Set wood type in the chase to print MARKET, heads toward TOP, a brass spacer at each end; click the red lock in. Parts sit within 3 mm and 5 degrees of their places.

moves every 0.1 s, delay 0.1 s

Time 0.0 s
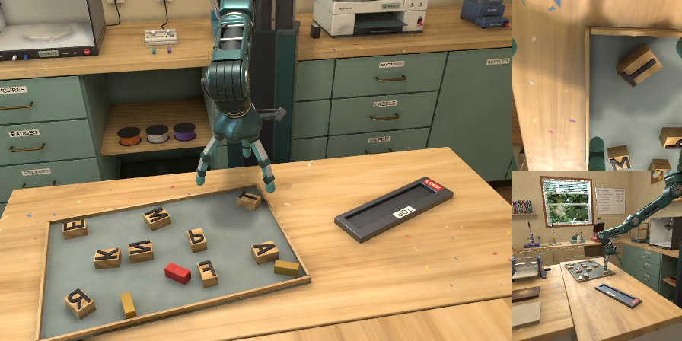C533 R489632454500600500482500402148t500416653i573542653m427542653e490550498

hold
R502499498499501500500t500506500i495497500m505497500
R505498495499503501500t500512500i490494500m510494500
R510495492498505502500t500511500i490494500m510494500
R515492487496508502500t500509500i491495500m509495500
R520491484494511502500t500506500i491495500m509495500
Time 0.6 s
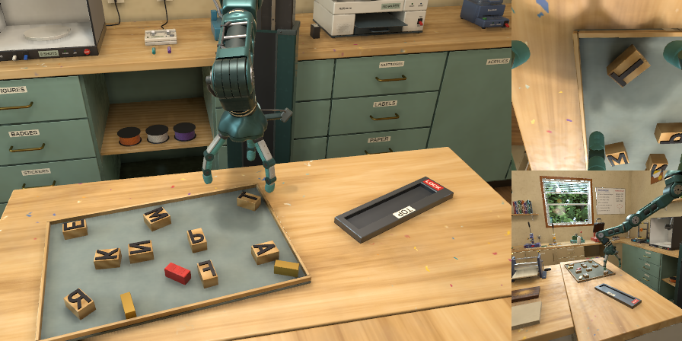C533 R492631451498600497476497403128t500428653i562536653m438536653e491549497

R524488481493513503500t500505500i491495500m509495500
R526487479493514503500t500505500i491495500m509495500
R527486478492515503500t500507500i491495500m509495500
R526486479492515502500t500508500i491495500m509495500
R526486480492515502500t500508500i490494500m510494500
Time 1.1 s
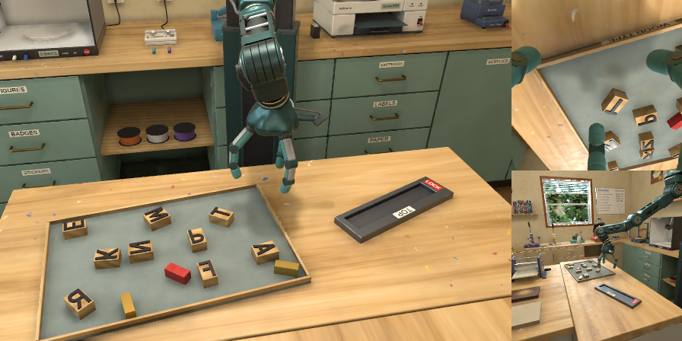C533 R505624440490599486453483413101t500437653i549528653m451528653e498548497

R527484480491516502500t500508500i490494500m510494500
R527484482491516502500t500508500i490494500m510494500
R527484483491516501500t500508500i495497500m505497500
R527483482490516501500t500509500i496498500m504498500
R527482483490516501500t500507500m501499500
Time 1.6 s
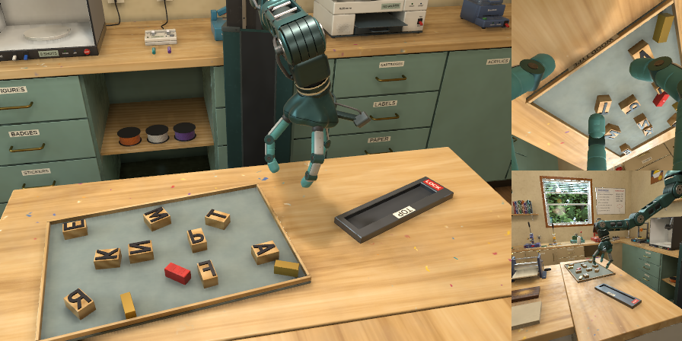C533 R519616430481595475431468435073t500450653i537521653m463521653e506547497

R527482484490516501500t500507499i488493497m512493497
R527481485489516500500t500503500i499499500m501499500
R527481486488517500500t500505499i496498499m504497499
R527480486488517499500t500502500i505503501m495503501
R527479487488517499500
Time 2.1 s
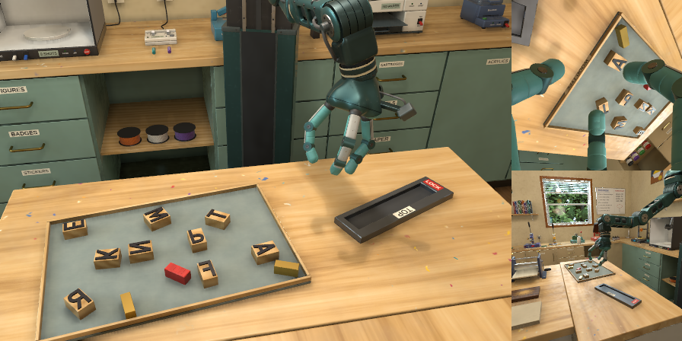C533 R533605421470588464416458467059t500459652i531518652m469518652e515546499

R527479488487517498500
R527479489486516498500m499501500
R527478490486516497500
R527477490485516497500
R524479492486515496500
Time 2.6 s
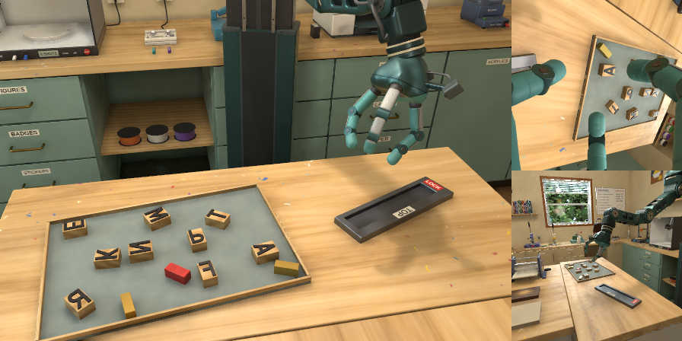C533 R548593414460580455409458505064t500459652i535520653m465520652e525543501

R520482494488512496500
R514486495491508497500
R509491497494505498500
R504495498496503499500
R502498499
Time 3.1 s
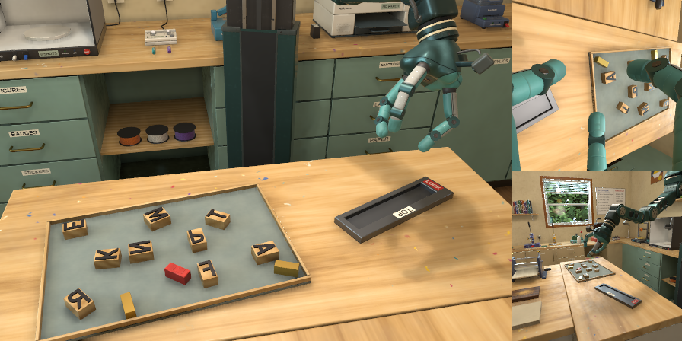C533 R556585411456573448410465528064t500459652i535520653m465520652e532540503

hold
hold
R500501501501500499500
R501501502502500498500
R502500502503501497500
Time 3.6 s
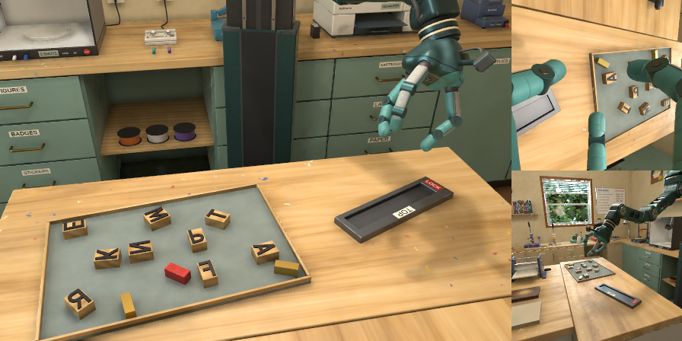C533 R557585411456574449410466528064t500459652i535520653m465520652e533540503

R503500502501500500500
R502500501498499502500
R502501501497499502500
R501500501499500501500
hold
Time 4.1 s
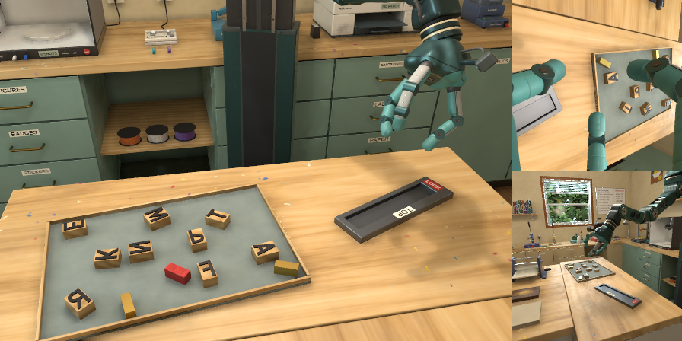C533 R558586412456573448410466528064t500459652i535520653m465520652e533541504

hold
hold
hold
B500500498
B501500491
B502500480
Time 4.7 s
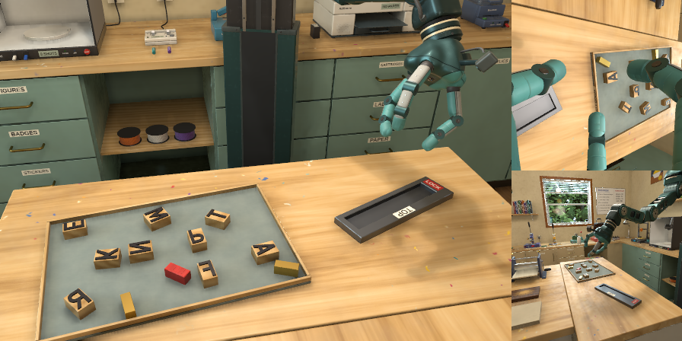C533 R557585412456573448410466529064t500459652i535520653m465520652e533540503

R498500499 B503500468
B504500458
R497501499 B505500450
R498500499 B506500442
B506500435
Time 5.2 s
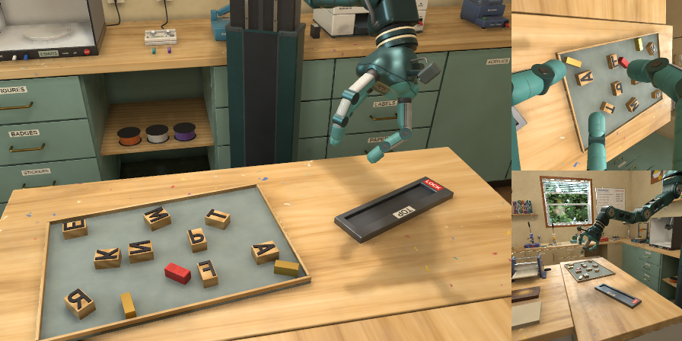C533 R530586403449573455416466541064t500459652i535520653m465520652e522541498

R499499500 B506500429
B507499425
B508499421
R499500500 B508499420
B508499420
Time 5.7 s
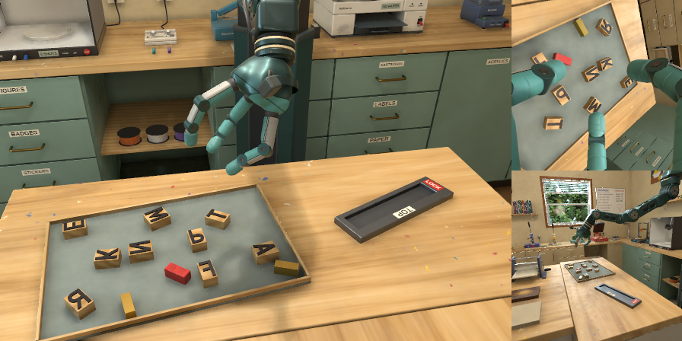C533 R477585398438573471430466563064t500459652i535520653m465520652e495541491

B508499421
B507499423
B507499427
B506499434
B506499441
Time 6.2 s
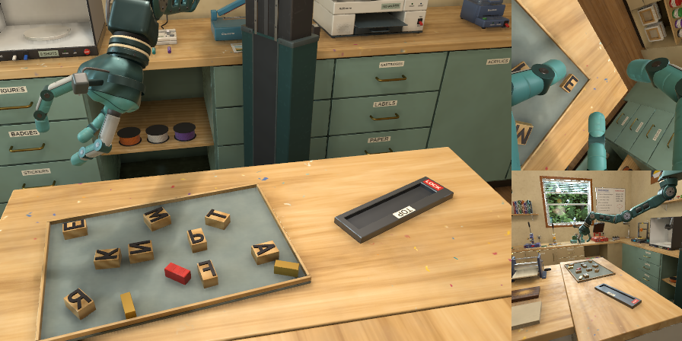C533 R422585408433573490451466580064t500459652i535520653m465520652e466541492

R501500500 B505500448
B504500456
R502500500 B503500466
B502500476
R502499499 B501500487
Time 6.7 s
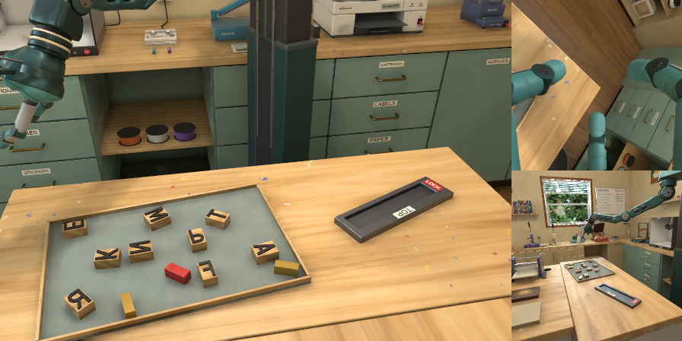C533 R392586420432573501465466587064t500459652i535520653m465520652e448541497

R502500499 B502500499
B506500514
B513500530
R500501498 B521501546
B527501558
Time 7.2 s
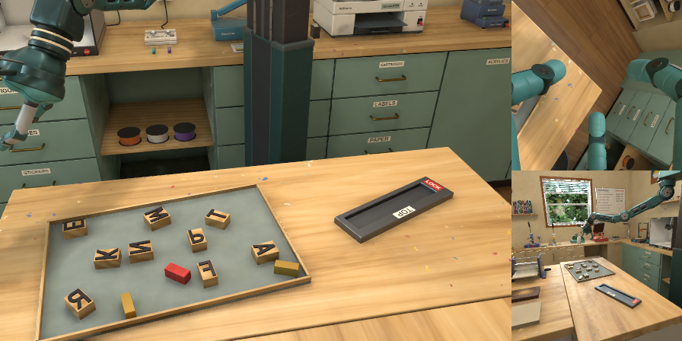C533 R396585415432573498461466586064t500459652i535520653m465520652e447541495

R499502497 B531502567
B533502571
R502500499 B533502572
B531502568
R501499501 B528502563
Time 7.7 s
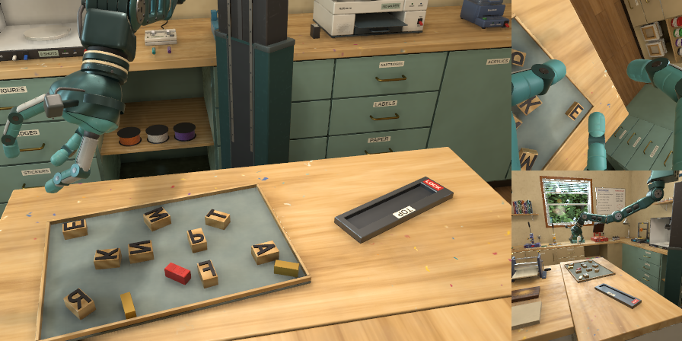C533 R426586386435573482441466573064t500459652i535520653m465520652e455540477

B523501551
B517501536
R499499502 B510501520
R498498502
R498498502
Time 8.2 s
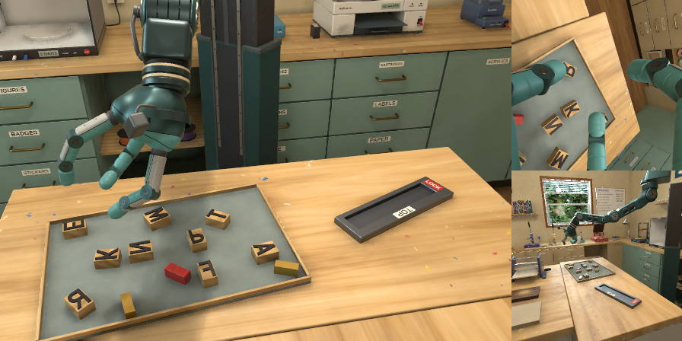C533 R447586373438573472431466564064t500459652i535520653m465520652e464540467

hold
hold
hold
hold
hold
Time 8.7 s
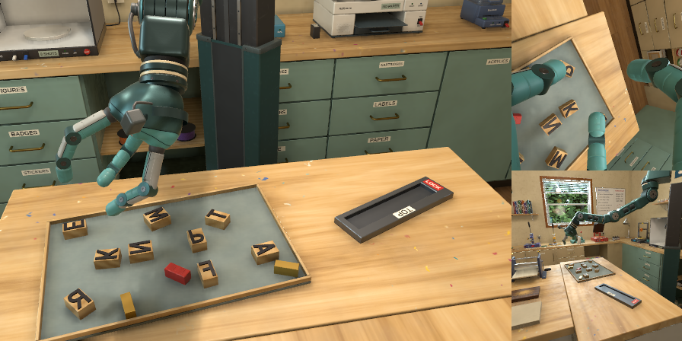C533 R446585374438573472431466564064t500459652i535520653m465520652e463540467

hold
hold
R500501501
R500505500e500505500
R500511499e500511500
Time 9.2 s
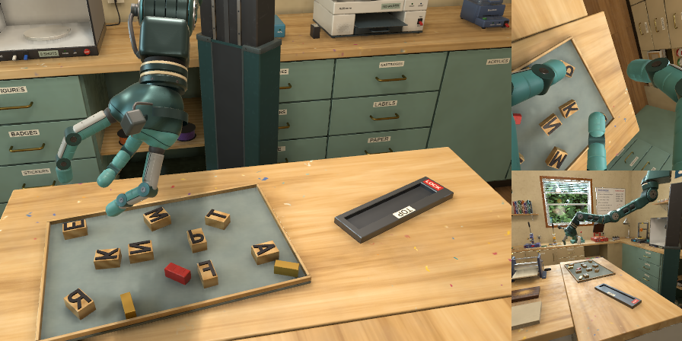C533 R446586374438573472431466564064t500459652i535520653m465520652e463540467

R500516499e500517500
R500521500e500521500
R500526500e500522500
R500527500e500522500
R500524500e500522500
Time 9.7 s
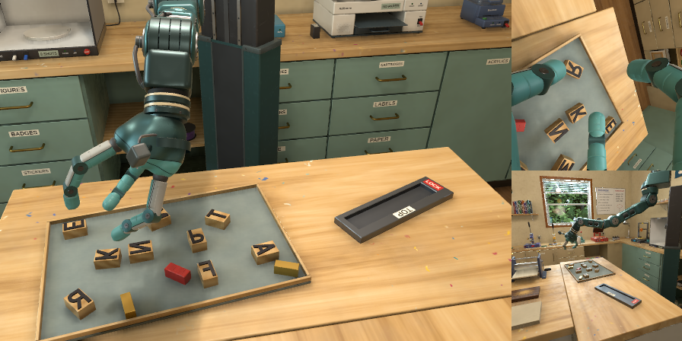C533 R446597374438573473431466564064t500459652i535520653m465520652e463549467

R500522500e500522500
R500521500e500522500
R499521500e500522500
R499521500e500522500
R500522501e500522500
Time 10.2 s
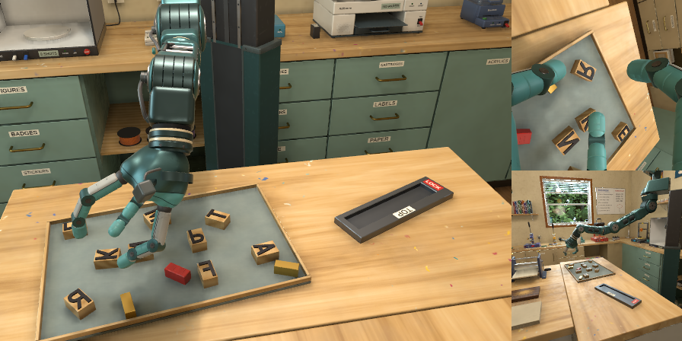C533 R446609374438573472431466564064t500459652i535520653m465520652e463561467

R500520501e500521500
R500519500e500520500
R500520500e500520500
R500519500e500520500
R500519500e500520500
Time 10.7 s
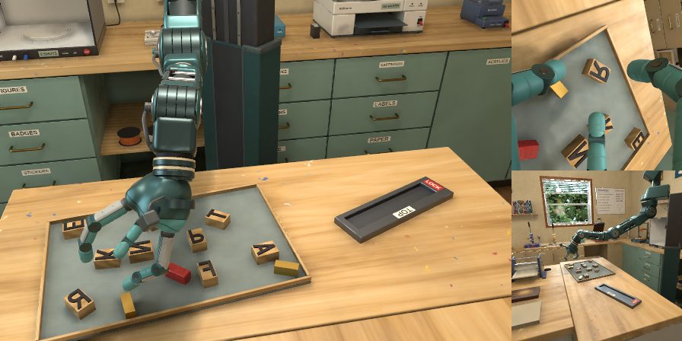C533 R446621374438573472431466564064t500459652i535520653m465520652e463572467

R500520500e500520500
R500518500e500520500
R500514500e500520500
R500508500e500513500
hold
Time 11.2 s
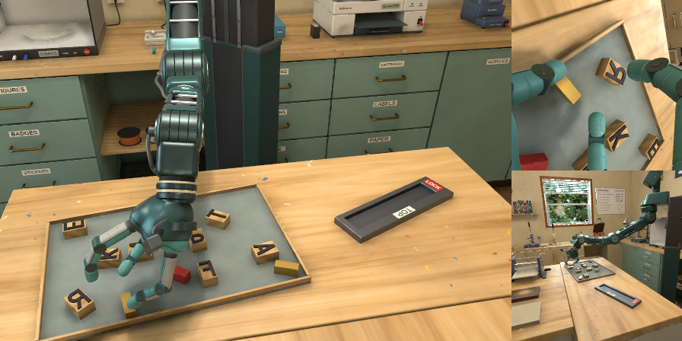C533 R446630374438573472431466564064t500459652i535520653m465520652e463583467

hold
hold
hold
R499501499501500497500
R499501498502500495500
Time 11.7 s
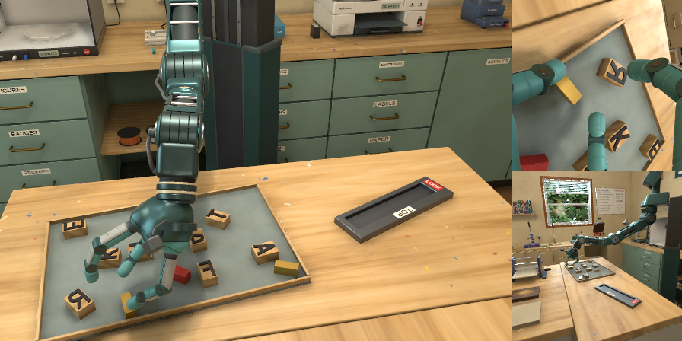C533 R446630374438574472431466564064t500459652i535520653m465520652e463584467

R499502498503500495500
R499504498502500496500
R499503499501500497500
hold
hold
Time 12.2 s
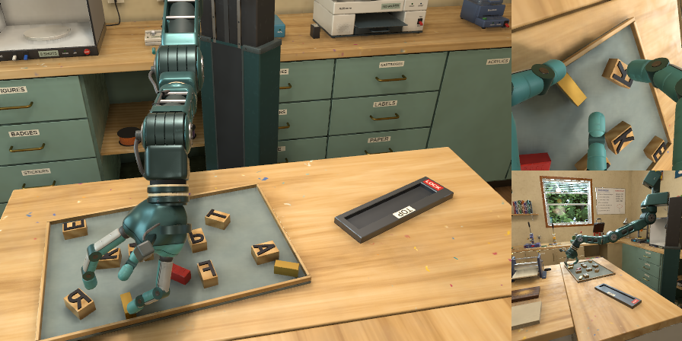C533 R446631373444579475429469563064t500459652i535520653m465520652e461580465

R499509500
R499517501
R499517501
R500513500
R500509500
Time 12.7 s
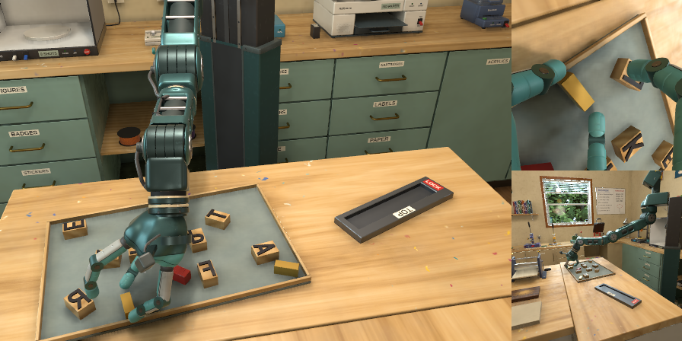C533 R445637373444579475429469563064t500459652i535520653m465520652e461580465

R500506500
hold
hold
hold
Rt500505500i495497500m505497500
Rt500511500i490494500m510494500
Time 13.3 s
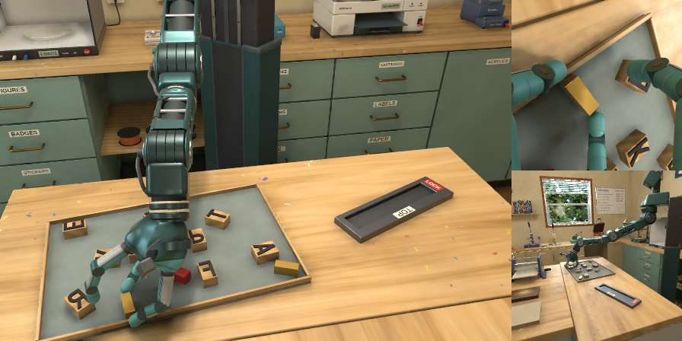C533 R445639373444579475429470563063t500460652i535520653m465520652e461578464

Rt500511500i490494500m510494500
Rt500504499i496498499m504498499
Rt500507498i492495497m509495497
Rt500511496i488493495m514492494
Rt500512496
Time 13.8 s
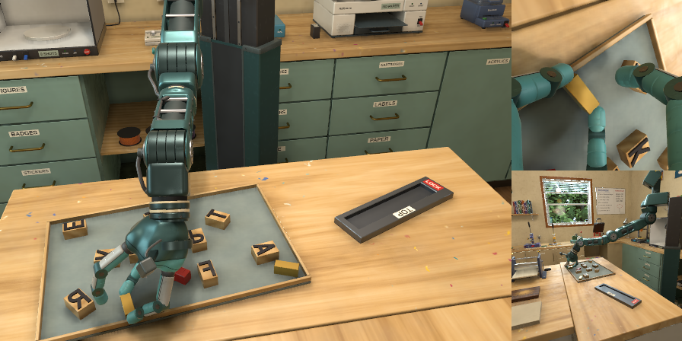C533 R446638373444579474429470563043t500467652i523513651m473515652e461578464

Rt500513496i493496497m513492495
hold
hold
R499496502
R500489502
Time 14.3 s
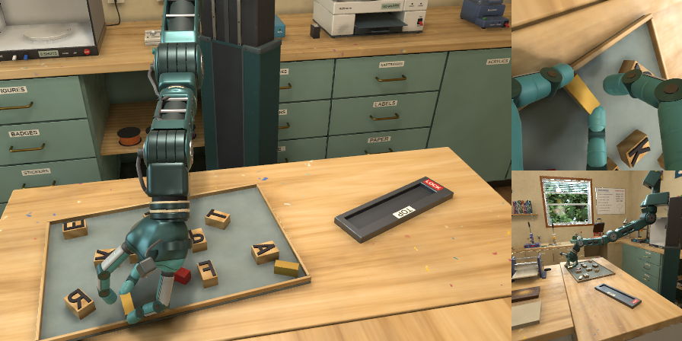C533 R446638373444579475429470563036t500467652i514508647m475515652e461578464

R507481502
R518477503500499501500t500512497i499499500m513493495
R532482506i498499500
R543488509500498501500
R554493513500498502500
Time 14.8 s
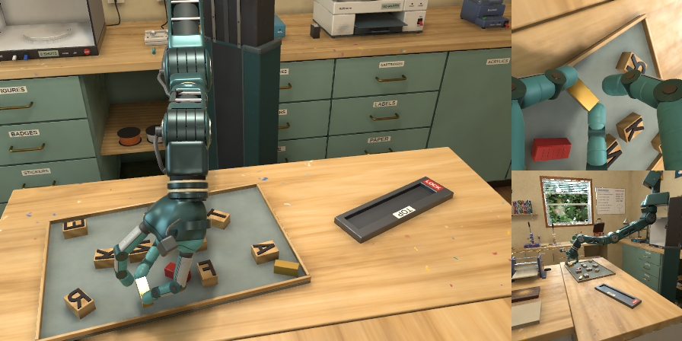C533 R455630375444579474428469562029t500471652i513507647m478513651e465581466

R561494517500498502500t500509497i502501501m509495497
R564495522499497501500t500507498i504502502m507496498
R564497526499497500500t500506498i505503502m505497498
R562498528499498500500t500505498i505503502m504498499
R560499531499498500500t500504498i504503501m503498499
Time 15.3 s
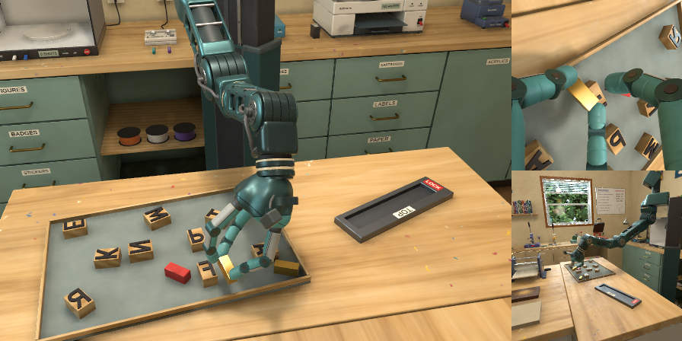C533 R488627386443577471426468559032t500471652i516509649m478513651e482587473

R558500534499497500500i503502501
R556501537499497499500t500506498i500500501m505497498
R554501540499498499500t500509497i495497498m508495496
R552503542498498498500t500510497i493496497m511494496
R552504543498498497500m510494496
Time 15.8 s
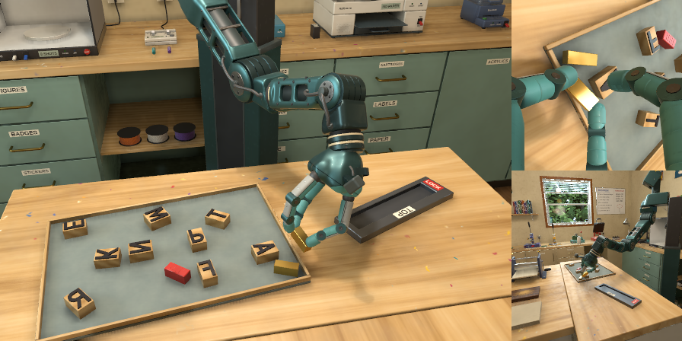C533 R519628405446577466423470556032t500471652i516509649m478513651e497593485

R549505544498498497500i498499499m509495496
R541505540498498497500t500508497i502501501m507496497
R532506533498498497500t500507498i504502502m505497498
R522505523499499497500t500505498i505503502m504498498
R514504515499499498500i505503502m503498499
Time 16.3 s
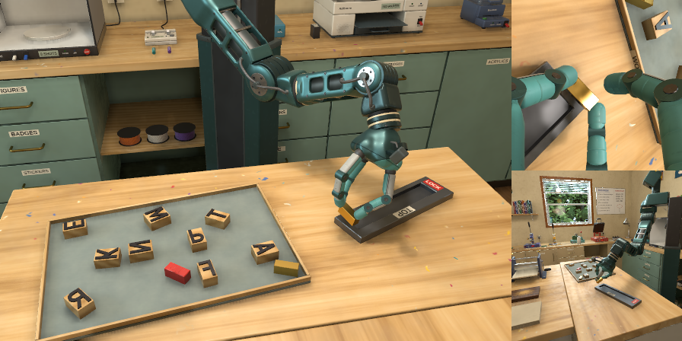C533 R542631425452578461419477554032t500471652i515509649m478513651e507598498

R506501506
R502500502t500506498i499500500m505497498
Rt500508498i496498499m508495497
Rt500508497i495497498m509495496
hold
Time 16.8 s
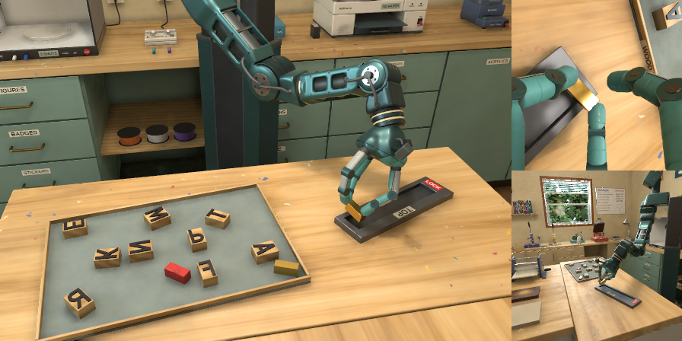C533 R545632427453578460419478554033t500471652i517510650m478513651e508599501

Rt500507498i501500500m507496498
R500499499501502499500t500505498i504502501m504498498
R501499499501504498500m504498499
R501499499501505498500t500504499i504502502m503498499
R501500499501504498500t500506498i500500501m505497498
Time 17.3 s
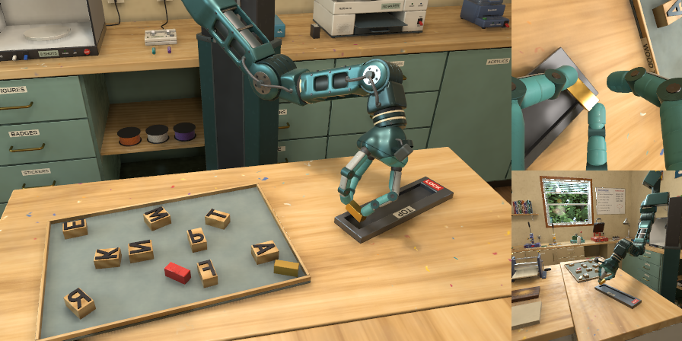C533 R545632427453580463420479557034t500471652i518510649m478513651e508598500

R501500499500503498500t500508498i497498499m508495497
hold
hold
R500499501t500507498i501500500m506497498
Rt500505498i503502501m504498499
R500503501t500504499i505503502m502499500
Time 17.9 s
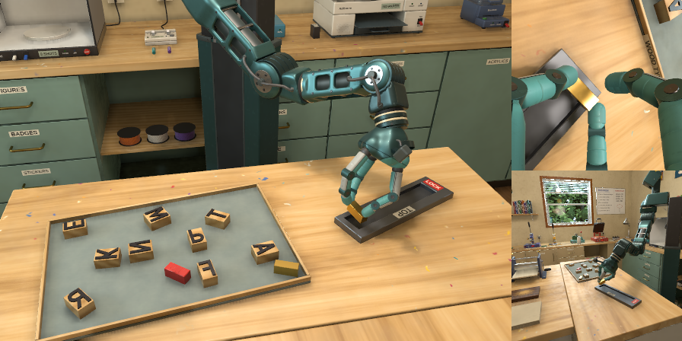C533 R545632427453581464422481560032t500471653i516509649m478513651e509597499

R499510501t500503499i505503502m501499500
R499513500
R499511500t500502499m501499499
R498507500i502501501
R498505501i500500501m502499499
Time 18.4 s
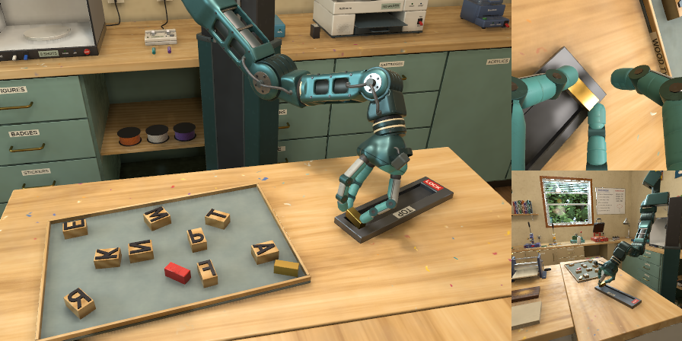C533 R545636427453581465422481560037t500471652i521512651m476514652e508598500

R498504500503500502500t500505499i497498500m505497499
R500505498507500505500t500508498i494496498m507496498
R500504497508500505500i494497497
Rt500506498i498499499m505497498
Rt500504499i502501501m504498499
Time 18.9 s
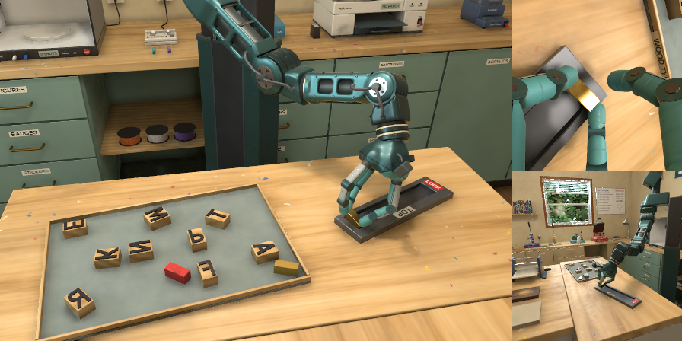C533 R545637427449581470423473558033t500472652i517510650m477513652e511593497

Rt500503500i504502502m503498499
Rt500502499i504502501m503499499
R499504501t500501500i504502501m502499500
R501503502
R502498503m502499499
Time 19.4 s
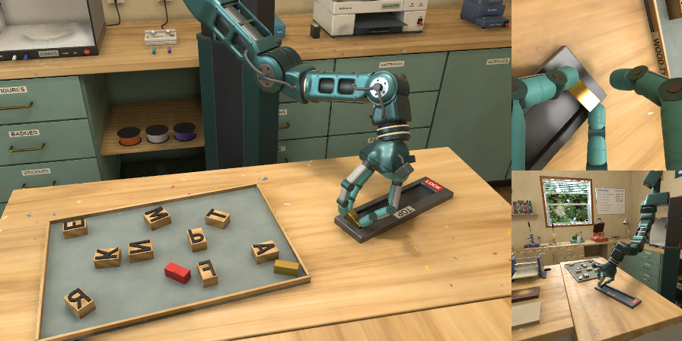C533 R545637426449581470423473558036t500472652i520512651m476514652e511592496

R502493502
R501490501
R500490500
Ri502501501m499501501
hold
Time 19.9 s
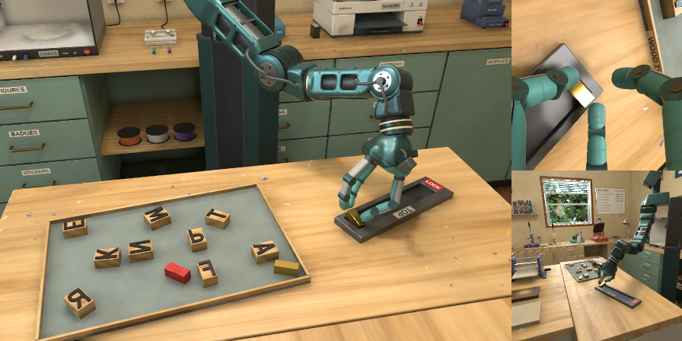C533 R546634427449581471423472557035t500473652i522513652m478513652e511591496

hold
hold
R499499500503499497500t500495500i505503500m495503500
R498497499505498493500t500489500i510506500m490506500
R496496497506497490500t500486500i513507500m488507500
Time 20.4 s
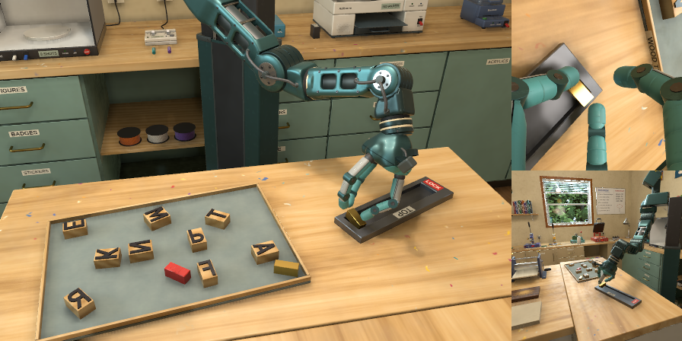C533 R546634427450582472422472556040t500472652i524514653m476514653e511591496

R496496496507496490500
R496497496507496490500
R497498497506497490500
R498498499504498494500
hold
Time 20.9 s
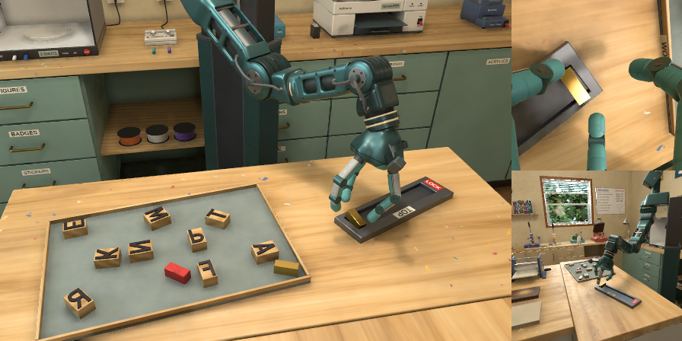C533 R544632426468592480415481549067t500458652i537521653m464521653e504595492

hold
hold
R499507499
R498513498
R498515499
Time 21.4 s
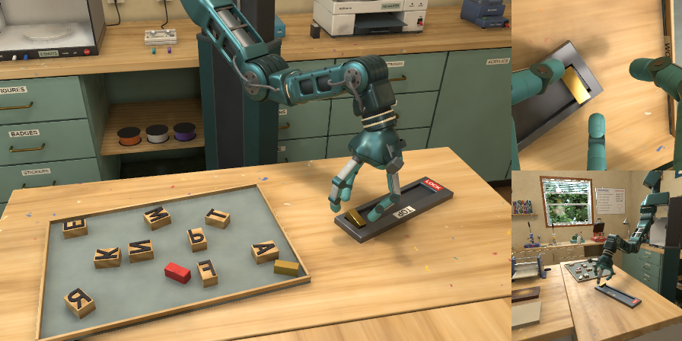C533 R544633425470593480414482548068t500458652i537521653m464521653e504595492

R499512500
R499509502
R499504503
R497502505
R496502506t500499500
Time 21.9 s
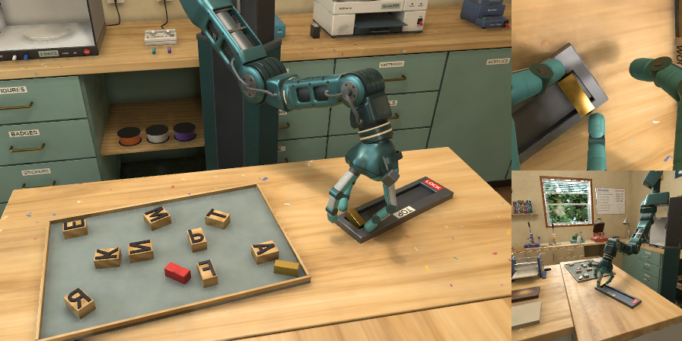C533 R543638426470593480414482548068t500458652i537521653m464521653e502597493

R495502507
R495502508
R495503508
R495504507
R495505506t500502501
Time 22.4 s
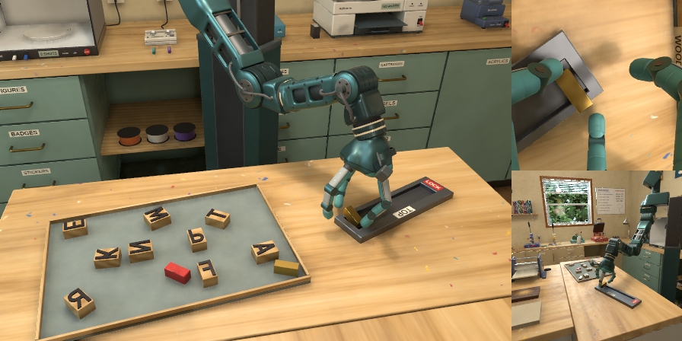C533 R541638429470593480414483548069t500456652i537521653m464521653e500601495

R497503505
R498501503t500502500
R498500502
R499499501t500502500
R500498500t500503500
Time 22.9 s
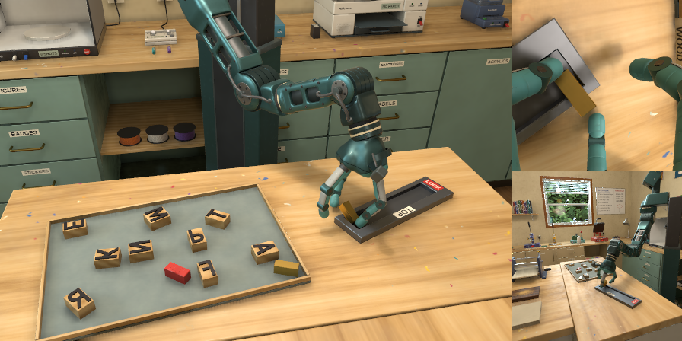C533 R540640431470593480414482548069t500456653i537521653m464521653e499603497

R502496498
R503494495t500500499
R504491494
R504488494t500499500
R503485496t500499500
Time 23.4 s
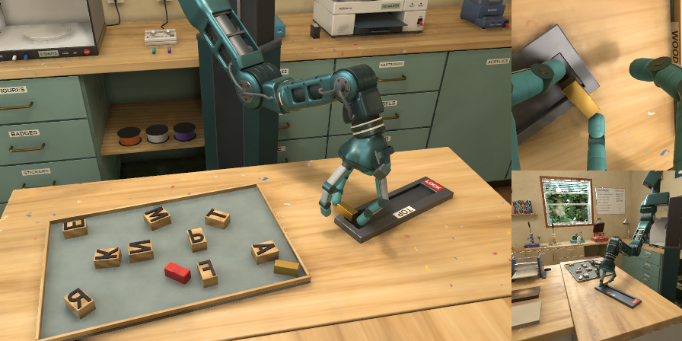C533 R541637429469593481414482548067t500458652i537521653m464521653e501601495

R501484497
R500489499
R500496500
hold
hold
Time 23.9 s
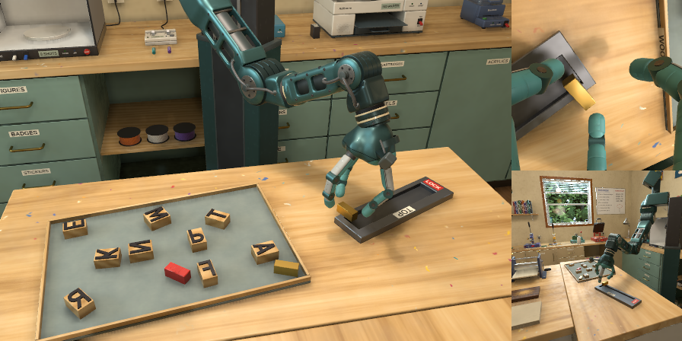C533 R542632428470593481414482548068t500458652i537521653m464521653e502598493

R500498502500499500500t500502500i498499500m502499500
R499496504500497500500t500505500i494496499m506496499
R498496506500497500500t500502500i498499500m501499500
R498497505500497500500
R500498503m498501500
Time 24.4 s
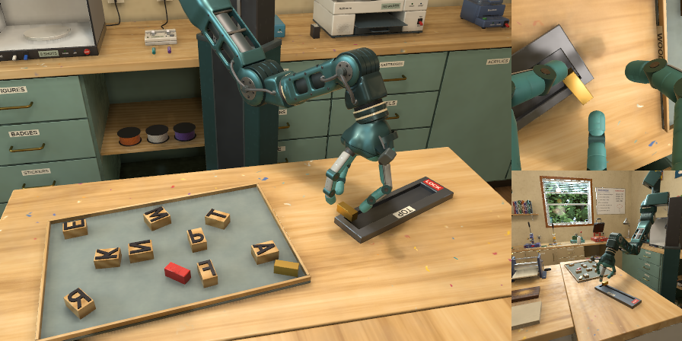C533 R541630430470593479412482545061t500461652i533519652m467519652e502599494

hold
hold
hold
R499507500500499500500
R499514500
R499516500
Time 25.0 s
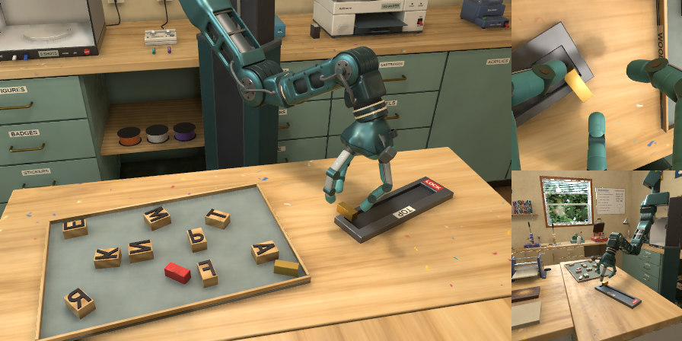C533 R541631430471593479412482543063t500460652i534520653m465520652e501600495

R499513500
R500509500
R500506500
hold
hold
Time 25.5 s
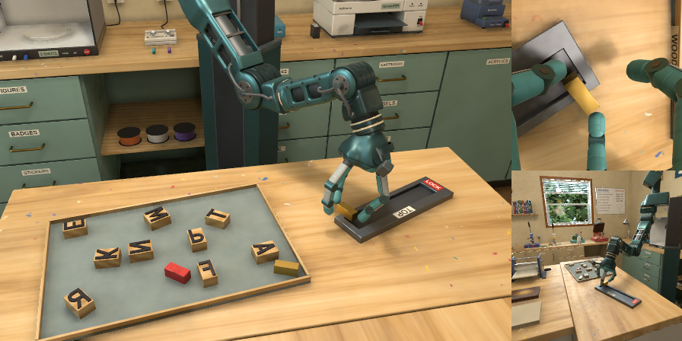C533 R541637430471593479412482543063t500460652i534520653m465520652e500602496

Rt500503500i497498500m502499500
Rt500508500i492496500m507496500
Rt500512500i490494500m510494500
Rt500502499i497498499m503498499
Rt500505498i492496497m507496497
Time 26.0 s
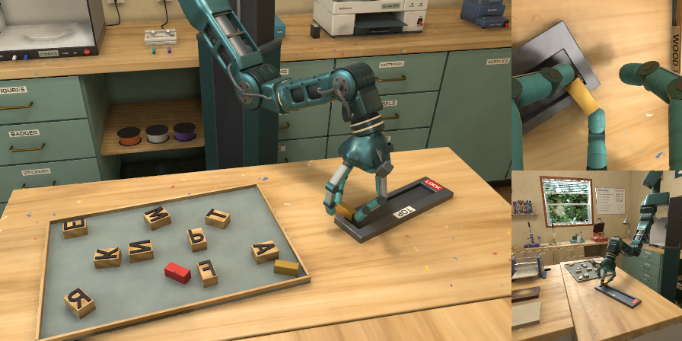C533 R541638430471593479411482543047t500468653i527516653m471516653e500602496

Rt500509497i489494496m512493496
Rt500511497i488493496m513493496
Rt500511497i491495497m512493496
Rt500511497m513492496
hold
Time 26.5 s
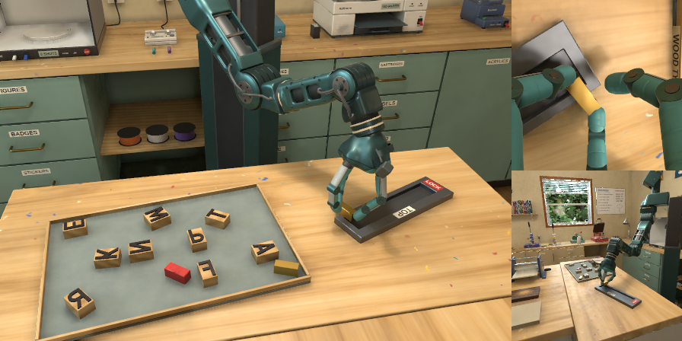C533 R541638430471593479412482543036t500469652i515508648m473515652e500602496

Rm513492495
R500499500
R500493500
R500487500500500499500
R504484496498501498500
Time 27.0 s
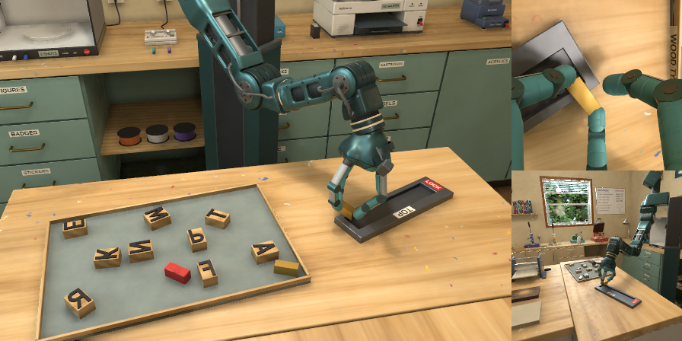C533 R541636430471593479411482543035t500469652i513508647m473515652e500602496

R507485492496503497500
R509492490495504497500
R508501492495503497500
R504503496
R501501499
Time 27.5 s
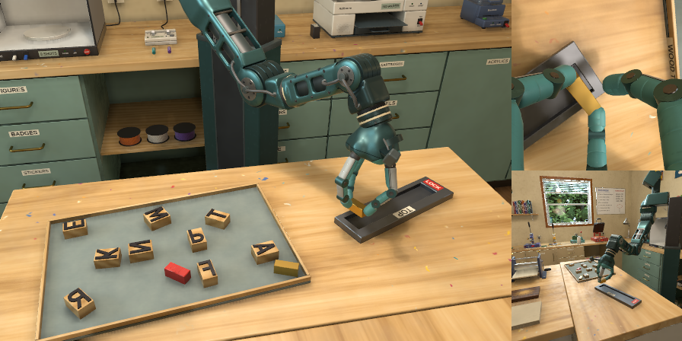C533 R545632426474593473413490548035t500469652i513508647m473515652e502600495

hold
hold
R499507500
R499514500
R498514500
R498508499
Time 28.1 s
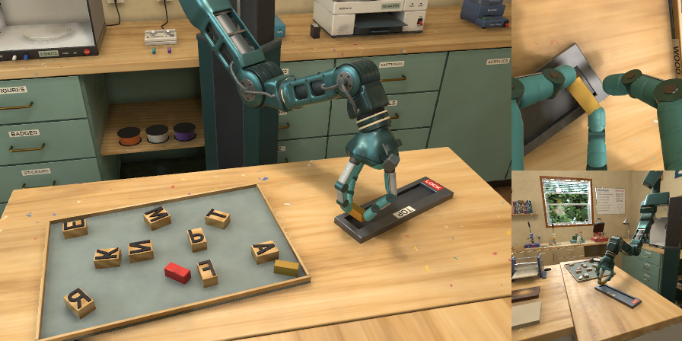C533 R545635426474593473413490548035t500469652i513508647m473515652e501601495

R498505501
R498504502
R499504499504500502500
R500504497508500505500
R500502497506500504500
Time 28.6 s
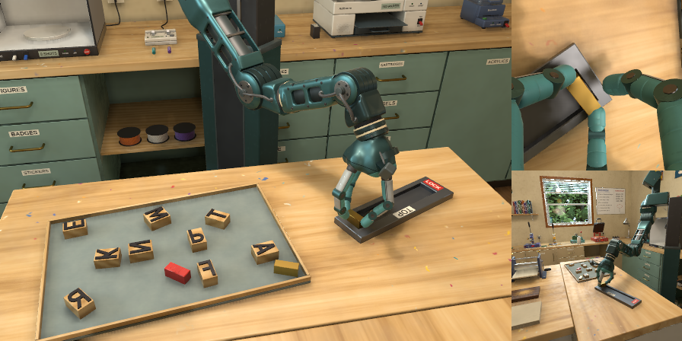C533 R544639426473593475413488548035t500469652i513508647m474515652e501601495

hold
hold
Rt500508498m510494497
Rt500503499m503498499
Rt500499500i501500500m499500500
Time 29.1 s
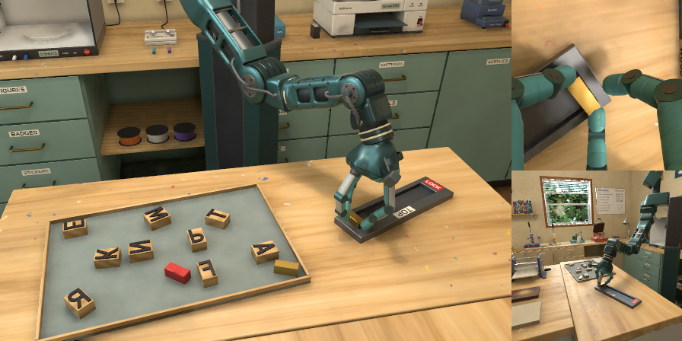C533 R544639425470593480413483547035t500469652i513508647m473515652e502597493

Rt500499500i501501500
R500502500t500498500i502501500m499501500
Rt500497500i503502500m498501500
Rt500493500i508505502m495503500
Rt500489501i516509504m491505501
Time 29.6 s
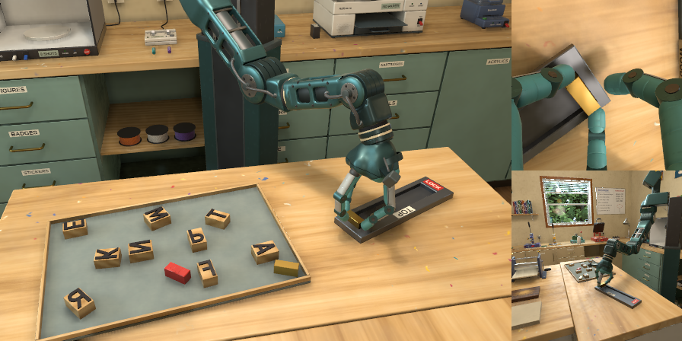C533 R544639425470593480413483547038t500468652i515509647m472516652e502597493

Rt500488501i516509504m489506501
Rt500489501i512507503m489506501
Rt500491501m491505501
Rt500493501i503502501m492505501
R500503501501500501500t500498501i501500500m501500500
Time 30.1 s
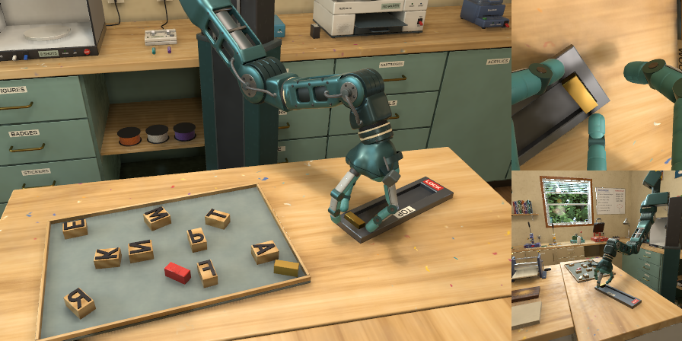C533 R544639425471593480413483547066t500458652i533519652m462522652e502597492

Rt500506499i492496498m512493498
R501503500t500515497i481489494m524486494
Rt500524493i472484488m531482488
Rt500496502i509505502m499500501
Rt500489503
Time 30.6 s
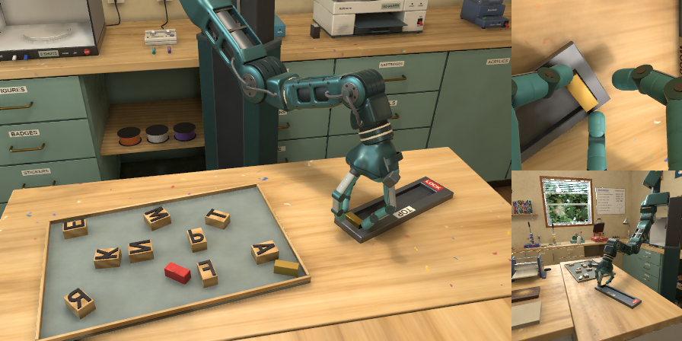C533 R544639426470593480413482547037t500469650i517510647m475515649e503597492

Rt500485504m486508504
Rt500490502m492504502
Rt500491502
R500502501
R500495500m496502500
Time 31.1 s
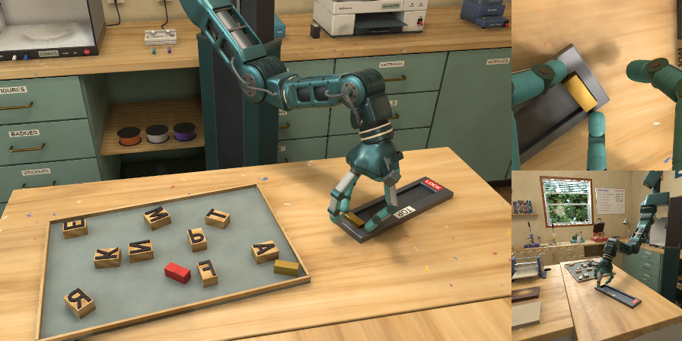C533 R544638425470593480414482547063t500460652i534520652m466520653e503596492

R499487500m500500499
R493483497500502498500t500500499m502499499
R484484494501503496500t500504499m502499500
R471489491502505493500t500505499
R459493488502506491500
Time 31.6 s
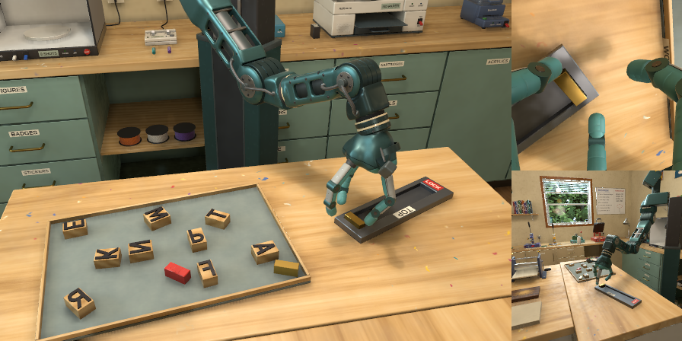C533 R541633424472594482414484549067t500456653i535520652m464521652e501597491

R447497486502508488500
R440497486501509486500
R436498490500509486500
R435499494498508486500
R434500498497508486500
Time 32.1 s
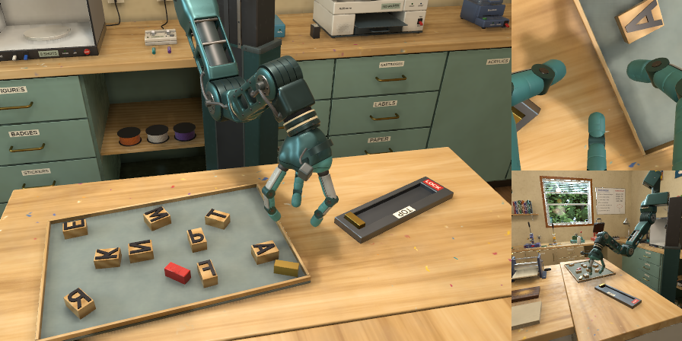C533 R513630418492599486420503560064t500459652i535520652m465520653e480607489

R434500501496508486500
R435500505495508486500
R436501509494508487500
R437503512493509488500
R438503514492509489500
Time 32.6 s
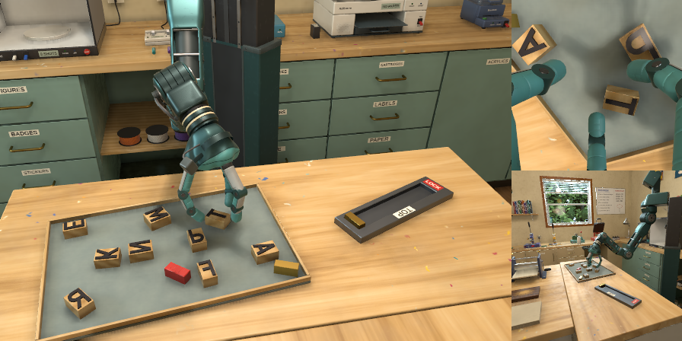C533 R479630420516596476434528570064t500459652i535520652m465520653e457619499

R447504514492508491500
R457504512494507493500
R471503509496506495500
R481502506497504497500
R491502503
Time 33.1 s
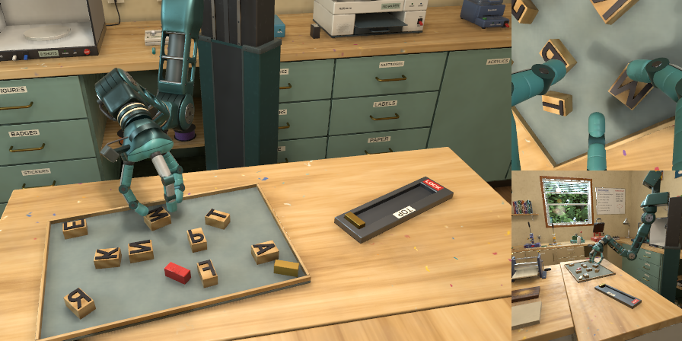C533 R453631426526588461451547573064t500459652i535520652m465520653e446626514

hold
hold
hold
R500506499500498500500
R500512499500497500500
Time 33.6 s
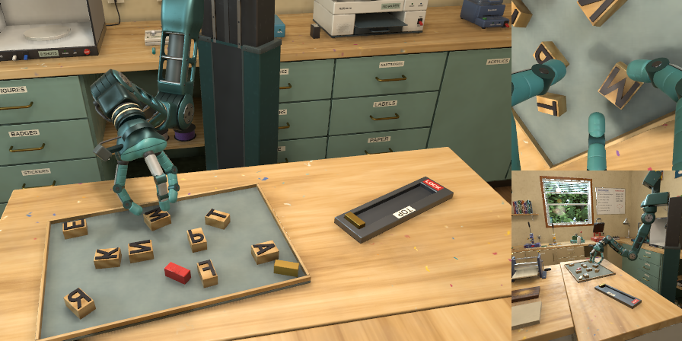C533 R451632427527587460452548573064t500459652i535520652m465520653e446626515

R500513500
R500512500500499500500
R500509500
R500506500
hold
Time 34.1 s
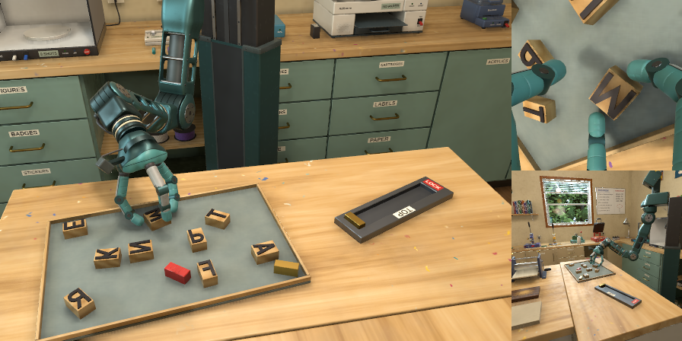C533 R451638427528587460450548571064t500459652i535520652m465520653e446627517

hold
R500500500t500503500i498499500m503499500
Rt500508500i493496500m507496500
Rt500512500i490494500m511494500
Rt500504499i495497499m505497499
Rt500512496i484491494m516491494
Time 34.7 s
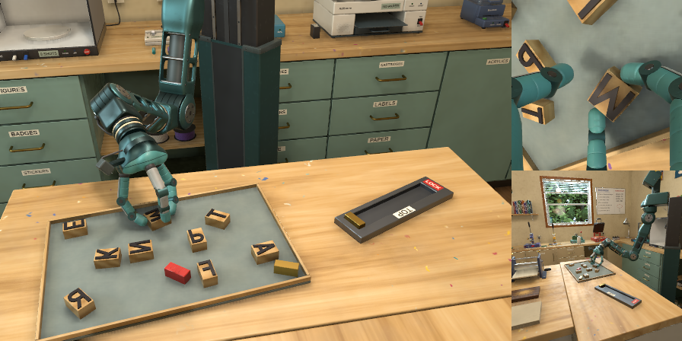C533 R451639427528587460450549571047t500469653i528516653m472516653e446627517

Rt500520491i474485486m526485486
Rt500525488i467481480m533481480
Rt500516492i468481481
Rt500505498i469482483m531482482
Rt500496504i473484486m528484485
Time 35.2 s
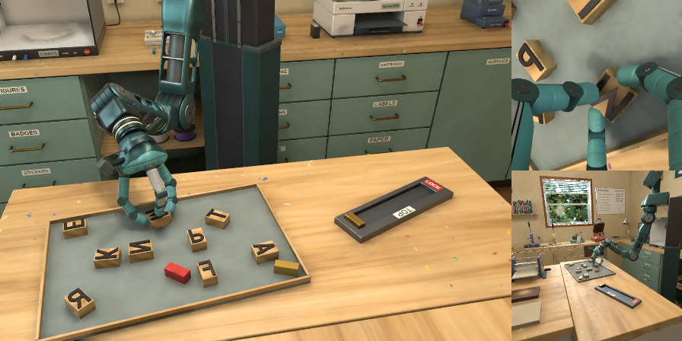C533 R451639427528587460450549571027t500494641i526515651m474515651e446627517

Rt500492505i476486488m525486488
Rt500492504i479488490m521488490
Rt500493503i482490492m519489492
Rt500495502i483490493m518490493
Rt500498501i482489493m519489492
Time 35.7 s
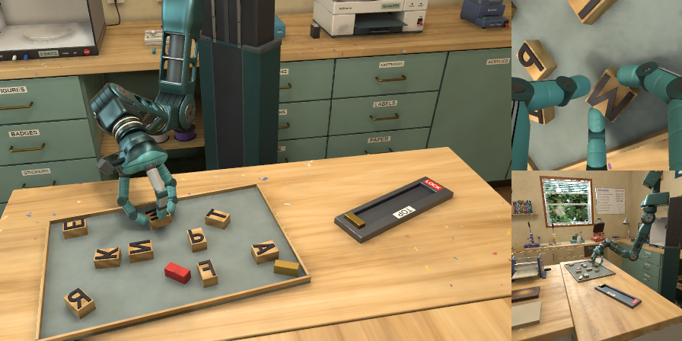C533 R451639427528587460450549571035t500484647i526515651m474515652e446627517

R500499500t500503499i478487490m522487489
R500494500t500504498i477487489m524486488
R500486500
R500477500t500501500i478487490m522487490
R500472500t500498501i479488491m521488491
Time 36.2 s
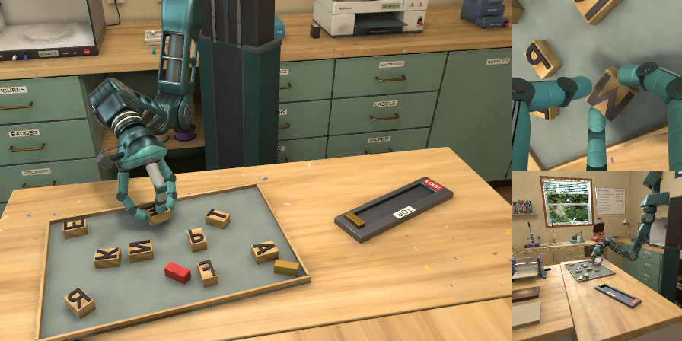C533 R451635427528587460450549571033t500486646i526515651m474515651e446626516

R500475500i480489491m520488491
R500483500t500497501i481489492m519489492
R500492500i482490492m518489492
Rt500499500i481489491m520489491
Rt500502499i479488490m521488490
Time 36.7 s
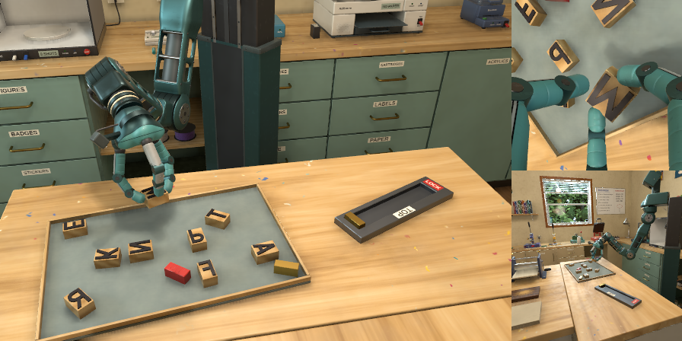C533 R451625427528587460450549571035t500483647i526515651m474515652e444624511

Rt500503499i478487490m523487489
Rt500504498i476486488m524486488
Rt500502499 B499500501
Rt500500501i478487489m523487489 B498500504
Rt500498501i479488490m521488490 B496500508
Rt500497501i480489491m520488491 B495500511
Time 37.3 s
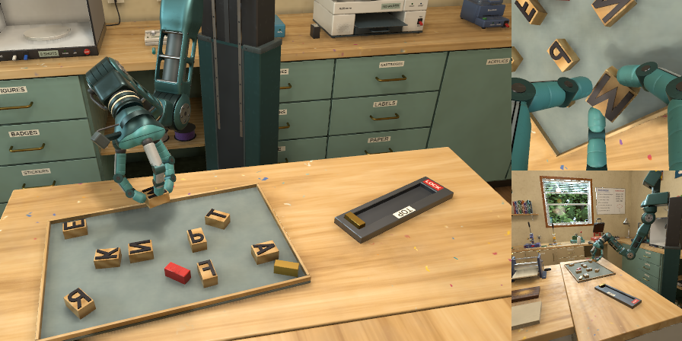C533 R452625427528587460449549571033t500486646i526515651m474515652e444624511

Rt500497501i482489492m519489492 B494500514
Rm518489492 B493500516
Rt500501500i480488491m521488491 B491500517
Rt500502499i479488490m522487490 B490500519
R500499501i478488490 B490500521
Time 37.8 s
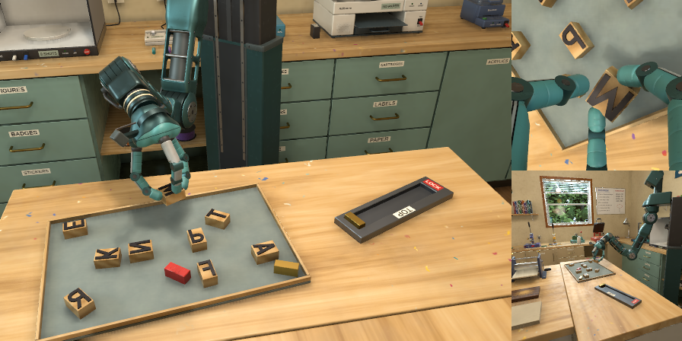C533 R460625430530587462446548569035t500484647i526515651m474515652e448624513

Ri479488490m521488490 B490500521
Rt500499500i480488491 B490500520
Rm520488491 B490500520
B491500519
Rt500501500i479488490m522487490 B492500517
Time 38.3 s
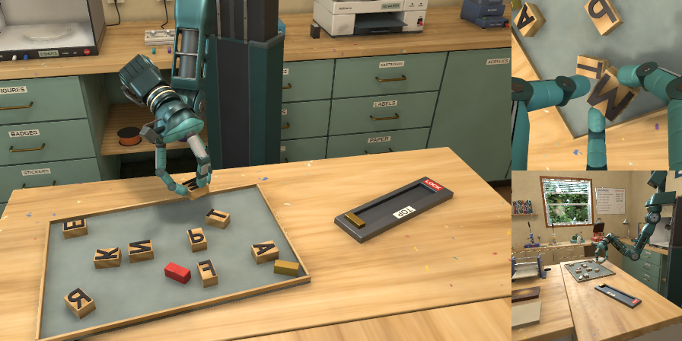C533 R471625434532587464442549566034t500484646i526515651m474515652e454624516

Rt500503499i477487489m524486488 B493500514
Ri476486488 B495500511
Ri477487489 B496500508
Rt500499501i479488490m522487490 B497500504
Rt500497502i481489492m520489492
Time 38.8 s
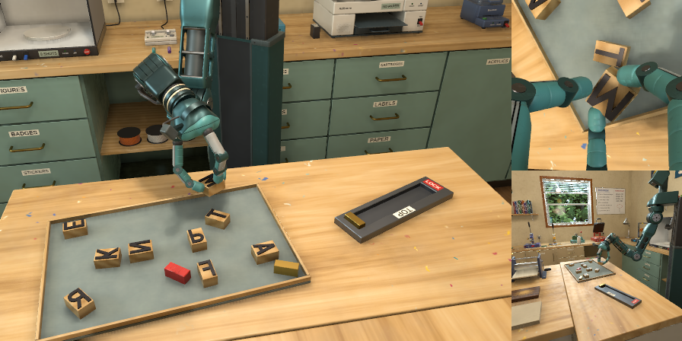C533 R478625436534587465439549563033t500487646i526515651m474515652e458624518

Rt500496502i482490492m518489492 B499500501
Rt500496501i483490493m517490493 B498500503
Ri484491494 B496500506
Rt500499500i483490493m518490492 B494500510
Rt500503499i479488490m522487490 B493500513
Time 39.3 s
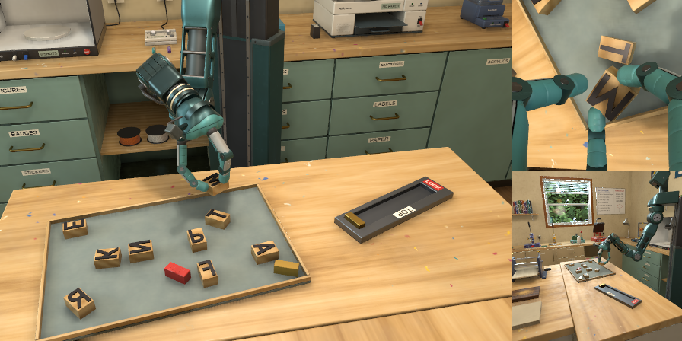C533 R480625438534587466439549562036t500482648i526515652m474515652e459624519

Rt500505497i476486488m524486488 B492500516
Rt500505498 B491500517
Rt500502499i477487489m523487489 B490500518
Rt500499501i478487490 B490499519
Rt500497502i480488491m521488491 B490499520
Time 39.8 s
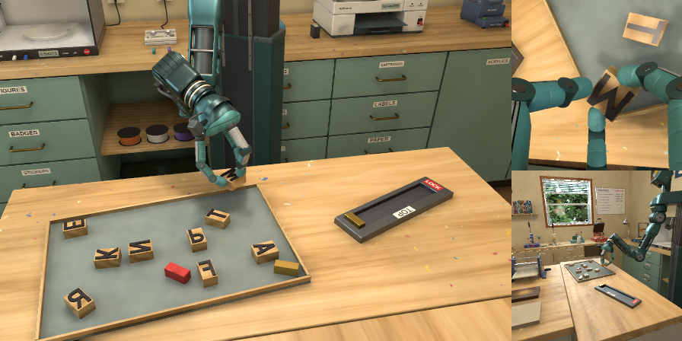C533 R489625442536587467435549559033t500486645i526515651m474515652e464624523

Ri481489491m519489491 B490499518
Rt500497501i482489492m518489492 B491499516
Ri483490493 B492499515
Rm517490493 B493500513
Rt500501499i481489491m519489491 B494500510
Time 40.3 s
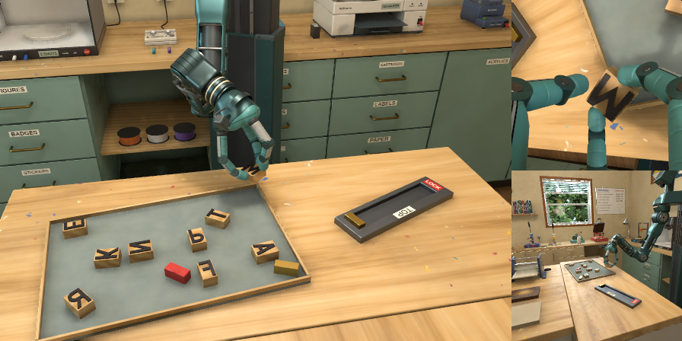C533 R499625448538587470432549555035t500482647i526515652m474515652e469624526

Rt500504498i478487489m522487489 B495500507
Ri477487488m524486488 B497500504
Rt500503499
Rt500501500i477487489m523487489 B499500501
Rt500499501i478487490m522487489 B498500502
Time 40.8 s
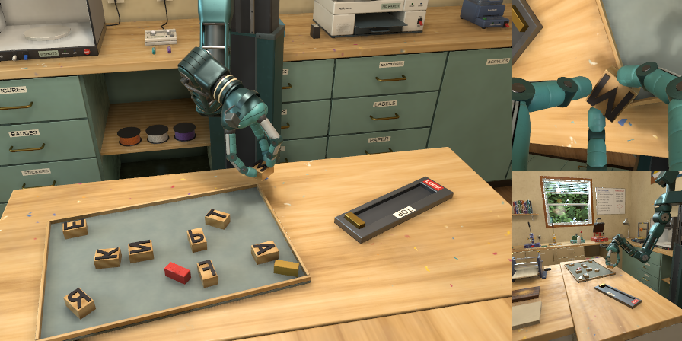C533 R503625450538587470431549553033t500486645i526515651m474515652e471624528

Rt500498501i479488491m521488490 B496500506
Rt500497501i481489491m520489491 B495500509
Rt500497501i482490492m518489492 B493500512
B492499514
Rt500501500i480488491m520488491 B491499516
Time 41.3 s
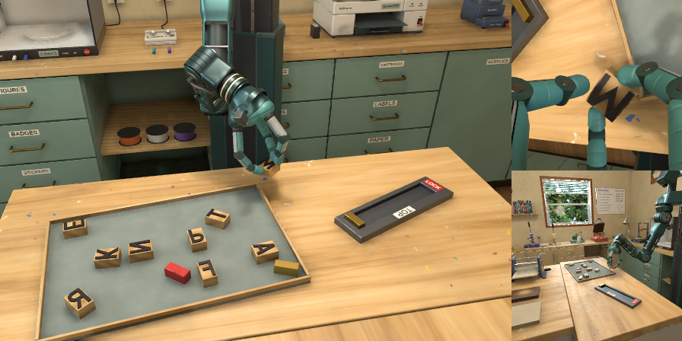C533 R507625453539587472429549551035t500483647i526515651m474515652e473624530

Rt500503499i478487490m522487489 B491499517
Ri477487489m523487489 B490499517
B490499517
Rt500499500i479488490m521488490 B490499517
Rt500498501i481489492m519489491 B491499516
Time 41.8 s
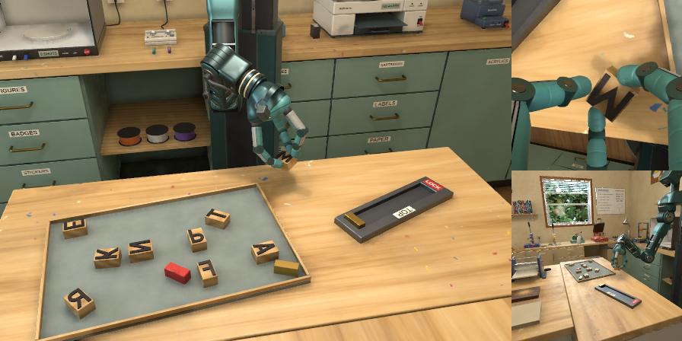C533 R517625460541587474426549547033t500486646i526515651m474515652e478624535

Rt500497501i482490492m518489492 B491499514
B492500511
Ri481489492m519489492 B494500510
Rt500502499i479488490m521488490 B496500508
Rt500503499i477487490m523487489 B497500506
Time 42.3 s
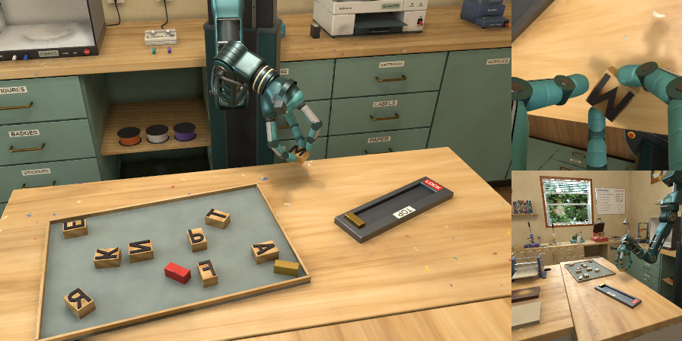C533 R524625466542587476424549543035t500483647i526515651m474515652e481624539

Rt500504499i477487489
Rt500502499 B503500506
Rt500499500i478488490m522487490 B512500518
Rt500497501i481489491m520489491 B523500536
R501502497t500496502i482490492m518490492 B532501551
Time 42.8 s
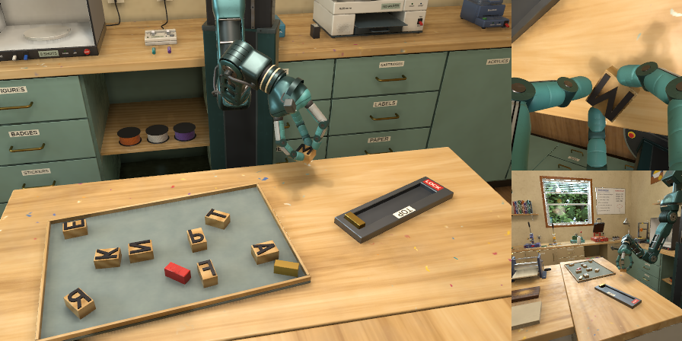C533 R529625466543587478422549539033t500485646i526515651m474515652e483624538

B538502561
Rt500501500i480489491m520488491 B541502564
Rt500502499i480488491m521488490 B538502559
B532501550
Rm520488491 B522500535
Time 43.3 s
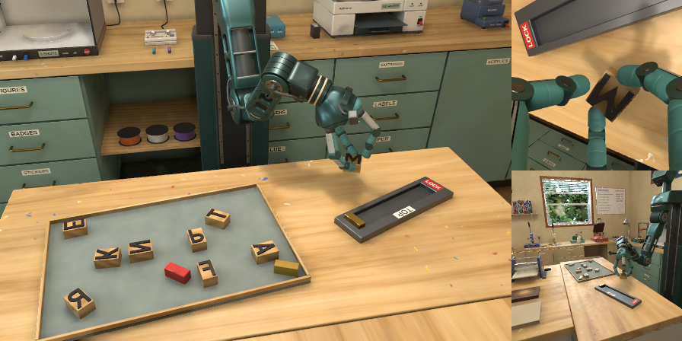C533 R555626458547588488415548522034t500484647i526515651m474515652e494624520

Rt500499501i481489492m519489492 B510500517
hold
R498498502
Rt500499500i482490492m518490492
R500500499t500498500i483490493m517490493
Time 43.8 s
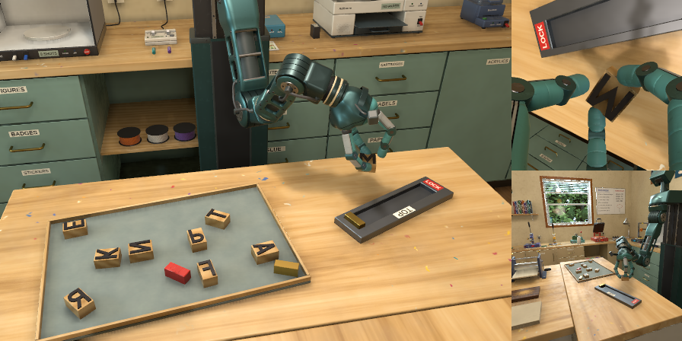C533 R560625459548587490414549518035t500483648i526515652m474515652e498624515

Ri484491493
Rt500501500i482489492m519489492
Rt500504498i478487489m522487489
Rt500505498i477487489m523486489
Rt500503499m523487489
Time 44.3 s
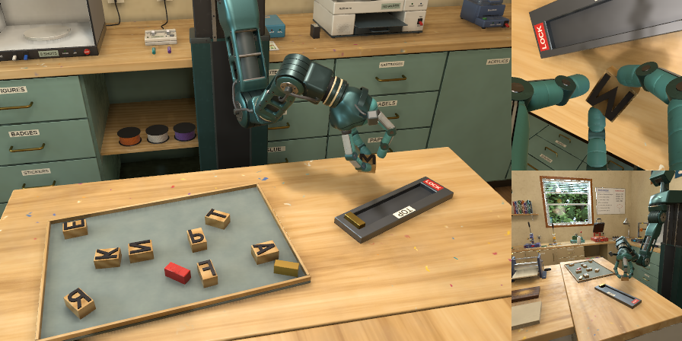C533 R560625458548587490414549518034t500484647i526515651m474515652e497624515

Rt500500501i478488490m522487489
Rt500498501i480489491m520488491
Rt500496501i482490492m518489492
Rt500495501i484491493m516491493
R501500497497497502500i485491494
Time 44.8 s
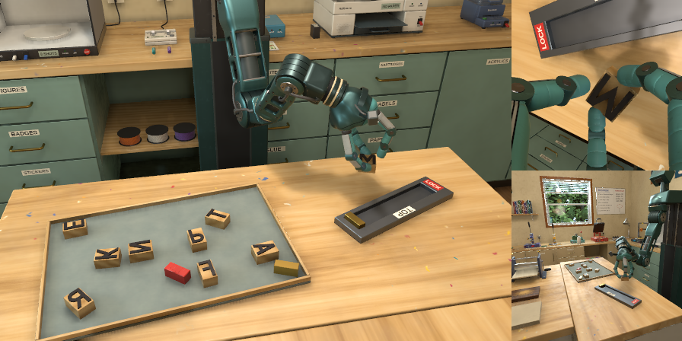C533 R560625458548587490414549518035t500483647i526515651m474515652e498624515

R503500493493494505500t500501500i481489492m519489492
R506499487488490509500t500506497i476486488m524486488
R509498482484485512500t500508497i474485487m526485487
R511497477479479515500t500505498i475486487m525485487
R512497473476475518500t500500501i477487488m524486488
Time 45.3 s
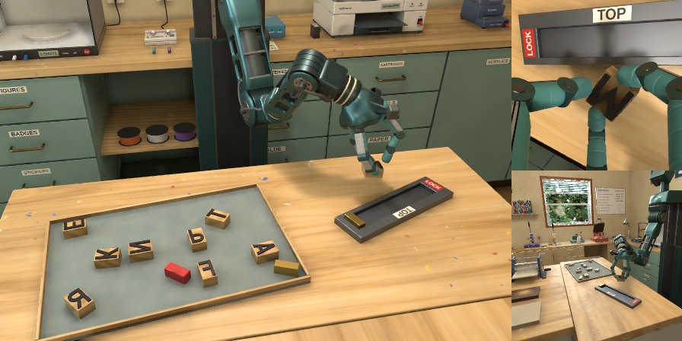C533 R563625451537591480407536492032t500487645i526515651m474515652e502621509

R513498470475473520500t500496502i480488491m521488490
R513500470475472520500t500494502i482490492m519489492
R512501470475471520500t500495502i484491493m517490493
R510502471476471520500m516491493
R509502472478470521500t500501500i480489492m520488491
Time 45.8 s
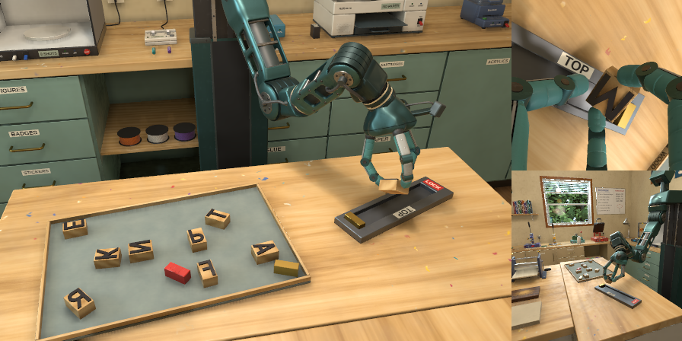C533 R569625435520586453421486440036t500482647i526515651m474515652e513611499

R508502473479469521500t500504498i478487490m522487489
R507502474480469521500
R506503476481468522500t500501499i479488490m521488490
R504502479483468523500t500499501i480489491m520488491
R502501481484468523500t500498501m519489491
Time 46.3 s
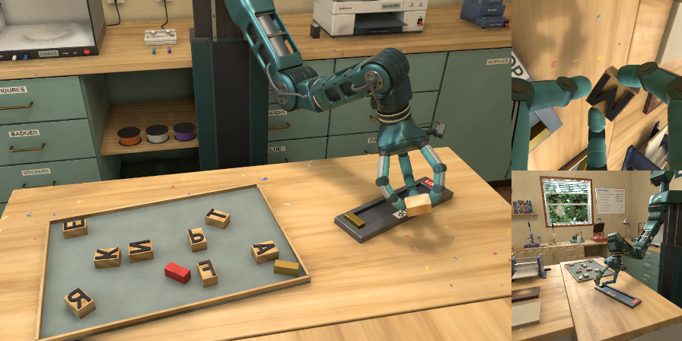C533 R572626420521573435479438424034t500485646i526515651m474515652e521602493

R501500483486468524500i481489492
R499500486488468525500m519489492
R497500490491468527500
R495500493493468528500m519489491
R493500498496469529500m520489491
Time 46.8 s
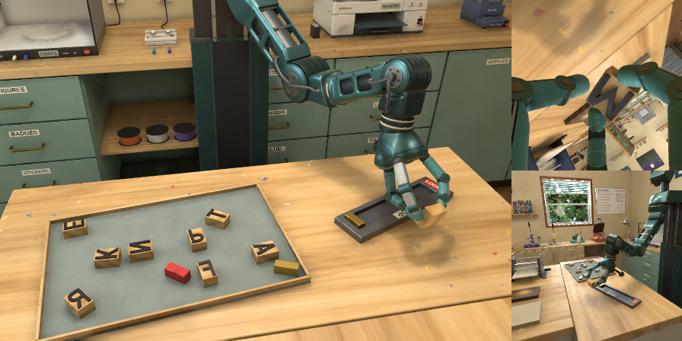C533 R572627412528571435552432448035t500483647i526515652m474515652e526595491

R491500502498470530500i480489491
R488500506501471531500
R487499509503472532500
R486499512505475532500
R485500515506478531500t500501500
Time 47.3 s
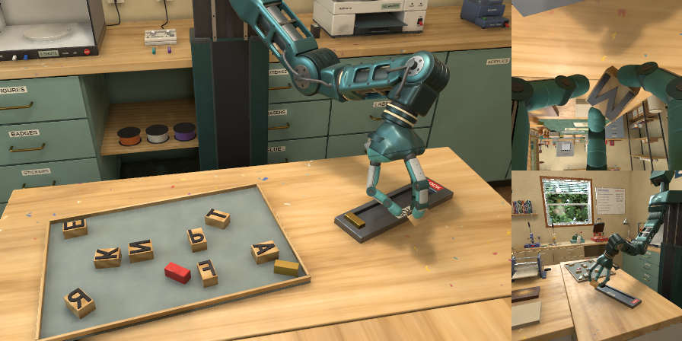C533 R565627415516584449597476491035t500483647i526515651m474515652e531591491

R485502518507480530500
R485504519508482529500
R486506519509483528500t500499500i481489492m519489491
R486507518509484527500t500498500i482490492m518490492
R488507516507487523500t500498501i483490493
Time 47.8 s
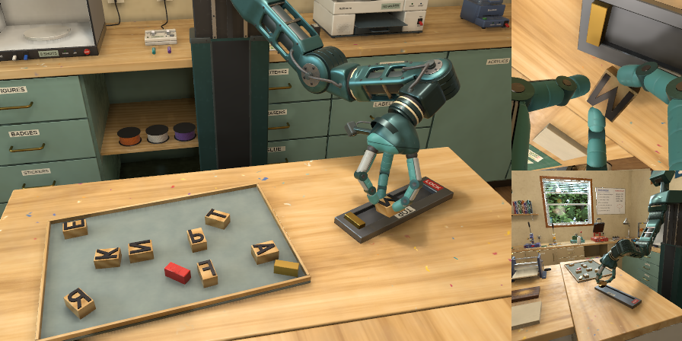C533 R557629425483591463592528527035t500484647i526515652m474515652e536592496

R491506513506490519500t500499500i481489492m519489492
R493504510505493513500t500503499i478487490m522487490
R495502506503496508500m522487489
R498501503501498504500
Rt500501500i479488490m521488490
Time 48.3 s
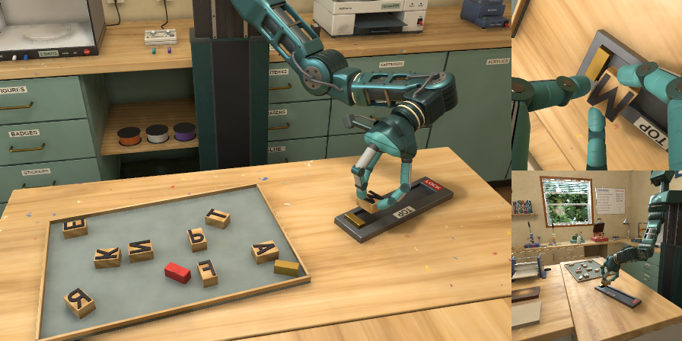C533 R552631431464587467577547543034t500485646i526515651m474515652e537595500

Rt500498500i481489491m520489491
Rt500497501i482490492m518489492
Rt500496501i483490493m517490493
R498500499500500500500t500500501i481489491m519489491
R496500498t500503499i477487489m523487489
R495500497t500505498
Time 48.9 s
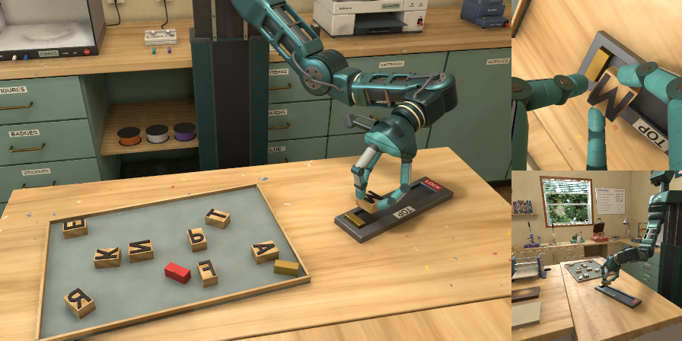C533 R552631431464587467577548543036t500482647i526515652m474515652e537595501

R496500497t500502498
Rt500499501i480488491m521488491
Rt500497502i481489492m519489492
hold
Rt500498500i482490492m518490492
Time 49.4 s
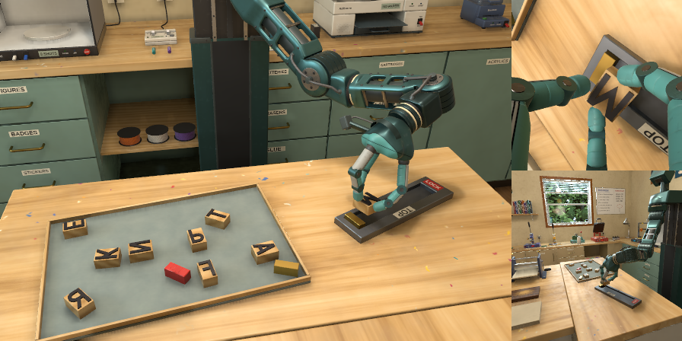C533 R550631430464587467577548543035t500483647i526515652m474515652e536596500

Rt500498500i484491493m517490493
R500506500m516491493
R500512500t500501500i480489491m520489491
R499513500t500504498i477487489m523487489
R499509500t500505498i476486488m524486488
R498506500t500503499i477487489m523487489
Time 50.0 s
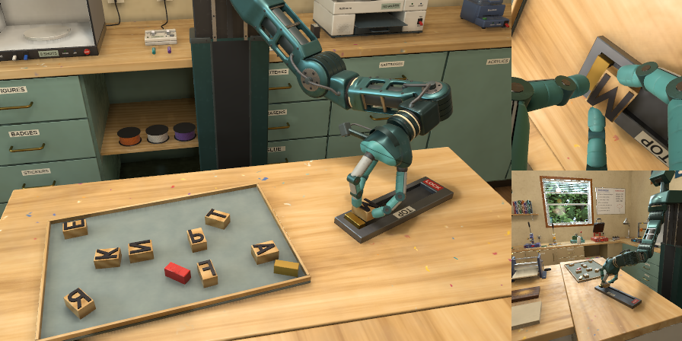C533 R550635430464587467577548543035t500484647i526515651m474515652e536596500

R498504501t500500501i478487489m522487489
R499505499503499503500t500497501i480488491m520488491
R500507497508499505500t500496502i482490493m519489492
R500505497507500504500t500496501i483490493m517490492
Rt500498501m518490492
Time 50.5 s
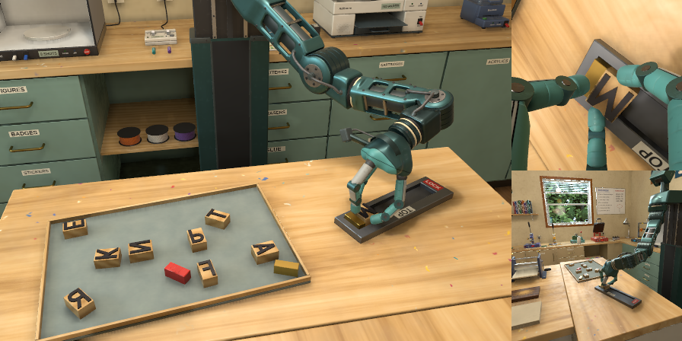C533 R550639429460588473574548547035t500483647i526515652m474515652e537593498

Rt500500499i482489492m519489492
R499500500500500500500t500503499i479488490m522487490
Rt500504498i478487489m523487489
Ri477487489
hold
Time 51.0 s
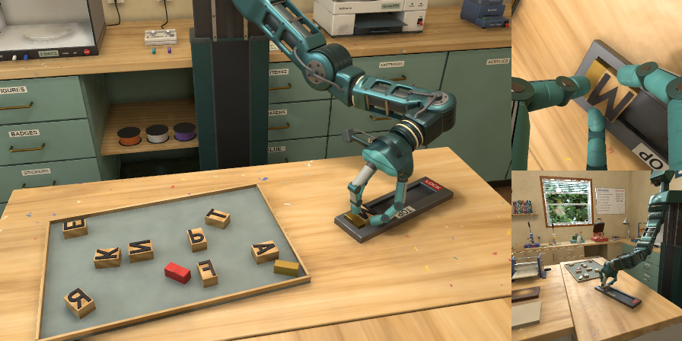C533 R550639429459588474574548547033t500485646i526515651m474515652e538591497

Rt500496501i482490492m518490492
Rt500485505i495497498m505497498
Rt500477507i506504501m494504501
Rt500479505i509505501m491505501
Rt500488502i509505501m491505501
Ri509505501m492505501
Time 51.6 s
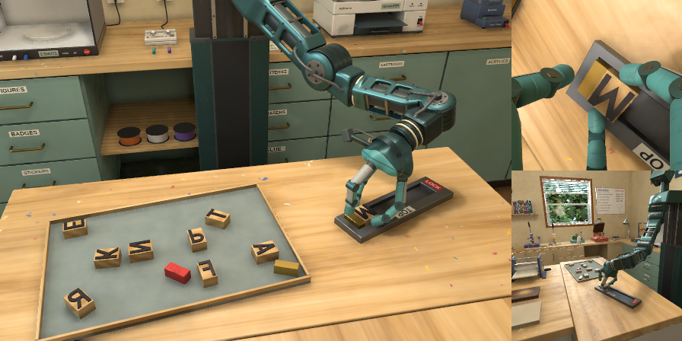C533 R549638429459588474574548547052t500464652i529517652m470517652e538591497

Rm493504500
Ri507504501m493504500
hold
hold
Ri502501500m496502501
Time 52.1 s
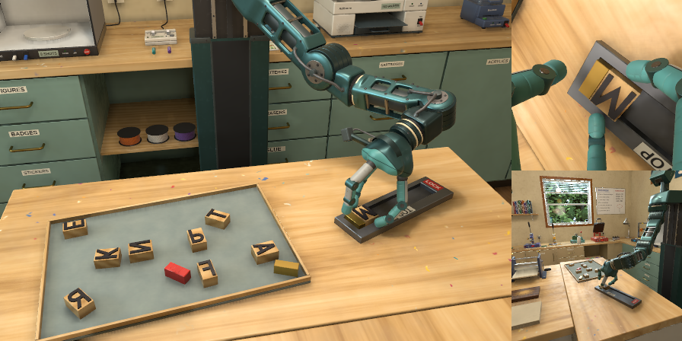C533 R549638429459588474574548547065t500460652i536521652m464521652e538591497

Ri497499500
Rm497502502
R500496500i497498500
R500487500
R499482496499503498500m500500501
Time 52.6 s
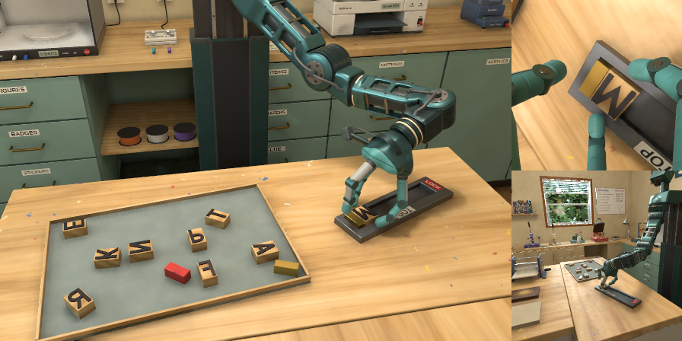C533 R549637429460588474574548547067t500460652i536521653m462522653e538591497

R498483491496506494500m503498500
R495487483492511488500m503498499
R493491476488516482500
R490492469485521477500
R489493464482525474500
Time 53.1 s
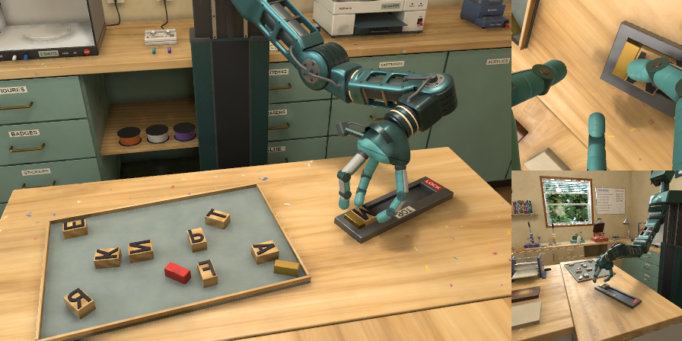C533 R548630420473591468590536524064t500460652i535520653m465520653e535589493

R487495463481528473500
R486497465482529473500
R486498468482530473500
R486497471483531474500
R485498476485532475500
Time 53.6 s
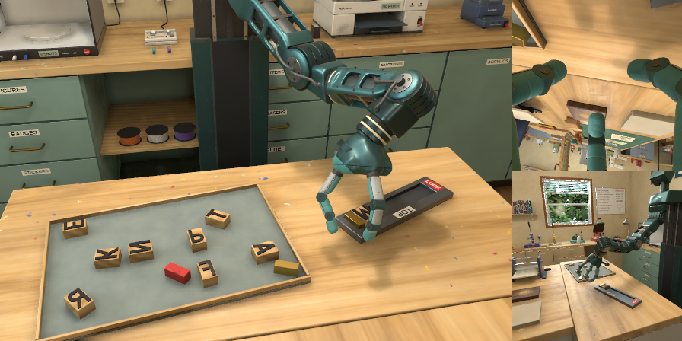C533 R541628401493583445594486468064t500460652i535520653m465520652e527585483

R485498480486534476500
R484498484488535476500
R483497488491536477500
R482497492493537478500
R482497495495538478500
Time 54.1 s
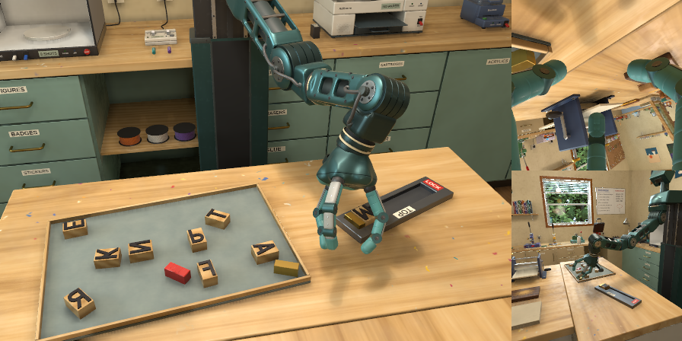C533 R532626392487573433542443430064t500460652i535520653m465520652e519583478

R481498499497538479500
R480499502499538479500
R479501505502539480500
R478502507504539480500
R478504510506539481500
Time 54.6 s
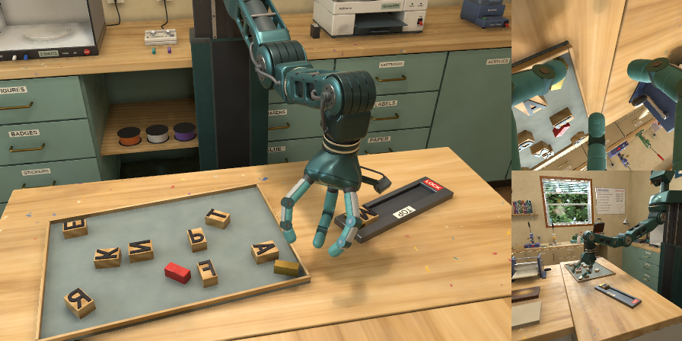C533 R521626393471580447464440429064t500460652i535520653m465520652e511581473

R477505512508539482500
R477506513510538482500
R476507514511538482500
R476508515512537482500
R477508515513535483500
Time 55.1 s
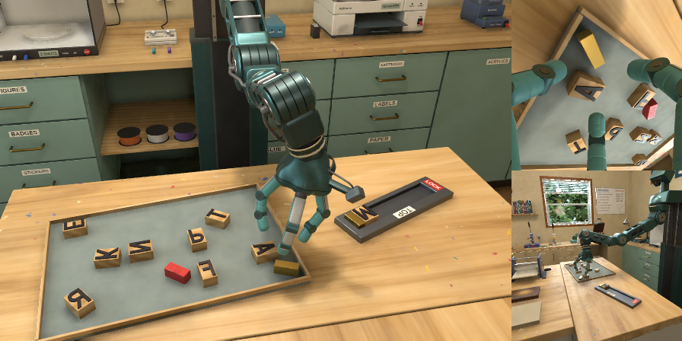C533 R509630401475595482409471469064t500460652i535520653m465520652e498581470

R481507513512530486500
R485506511510524489500
R490504507507517492500
R494503504504511495500
R497501502502505497500
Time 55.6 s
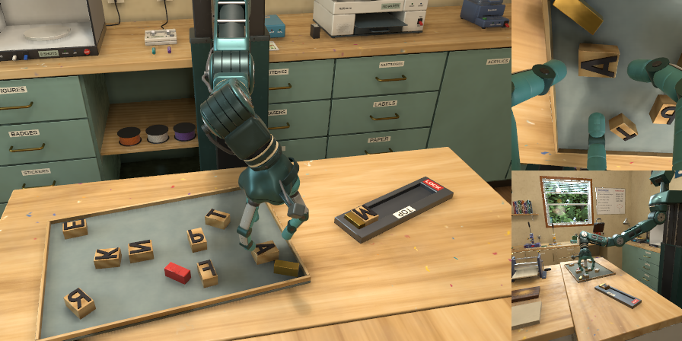C533 R501633407495600507401494510064t500460652i535520653m465520652e486585470

hold
hold
hold
R499507502500502501500
R499513503500504501500
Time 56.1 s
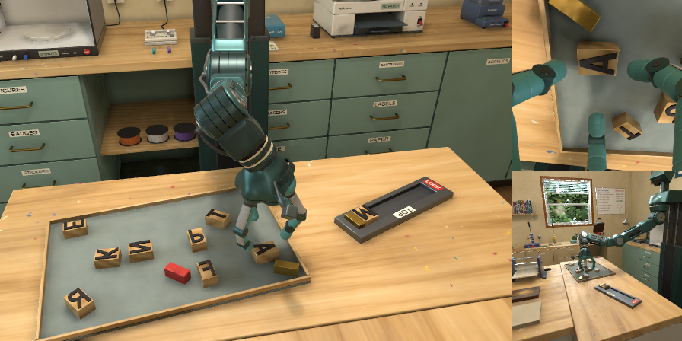C533 R501633408497600508401496513064t500460652i535520653m465520652e485585471

R499514502500503500500
R500512501
R500509500
R500506500
R500503500
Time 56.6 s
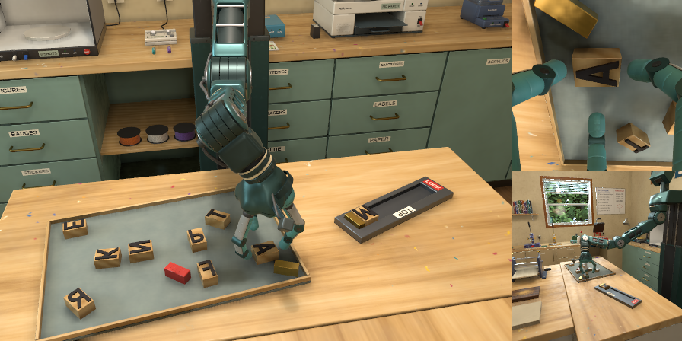C533 R501639409497600508402496517064t500460652i535520653m465520652e485588472

hold
hold
Rt500503500i497498500m502499500
Rt500508500i492496500m507496500
Rt500512500i489494500m510494500
Rt500501500i498499500m502499500
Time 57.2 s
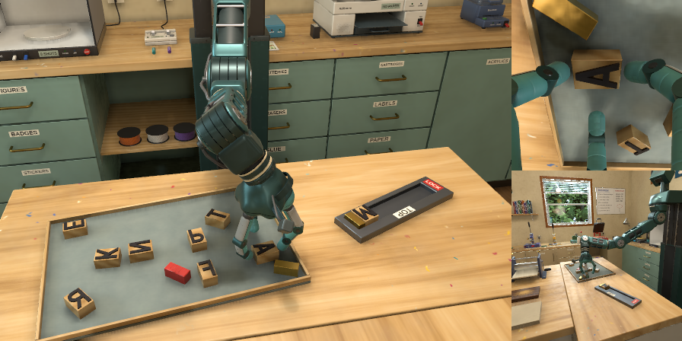C533 R501640409497600508402496517054t500465652i531518653m468518652e485589472

Rt500504499i494496498m506497498
Rt500507497i490494496m508495497
Rt500509497i489493496m510494497
Rt500510497i489494496m508495497
hold
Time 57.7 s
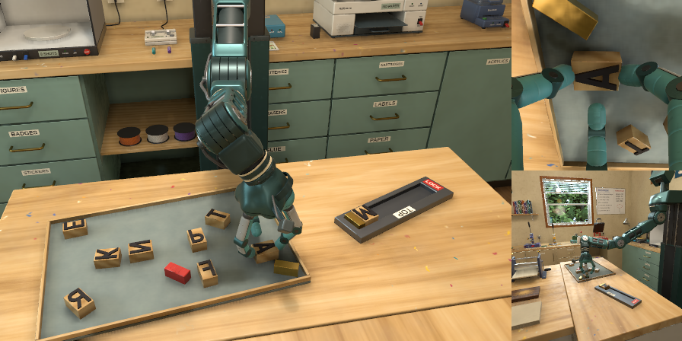C533 R501640409497600508402496517040t500469652i527515652m480512650e485589472

Rm502499499
hold
R500499500
R500493500
R501487500499499500500
R503482497497496501500
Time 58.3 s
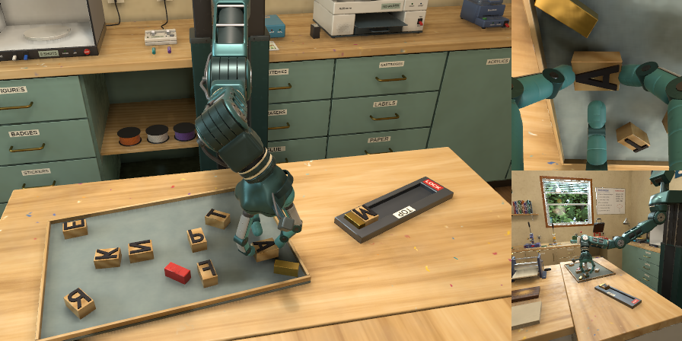C533 R501638409497600508401496517038t500469652i527515652m482510648e485588472

R507481494494491503500
R513484489489485505500
R519490485485479506500
R524493482482472508500
R528493480479468509500
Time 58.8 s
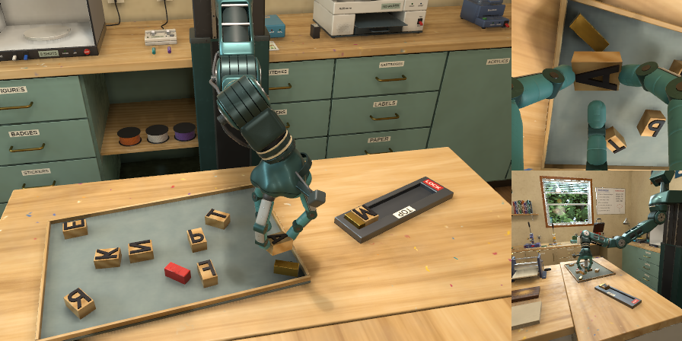C533 R507630402490599487401488491038t500469652i527515652m482510648e489587472

R529495480478466510500
R528496481478465510500
R527497483479465511500
R526498486479465511500
R525498489480464512500
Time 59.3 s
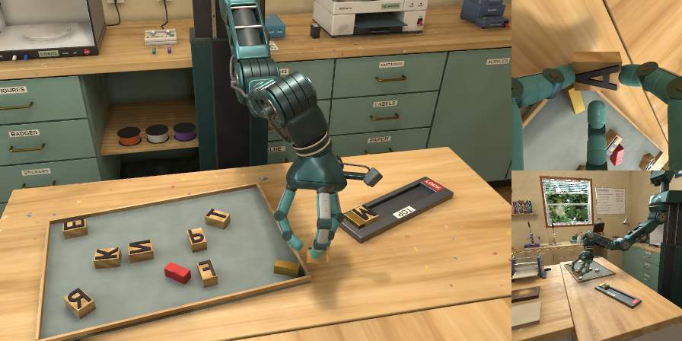C533 R522628391494583444428457445038t500469652i527515652m482510648e499590475

R524498492481464513500
R522497495483464513500
R521498498484464514500
R520496500484464515500
R519497504485464516500
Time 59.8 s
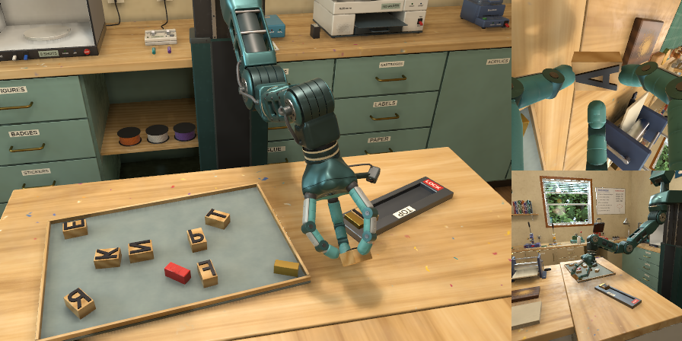C533 R535626387522562425486426435038t500469652i527515652m482510648e503596480

R518496507486464516500
R517497509486464516500
R516497512487464517500
R515497515487464518500
R514498517488464519500
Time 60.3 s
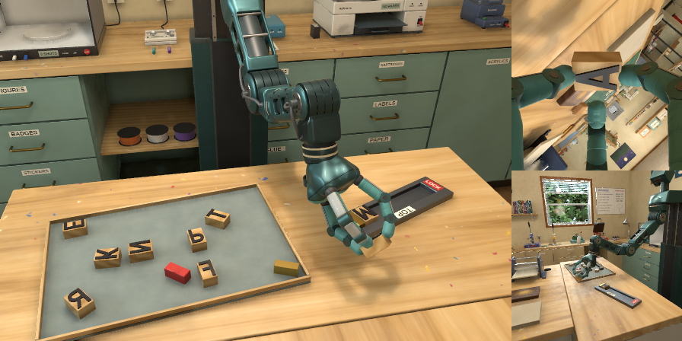C533 R545624392552555435547418467038t500469652i527515652m482510648e504599483

R514500519488464519500
R513500521489464519500
R513501524489464519500
R513502525489464520500
R512503527490464520500
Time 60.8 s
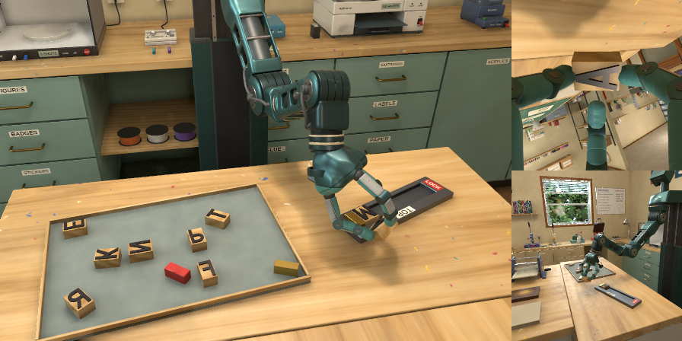C533 R553624404565566463576440527038t500469652i527515652m482510648e507602486

R512503528490464520500
R511504529491465521500
R511505530491465521500
R511506530491465521500
R510507529492466520500
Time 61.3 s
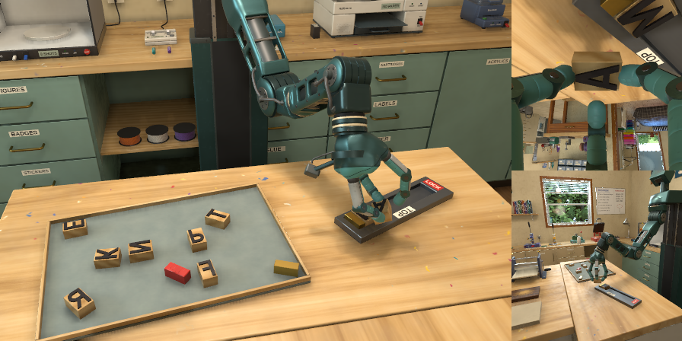C533 R558627420551586490556477580038t500469652i527515652m482510648e512605491

R509507528493468519500
R508508526493471518500
R507508524493474517500
R506507519495478514500
R504505514497484510500
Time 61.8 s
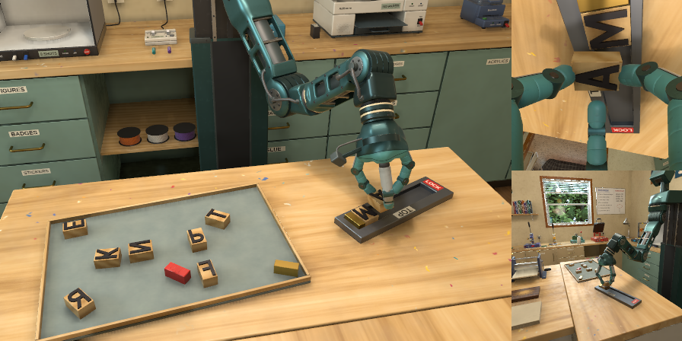C533 R562631434521598498509501600038t500469652i527515652m482510648e518608499

R502502508498489506500
R501501505498493504500
hold
hold
hold
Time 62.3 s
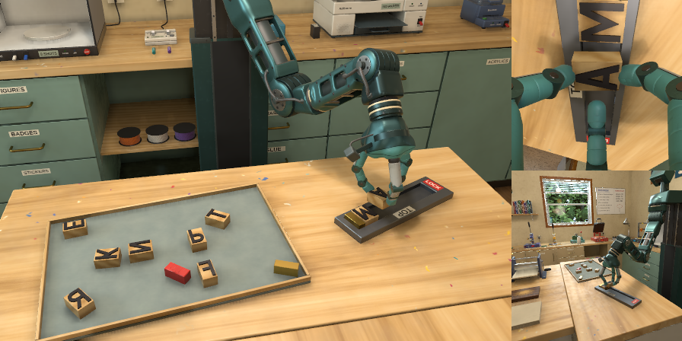C533 R563632438513599497494504600038t500469652i527515652m482510648e520610502

R499508500
R499514500
R499513500500501500500
R499508500
R498506501
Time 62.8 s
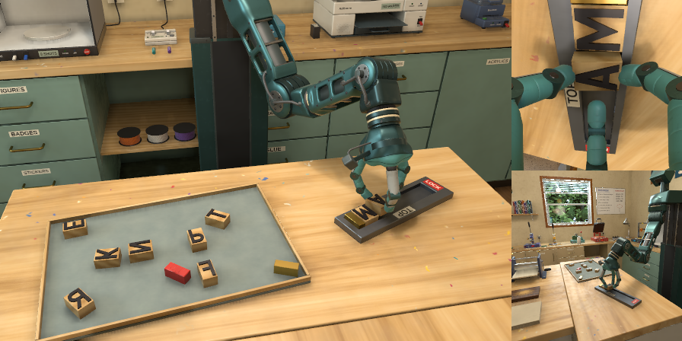C533 R563637438513599497494504600038t500469652i527515652m482510648e518611503

R498505501501500501500
R499506499504500503500
R500507497508500505500
R500505497506500504500
hold
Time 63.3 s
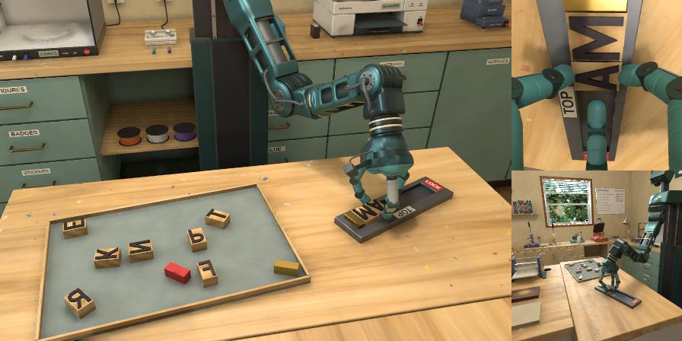C533 R562640437508600504494496600038t500469652i526515652m482510648e519609501

hold
R499501500500500500500t500507498i492496497
Rt500502499i497499499
Rt500499500i501500500
Rt500499500i501501500m499501500
Rt500498500i502501500m498501500
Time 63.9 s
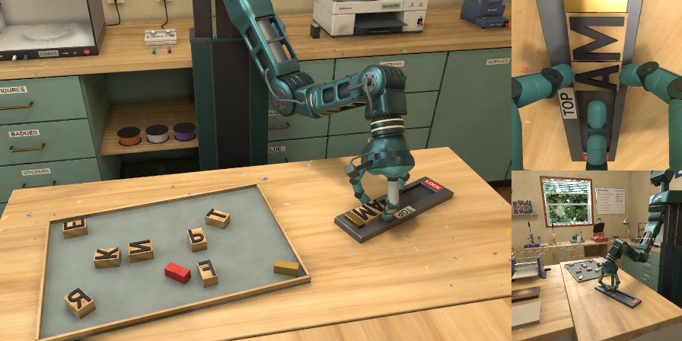C533 R562640437507600504494496600040t500467652i528516652m482510648e520608500

Rt500498500i502501500m497502500
Rt500494500i505503500m492505501
Rt500491501i508505501m488507503
Rt500490501i509505501m488507503
Rt500492501i508505501m491505503
Rt500494500i507504501
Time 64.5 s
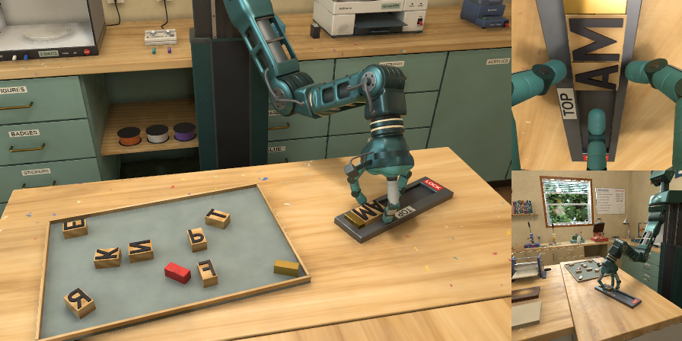C533 R562640437507600504494496600061t500459652i534520652m469518651e520608500

Ri501501500m497502501
Ri497498500
hold
Rt500499501
R501499500
R501492500t500500501
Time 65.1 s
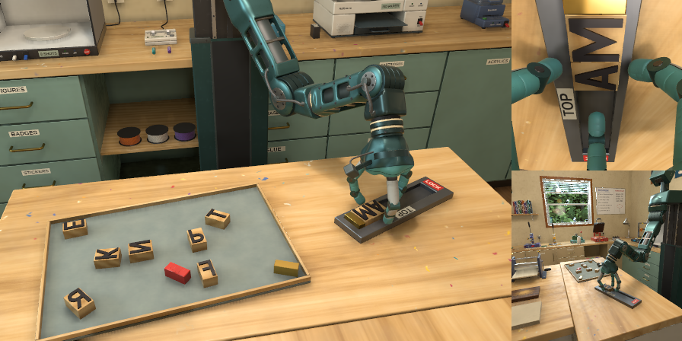C533 R562640437507600504494496600067t500456652i536521653m465520652e520608500

R500484499
R494482495500501501500t500504500
R486485489499503502500
R476490482498506502500
R467495476497508503500
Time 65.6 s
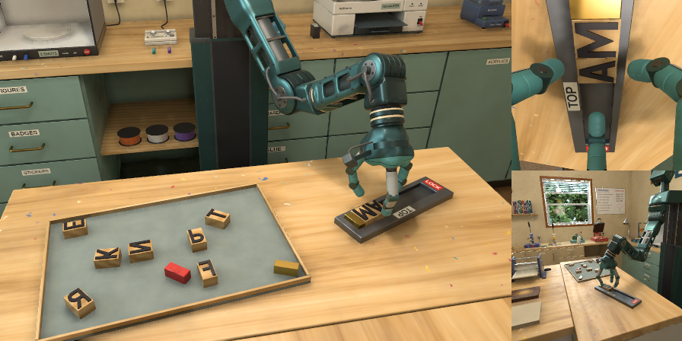C533 R559634435506600503496497600065t500458653i535520653m465520652e520606498

R458497469497509505500
R451497465496510505500
R447496464494511505500
R446496466494512505500
R446496466494512505500
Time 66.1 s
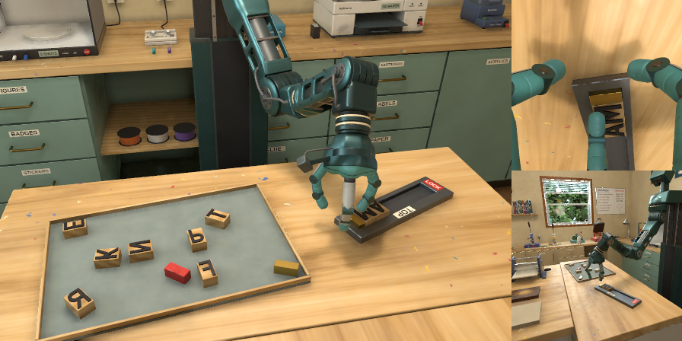C533 R536631419499600496514504599064t500459653i535520653m465520652e513604491

R446497467494511505500
R446497468493510505500
R445497469493510505500
R444498470493511505500
R444498471492510505500
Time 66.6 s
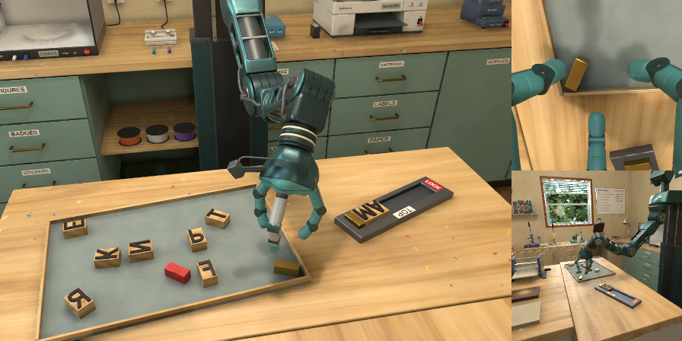C533 R506630401488598487533517593064t500459653i535520653m465520652e502601484

R443499473492510505500
R442499475492509504500
R442499475491509504500
R441501477491508505500
R441501479491507504500
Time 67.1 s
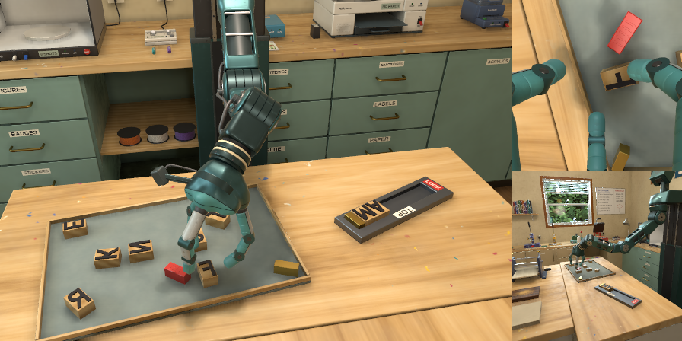C533 R474629386477594476547532582064t500459653i535520653m465520652e490597478

R440501480491507504500
R439502482490506503500
R440503485490504503500
R447503489492502503500
R458503492493501502500
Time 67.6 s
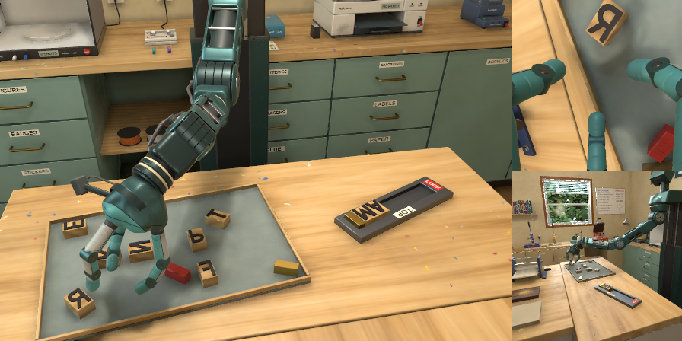C533 R441630376467588465553548570064t500459653i535520653m465520652e476591474

R470503495495501501500
R481502497496500500500
R491501499498500500500
hold
hold
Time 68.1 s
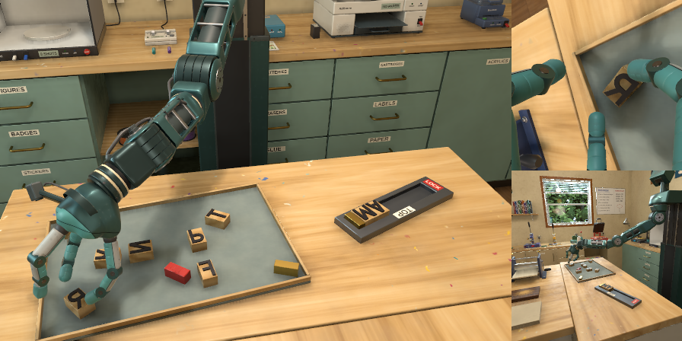C533 R426631373466584458553554565064t500459653i535520653m465520652e469588474

hold
R500507500500501500500
R500513500500502500500
R500515500
R500513500
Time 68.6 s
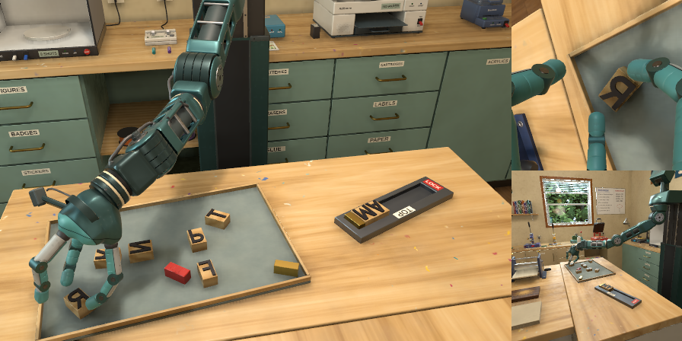C533 R426634373465584459554554564064t500459653i535520653m465520652e469587473

R500509500
R500505500
hold
hold
hold
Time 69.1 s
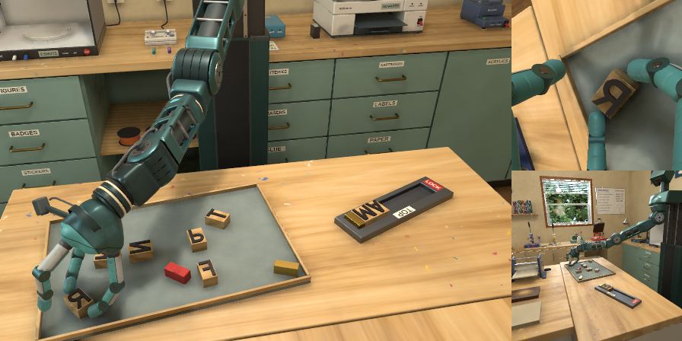C533 R426638373465584459555554564064t500459653i535520653m465520652e469584471

Rt500507500i495497500m505497500
Rt500512500i490494500m510494500
Rt500512500i490494500m510494500
Rt500508497i490494497m509495497
Rt500515494i480488491m520488491
Rt500521490i471483484m529483484
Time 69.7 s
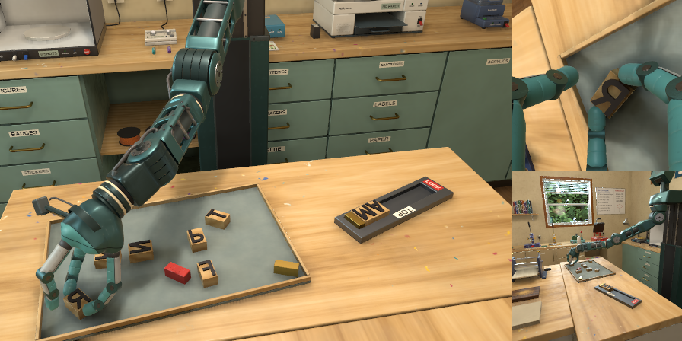C533 R426638373465584459555554564043t500473651i527516652m473516652e469584471

Rt500517492
Rt500507497i473485486m527485486
Rt500482509i498499501m502499501
Ri497498501
hold
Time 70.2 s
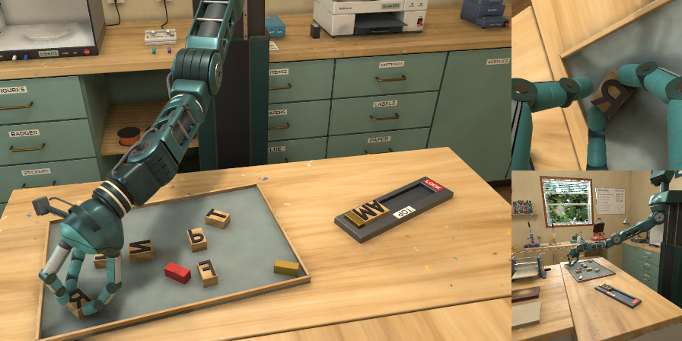C533 R426638373465584459555554564037t500482649i527516653m473516653e469584471

Ri495497499m505497499
Ri494496499
R500497500m506496499
R500491500i493496498m507496498
R504485500499502498500i492496498
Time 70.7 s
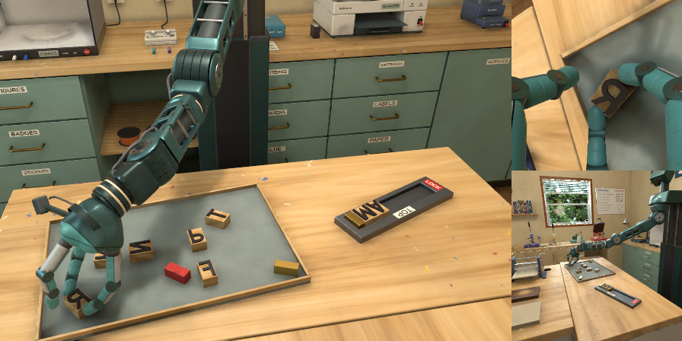C533 R426637373465584459555554564044t500472653i527516654m473516654e469584472

R510480500499506494500i492495497m508495498
R520481501498510489500i491495497m508495497
R531485502497515483500i491495496m509495497
R542490503496521476500i490494496m510494496
R552491504495526472500
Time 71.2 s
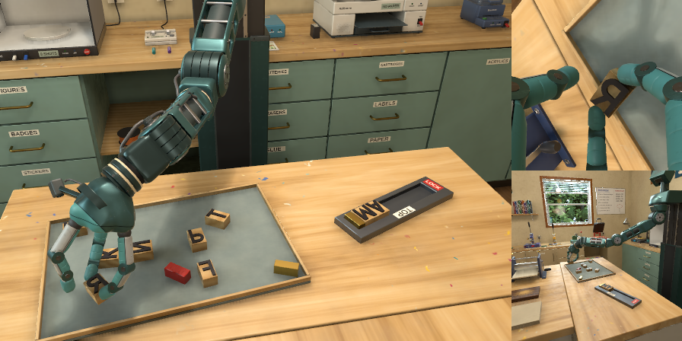C533 R437629374475589461575543550043t500472653i527515653m473516654e473585471

R558494506494530470500i489494496m511494496
R560496507495531470500
R561498508496531470500i488493496m512493496
R561499509497532470500i488493495m512493495
R561501510498533470500
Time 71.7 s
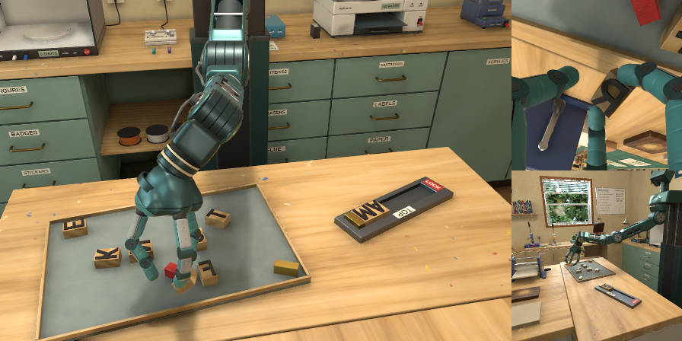C533 R469627377503590456600495496043t500472653i527515653m473515653e484579467

R562501510499533471500i487492495m513493495
R562502512501533472500i487492495m513492495
R562503514503534473500i486492494m514492494
R562503515506535474500
R561502517508535474500i485491494m515492494
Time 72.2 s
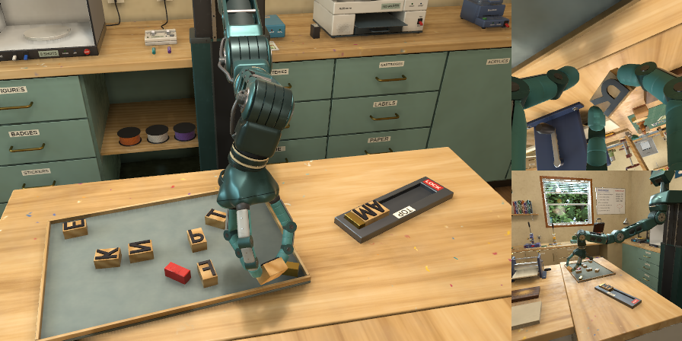C533 R503627383518584449564450442043t500472653i527515653m473515653e494576467

R559501520510535475500
R557502523513535476500i484491494m515491494
R555500525516534477500m516491494
R553500529519533479500i483490493m516491493
R549500534523532480500m517490493
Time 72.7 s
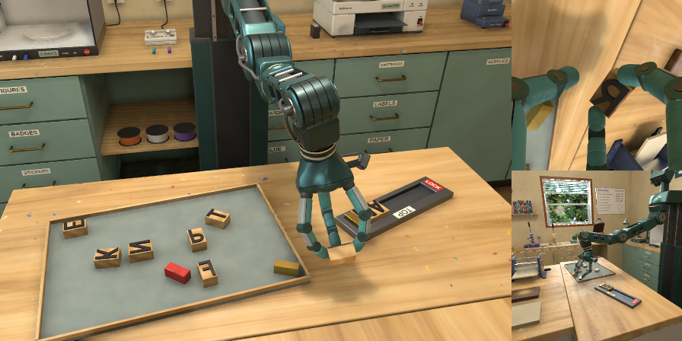C533 R534628394522586454492455411042t500472653i526515653m474515653e503575468

R546500540526530481500
R541500544529527483500i482490493
R536501547531523485500m518490493
R530503549532520487500i481489492m518489492
R527506550532517488500m519489492
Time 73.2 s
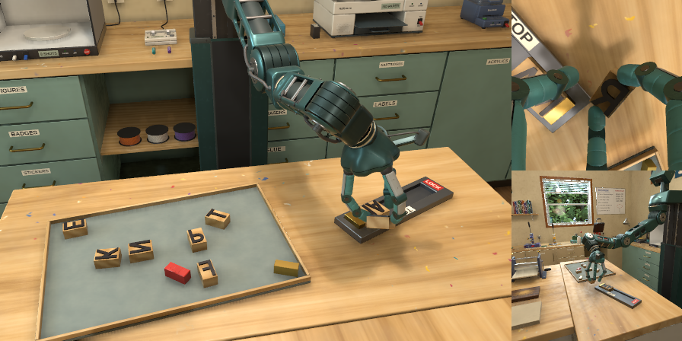C533 R557628418534593488441510420042t500472653i526515653m474515653e508582473

R522507546529515489500
R516507539525512491500i480489492m520489492
R511506529519508494500
R507503518512505496500i479488491m520488491
R504501510507502498500m521488491
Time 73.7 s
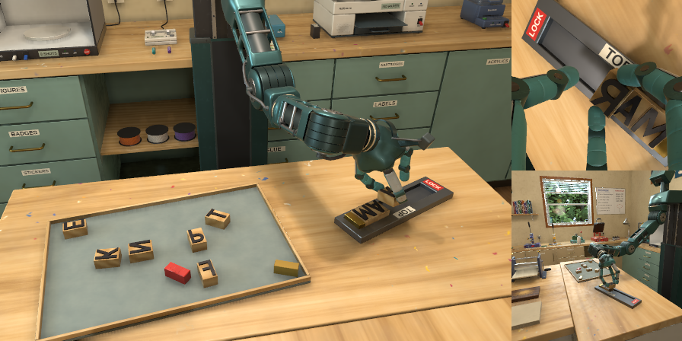C533 R568631439549585519431551448042t500472653i526515653m474515653e506596481

R501501504503501499500
Ri478487491
Ri478487490m522487491
Rm522487490
R499503499i477487490m523487490
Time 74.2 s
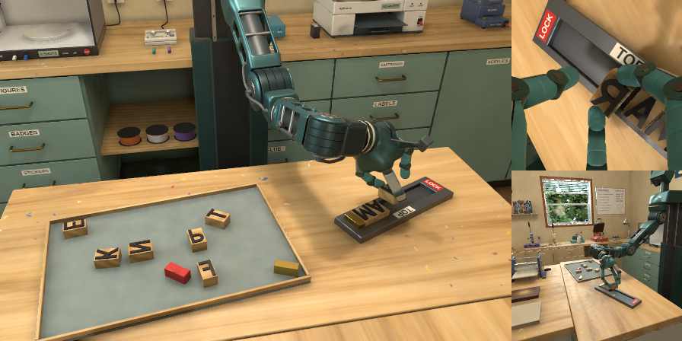C533 R568631441550584522431554451042t500472653i526515653m474515653e506598482

R498509499
R498512499500499500500i477487489
R498510499i476486489m524486489
R498506499
R498505501
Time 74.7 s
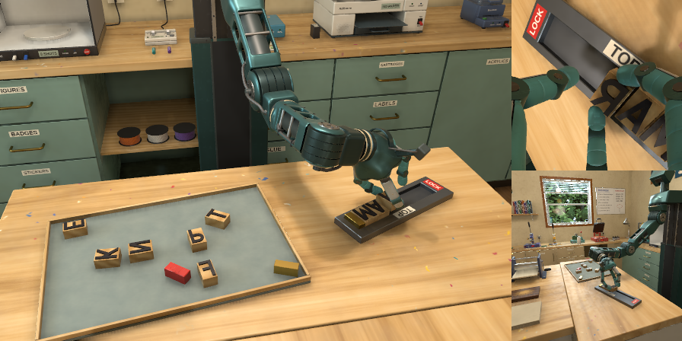C533 R567635441550584522432554451042t500472653i526515653m474515653e506598482

R498506500502500502500i476486488m525486488
R500507497506500504500i475486488
R501505496507500505500m525485488
R500502498504500503500i475485487
Rm526485487
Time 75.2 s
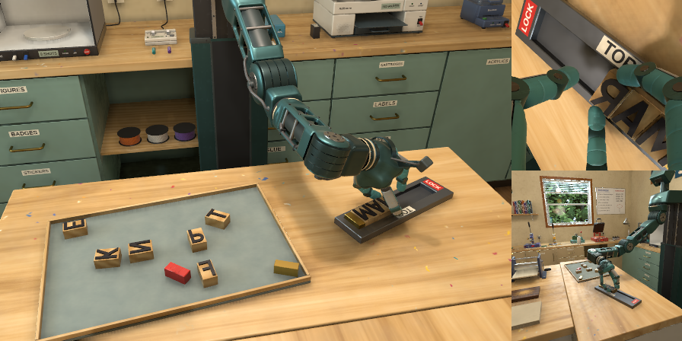C533 R567638440546584529429554455042t500472653i526515653m474515653e507592478

R499500500i474485487
Rm527485487
Rt500494500i478488488m522487488
Rt500489500i484491490m517490490
Rt500489500i487492491m514492491
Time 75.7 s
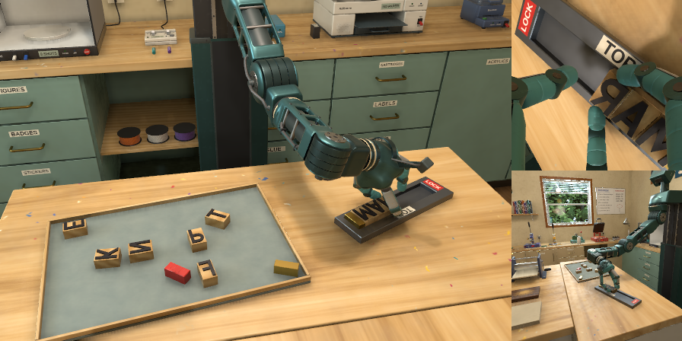C533 R567638440546584529429554455044t500469653i526515653m474515653e507591478

Ri488493492m512493492
Ri489494493m511494493
Ri491495494m509495494
Ri492495496m508496496
Ri493496497m506496497
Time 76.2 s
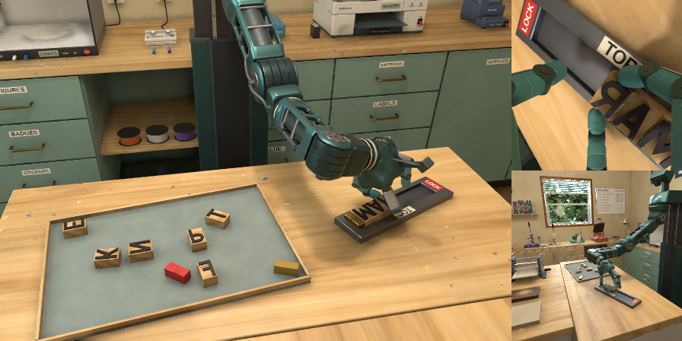C533 R567638440546584529429554455051t500460653i527516649m473515649e507591478

Ri495497499m505497499
Ri496498499m504498499
Ri498499500m502499500
Ri499499501m501500501
Ri500500501m500500501
Ri501501501m499501501
Ri502501501m498501501
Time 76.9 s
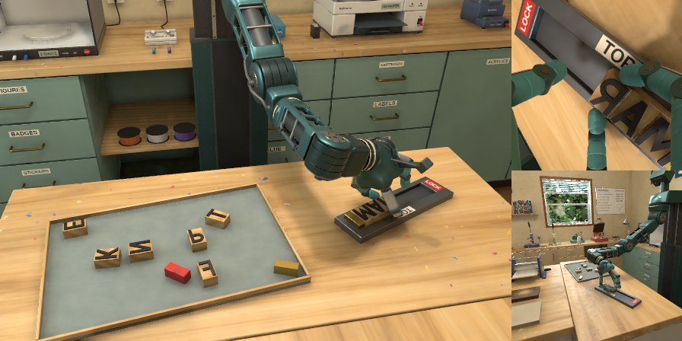C533 R567638440546584529429554455053t500460653i528516651m472516651e507591478

Ri503502501m497502501
Ri504502501m495503501
Ri505503501
Rm496502501
Rm496502501
Ri503502501
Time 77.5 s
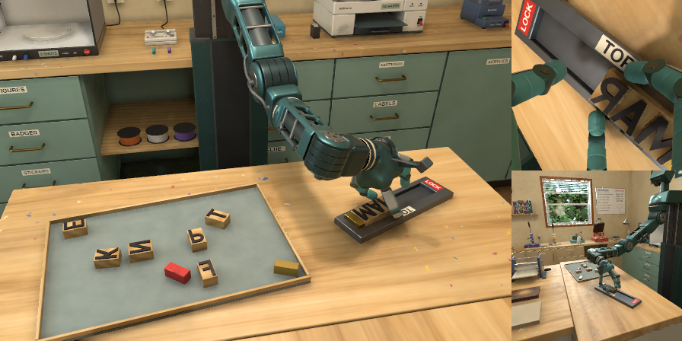C533 R567638440546584529429554455061t500460653i533519652m467519652e507591478

Rm496502501
hold
Ri503502500
Rm496502500
R500497500
R500489500
R497483497500501500500i500500501m499500500
R491483493498501500500i499499500m502499500
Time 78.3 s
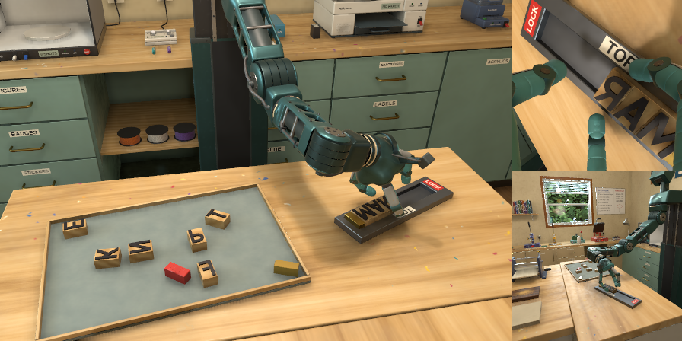C533 R567635440546584529429554455066t500460653i536521652m463521652e507591478

R482487486496501501500
R473492479494502502500
R464495472492503502500
R455496468490503502500
R450495465488503503500
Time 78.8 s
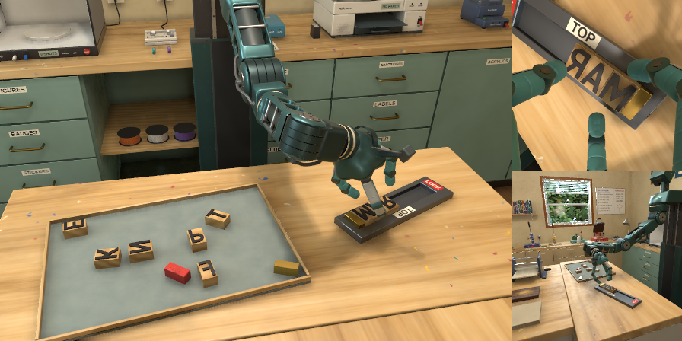C533 R553630429544588518426547452064t500460653i535520652m465520652e501590475

R448495465488504503500
R448496467488505504500
R447497468487505504500
R446498470487504504500
R445498472487504504500
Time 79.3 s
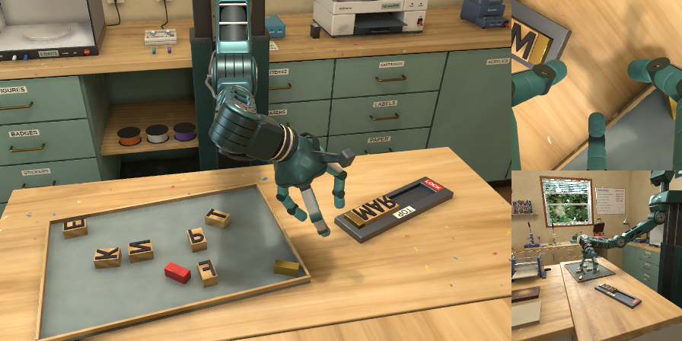C533 R524628410539592493419531450064t500460653i535520652m465520652e487587471

R444498475487504505500
R443499477487503505500
R441500480487502506500
R440500483487502506500
R440501487488501507500
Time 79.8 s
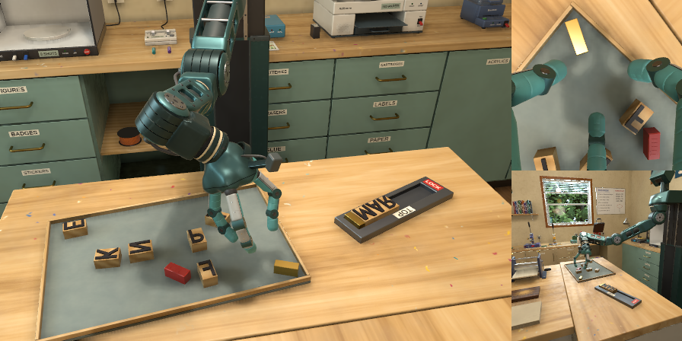C533 R493627398530590469415511449064t500460653i535520652m465520652e473584471

R439502491488500507500
R438502495488499507500
R438503498489499508500
R438504502490498509500
R438505506490497509500
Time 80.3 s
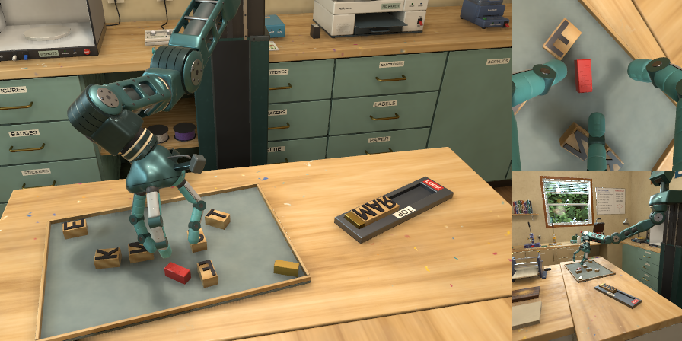C533 R459628394519585451415488448064t500460653i535520652m465520652e458584474

R444505508491497508500
R453505509493498507500
R464504508495498506500
R476503505497499504500
R487502503498499502500
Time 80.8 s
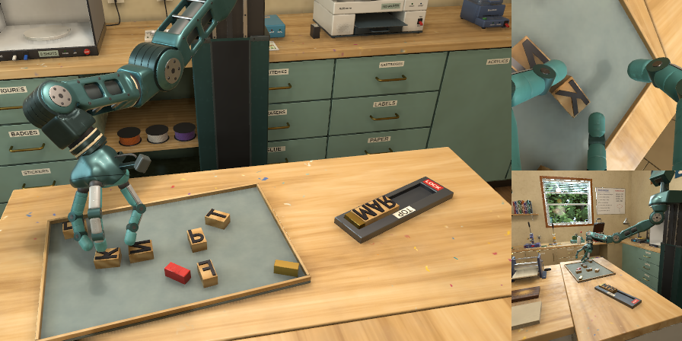C533 R434630398511580441420472447064t500460653i535520652m465520652e446584480

hold
hold
hold
hold
R500505499500502500500
R500510499500503500500
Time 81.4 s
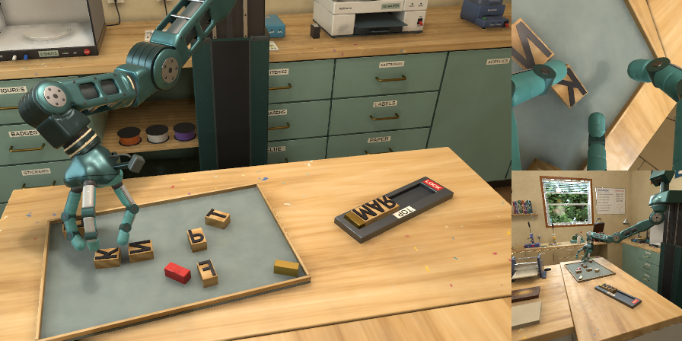C533 R431631399511579439421469447064t500460653i535520652m465520652e445584481

R500510500500503500500
R500508500
R499505500
R498503500
R496501500
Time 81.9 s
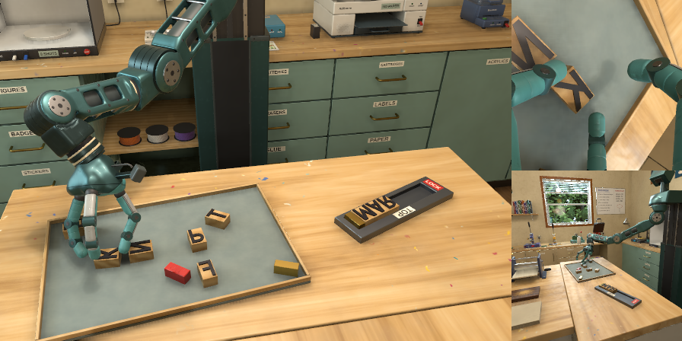C533 R431635398508579439419469450064t500460653i535520652m465520652e446586482

R494501499
R493501499
R494501499
R495501499
R496500499
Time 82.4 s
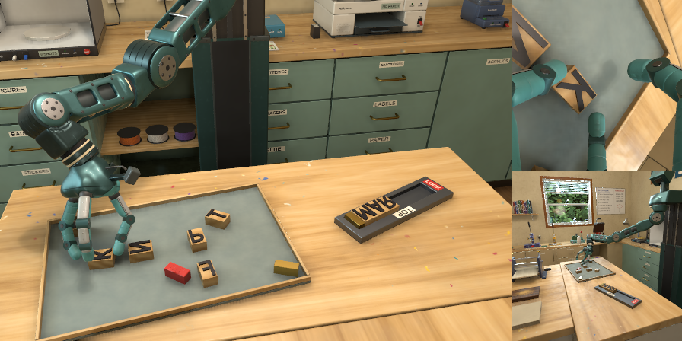C533 R428636398508579439419469449064t500460653i535520652m465520652e444582481

R499500500
R502500501
hold
hold
hold
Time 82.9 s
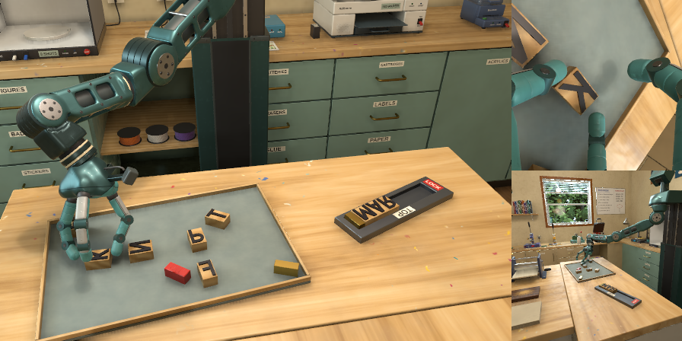C533 R427636398508579439419469450064t500460653i535520652m465520652e443582481

R501502500500498500500
R502505500500497500500
R501504500
R500502500
hold
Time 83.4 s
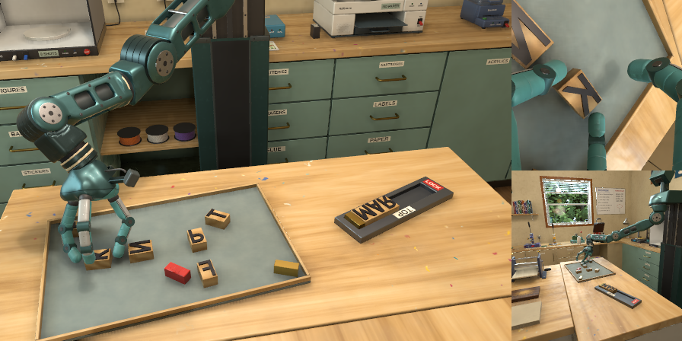C533 R428638398510579439421469447064t500460653i535520652m465520652e443580480

hold
R500500500t500504500i498499500m502499500
Rt500509500i493496500m507496500
Rt500511500i490494500m510494500
Rt500506500i491495500m509495500
Ri496497500m501499500
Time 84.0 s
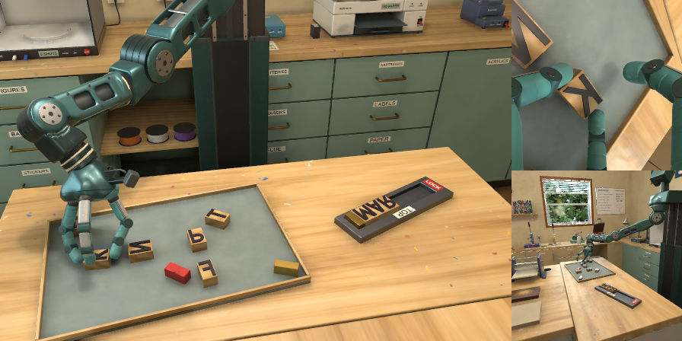C533 R428638398510579439421469447050t500468653i530517652m470517653e443580480

Rt500504499m503498499
Rt500507497i496498498m507496497
Rt500510496i492495496m512493495
Rt500510496i491495496m513493495
hold
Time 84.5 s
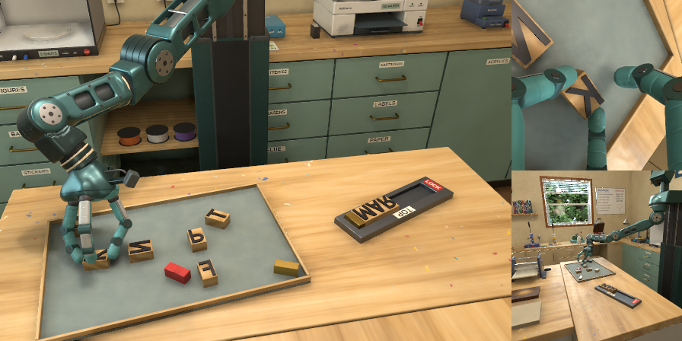C533 R428638398510579439421469447042t500470652i522513651m472516652e443580480

Rt500509497m512493496
hold
hold
R500494500
R501487500
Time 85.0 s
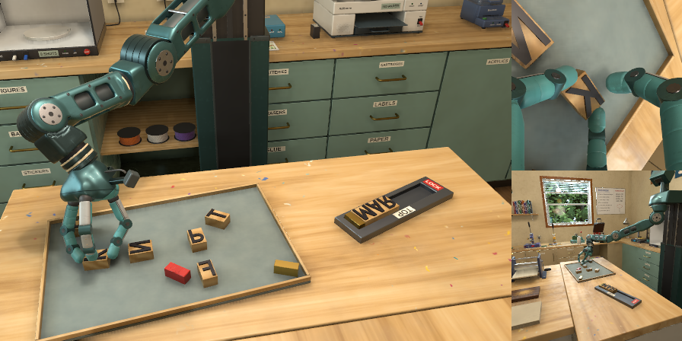C533 R428638398510579439421469447037t500471652i516509648m472516652e443580480

R508481498502501501500
R518480495504503501500
R532484492506506502500
R543490490508508503500
R556492490509511504500
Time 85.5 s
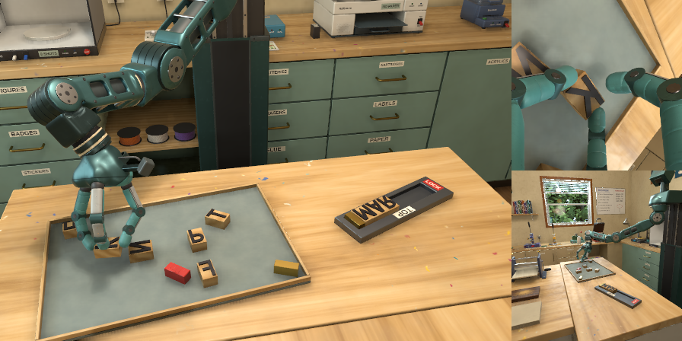C533 R437629396504583444418471450037t500471652i516509648m472516652e448583478

R564494491509513504500
R567496495508515505500
R568496498507516505500
R568497503505517505500
R567497507503517505500
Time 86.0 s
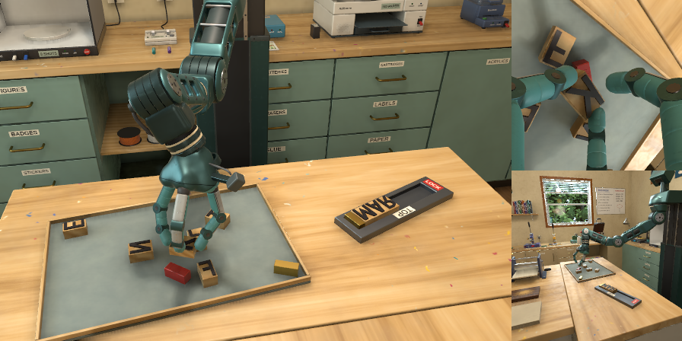C533 R472626393484590459410470469037t500471652i516509648m472516652e471588473

R567498511501516505500
R566498514499516505500
R565500519498517504500
R563500523497516503500
R562501526495515502500
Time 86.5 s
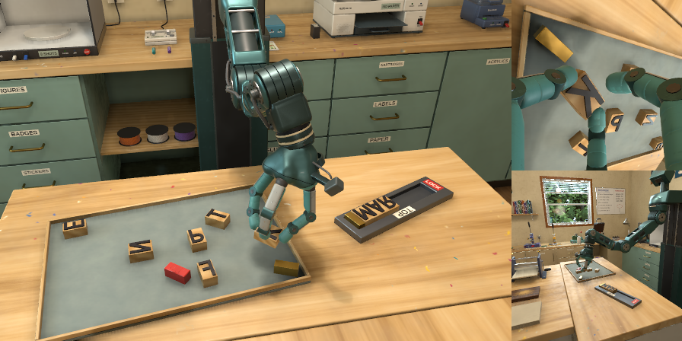C533 R507626400465588467408462497037t500471652i516509648m472516652e496594477

R560502529494515502500
R558503532493514501500
R558503535492514500500
R556504537491513499500
R554505539491512499500
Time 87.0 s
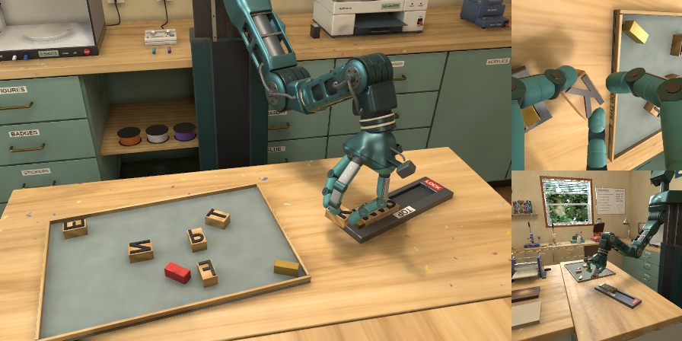C533 R539627417454582467412461527037t500471652i516509648m472516652e517601489

R552506542490511497500
R549507542490510496500
R542506537491508496500
R534504531493506496500
R523503522495504496500
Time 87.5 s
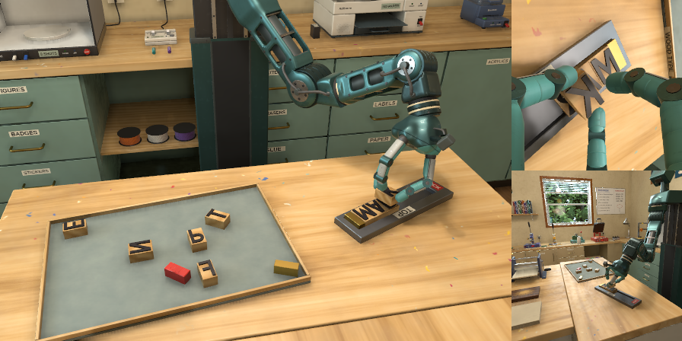C533 R565630437452579462417473548037t500471652i516509648m472516652e530605506

R514503514496502498500
R507502507498501499500
hold
Rt500509498m513494496
Rm513494496
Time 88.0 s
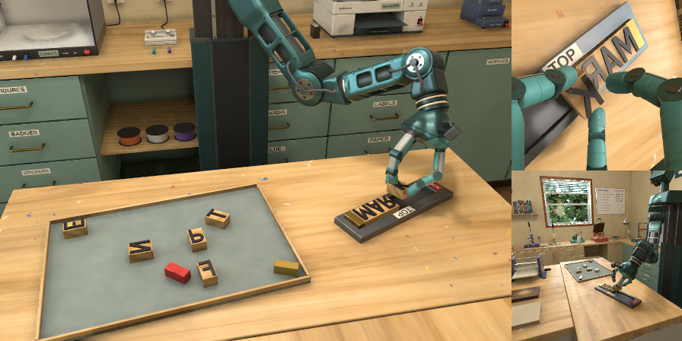C533 R570631443453578459418478552037t500471652i516509648m472516652e533606511

Rm513494495
Rt500509497m513494496
R499503500m513494496
R500509499m513494496
R500512499m513494496
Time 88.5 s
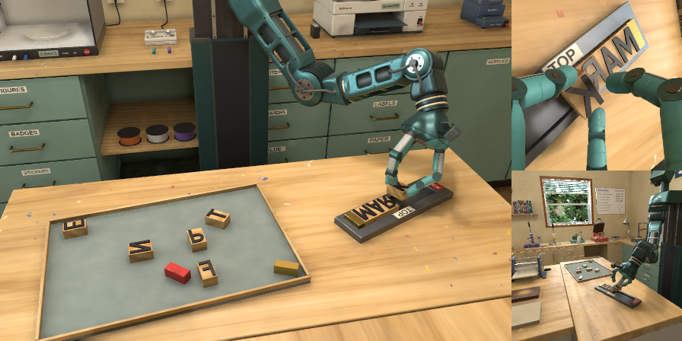C533 R570632442453578459418478552037t500470653i516509648m472516652e533606511

R499510499m513494496
R498507500m513494496
R498505502m513494496
R498505501503500501500m513494496
R500506497507500504500m513494496
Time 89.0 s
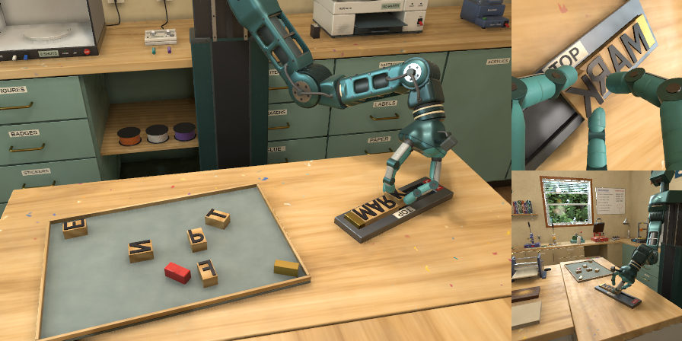C533 R570636442453579460418477552037t500470653i516509648m472516652e532608512

R500505496507500505500m513494496
R500502498504500503500m512495496
Rm513494496
Rm513494496
Rm513494496
Rm513494496
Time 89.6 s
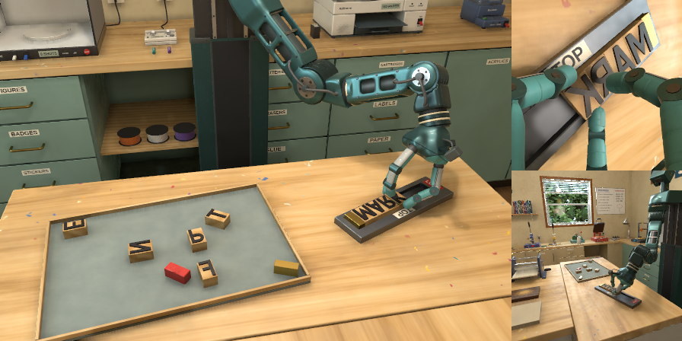C533 R570638442449579466419469550037t500470653i516509648m473516652e534604509

Rt500507498m510496497
Rt500502499m503499499
Rt500499500m499500500
Rt500499500i501501500
Rt500498500i502501500m499501500
Rt500498500i503502500m498501500
Rt500495500i508505502m495503500
Rt500491500i514508503m493504500
Rt500490499i513508503m495503500
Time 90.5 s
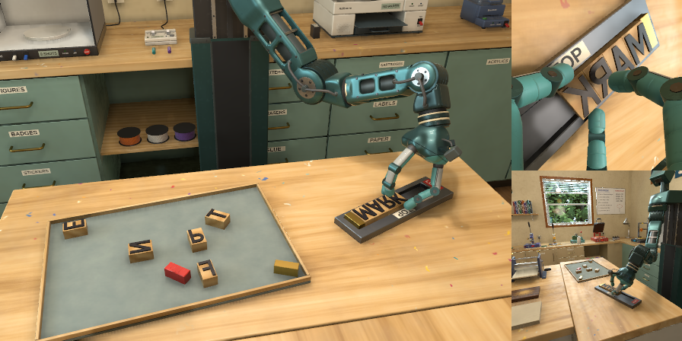C533 R570638441449579466419469550045t500466653i520511649m469518653e534604509

Rt500491499i510506502
hold
Ri503502501m500500499
Rt500497501m501500500
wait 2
R500493500t500498501
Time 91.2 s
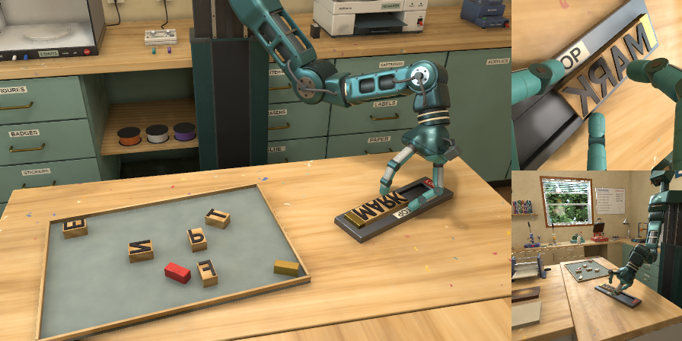C533 R570637442449579466419470550065t500458652i534520652m465520652e534604509

R499485499
R493482495501501499500t500502501
R483486491503503497500t500503500
R471491486504504495500t500503500
R459495481505505494500
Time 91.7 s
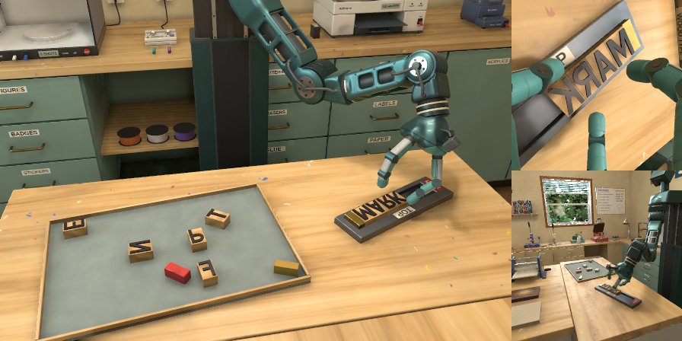C533 R566631440450581468419470551065t500458653i534520652m465520653e533603506

R447497476506506492500
R439497474506506490500
R435498475506506489500
R434499477505506489500
R434500479503505489500
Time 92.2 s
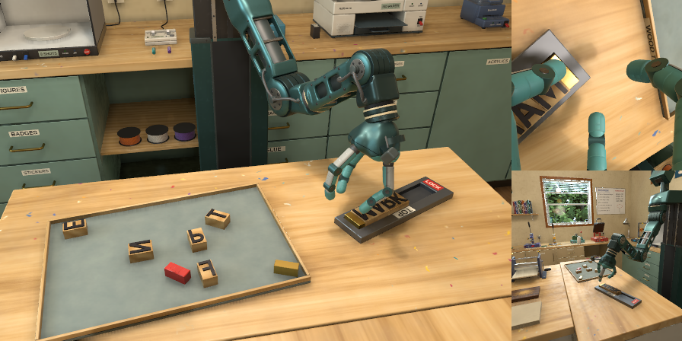C533 R538630428462591481420478556064t500459653i534520652m465520653e516608497

R434500481502505489500
R433499483502505489500
R432499486501505489500
R431500488500505489500
R431500490499505488500
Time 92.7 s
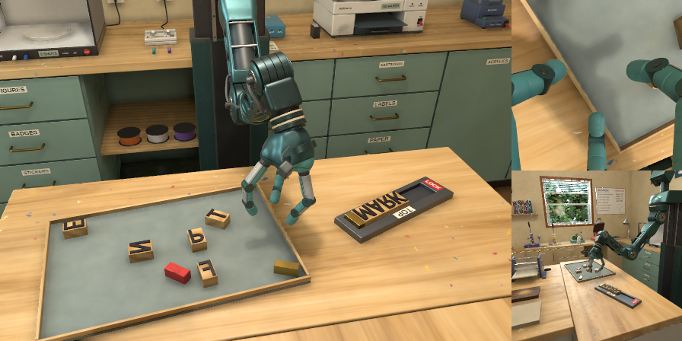C533 R502630419481597488423493563064t500459653i534520652m465520653e492610491

R431500491498504488500
R430500493497505488500
R431501496496506488500
R431501498495506488500
R431501500493506488500
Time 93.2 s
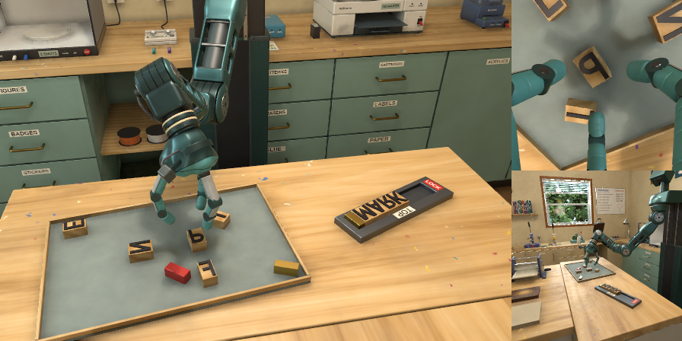C533 R466630415502599484429513570064t500459653i534520652m465520653e468609491

R430501502493506489500
R430502505492507489500
R433502506491508489500
R442503507491508490500
R453502506492508493500
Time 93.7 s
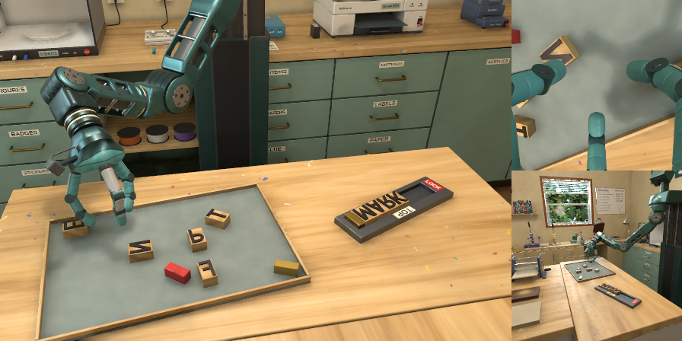C533 R429631417521593469444537574064t500459653i534520652m465520653e446604497

R467502504495506496500
R480501503497504498500
R491501502
hold
R500500500500500500500
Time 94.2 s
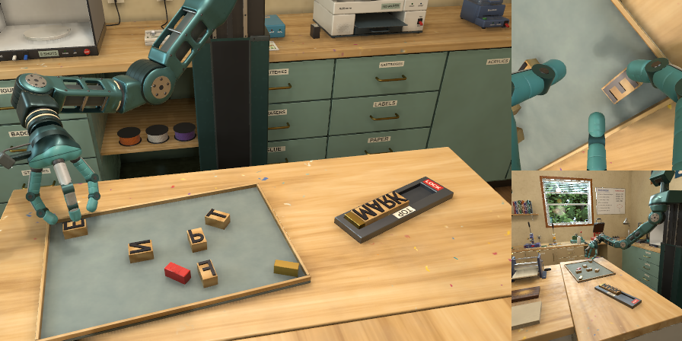C533 R413631419525588459454548575064t500459653i534520652m465520653e437601501

hold
R500501500
R500506499
R500513499
R500514499
R500513500
R500509500
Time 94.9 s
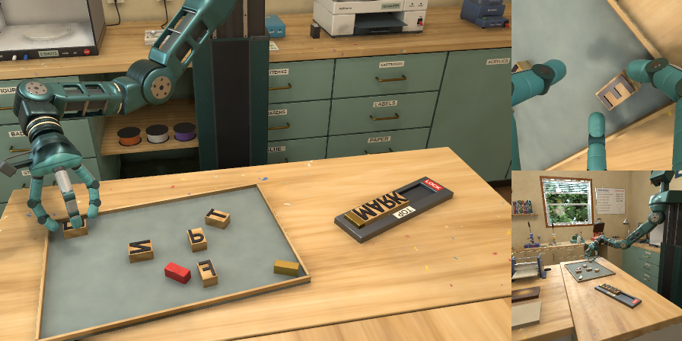C533 R413636419525588459454548575064t500459653i534520652m465520653e437601501

R500506500
hold
hold
Rt500503500i498499500m503499500
Rt500509500i493496500m507496500
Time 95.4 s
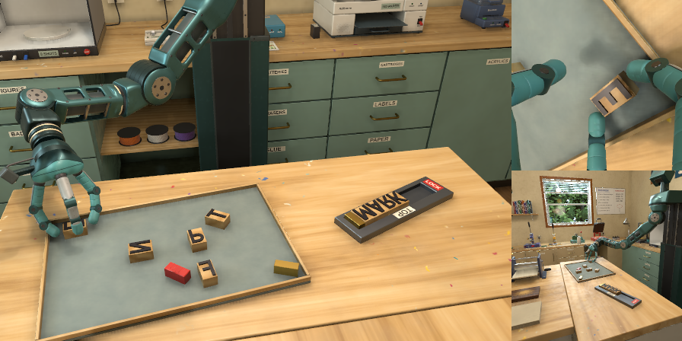C533 R412638419525588459454548575064t500460653i534520652m465520653e437601501

Rt500512500i490494500m510494500
Rt500507498i491495498m509495498
Rt500502500i499500500m501500500
Rt500503499i495497498m505497498
Rt500514496i482490493m518490493
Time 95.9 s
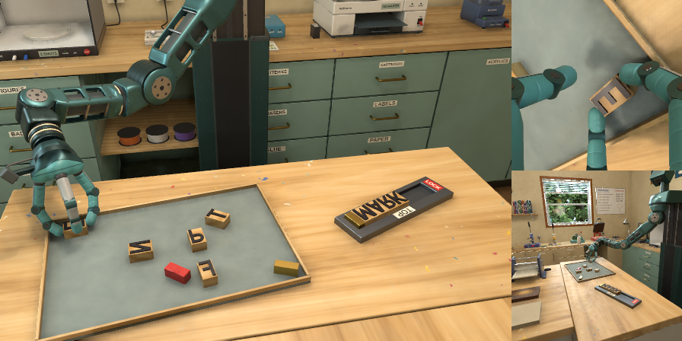C533 R412638419525588459454548575047t500470652i528516652m471517653e437601501

Rt500523490i470483484m530483484
Rt500524488i466480479m535480479
Rt500511494i470482483m531482483
Rt500481509i498499501m503498501
hold
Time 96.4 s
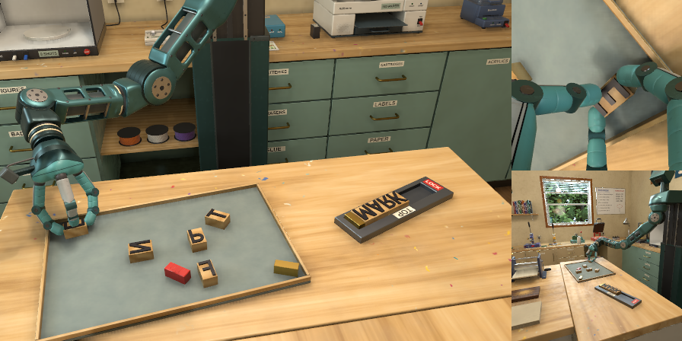C533 R412638419525588459454548575027t500495641i526515652m473515652e437601501

Ri497498501m504498501
Ri495497499m506497499
Ri494496499m507496499
R500499500m507496498
R500494500i493496498m508496498
R500487500i492495497m508495497
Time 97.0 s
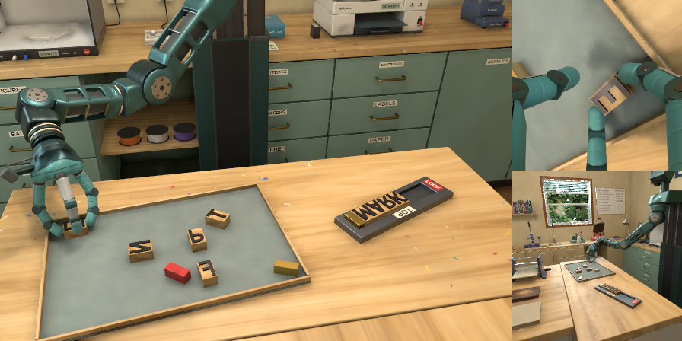C533 R412638419525588459454548575044t500473652i528516654m473516654e437601501

R500478500i491495497m509495497
R500472500i490494497
R500475500m510494496
R500483500i489494496
Rm511494496
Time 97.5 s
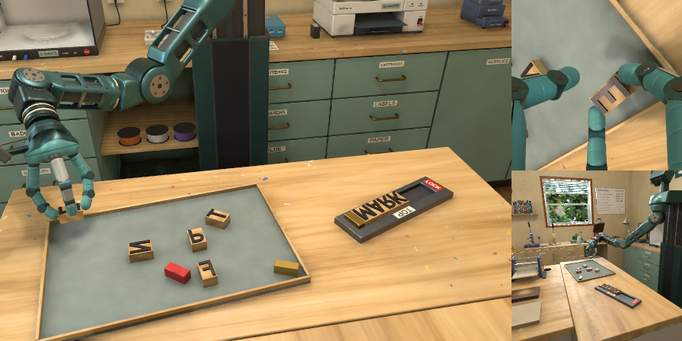C533 R412627419525588459454548575043t500473652i527516654m473516654e436600500

R500498500i488493496m511493496
Ri488493495m512493495
Ri487493495
Ri487492495m513493495 B500500501
Ri486492495 B500500510
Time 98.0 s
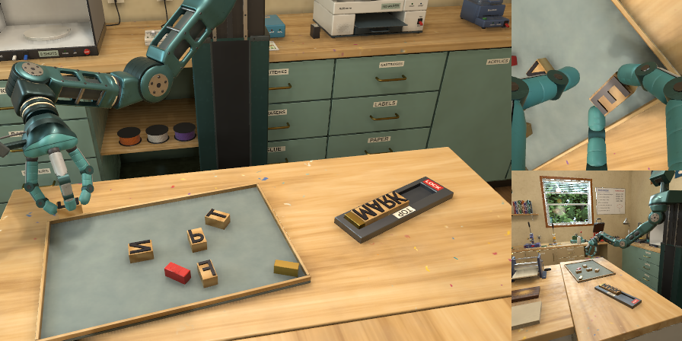C533 R412625419525588459454548575043t500473652i527516653m473516653e436599500

Ri486492494m514492494 B500500526
R502500500i485491494 B500500544
R503500499m515491494 B500500558
B500500564
Ri484491493m516491494 B500500563
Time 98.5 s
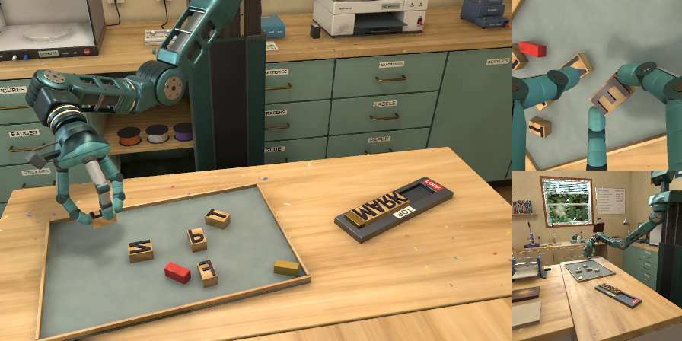C533 R434625410531588463444548568043t500473652i527515653m473516653e444600495

Ri483490493 B500500556
Rm517490494 B500500543
Rm518490493 B500500526
Ri482490492
R498500501m519489492
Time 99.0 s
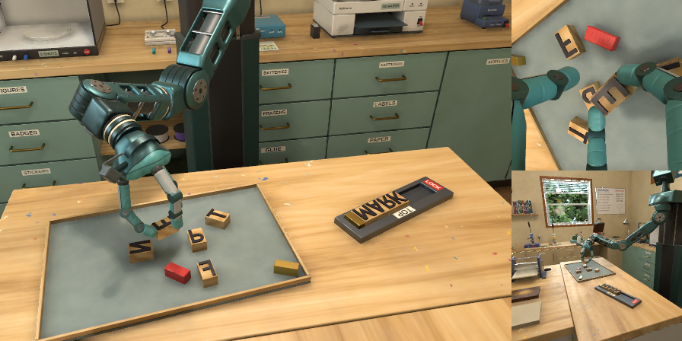C533 R460625405536588468434548558042t500473652i527515653m473516653e458599490

Ri481489492
Rm520489492
Rm520488492
Ri480489491
Rm521488491
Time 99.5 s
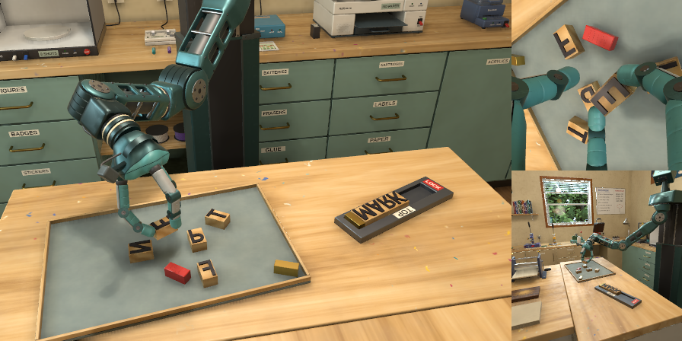C533 R459625405536588468434548558042t500473652i526515653m473515653e458600490

Ri480488491m522488491
Ri479488491
Rm523487490
R502500499499499501500i478488490
R507500497498495505500
R513500495497490509500i478487490m524486490
R521499492495485514500i477487489m524486489
R528498489492480519500
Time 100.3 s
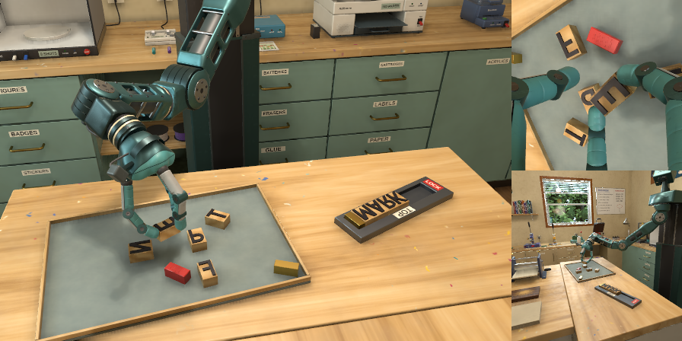C533 R462626404532589468427545552042t500473652i526515653m473515653e459599488

R536498487490474523500i476486489m525486488
R541498486489470525500
R542499485489469525500m526485488
R542501487489469525500i475486488
R542501488489468525500m526485487
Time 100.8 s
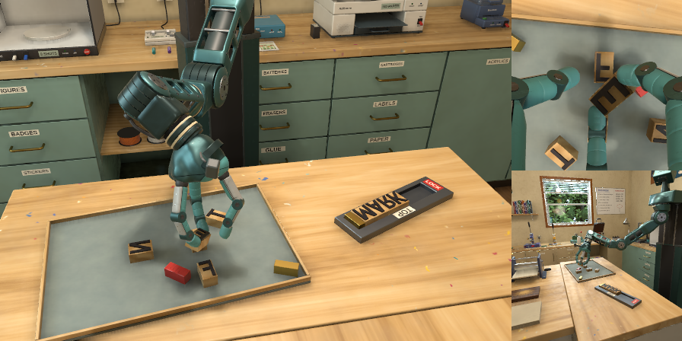C533 R480625396510592462401512503042t500473652i526515653m474515653e472594480

R543501490489468524500
R543501491490468524500i474485487m527485486
R542502493490467524500
R541502495491467524500i473485487m527484486
R540502498492467524500m528484486
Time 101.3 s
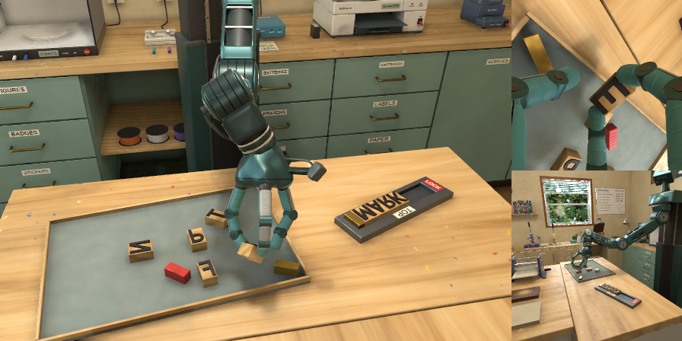C533 R502626390497584446422464449042t500473652i526515653m474515653e490591476

R539501500493467524500i473484486
R538501502494466524500i472484486m528484485
R538500504495466524500m529483485
R537501506496466524500
R536501509497466524500i471483485
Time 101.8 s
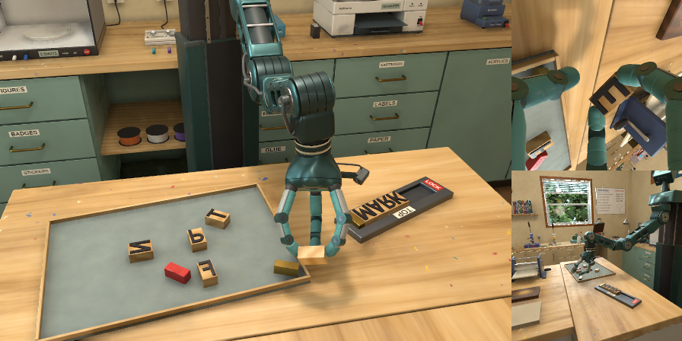C533 R523626390499575434487435425042t500473652i526515653m474515653e507589477

R535501512499466524500m530483484
R535501515500467525500
R534501517501467525500i470483484
R533501521502467526500m530482483
R532500524504468526500
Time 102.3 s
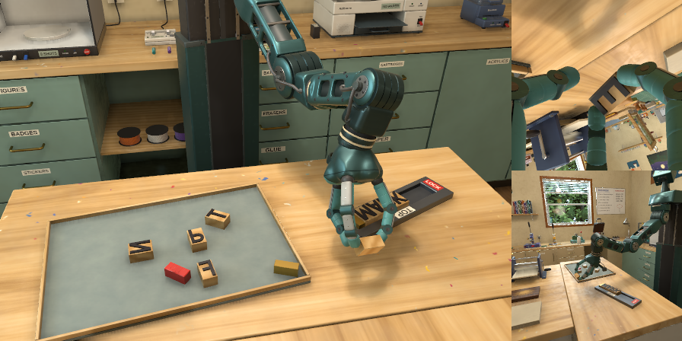C533 R543627397507576435560445442042t500473652i526515653m474515653e522589482

R532499528505469527500i469482484m531482483
R531499531506469527500i469482483
R529500535508470527500m531482482
R526499537509473526500i468482483m532482482
R524500539509475526500i468482482
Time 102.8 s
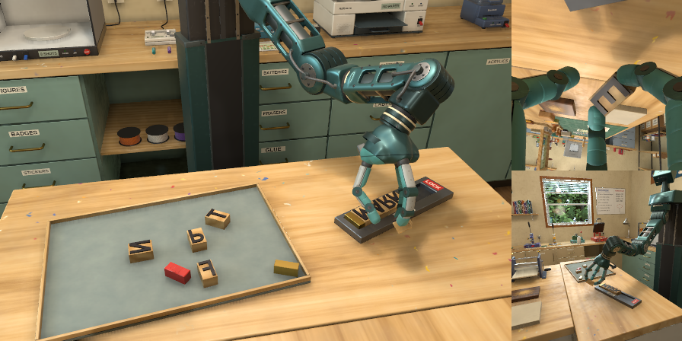C533 R560627412502585447599490488042t500473652i526515653m474515653e536590491

R522502538508477524500
R520504537508478523500i468481482m533481481
R518505537508480522500
R516506535508481520500i467481481
R514506531507483518500m533481480
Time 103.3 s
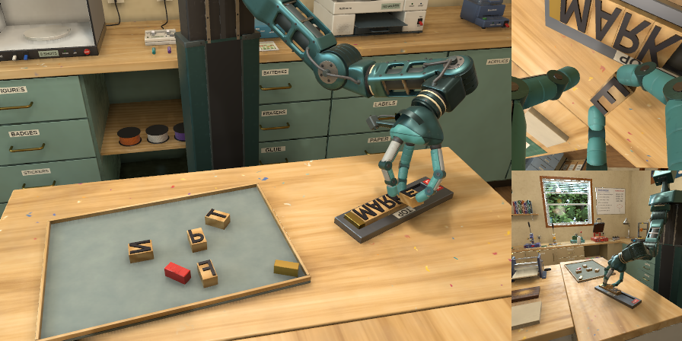C533 R571628433482589458589532531042t500473652i526515653m474515653e546593504

R511505525505486515500
R508503519504490511500
R505502512502493507500
R502501506501496504500
R501501503
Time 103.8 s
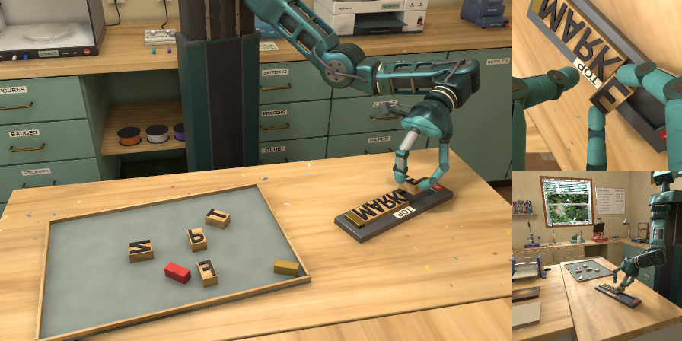C533 R576630445470587460569549554042t500473652i526515653m474515653e550595512

hold
R500500500500500500500
Ri467481480
R499502499
R497509498500501500500
R496513498
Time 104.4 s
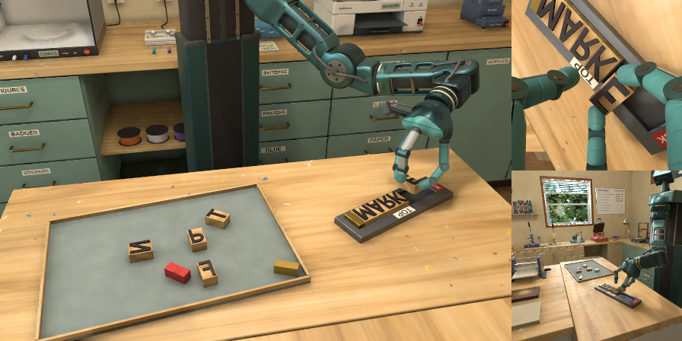C533 R576631446469586460567549555042t500473652i526515653m474515653e550596513

R497511498i466481480
R498508499
R498505501
R499505501502500501500
R500506498506500504500
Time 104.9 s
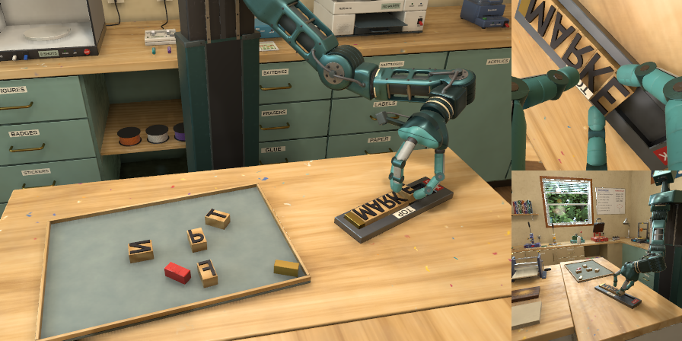C533 R575636446469586461568549554042t500473652i526515653m474515653e549597512

R500506496508500505500m534481480
R500504497505500503500
hold
hold
Rt500497500i468482480m532482480
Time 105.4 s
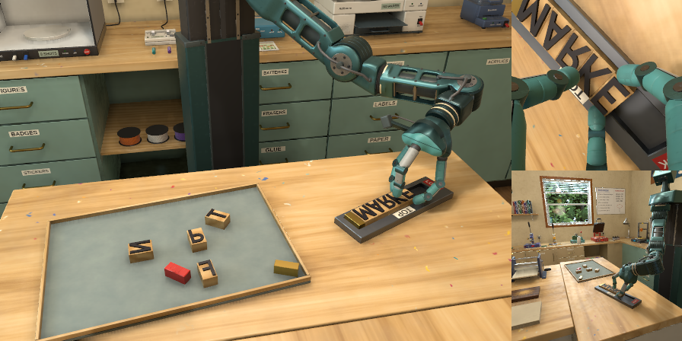C533 R575638445464588468565548558042t500473652i526515653m474515653e552590509

Rt500496500i469482481m531482481
Rt500491501i474485484m526485484
R499500499t500489500i478487486m521488486
Ri480488487m520489487
Ri481489489m518489489
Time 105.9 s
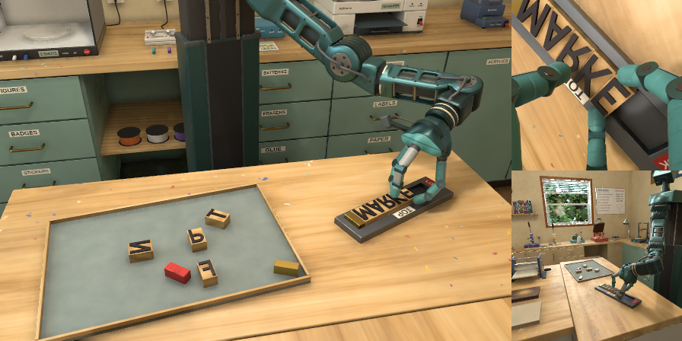C533 R575639445464588468566548558049t500462653i526515651m474515651e552590509

R500499499t500499500i483490490m517490491
Ri484491491m515491492
Ri485491492m514492493
Ri486492494m513493494
Ri488493495m511494495
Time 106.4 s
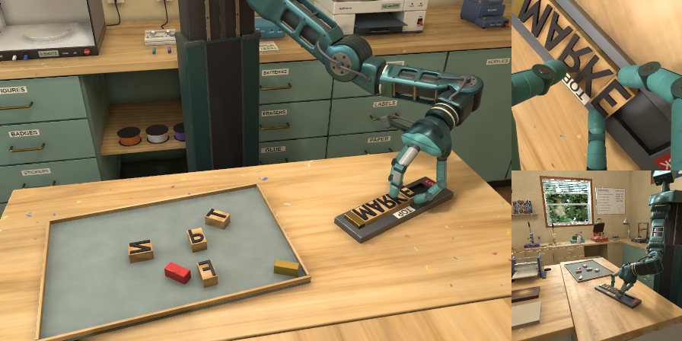C533 R575638444464588468566548558051t500460652i527515649m473515649e552590509

Ri489494496m510494496
Ri491495497m509495497
Ri492495498m507496498
Ri493496499m506497499
R500500500i495497500m504498500
Ri496498500m503498500
Ri497498500m502499500
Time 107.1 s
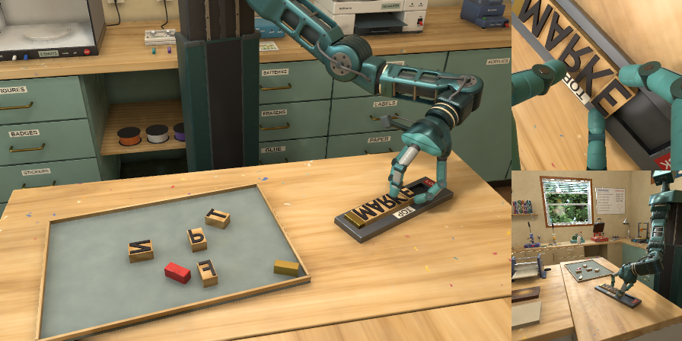C533 R575638444464588468566548558052t500460652i528516650m473516650e552590509

Ri498499500m500500501
Ri499500500m499501501
Ri501500501m498501501
Ri502501501m498501501
Ri503502501m497502501
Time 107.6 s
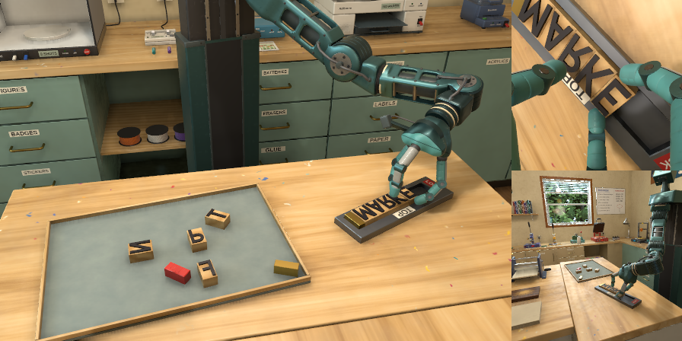C533 R575638444464588468565548558055t500460652i529517651m471517652e552590509

Rt500502500
Rt500497500i508504500m492505500
Ri509505500m491505500
Ri509505500m491505500
Ri507504500m493504500
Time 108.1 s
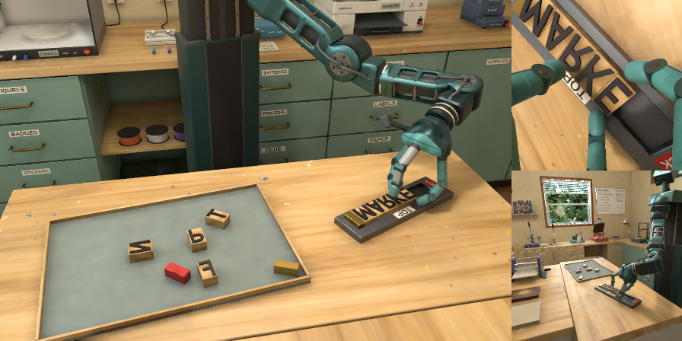C533 R575638444464588468566548558064t500458652i534520652m466520652e552590509

Ri503502500m494503500
Ri499499500m494503501
hold
hold
R500493500
R499485499501500501500
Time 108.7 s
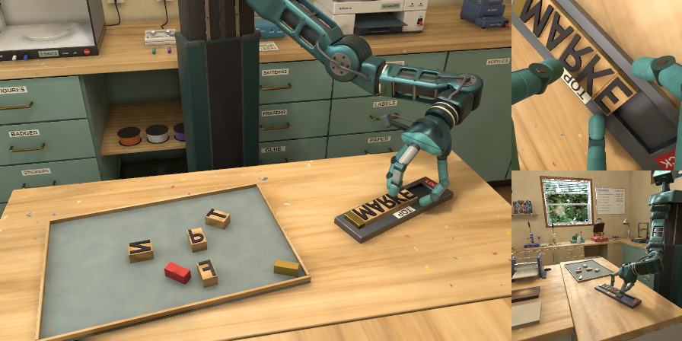C533 R575638444464588468566548558071t500457652i539522652m462522652e552590509

R493482494502500500500m501500500
R485484488504500499500t500503500i498499500
R473489480506499497500i497498500m504498500
R463493474508498496500t500502500m504498500
R451496470510496495500m504497500
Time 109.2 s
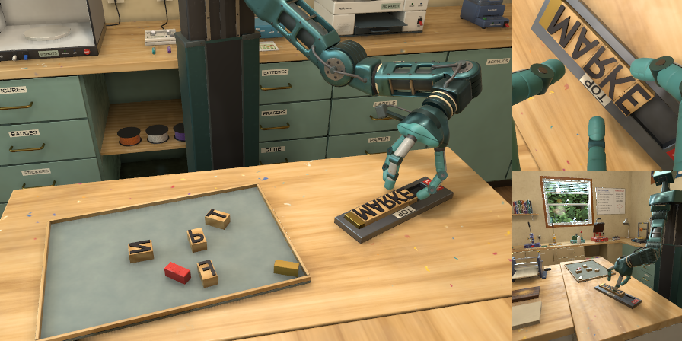C533 R569630440466590473566543561070t500459652i537521652m460523653e547593506

R442497468510494495500t500502500i498499500m502499500
R436499472508492495500t500507499i492495499m507496499
R434499477506491495500t500501500i499499500m502499500
R432500482503490496500t500498500i501501500
R432500487501490497500
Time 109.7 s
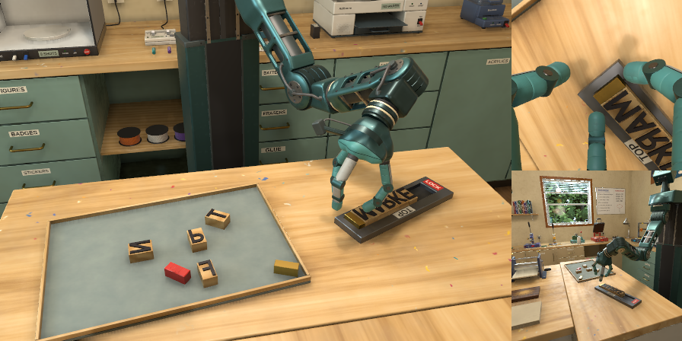C533 R538629425478596484561526575057t500464652i531518652m467519652e526604497

R431502493499490498500
R431502498497490498500
R431502503495490500500
R433503506494491501500
R442503508493493502500
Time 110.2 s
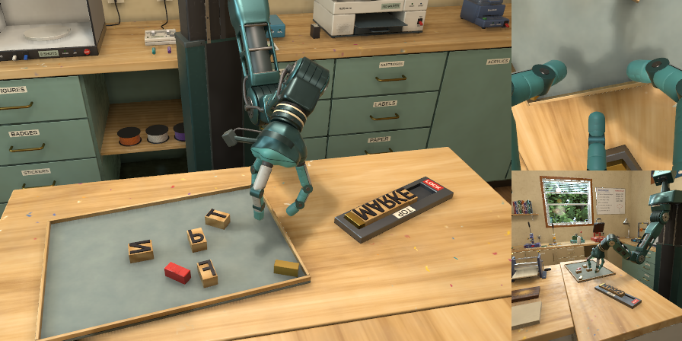C533 R501630422485597478547526584063t500460652i534520652m466520653e503617502

R453503508494494502500
R467503507496496502500
R479502505497498501500
R491501502
R498500500
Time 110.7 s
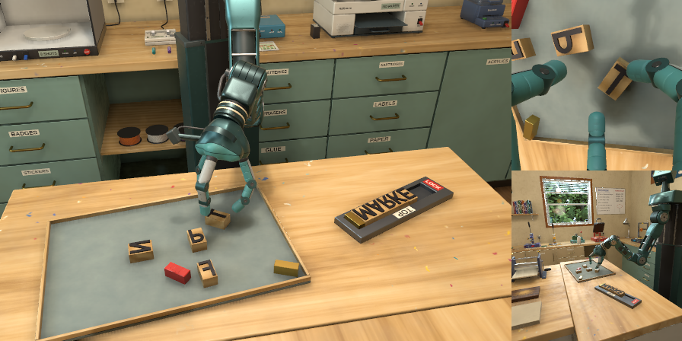C533 R478631426486594468538535586063t500460652i534520652m466520653e491623512

R500500500500500501500
R500500500
R500501500
R501507499
R501514498
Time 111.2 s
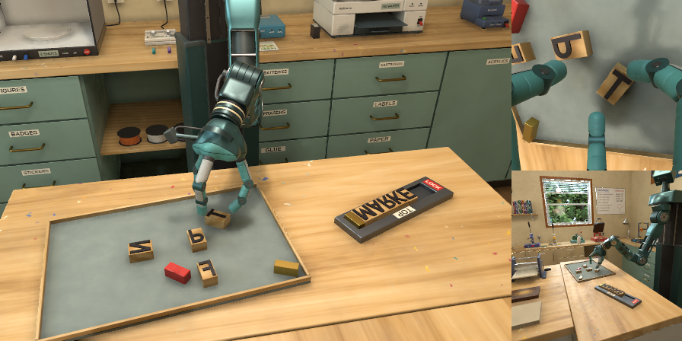C533 R477632426485593467538536585063t500460652i534520652m466520653e491624513

R501515499
R501513500
R501509500
R500506500
hold
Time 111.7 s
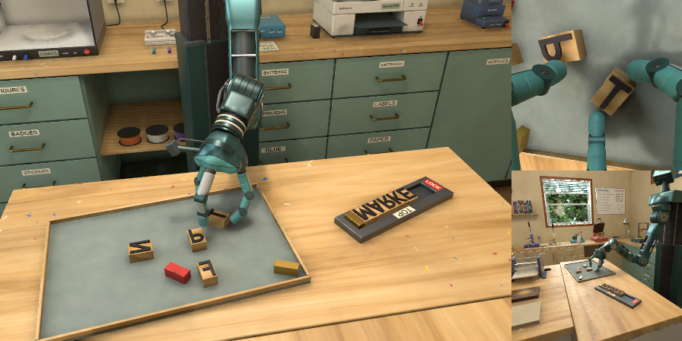C533 R478638426485593468538536585063t500460652i534520652m466520653e491625516

hold
Rt500502500i498499500m503499500
Rt500508500i493496500m507496500
Rt500511500i490494500m510494500
Rt500502500i497499500m503498499
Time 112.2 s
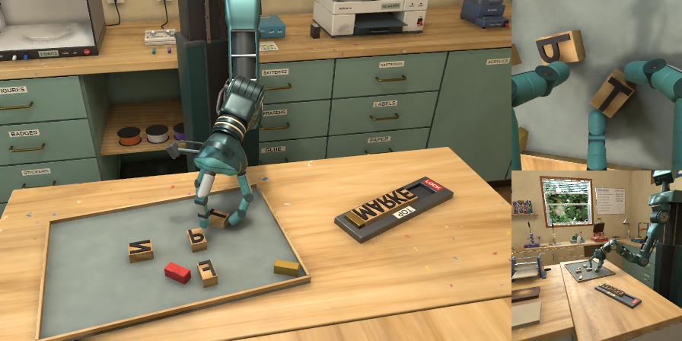C533 R478639426485593467538536585054t500465652i531518652m470518653e491625516

Rt500510497i487492496m514492495
Rt500518492i475486488m526485487
Rt500526488i467481480m533481480
Rt500517492i468481481
Rt500506498i469482482m530482482
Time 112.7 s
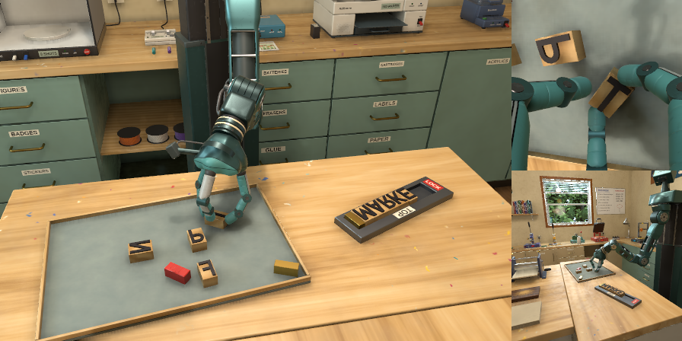C533 R478639426485593467538536585030t500490643i527515651m475515651e491625516

Rt500496503i472484485m527484485
Rt500492504i476486488m523486488
Rt500491504i480488491m520488491
Rt500493503i482489492m518490492
Rt500497502i481489492m519489492
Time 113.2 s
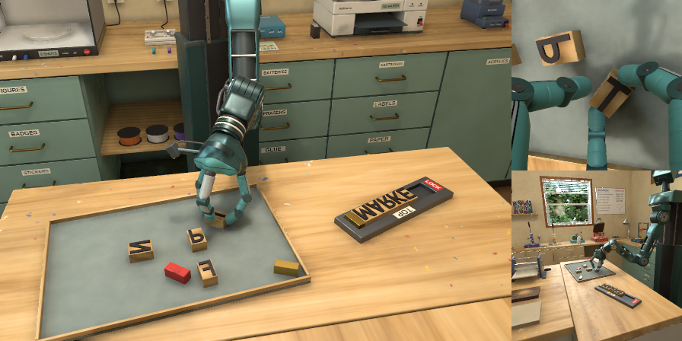C533 R478639426485593467538536585034t500484646i527515651m474515651e491625516

Rt500502499i478487489m522487489
R500499500t500504498i476486488m524486488
R500494500
R501487500500500499500t500501500i477486489
R506482497500503495500i477487489m523487489
R512480494499506491500t500499501i478487490m522487489
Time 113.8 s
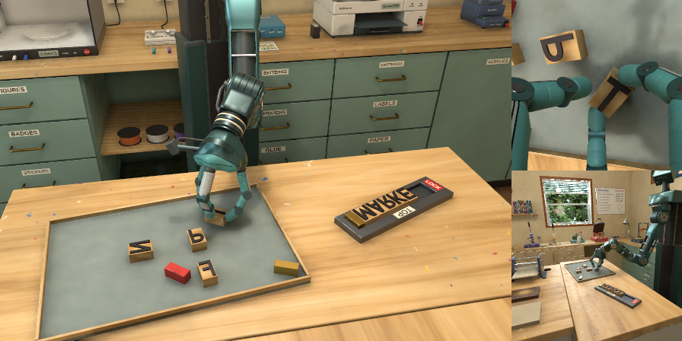C533 R478636426486593467538536585033t500486645i527515651m474515651e491625515

R521484491499510484500t500498501i479488490m521488490
R529489487499514477500t500498501i480488491m520488491
R537491484499519471500t500498501i481489492m519489492
R543492482499522468500t500498501
R548494481501524466500t500499500m519489491
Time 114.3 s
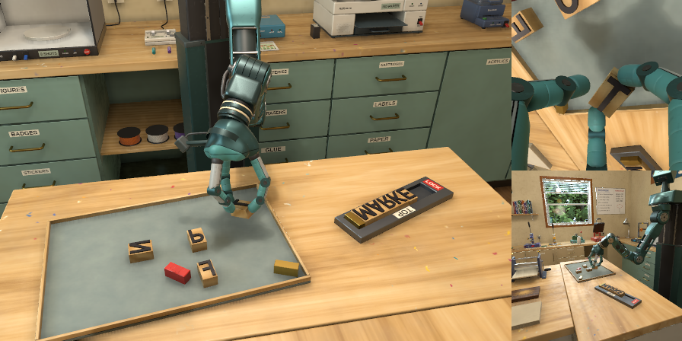C533 R491629420511593466565519573035t500484647i527515652m474515652e493619504

R549497482502525466500
R549498484503526467500m520489491
R548498485505527468500t500502499i478487490m522487489
R549498487506527468500t500503499i477487489m523487489
R549498489508528469500
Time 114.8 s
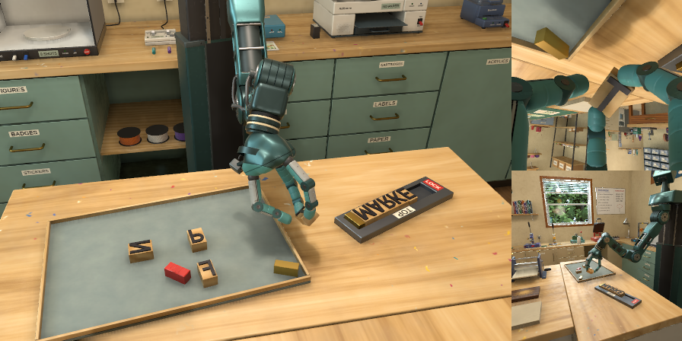C533 R518627410546577455588468535035t500483647i527515652m474515652e499613496

R547499492510529470500
R546498495511529471500t500499500i478488490m522488489
R545499498512529472500t500498501i480488491m520488491
R543499501514529473500t500497501i481489492m519489491
R541500505517529474500
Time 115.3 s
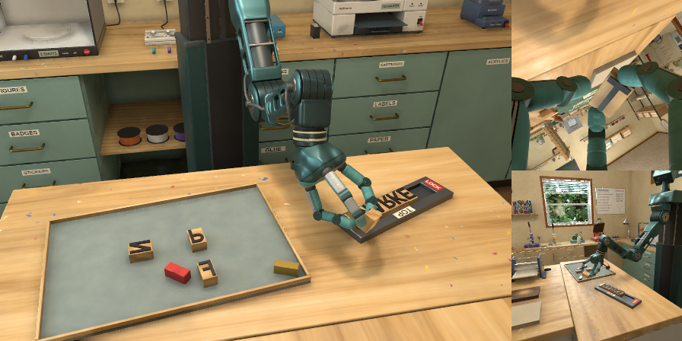C533 R544625406554558439562423482034t500485646i527515651m474515652e507610494

R539500509519529476500t500499500i480489491m520489491
R536500513521529478500t500502499i478487490m522487489
R534502517523528479500t500503499i477487489m523487489
R531502520525527481500
R529503524527527483500
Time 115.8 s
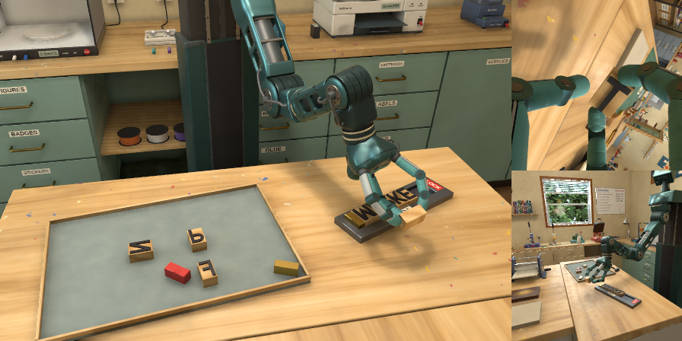C533 R565626411544559432503424435034t500484646i527515651m474515652e515606493

R526502527529526485500t500499500i478487490m522487489
R522502530531524487500t500498501i479488491m521488490
R519502532531521490500t500498501i480489491m520489491
R516501533531519492500
R513502533531518494500i480488491
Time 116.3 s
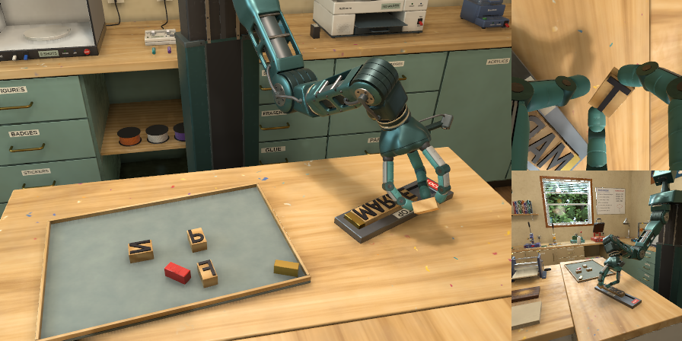C533 R578628427534581453453471417034t500484647i527515652m474515652e521602492

R510504533531516495500
R509506532530515496500
R507506530529513498500
R505506526525511499500
R504504520519508499500
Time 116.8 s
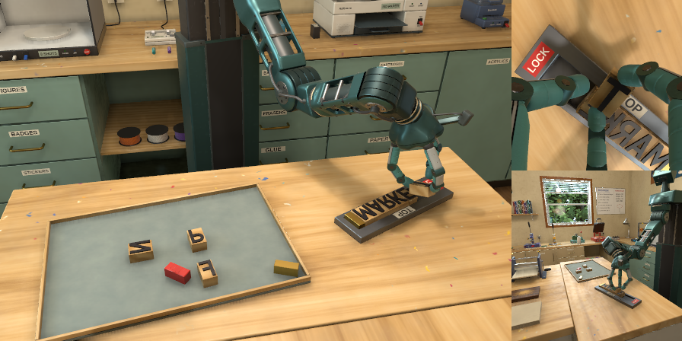C533 R584630445533594493429520433035t500483647i527515652m474515652e522601492

R502503514514506499500
R501501509509504499500
hold
R500500501501500500500
hold
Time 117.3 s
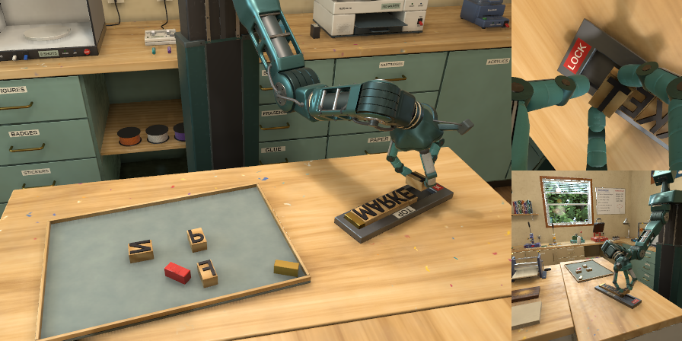C533 R586632453535593511423535447035t500483647i527515652m474515652e521602492

hold
R500507500
R499513500
R498513500500499500500
R498508499
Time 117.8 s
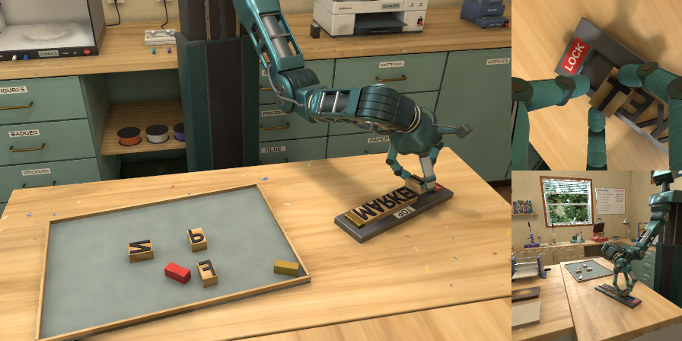C533 R586634453535593512423535446035t500483647i527515652m474515652e521603493

R498505500
R498505501
R499506499504500503500
R500507496508500506500
R500505497507500504500
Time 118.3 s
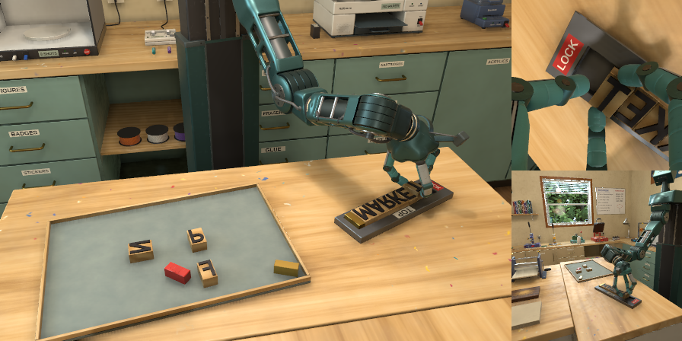C533 R585638452533593514423535446035t500483647i527516652m474515652e521602492

hold
hold
hold
Rt500495502i486492494m514492494
Rt500484504i498499499m501499499
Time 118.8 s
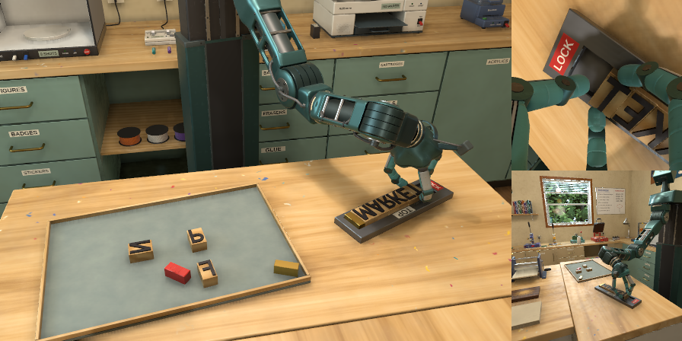C533 R585639452530593519422536449035t500483647i527515651m474515652e522599489

Rt500478505i507504501m492505501
Rt500482504i508505501m491505501
Ri509505501m490506501
Ri508505501m491505501
Rt500499500m492505501
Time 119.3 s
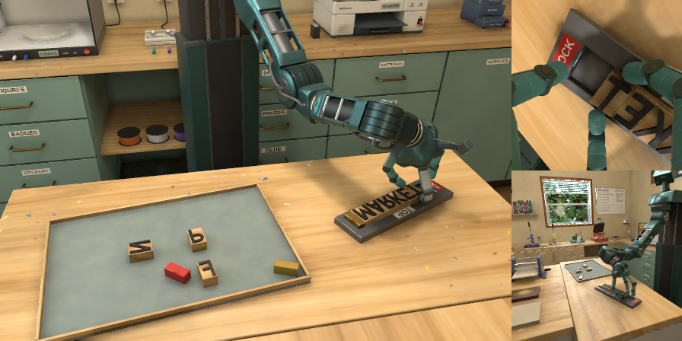C533 R585639452530593519422536449058t500461653i532519652m469518652e522599489

Ri506503501m493504501
Rm493504501
Rm501500500
R500502499m503498500
Ri505503502m504498500
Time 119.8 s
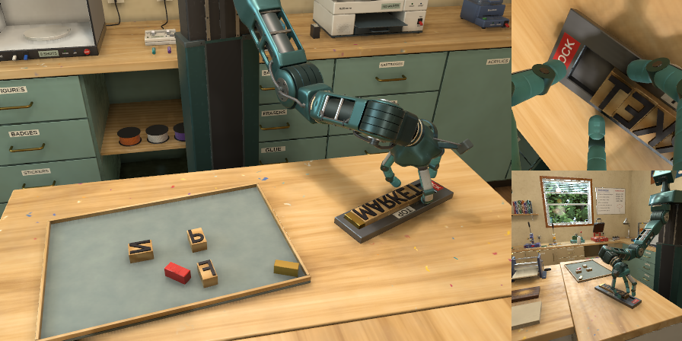C533 R585639452530593519422536448067t500460653i535520652m462522653e522599489

R500501499
R500493499
R499485498500501501500
R496482493500503502500i499500500
R491484487500505503500i497498499
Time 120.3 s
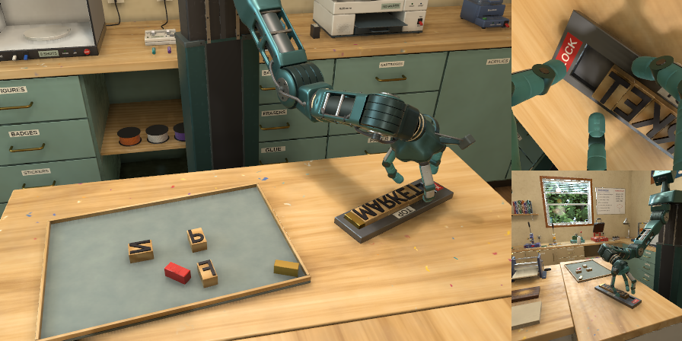C533 R584635451530594519421535449068t500460653i539523654m464521653e522598489

R483489478500509504500i496498499
R477494468499513506500
R469497460499518507500
R463497455499521508500
R459497455499523508500
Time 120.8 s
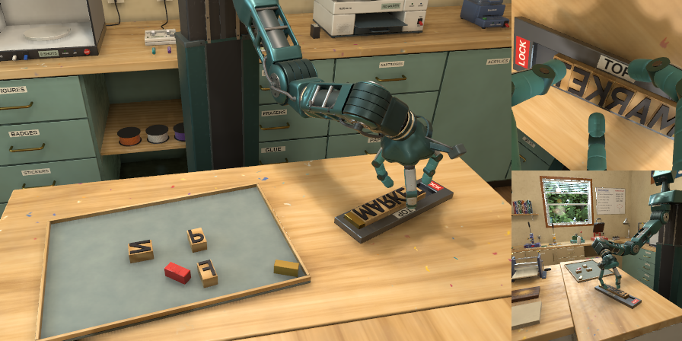C533 R572631435524596512408526470065t500460653i535520653m464521653e518594483

R457498456500524508500
R455500459500524508500
R453500461501525508500
R450501465502526508500
R447502468502526508500
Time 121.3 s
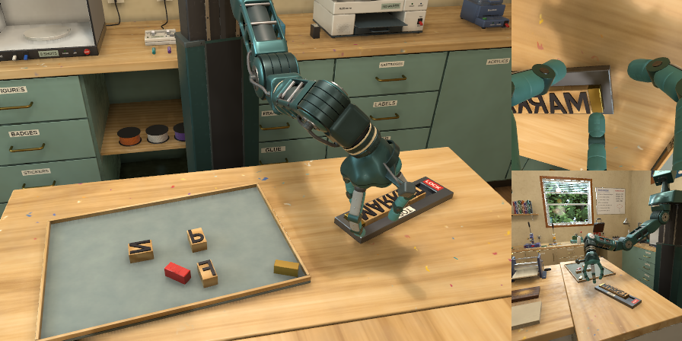C533 R547630413513599505402512514065t500460653i535520653m464521653e508588476

R445503473502526508500
R445504476503527507500
R452505481503524506500
R460505486502519505500
R472504491501513504500
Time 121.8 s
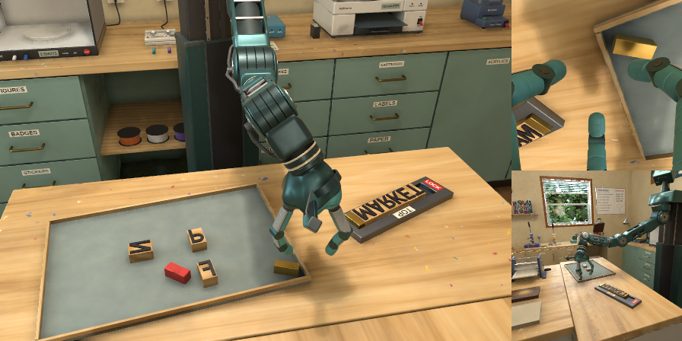C533 R519632400503600508418498558065t500460653i535520653m464521653e497583471

R482503495501509502500
R492502498500504501500
hold
hold
hold
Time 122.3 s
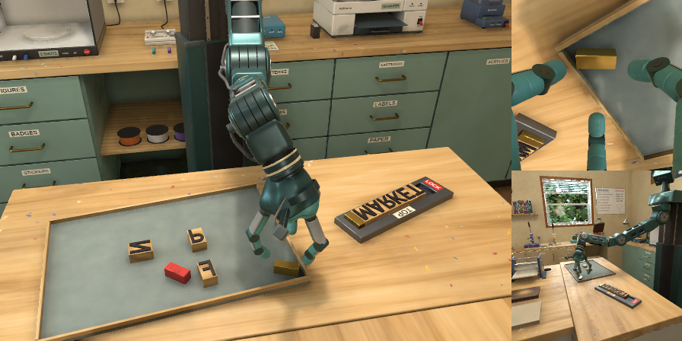C533 R512633398502600509425496566065t500460653i535520653m464521653e494582471

R500507502500501500500
R499514503500502500500
R499515502
R499512500
R500509500
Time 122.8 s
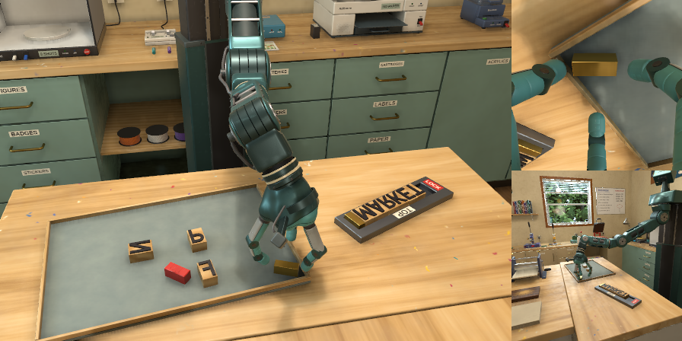C533 R512638399502600508426496567065t500460653i535520653m464521653e494584472

R500506500
hold
hold
hold
Rt500505500i495497500m505497500
Rt500511500i490494500m510494500
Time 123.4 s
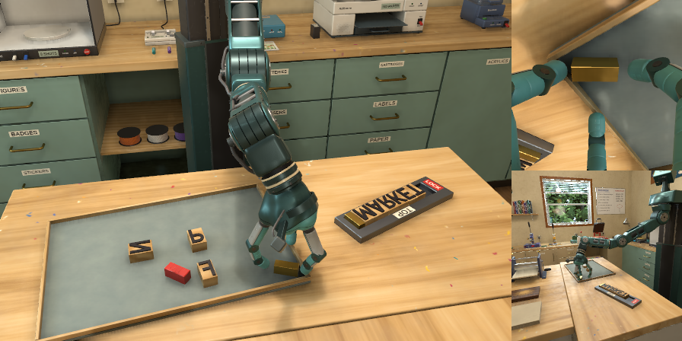C533 R512640399502600508426496567064t500461652i535520653m464521653e494584472

Rt500511500i489494500m511494500
Rt500504499i495497498m505497498
Rt500505498i493496497m507496497
Rt500509496i488493494m510494495
hold
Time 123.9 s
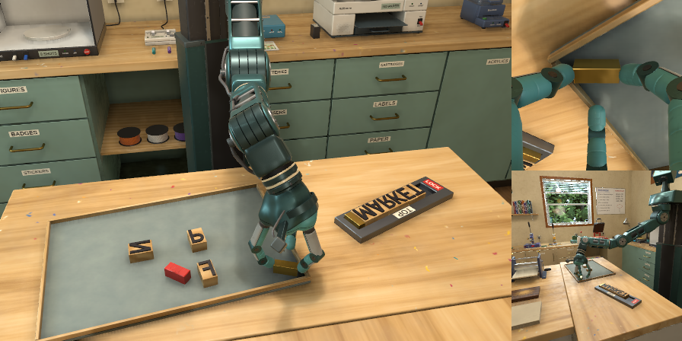C533 R512640399502600508426496567045t500468652i527516652m475514651e494584472

Rt500511497i487493496m507496497
Rm504498499
hold
hold
R500495501
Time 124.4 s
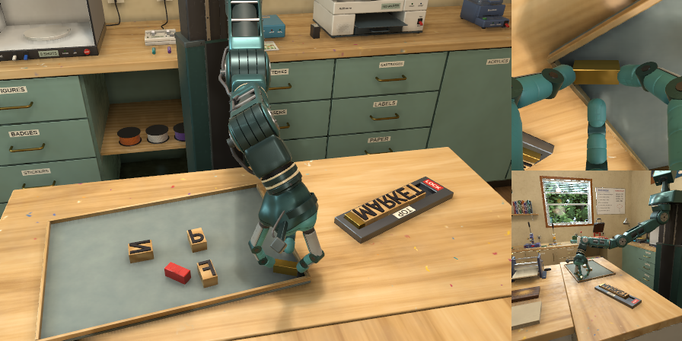C533 R512640399502600508426496568036t500469652i526515652m485508647e494584472

R501489501
R504482499498496503500
R508480498496490505500
R514484497493483508500
R520490496490476511500
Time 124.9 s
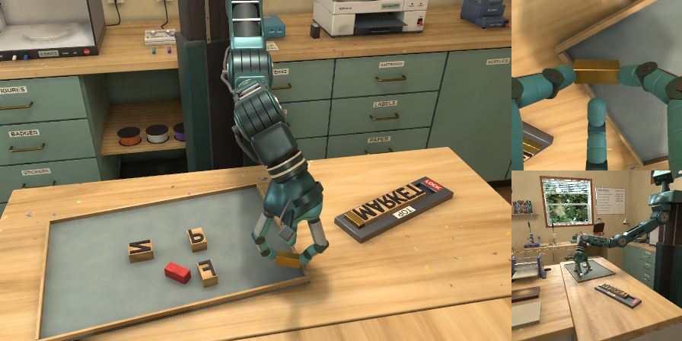C533 R513634399498600506422495563035t500469652i526515652m486508647e496584472

R526493495488469513500
R530494494486465515500
R532495494486463515500
R532496494486462516500
R532496495486462516500
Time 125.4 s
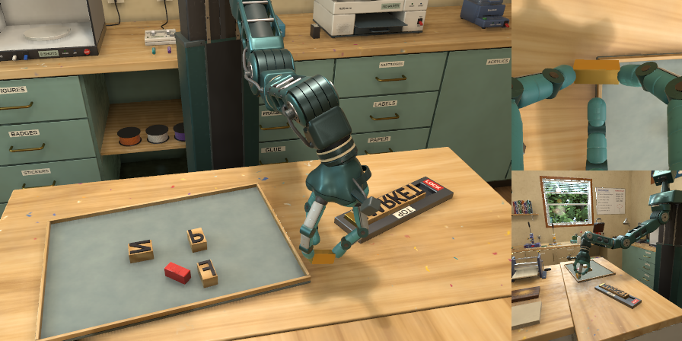C533 R526630395478595476403481513035t500469652i526515652m486508647e507585474

R531497496486462516500
R530497497487462516500
R529497498487462516500
R529497499487462516500
R528498501488462516500
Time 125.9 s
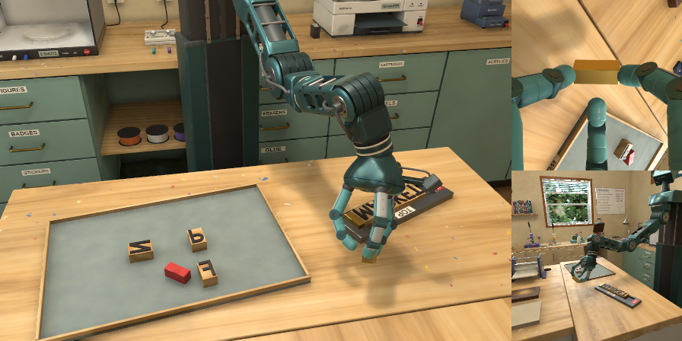C533 R543628391483577438425449457035t500469652i526515652m486508647e517589479

R527497503489461517500
R526498505489461517500
R526497507489462517500
R524497508489462518500i488492495
R523497511489461518500i488492495
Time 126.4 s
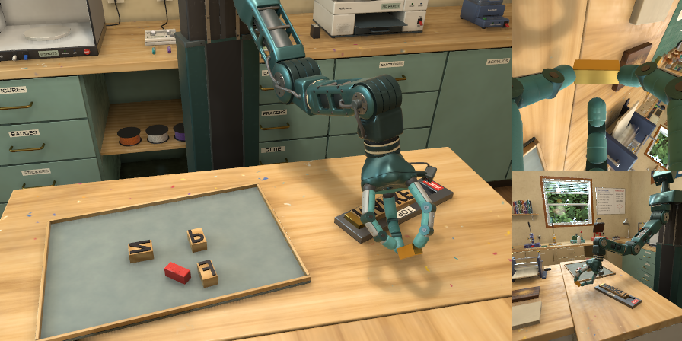C533 R559626393513561422486423438035t500469652i526515652m486508647e521594485

R522498513490462518500i488492495
R521499516490462518500i488492495
R520499518490462519500i488492495
R518500521490462519500i488492495
R518500523490462519500i489491495
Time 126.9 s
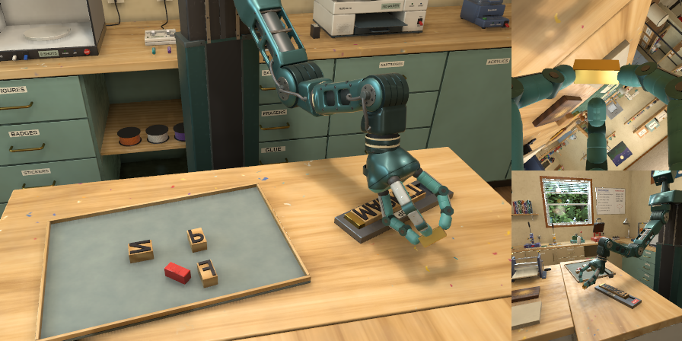C533 R571625400547557432550420467035t500469652i526515652m486508647e523598489

R517501525490462519500i489491495
R516501528491462520500i489491495
R515502531491463521500i489491495
R514502533491463521500i489491495
R513503535492463521500i489491495
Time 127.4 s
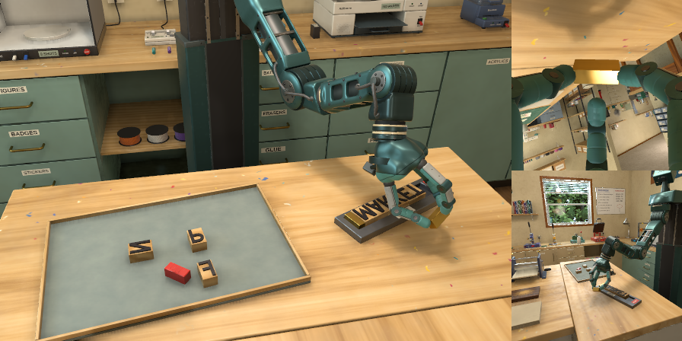C533 R581626415561569462579445528035t500469652i526515652m486508647e526601494

R512503536492463521500i489491495
R511503537492463521500i489491495
R510504538493464521500i489491495
R509505536494467520500i489491495
R508506534494470519500i489491495
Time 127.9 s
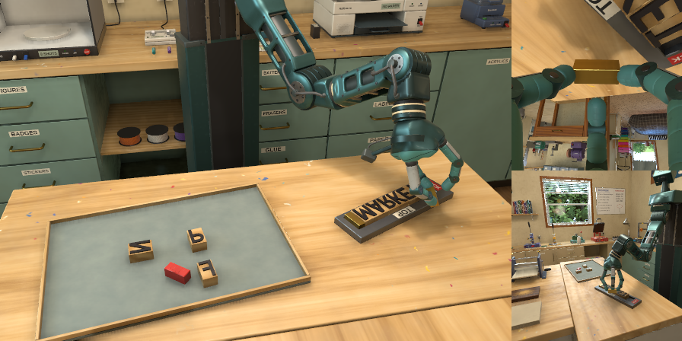C533 R587629435547588489554481582035t500469652i526515652m486508647e531604501

R507506530494473517500i489491495
R505505527495476514500t500511496i489491495
R504504523496479512500i489491495
R503504519497482511500i489491495
R503502514497486509500i489491495
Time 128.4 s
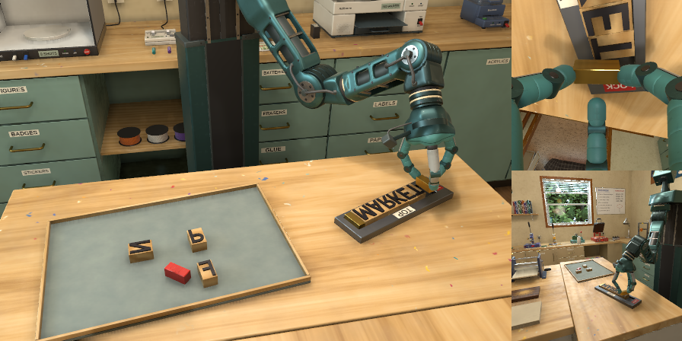C533 R590632451522598496512501599035t500469652i526515652m486508647e535607509

R502502510498490506500i489491495
R501501507499494504500i489491495
R500500504499496502500i489491495
Ri489491495
Ri489490495
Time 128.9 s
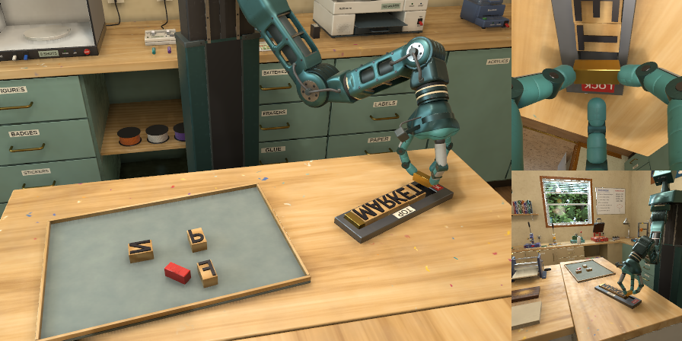C533 R590633456511599496494505600035t500469652i526515652m486508647e537608512

R500500500i489490495
Ri489490495
R500501500i489490495
R500506499i489490495
R500511498i489490495
R500511498i489490495
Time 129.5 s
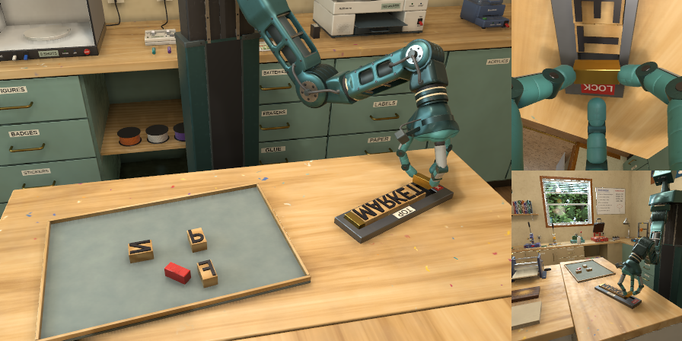C533 R590635456512599496494505600035t500469652i526515652m486508647e536608512

R499507499i489490495
R498505501i489490495
R498504501501500501500i489490495
R499505499504500504500i489490495
R499506497508500506500t500511497i489490496
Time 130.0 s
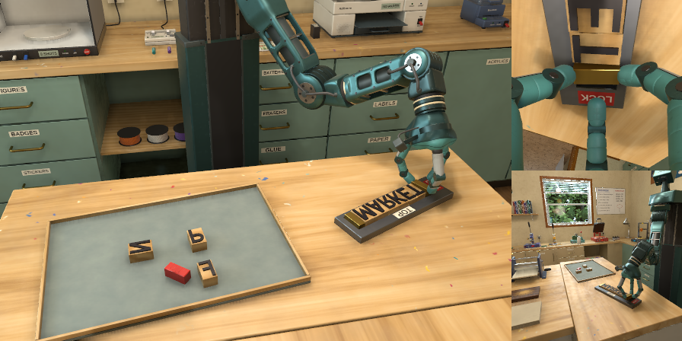C533 R590639456511599497494504600035t500469652i526515652m486508647e535609513

R500504497i490490496
R500501499i490490496
R499501500500500500500i490490495
Ri490490495
R500501500t500508497i492493497
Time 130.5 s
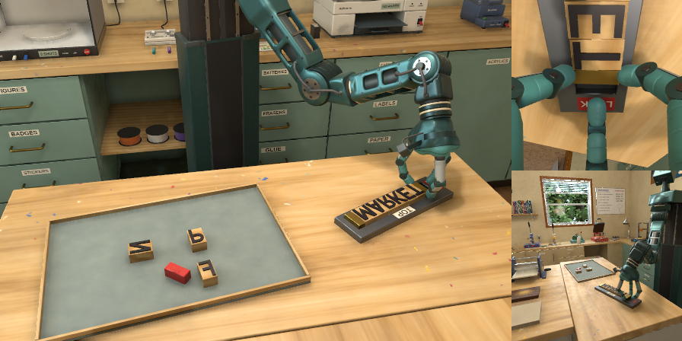C533 R590640455506600503494497600035t500469652i526515652m486508647e537606510

Rt500503499i497497499
Rt500499500i501500500
Rt500499500i501501500m499501500
Rt500498500i502501500m498501500
Rt500498500i502501500m497502500
Rt500494500i505503500m492505502
Rt500490501i509505501m485509504
Rt500489500i510506501m485509504
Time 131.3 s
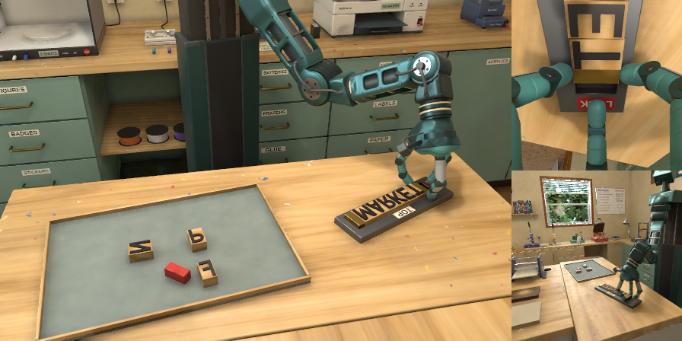C533 R590640455506600503494497600042t500465652i529517652m482510648e537606510

Rt500491500i509505501m488507503
Ri507504501
Rt500502501i503502501
Rt500503501i497499500
Rm499501500
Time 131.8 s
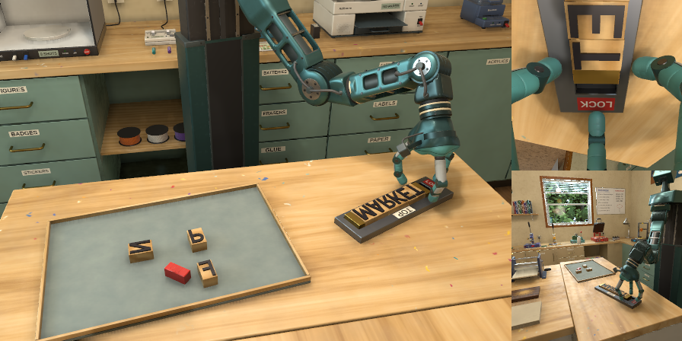C533 R590640455506600503494497600069t500456653i539523653m466519652e537606510

Rt500503500i496498500
Rt500503500i498499500
hold
Rt500503499i497498499m502499500
Rt500506499i492496498m507496499
Rt500506499i492495498m508496499
hold
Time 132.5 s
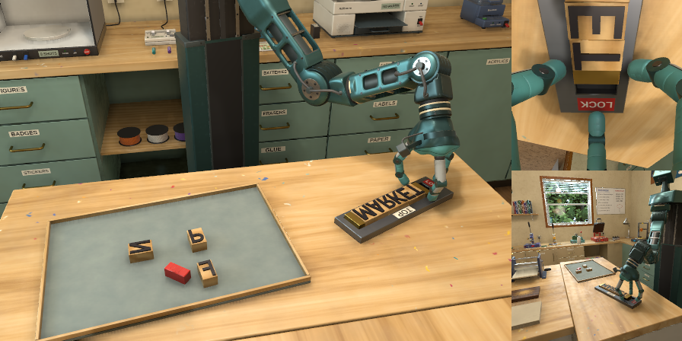C533 R590640455506600503494497600062t500460652i535520652m467519652e537606510

R501500500t500500499i496498500m500500499
R502492499t500498500i498499500m497502500
R501484498500501499500t500497501i501501501m493504502
R499481494501505497500t500497501i503502500
R496483488502510494500m496502501
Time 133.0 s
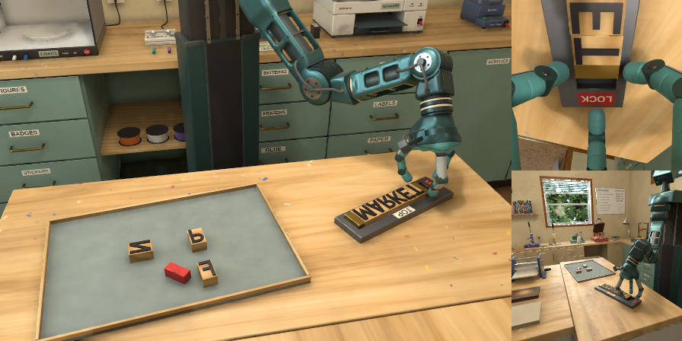C533 R590637455506600503495497600057t500462652i532518652m469518652e538605509

R493489478503517490500i502501500
R490493468504524487500
R486494459504530483500
R483494453504535480500
R481494451504537479500
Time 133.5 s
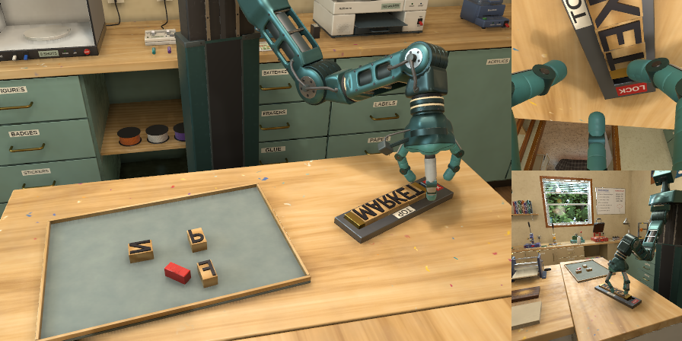C533 R586631441528596503529489595063t500460652i535520652m466520653e534601501

R480493452505537478500
R480494453505537478500
R479495454505538479500
R478495456505538479500
R477495458505538479500
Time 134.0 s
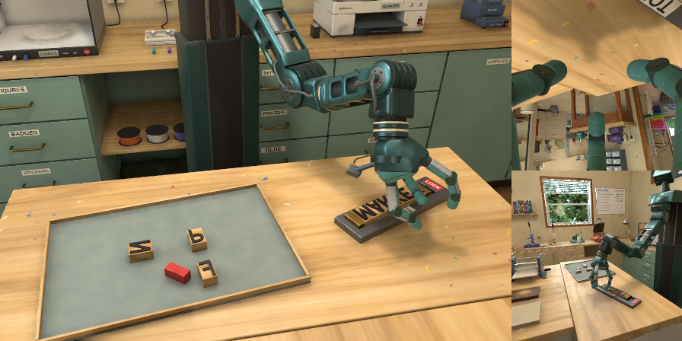C533 R576628415558579479573460555063t500460652i535520652m466520653e524598490

R475495461505537479500
R474495463505537479500
R474495465506538479500
R473496468507538479500
R471496471507537479500
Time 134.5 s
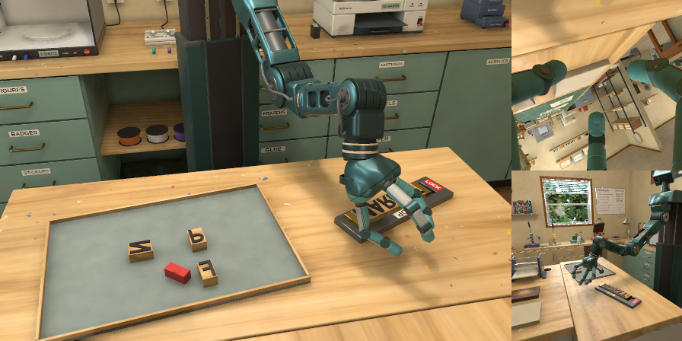C533 R562624393558558444569428497063t500460652i535520652m466520653e517596484

R471496474507537479500
R470496477508538479500
R468497480508538480500
R467498484508537480500
R466499487509537479500
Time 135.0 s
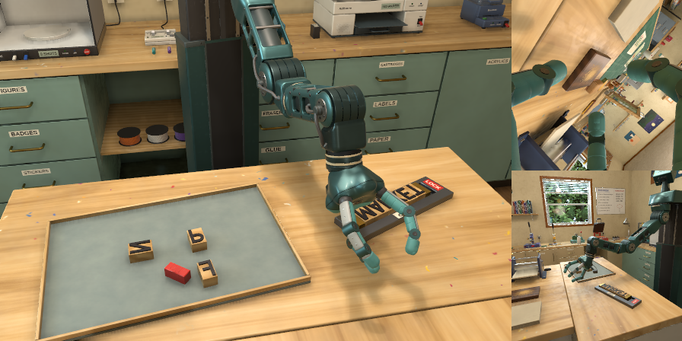C533 R545622379530550419518413453063t500460652i535520652m466520653e512592479

R465501490509538480500
R464500492509538480500
R463501495510537480500
R462502498510537481500
R461502502510537481500
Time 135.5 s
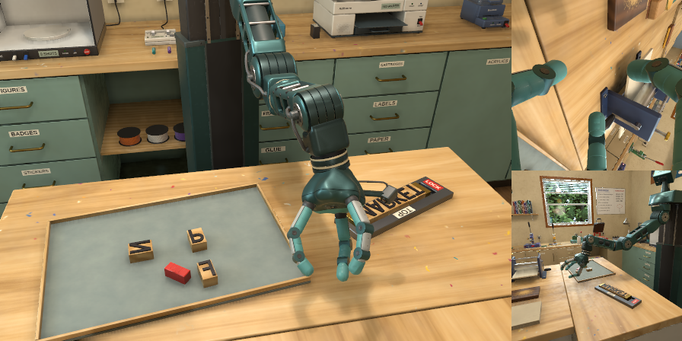C533 R525623374492560420450428451063t500460652i535520652m466520653e506587475

R460503505511538481500
R459502507511538481500
R459502509512537481500
R458502511512537481500
R458501513512537482500
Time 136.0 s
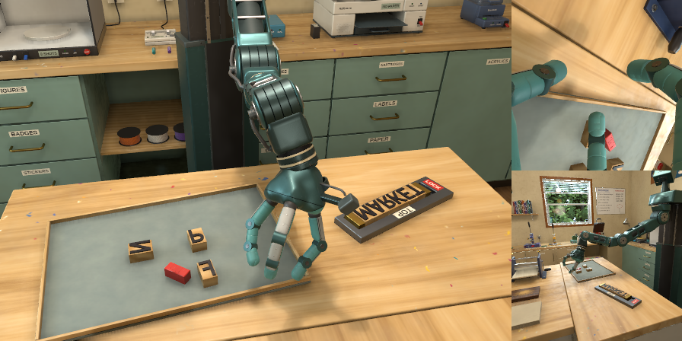C533 R503625378470581449408461492063t500460652i535520652m466520653e497581471

R459501515512536483500
R461501516511535483500
R465501515510532485500
R469502514509528487500
R473502512508524488500
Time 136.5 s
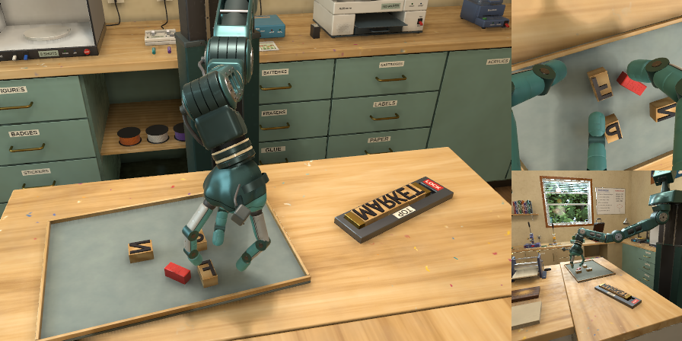C533 R482626387478597486413487548063t500460652i535520652m466520653e484576468

R478501511507520490500
R482500509506517491500
R485500508505515493500
R486500507504513494500
R489500505503510495500
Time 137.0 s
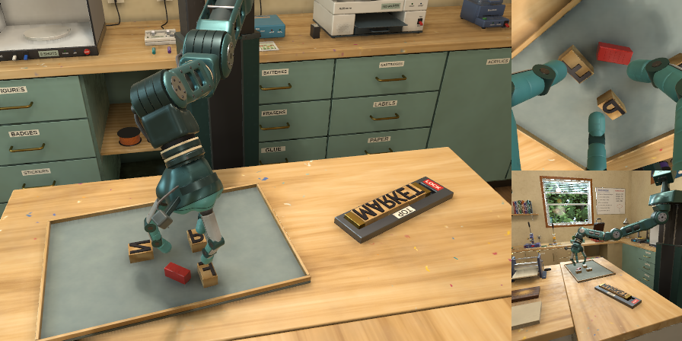C533 R471626393495600504434494575063t500460652i535520652m466520653e475574469

R492500504502508496500
R494500503502506497500
R496500502501504498500
R498499501501502499500
R499500501
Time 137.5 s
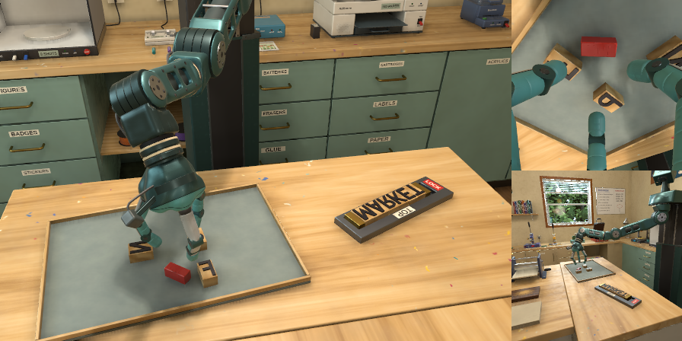C533 R467626395503600508446495584063t500460652i535520652m466520653e471573469

R500500500500501500500
R500500500
hold
hold
R500505500e500505500
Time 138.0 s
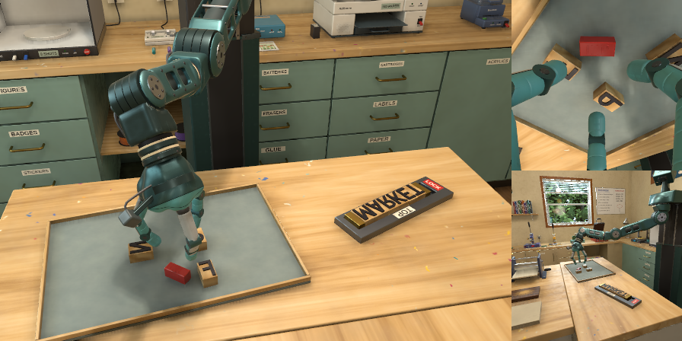C533 R466626395504600508447495584063t500460652i535520652m466520653e471573470

R500512500e500513500
R501516500e500517500
R501513500e500514500
R500507500e500507500
hold
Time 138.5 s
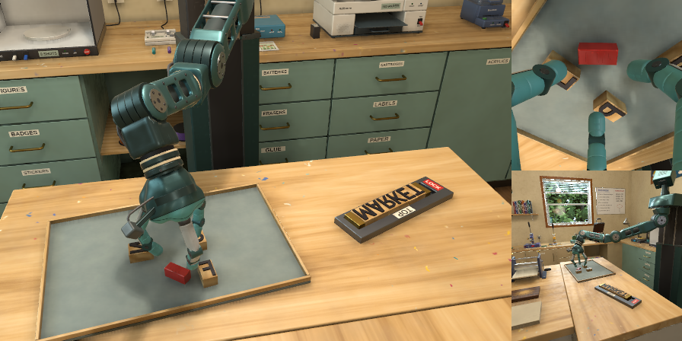C533 R467632395504600508447495584063t500460652i535520652m466520653e471579470

hold
hold
hold
R500508500
R500515500500501500500
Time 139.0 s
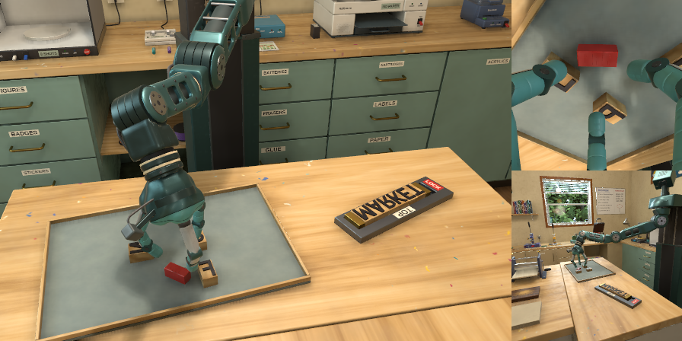C533 R466633395504600508447495584063t500460652i535520652m466520653e471580470

R500516500
R500513500500501500500
R500509500
R500506500
hold
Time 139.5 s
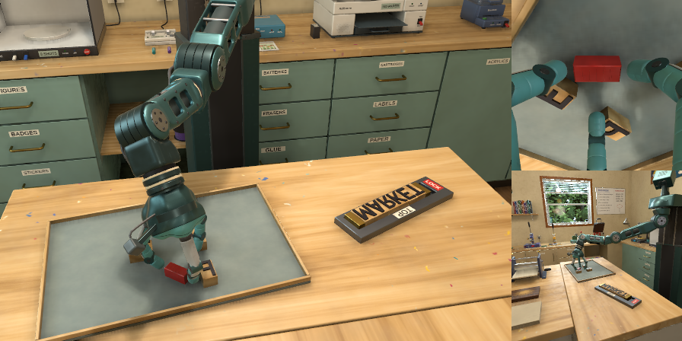C533 R466640395504600508448495585063t500460652i535520652m466520653e471581470

hold
Rt500503500i498499500m503498500
Rt500508500i493496500m508496500
Rt500511500i490494500m510494500
Rt500502499i497498499m503498499
Rt500505499i493496498m508496498
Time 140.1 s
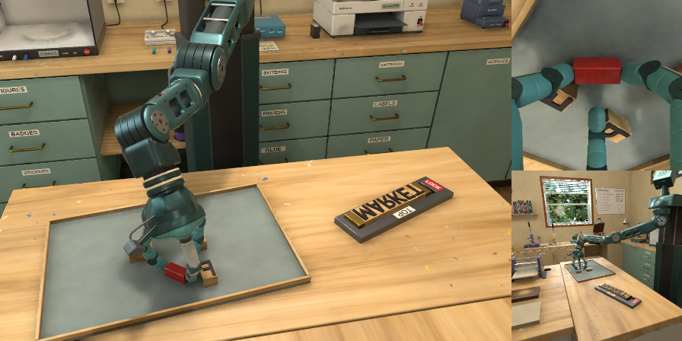C533 R466640395504600508448495585047t500468653i529516653m473516653e471581470

Rt500508497i489494496m510494496
Rt500509498
Rt500509498i490494497m507496498
Ri490494497m503498499
hold
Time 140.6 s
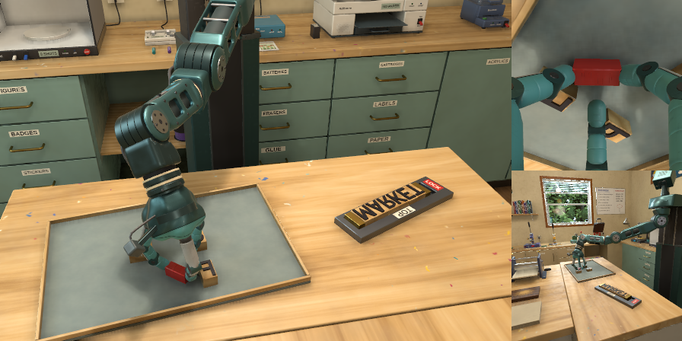C533 R466640395504600508448495585037t500469652i527516652m483510649e471581470

hold
R500494500
R501487500500499500500
R505482499499495502500
R511481497497490505500
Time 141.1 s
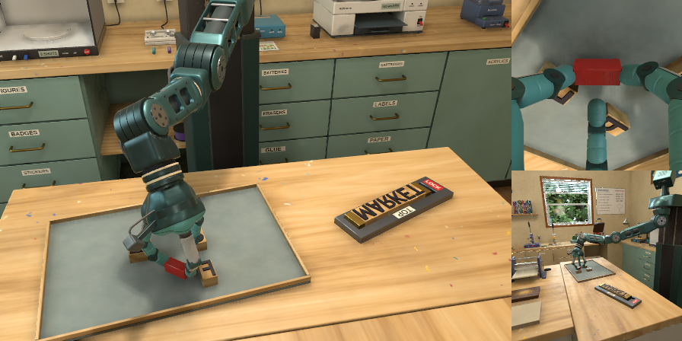C533 R467637395504600508447495584037t500470652i527516652m484509649e471580470

R519486494496483509500
R526491491494476512500
R534493488492468515500
R539495487492463516500
R542496487491462517500
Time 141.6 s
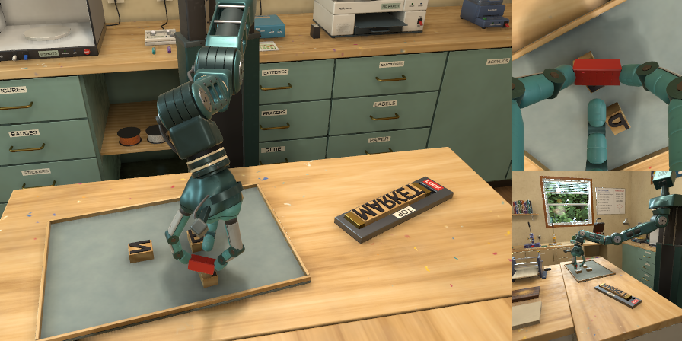C533 R479631390482598494417488555037t500470652i527516652m484509649e480582469

R542496488490462517500
R542497489490461517500
R542497490491461517500
R542498491491461517500
R541498493491461517500
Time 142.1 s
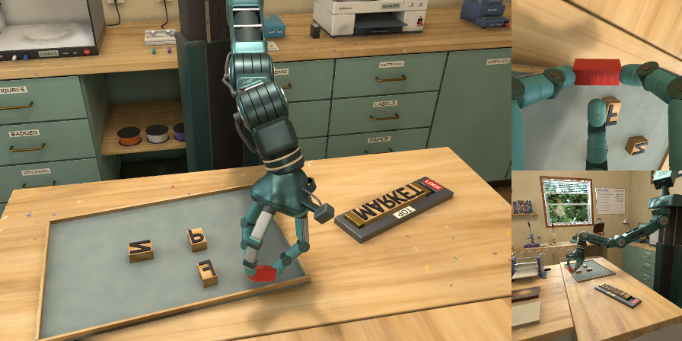C533 R501628383469585458408463493037t500470652i527516652m484509649e496585470

R540498495492461517500
R540497497492461517500
R539498500492461517500
R538498502492461518500
R538498504492461518500
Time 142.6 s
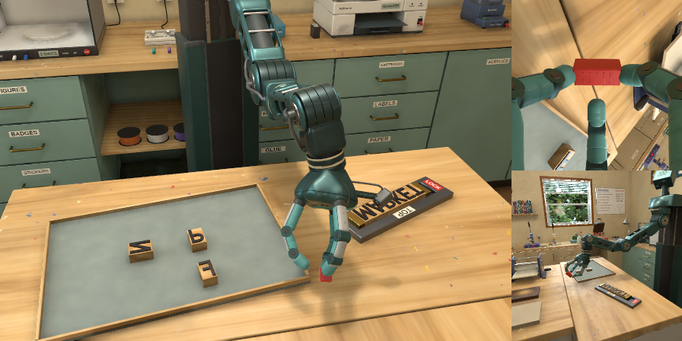C533 R523627380486569428449433446037t500470652i527516652m484509649e507590474

R537497506493460517500
R536497510493460517500
R535497513493461518500
R534498516493461518500
R533499519493461518500
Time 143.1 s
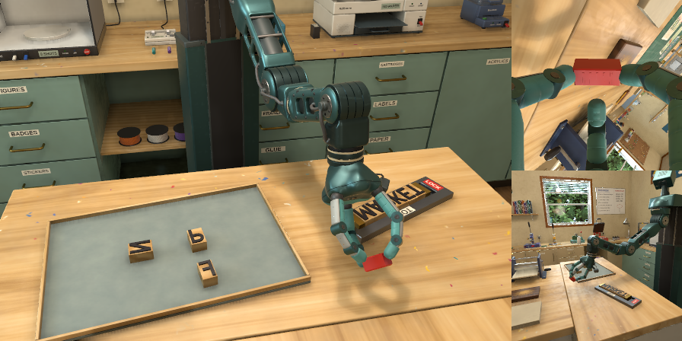C533 R544625385522560423518420443037t500470652i527516652m484509649e514596478

R532499522493461518500
R532500525494461519500
R530500527494461519500
R530501530493461519500
R529502533493461519500
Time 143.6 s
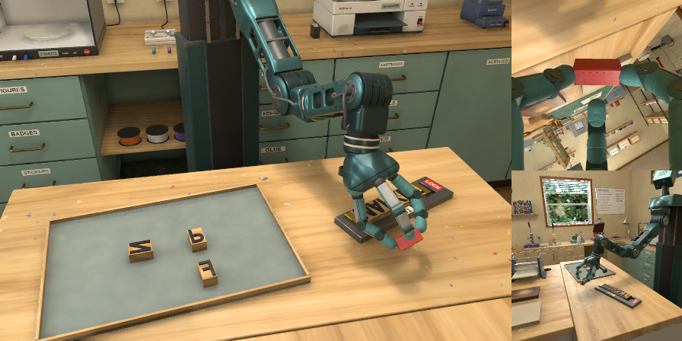C533 R562625398551564443572432488037t500470652i527516652m484509649e519600484

R528502536494461519500
R527502538494461519500
R526502540494461519500
R525503543494462520500
R524504544493462520500
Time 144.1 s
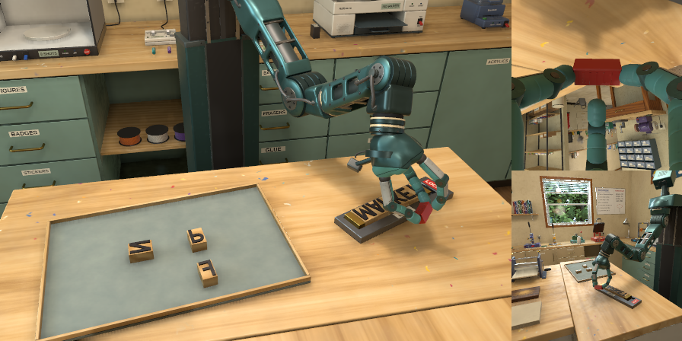C533 R577627419555580475577463551037t500470652i527516652m484509649e526604491

R524505545493462520500
R522506545494463520500
R520506543495465518500
R517506538496469516500
R514506532496474513500
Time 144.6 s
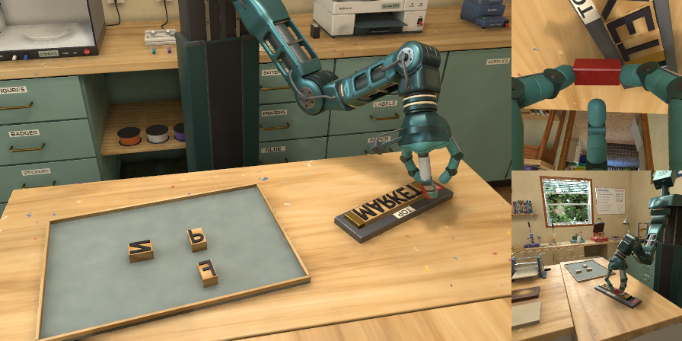C533 R588630443533594495534493594037t500470652i527516652m484509649e535608501

R511505526496479511500
R508504521497483509500
R506502517498486507500
R505502513498489505500
R504501509498492504500
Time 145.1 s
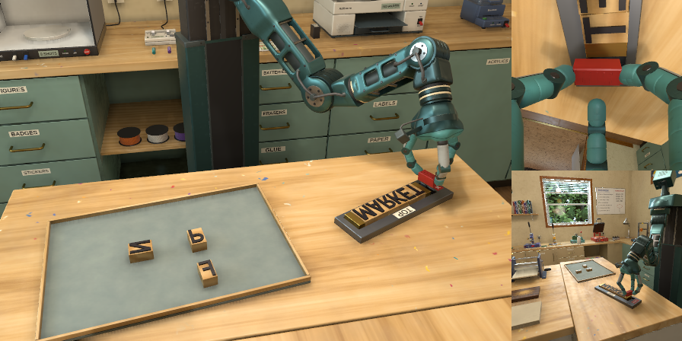C533 R593632455516599498501502600037t500470652i527516652m484509649e539610509

R502501505499495503500
R501500503500497502500
R501500502
hold
hold
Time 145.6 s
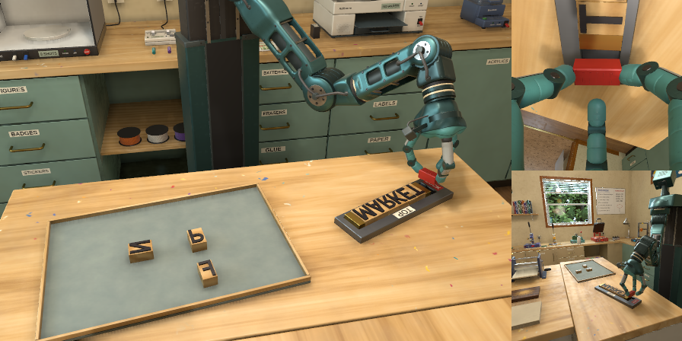C533 R594633458512599498494503600037t500470652i527516652m484509649e541610510

hold
R499507499
R498513499499500500500
R498513500t500509497i490493497
R499508500
R499505501
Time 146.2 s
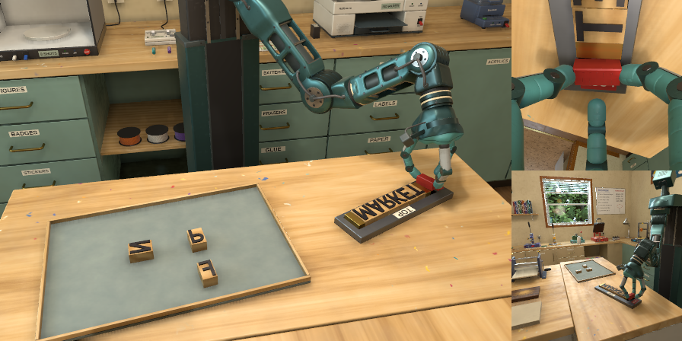C533 R594637457512599497494504600037t500470652i527516652m484509649e539612512

R499505502501500500500
R501506500505500503500
R502506497508500505500
R501504498506500504500i490493497
Ri490493496
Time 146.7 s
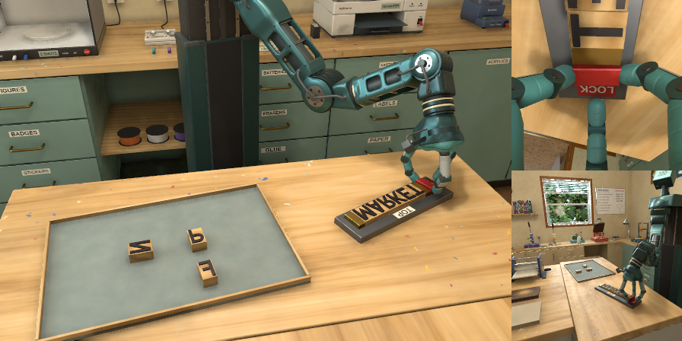C533 R594640457508600503494497600037t500470652i527516652m484509649e540610510

Ri490493496
Ri490493496
Rt500507498i493495498
Rt500502499i498498499
Rt500499500i501500500
Rt500499500i501501500m499501500
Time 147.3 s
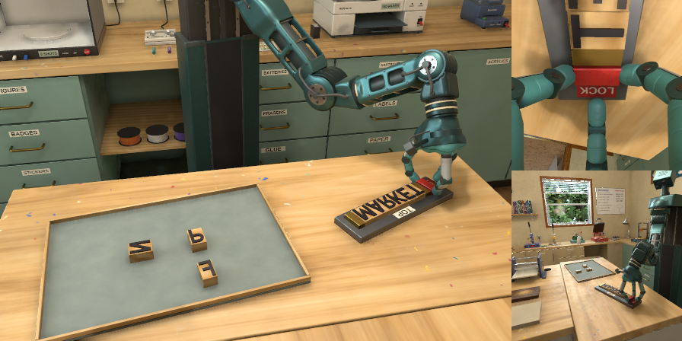C533 R594640457507600505494495600037t500469652i527516652m484509649e541609509

Rt500498500i502501500m498501500
Rt500498500i502501500m497502500
Rt500498500i502501500
Rt500498500i502501500
Rt500496500i503502500m498501500
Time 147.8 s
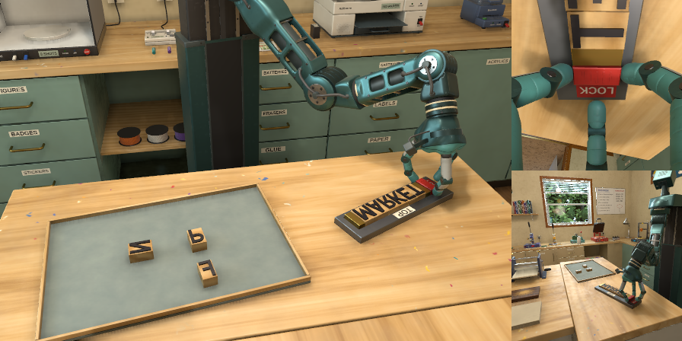C533 R594640457507600505494495600042t500467652i529517652m482511649e541609509

Rt500491500i508505500m488507502
Rt500490500i509505500m486508503
Rt500491500i508505500m488507503
Ri504503500m493504502
Ri498499500
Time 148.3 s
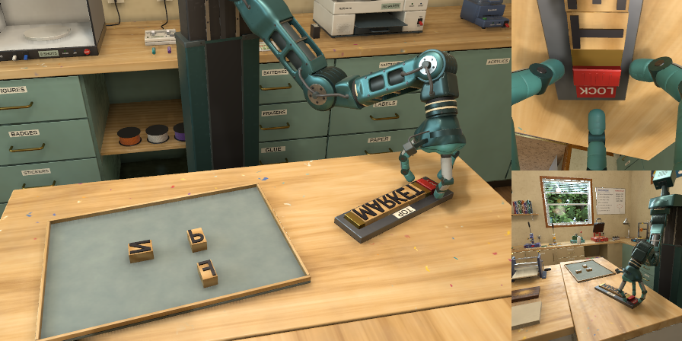C533 R594640457507600505494495600065t500457652i538522652m469518651e541609509

Rt500499501
Ri496498500m499501500
Rt500500501
R500500500t500501500
R500493500t500501500
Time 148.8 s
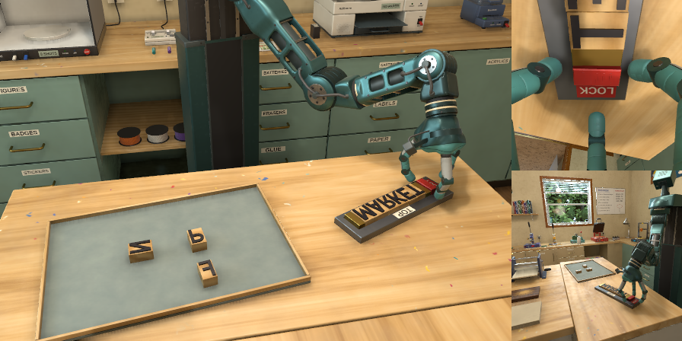C533 R594640457507600505494496600067t500456653i535520652m466520652e541609509

R500487500t500502500
R500487500t500503500
R500492500i498499500m502499500
R499496500500500501500t500505500i496498500m504498500
R499499499t500505500
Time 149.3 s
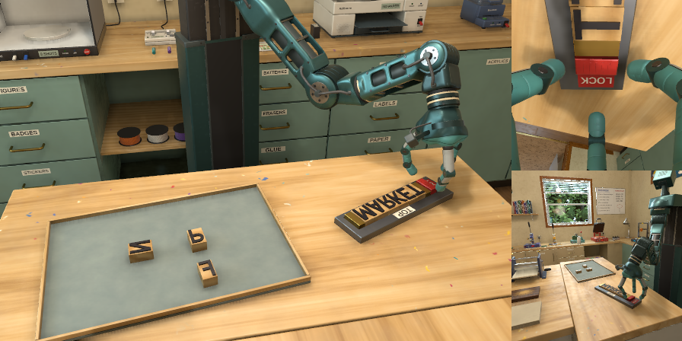C533 R594635457507600505494495600063t500459653i534520652m466520652e542607508

R499501499499500501500t500505500i496498500m504498500
R499501499499501501500t500505500i496498500m504498500
R499501500t500505500i496498500m504498500
R499500499499500501500t500505500i496498500m504498500
R498500499t500505500i496498500m504498500
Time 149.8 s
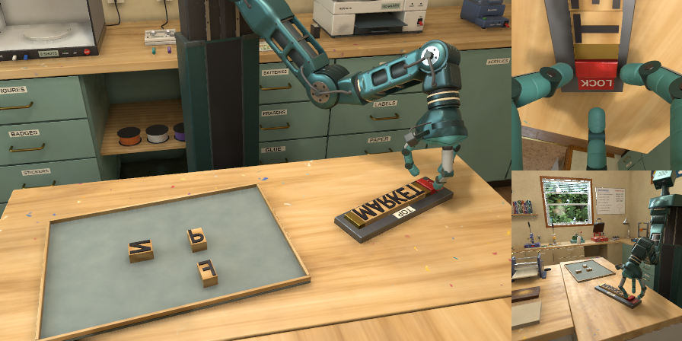C533 R593636457505600504495496600049t500467653i528516652m472516652e542607508

R498500499499500501500t500505500i497498500m504498500
Rt500505500i497498500m504498500
R499501499500500501500t500505500i497498500m504498500
R499501499499500501500t500505500i497498500m504498500
R499500499499501501500t500505500i497498500m504498500
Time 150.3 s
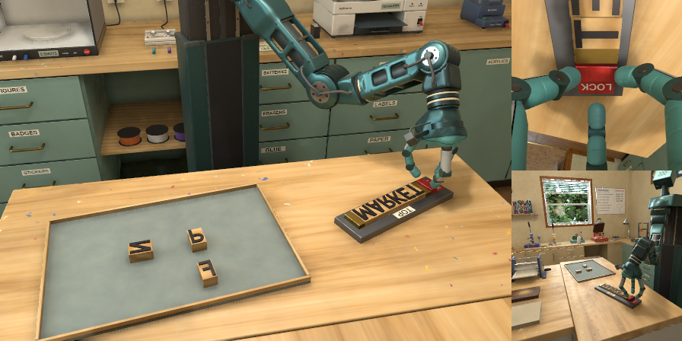C533 R592636456503600503494497600036t500475653i524514652m477513652e542607508

R499500499499501501500t500505500i497498500m504498500
R498500499499500501500t500505500i497498500m504498500
Rt500505500i497498500m504498500
R499501499500500501500t500505500i497498500m504498500
R499501499t500505500i497498500m504498500
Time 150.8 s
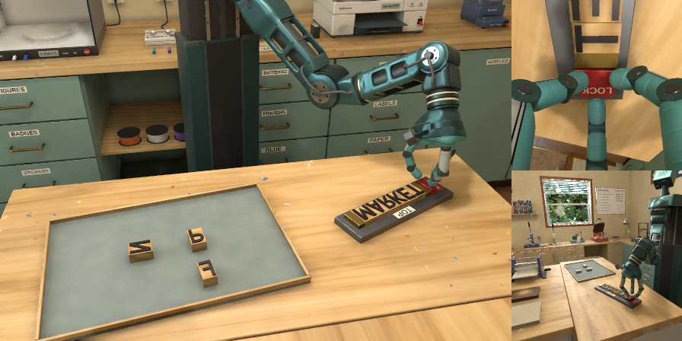C533 R591636456502600501495499600023t500483653i519511652m483510652e542607509

R498500499499500501500t500505500i496498500m504498500
R498500499499500501500t500505500m504498500
Rt500505500i496498500m504498500
R500502500t500505500i496498500m504498500
R500505500t500505500i496498500m504498500
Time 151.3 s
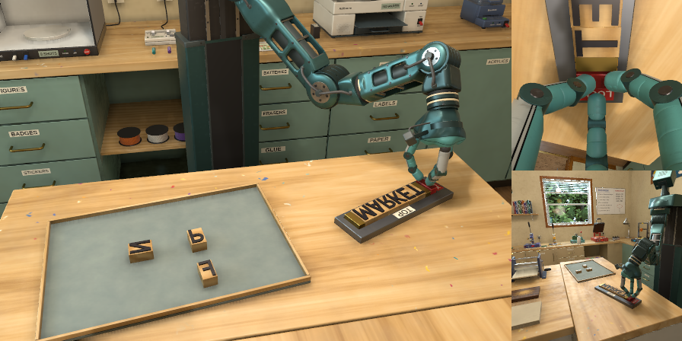C533 R591636455500600500495500600010t500490653i514508652m488507652e542607509

R500507500t500505500i496498500m504497500
R500507500i496498500m504497500
R499510501i496498500m505497500
R499513501i496498500m501499499
R499517501i495497500
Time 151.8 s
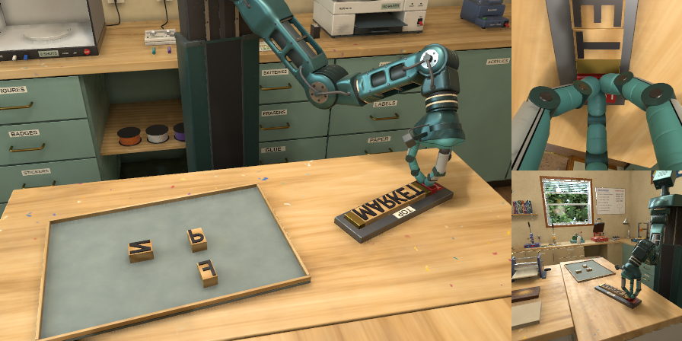C533 R591637455501600499495501600001t500495653i510506653m491505654e542608509

R499520500
R500520501i495497499
Rt500506497i493496496m507496496
Rt500516491i481489487m520488487
Rt500518489i478487485m523487484
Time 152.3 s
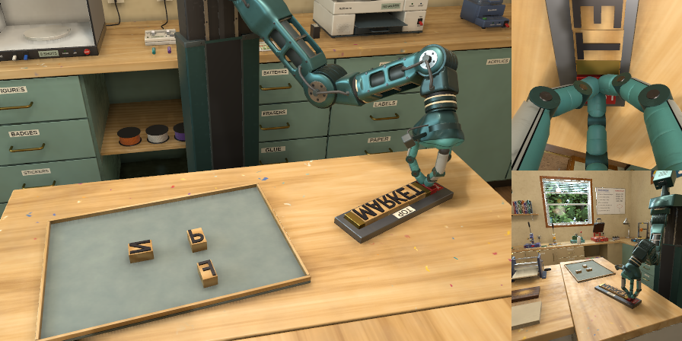C533 R591638455502600498495502600000t500495653i508505652m491505653e542608509

Rt500513493i484491490m518490489
Rt500509496i490494494m512493494
R498518500t500505498i494496497m508496496
R499513500
R499507500m507496496
R499500500t500497500i501500499m500500499
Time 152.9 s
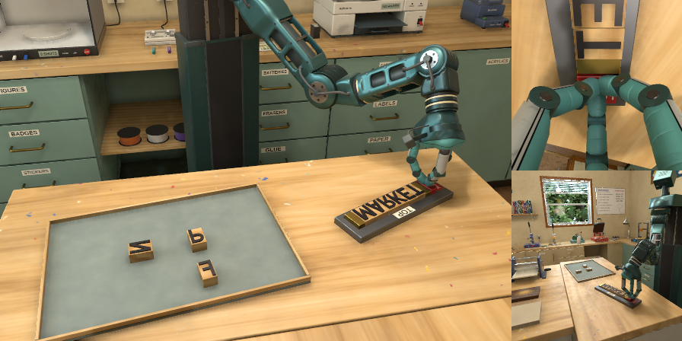C533 R591638455501600499495501600000t500496652i508504652m492505652e542608509

R499495501t500482501i513508500m488507500
R500494501t500470501i521512500m479512500
R501496501500500499500t500477500i520511501m480511501
R502498502501500499500t500486499
R502500501501500498500t500495499
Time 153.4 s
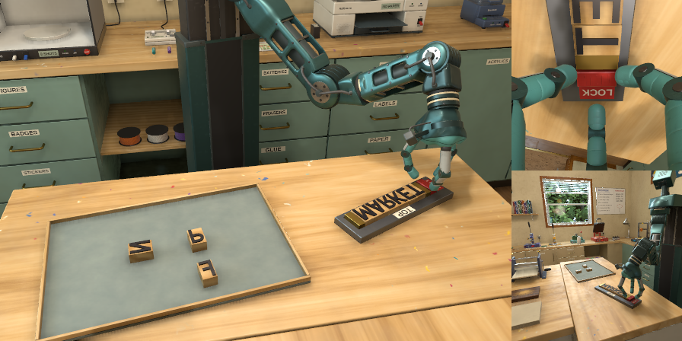C533 R591636456501600500495500600045t500469653i527515652m473515653e542607509

R502500501501500498500
R502500501
R502499502501500499500
R502500502501500498500
R502500501501501498500
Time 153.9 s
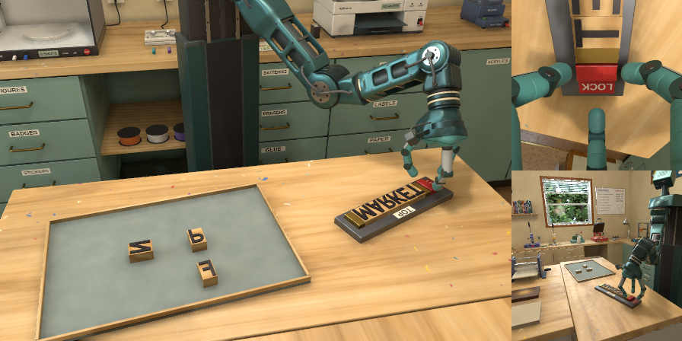C533 R593636457504600502495498600053t500465652i530517653m470517653e542607509

R502500501501500499500
R503500502501500499500
R503500502501500498500
hold
R500501501501500499500
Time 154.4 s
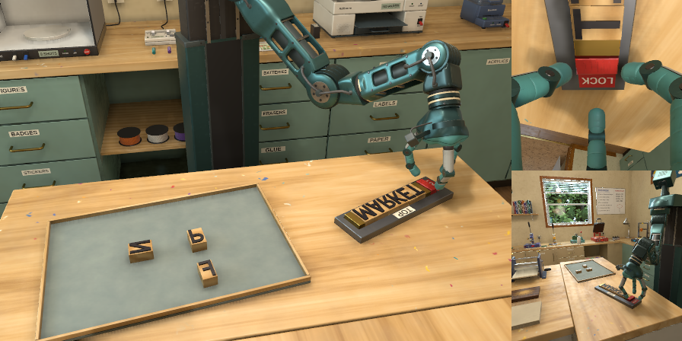C533 R594636457507600504495496600053t500465652i530517653m470517653e542607509

R500503500
R500506500
R500508500
R500508500t500503500i497498500m503498500
R500506500t500505500i496498500m504498500
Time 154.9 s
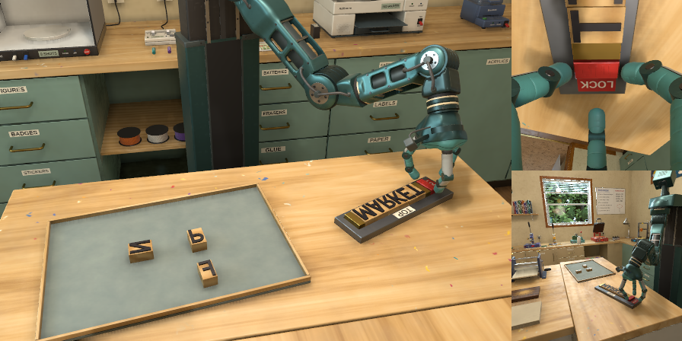C533 R594638458507600505495496600053t500465652i530517653m470517653e542608509

R500505500t500501500i498499499m502499499
Rt500507498i490494496m511494496
R500503501t500515494i480488491m520488491
R500502500t500520492i475485488m524486488
Rt500518493i477487490m515491492
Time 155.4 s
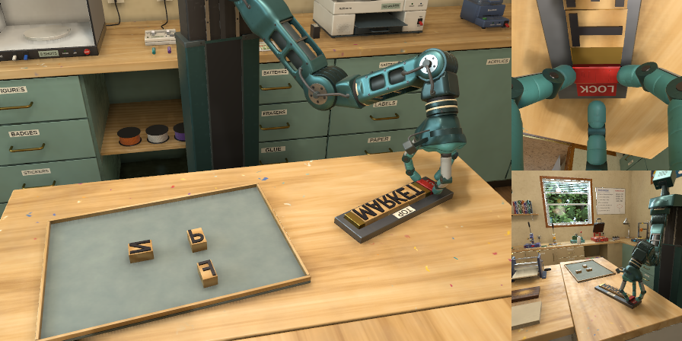C533 R594640458507600505495496600034t500470652i526515651m486508647e541608509

R501501500t500516495i480488492m504498499
R501500500t500511497i486492495m493504505
R501499500t500507499i491495498m487507508
R501498501t500504499i494496499m487508507
R501497501m491505504
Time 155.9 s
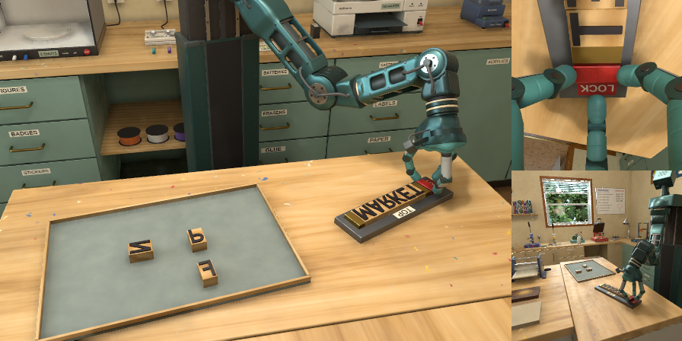C533 R594639457507600505495496600034t500470652i526515652m487507648e541608509

R500495500t500504499i495497499m494503502
R500493500t500502499i497498499m496502501
R500492500t500501500i497498499m498501501
R501490499t500498501i502501501m494503502
R500490499i503502501m495503501
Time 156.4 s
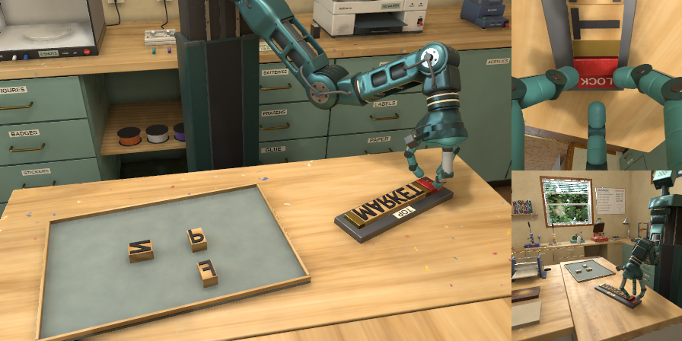C533 R594636458507600505495496600035t500472652i522513652m479512651e542607509

R500491500
R500492500
R500494500
hold
hold
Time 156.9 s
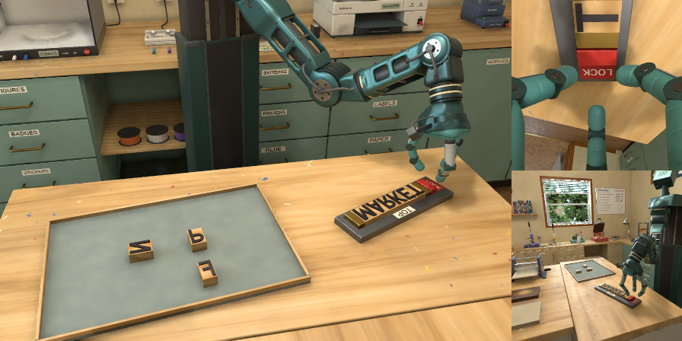C533 R594632458507600505495496600042t500471652i526515653m474515652e543605508

hold
R500494500t500494500i505503500m495503500
R500487500t500489500i510506500m490506500
R500480500t500488500i510506500m490506500
R500477500
R500478500
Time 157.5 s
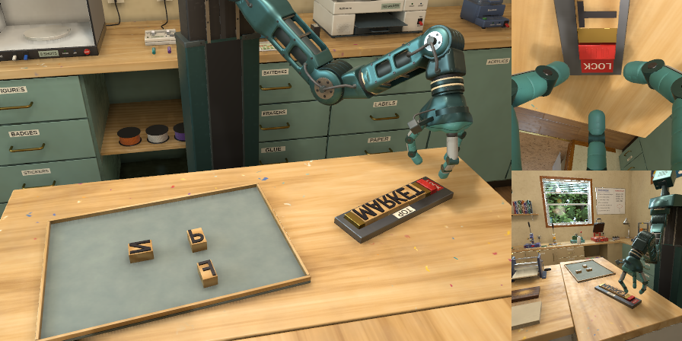C533 R594627458507600505495496600061t500461653i533519653m466519652e544603507

R500482500
R500490500
hold
hold
hold
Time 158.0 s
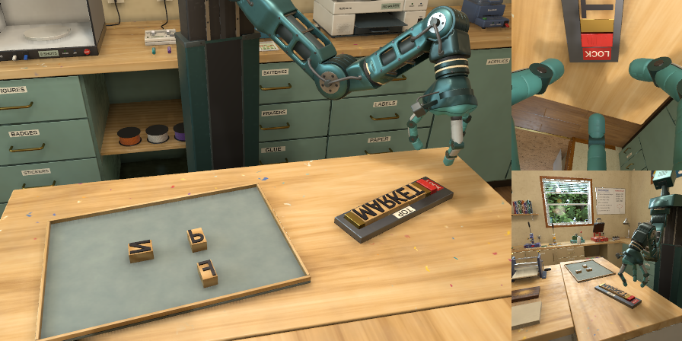C533 R594619458507600505495496600068t500457653i536521653m463521652e547600505

hold
hold
hold
hold
hold
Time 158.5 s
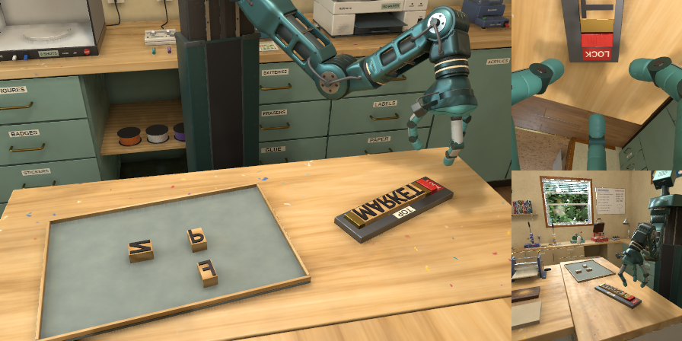C533 R594620458507600505495496600068t500457653i537521653m463521652e547600505

hold
hold
hold
hold
hold
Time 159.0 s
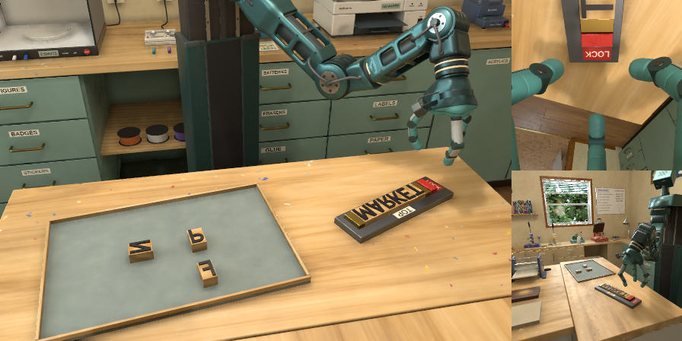C533 R594620458507600505495496600068t500457653i537521653m463521652e547600505

done
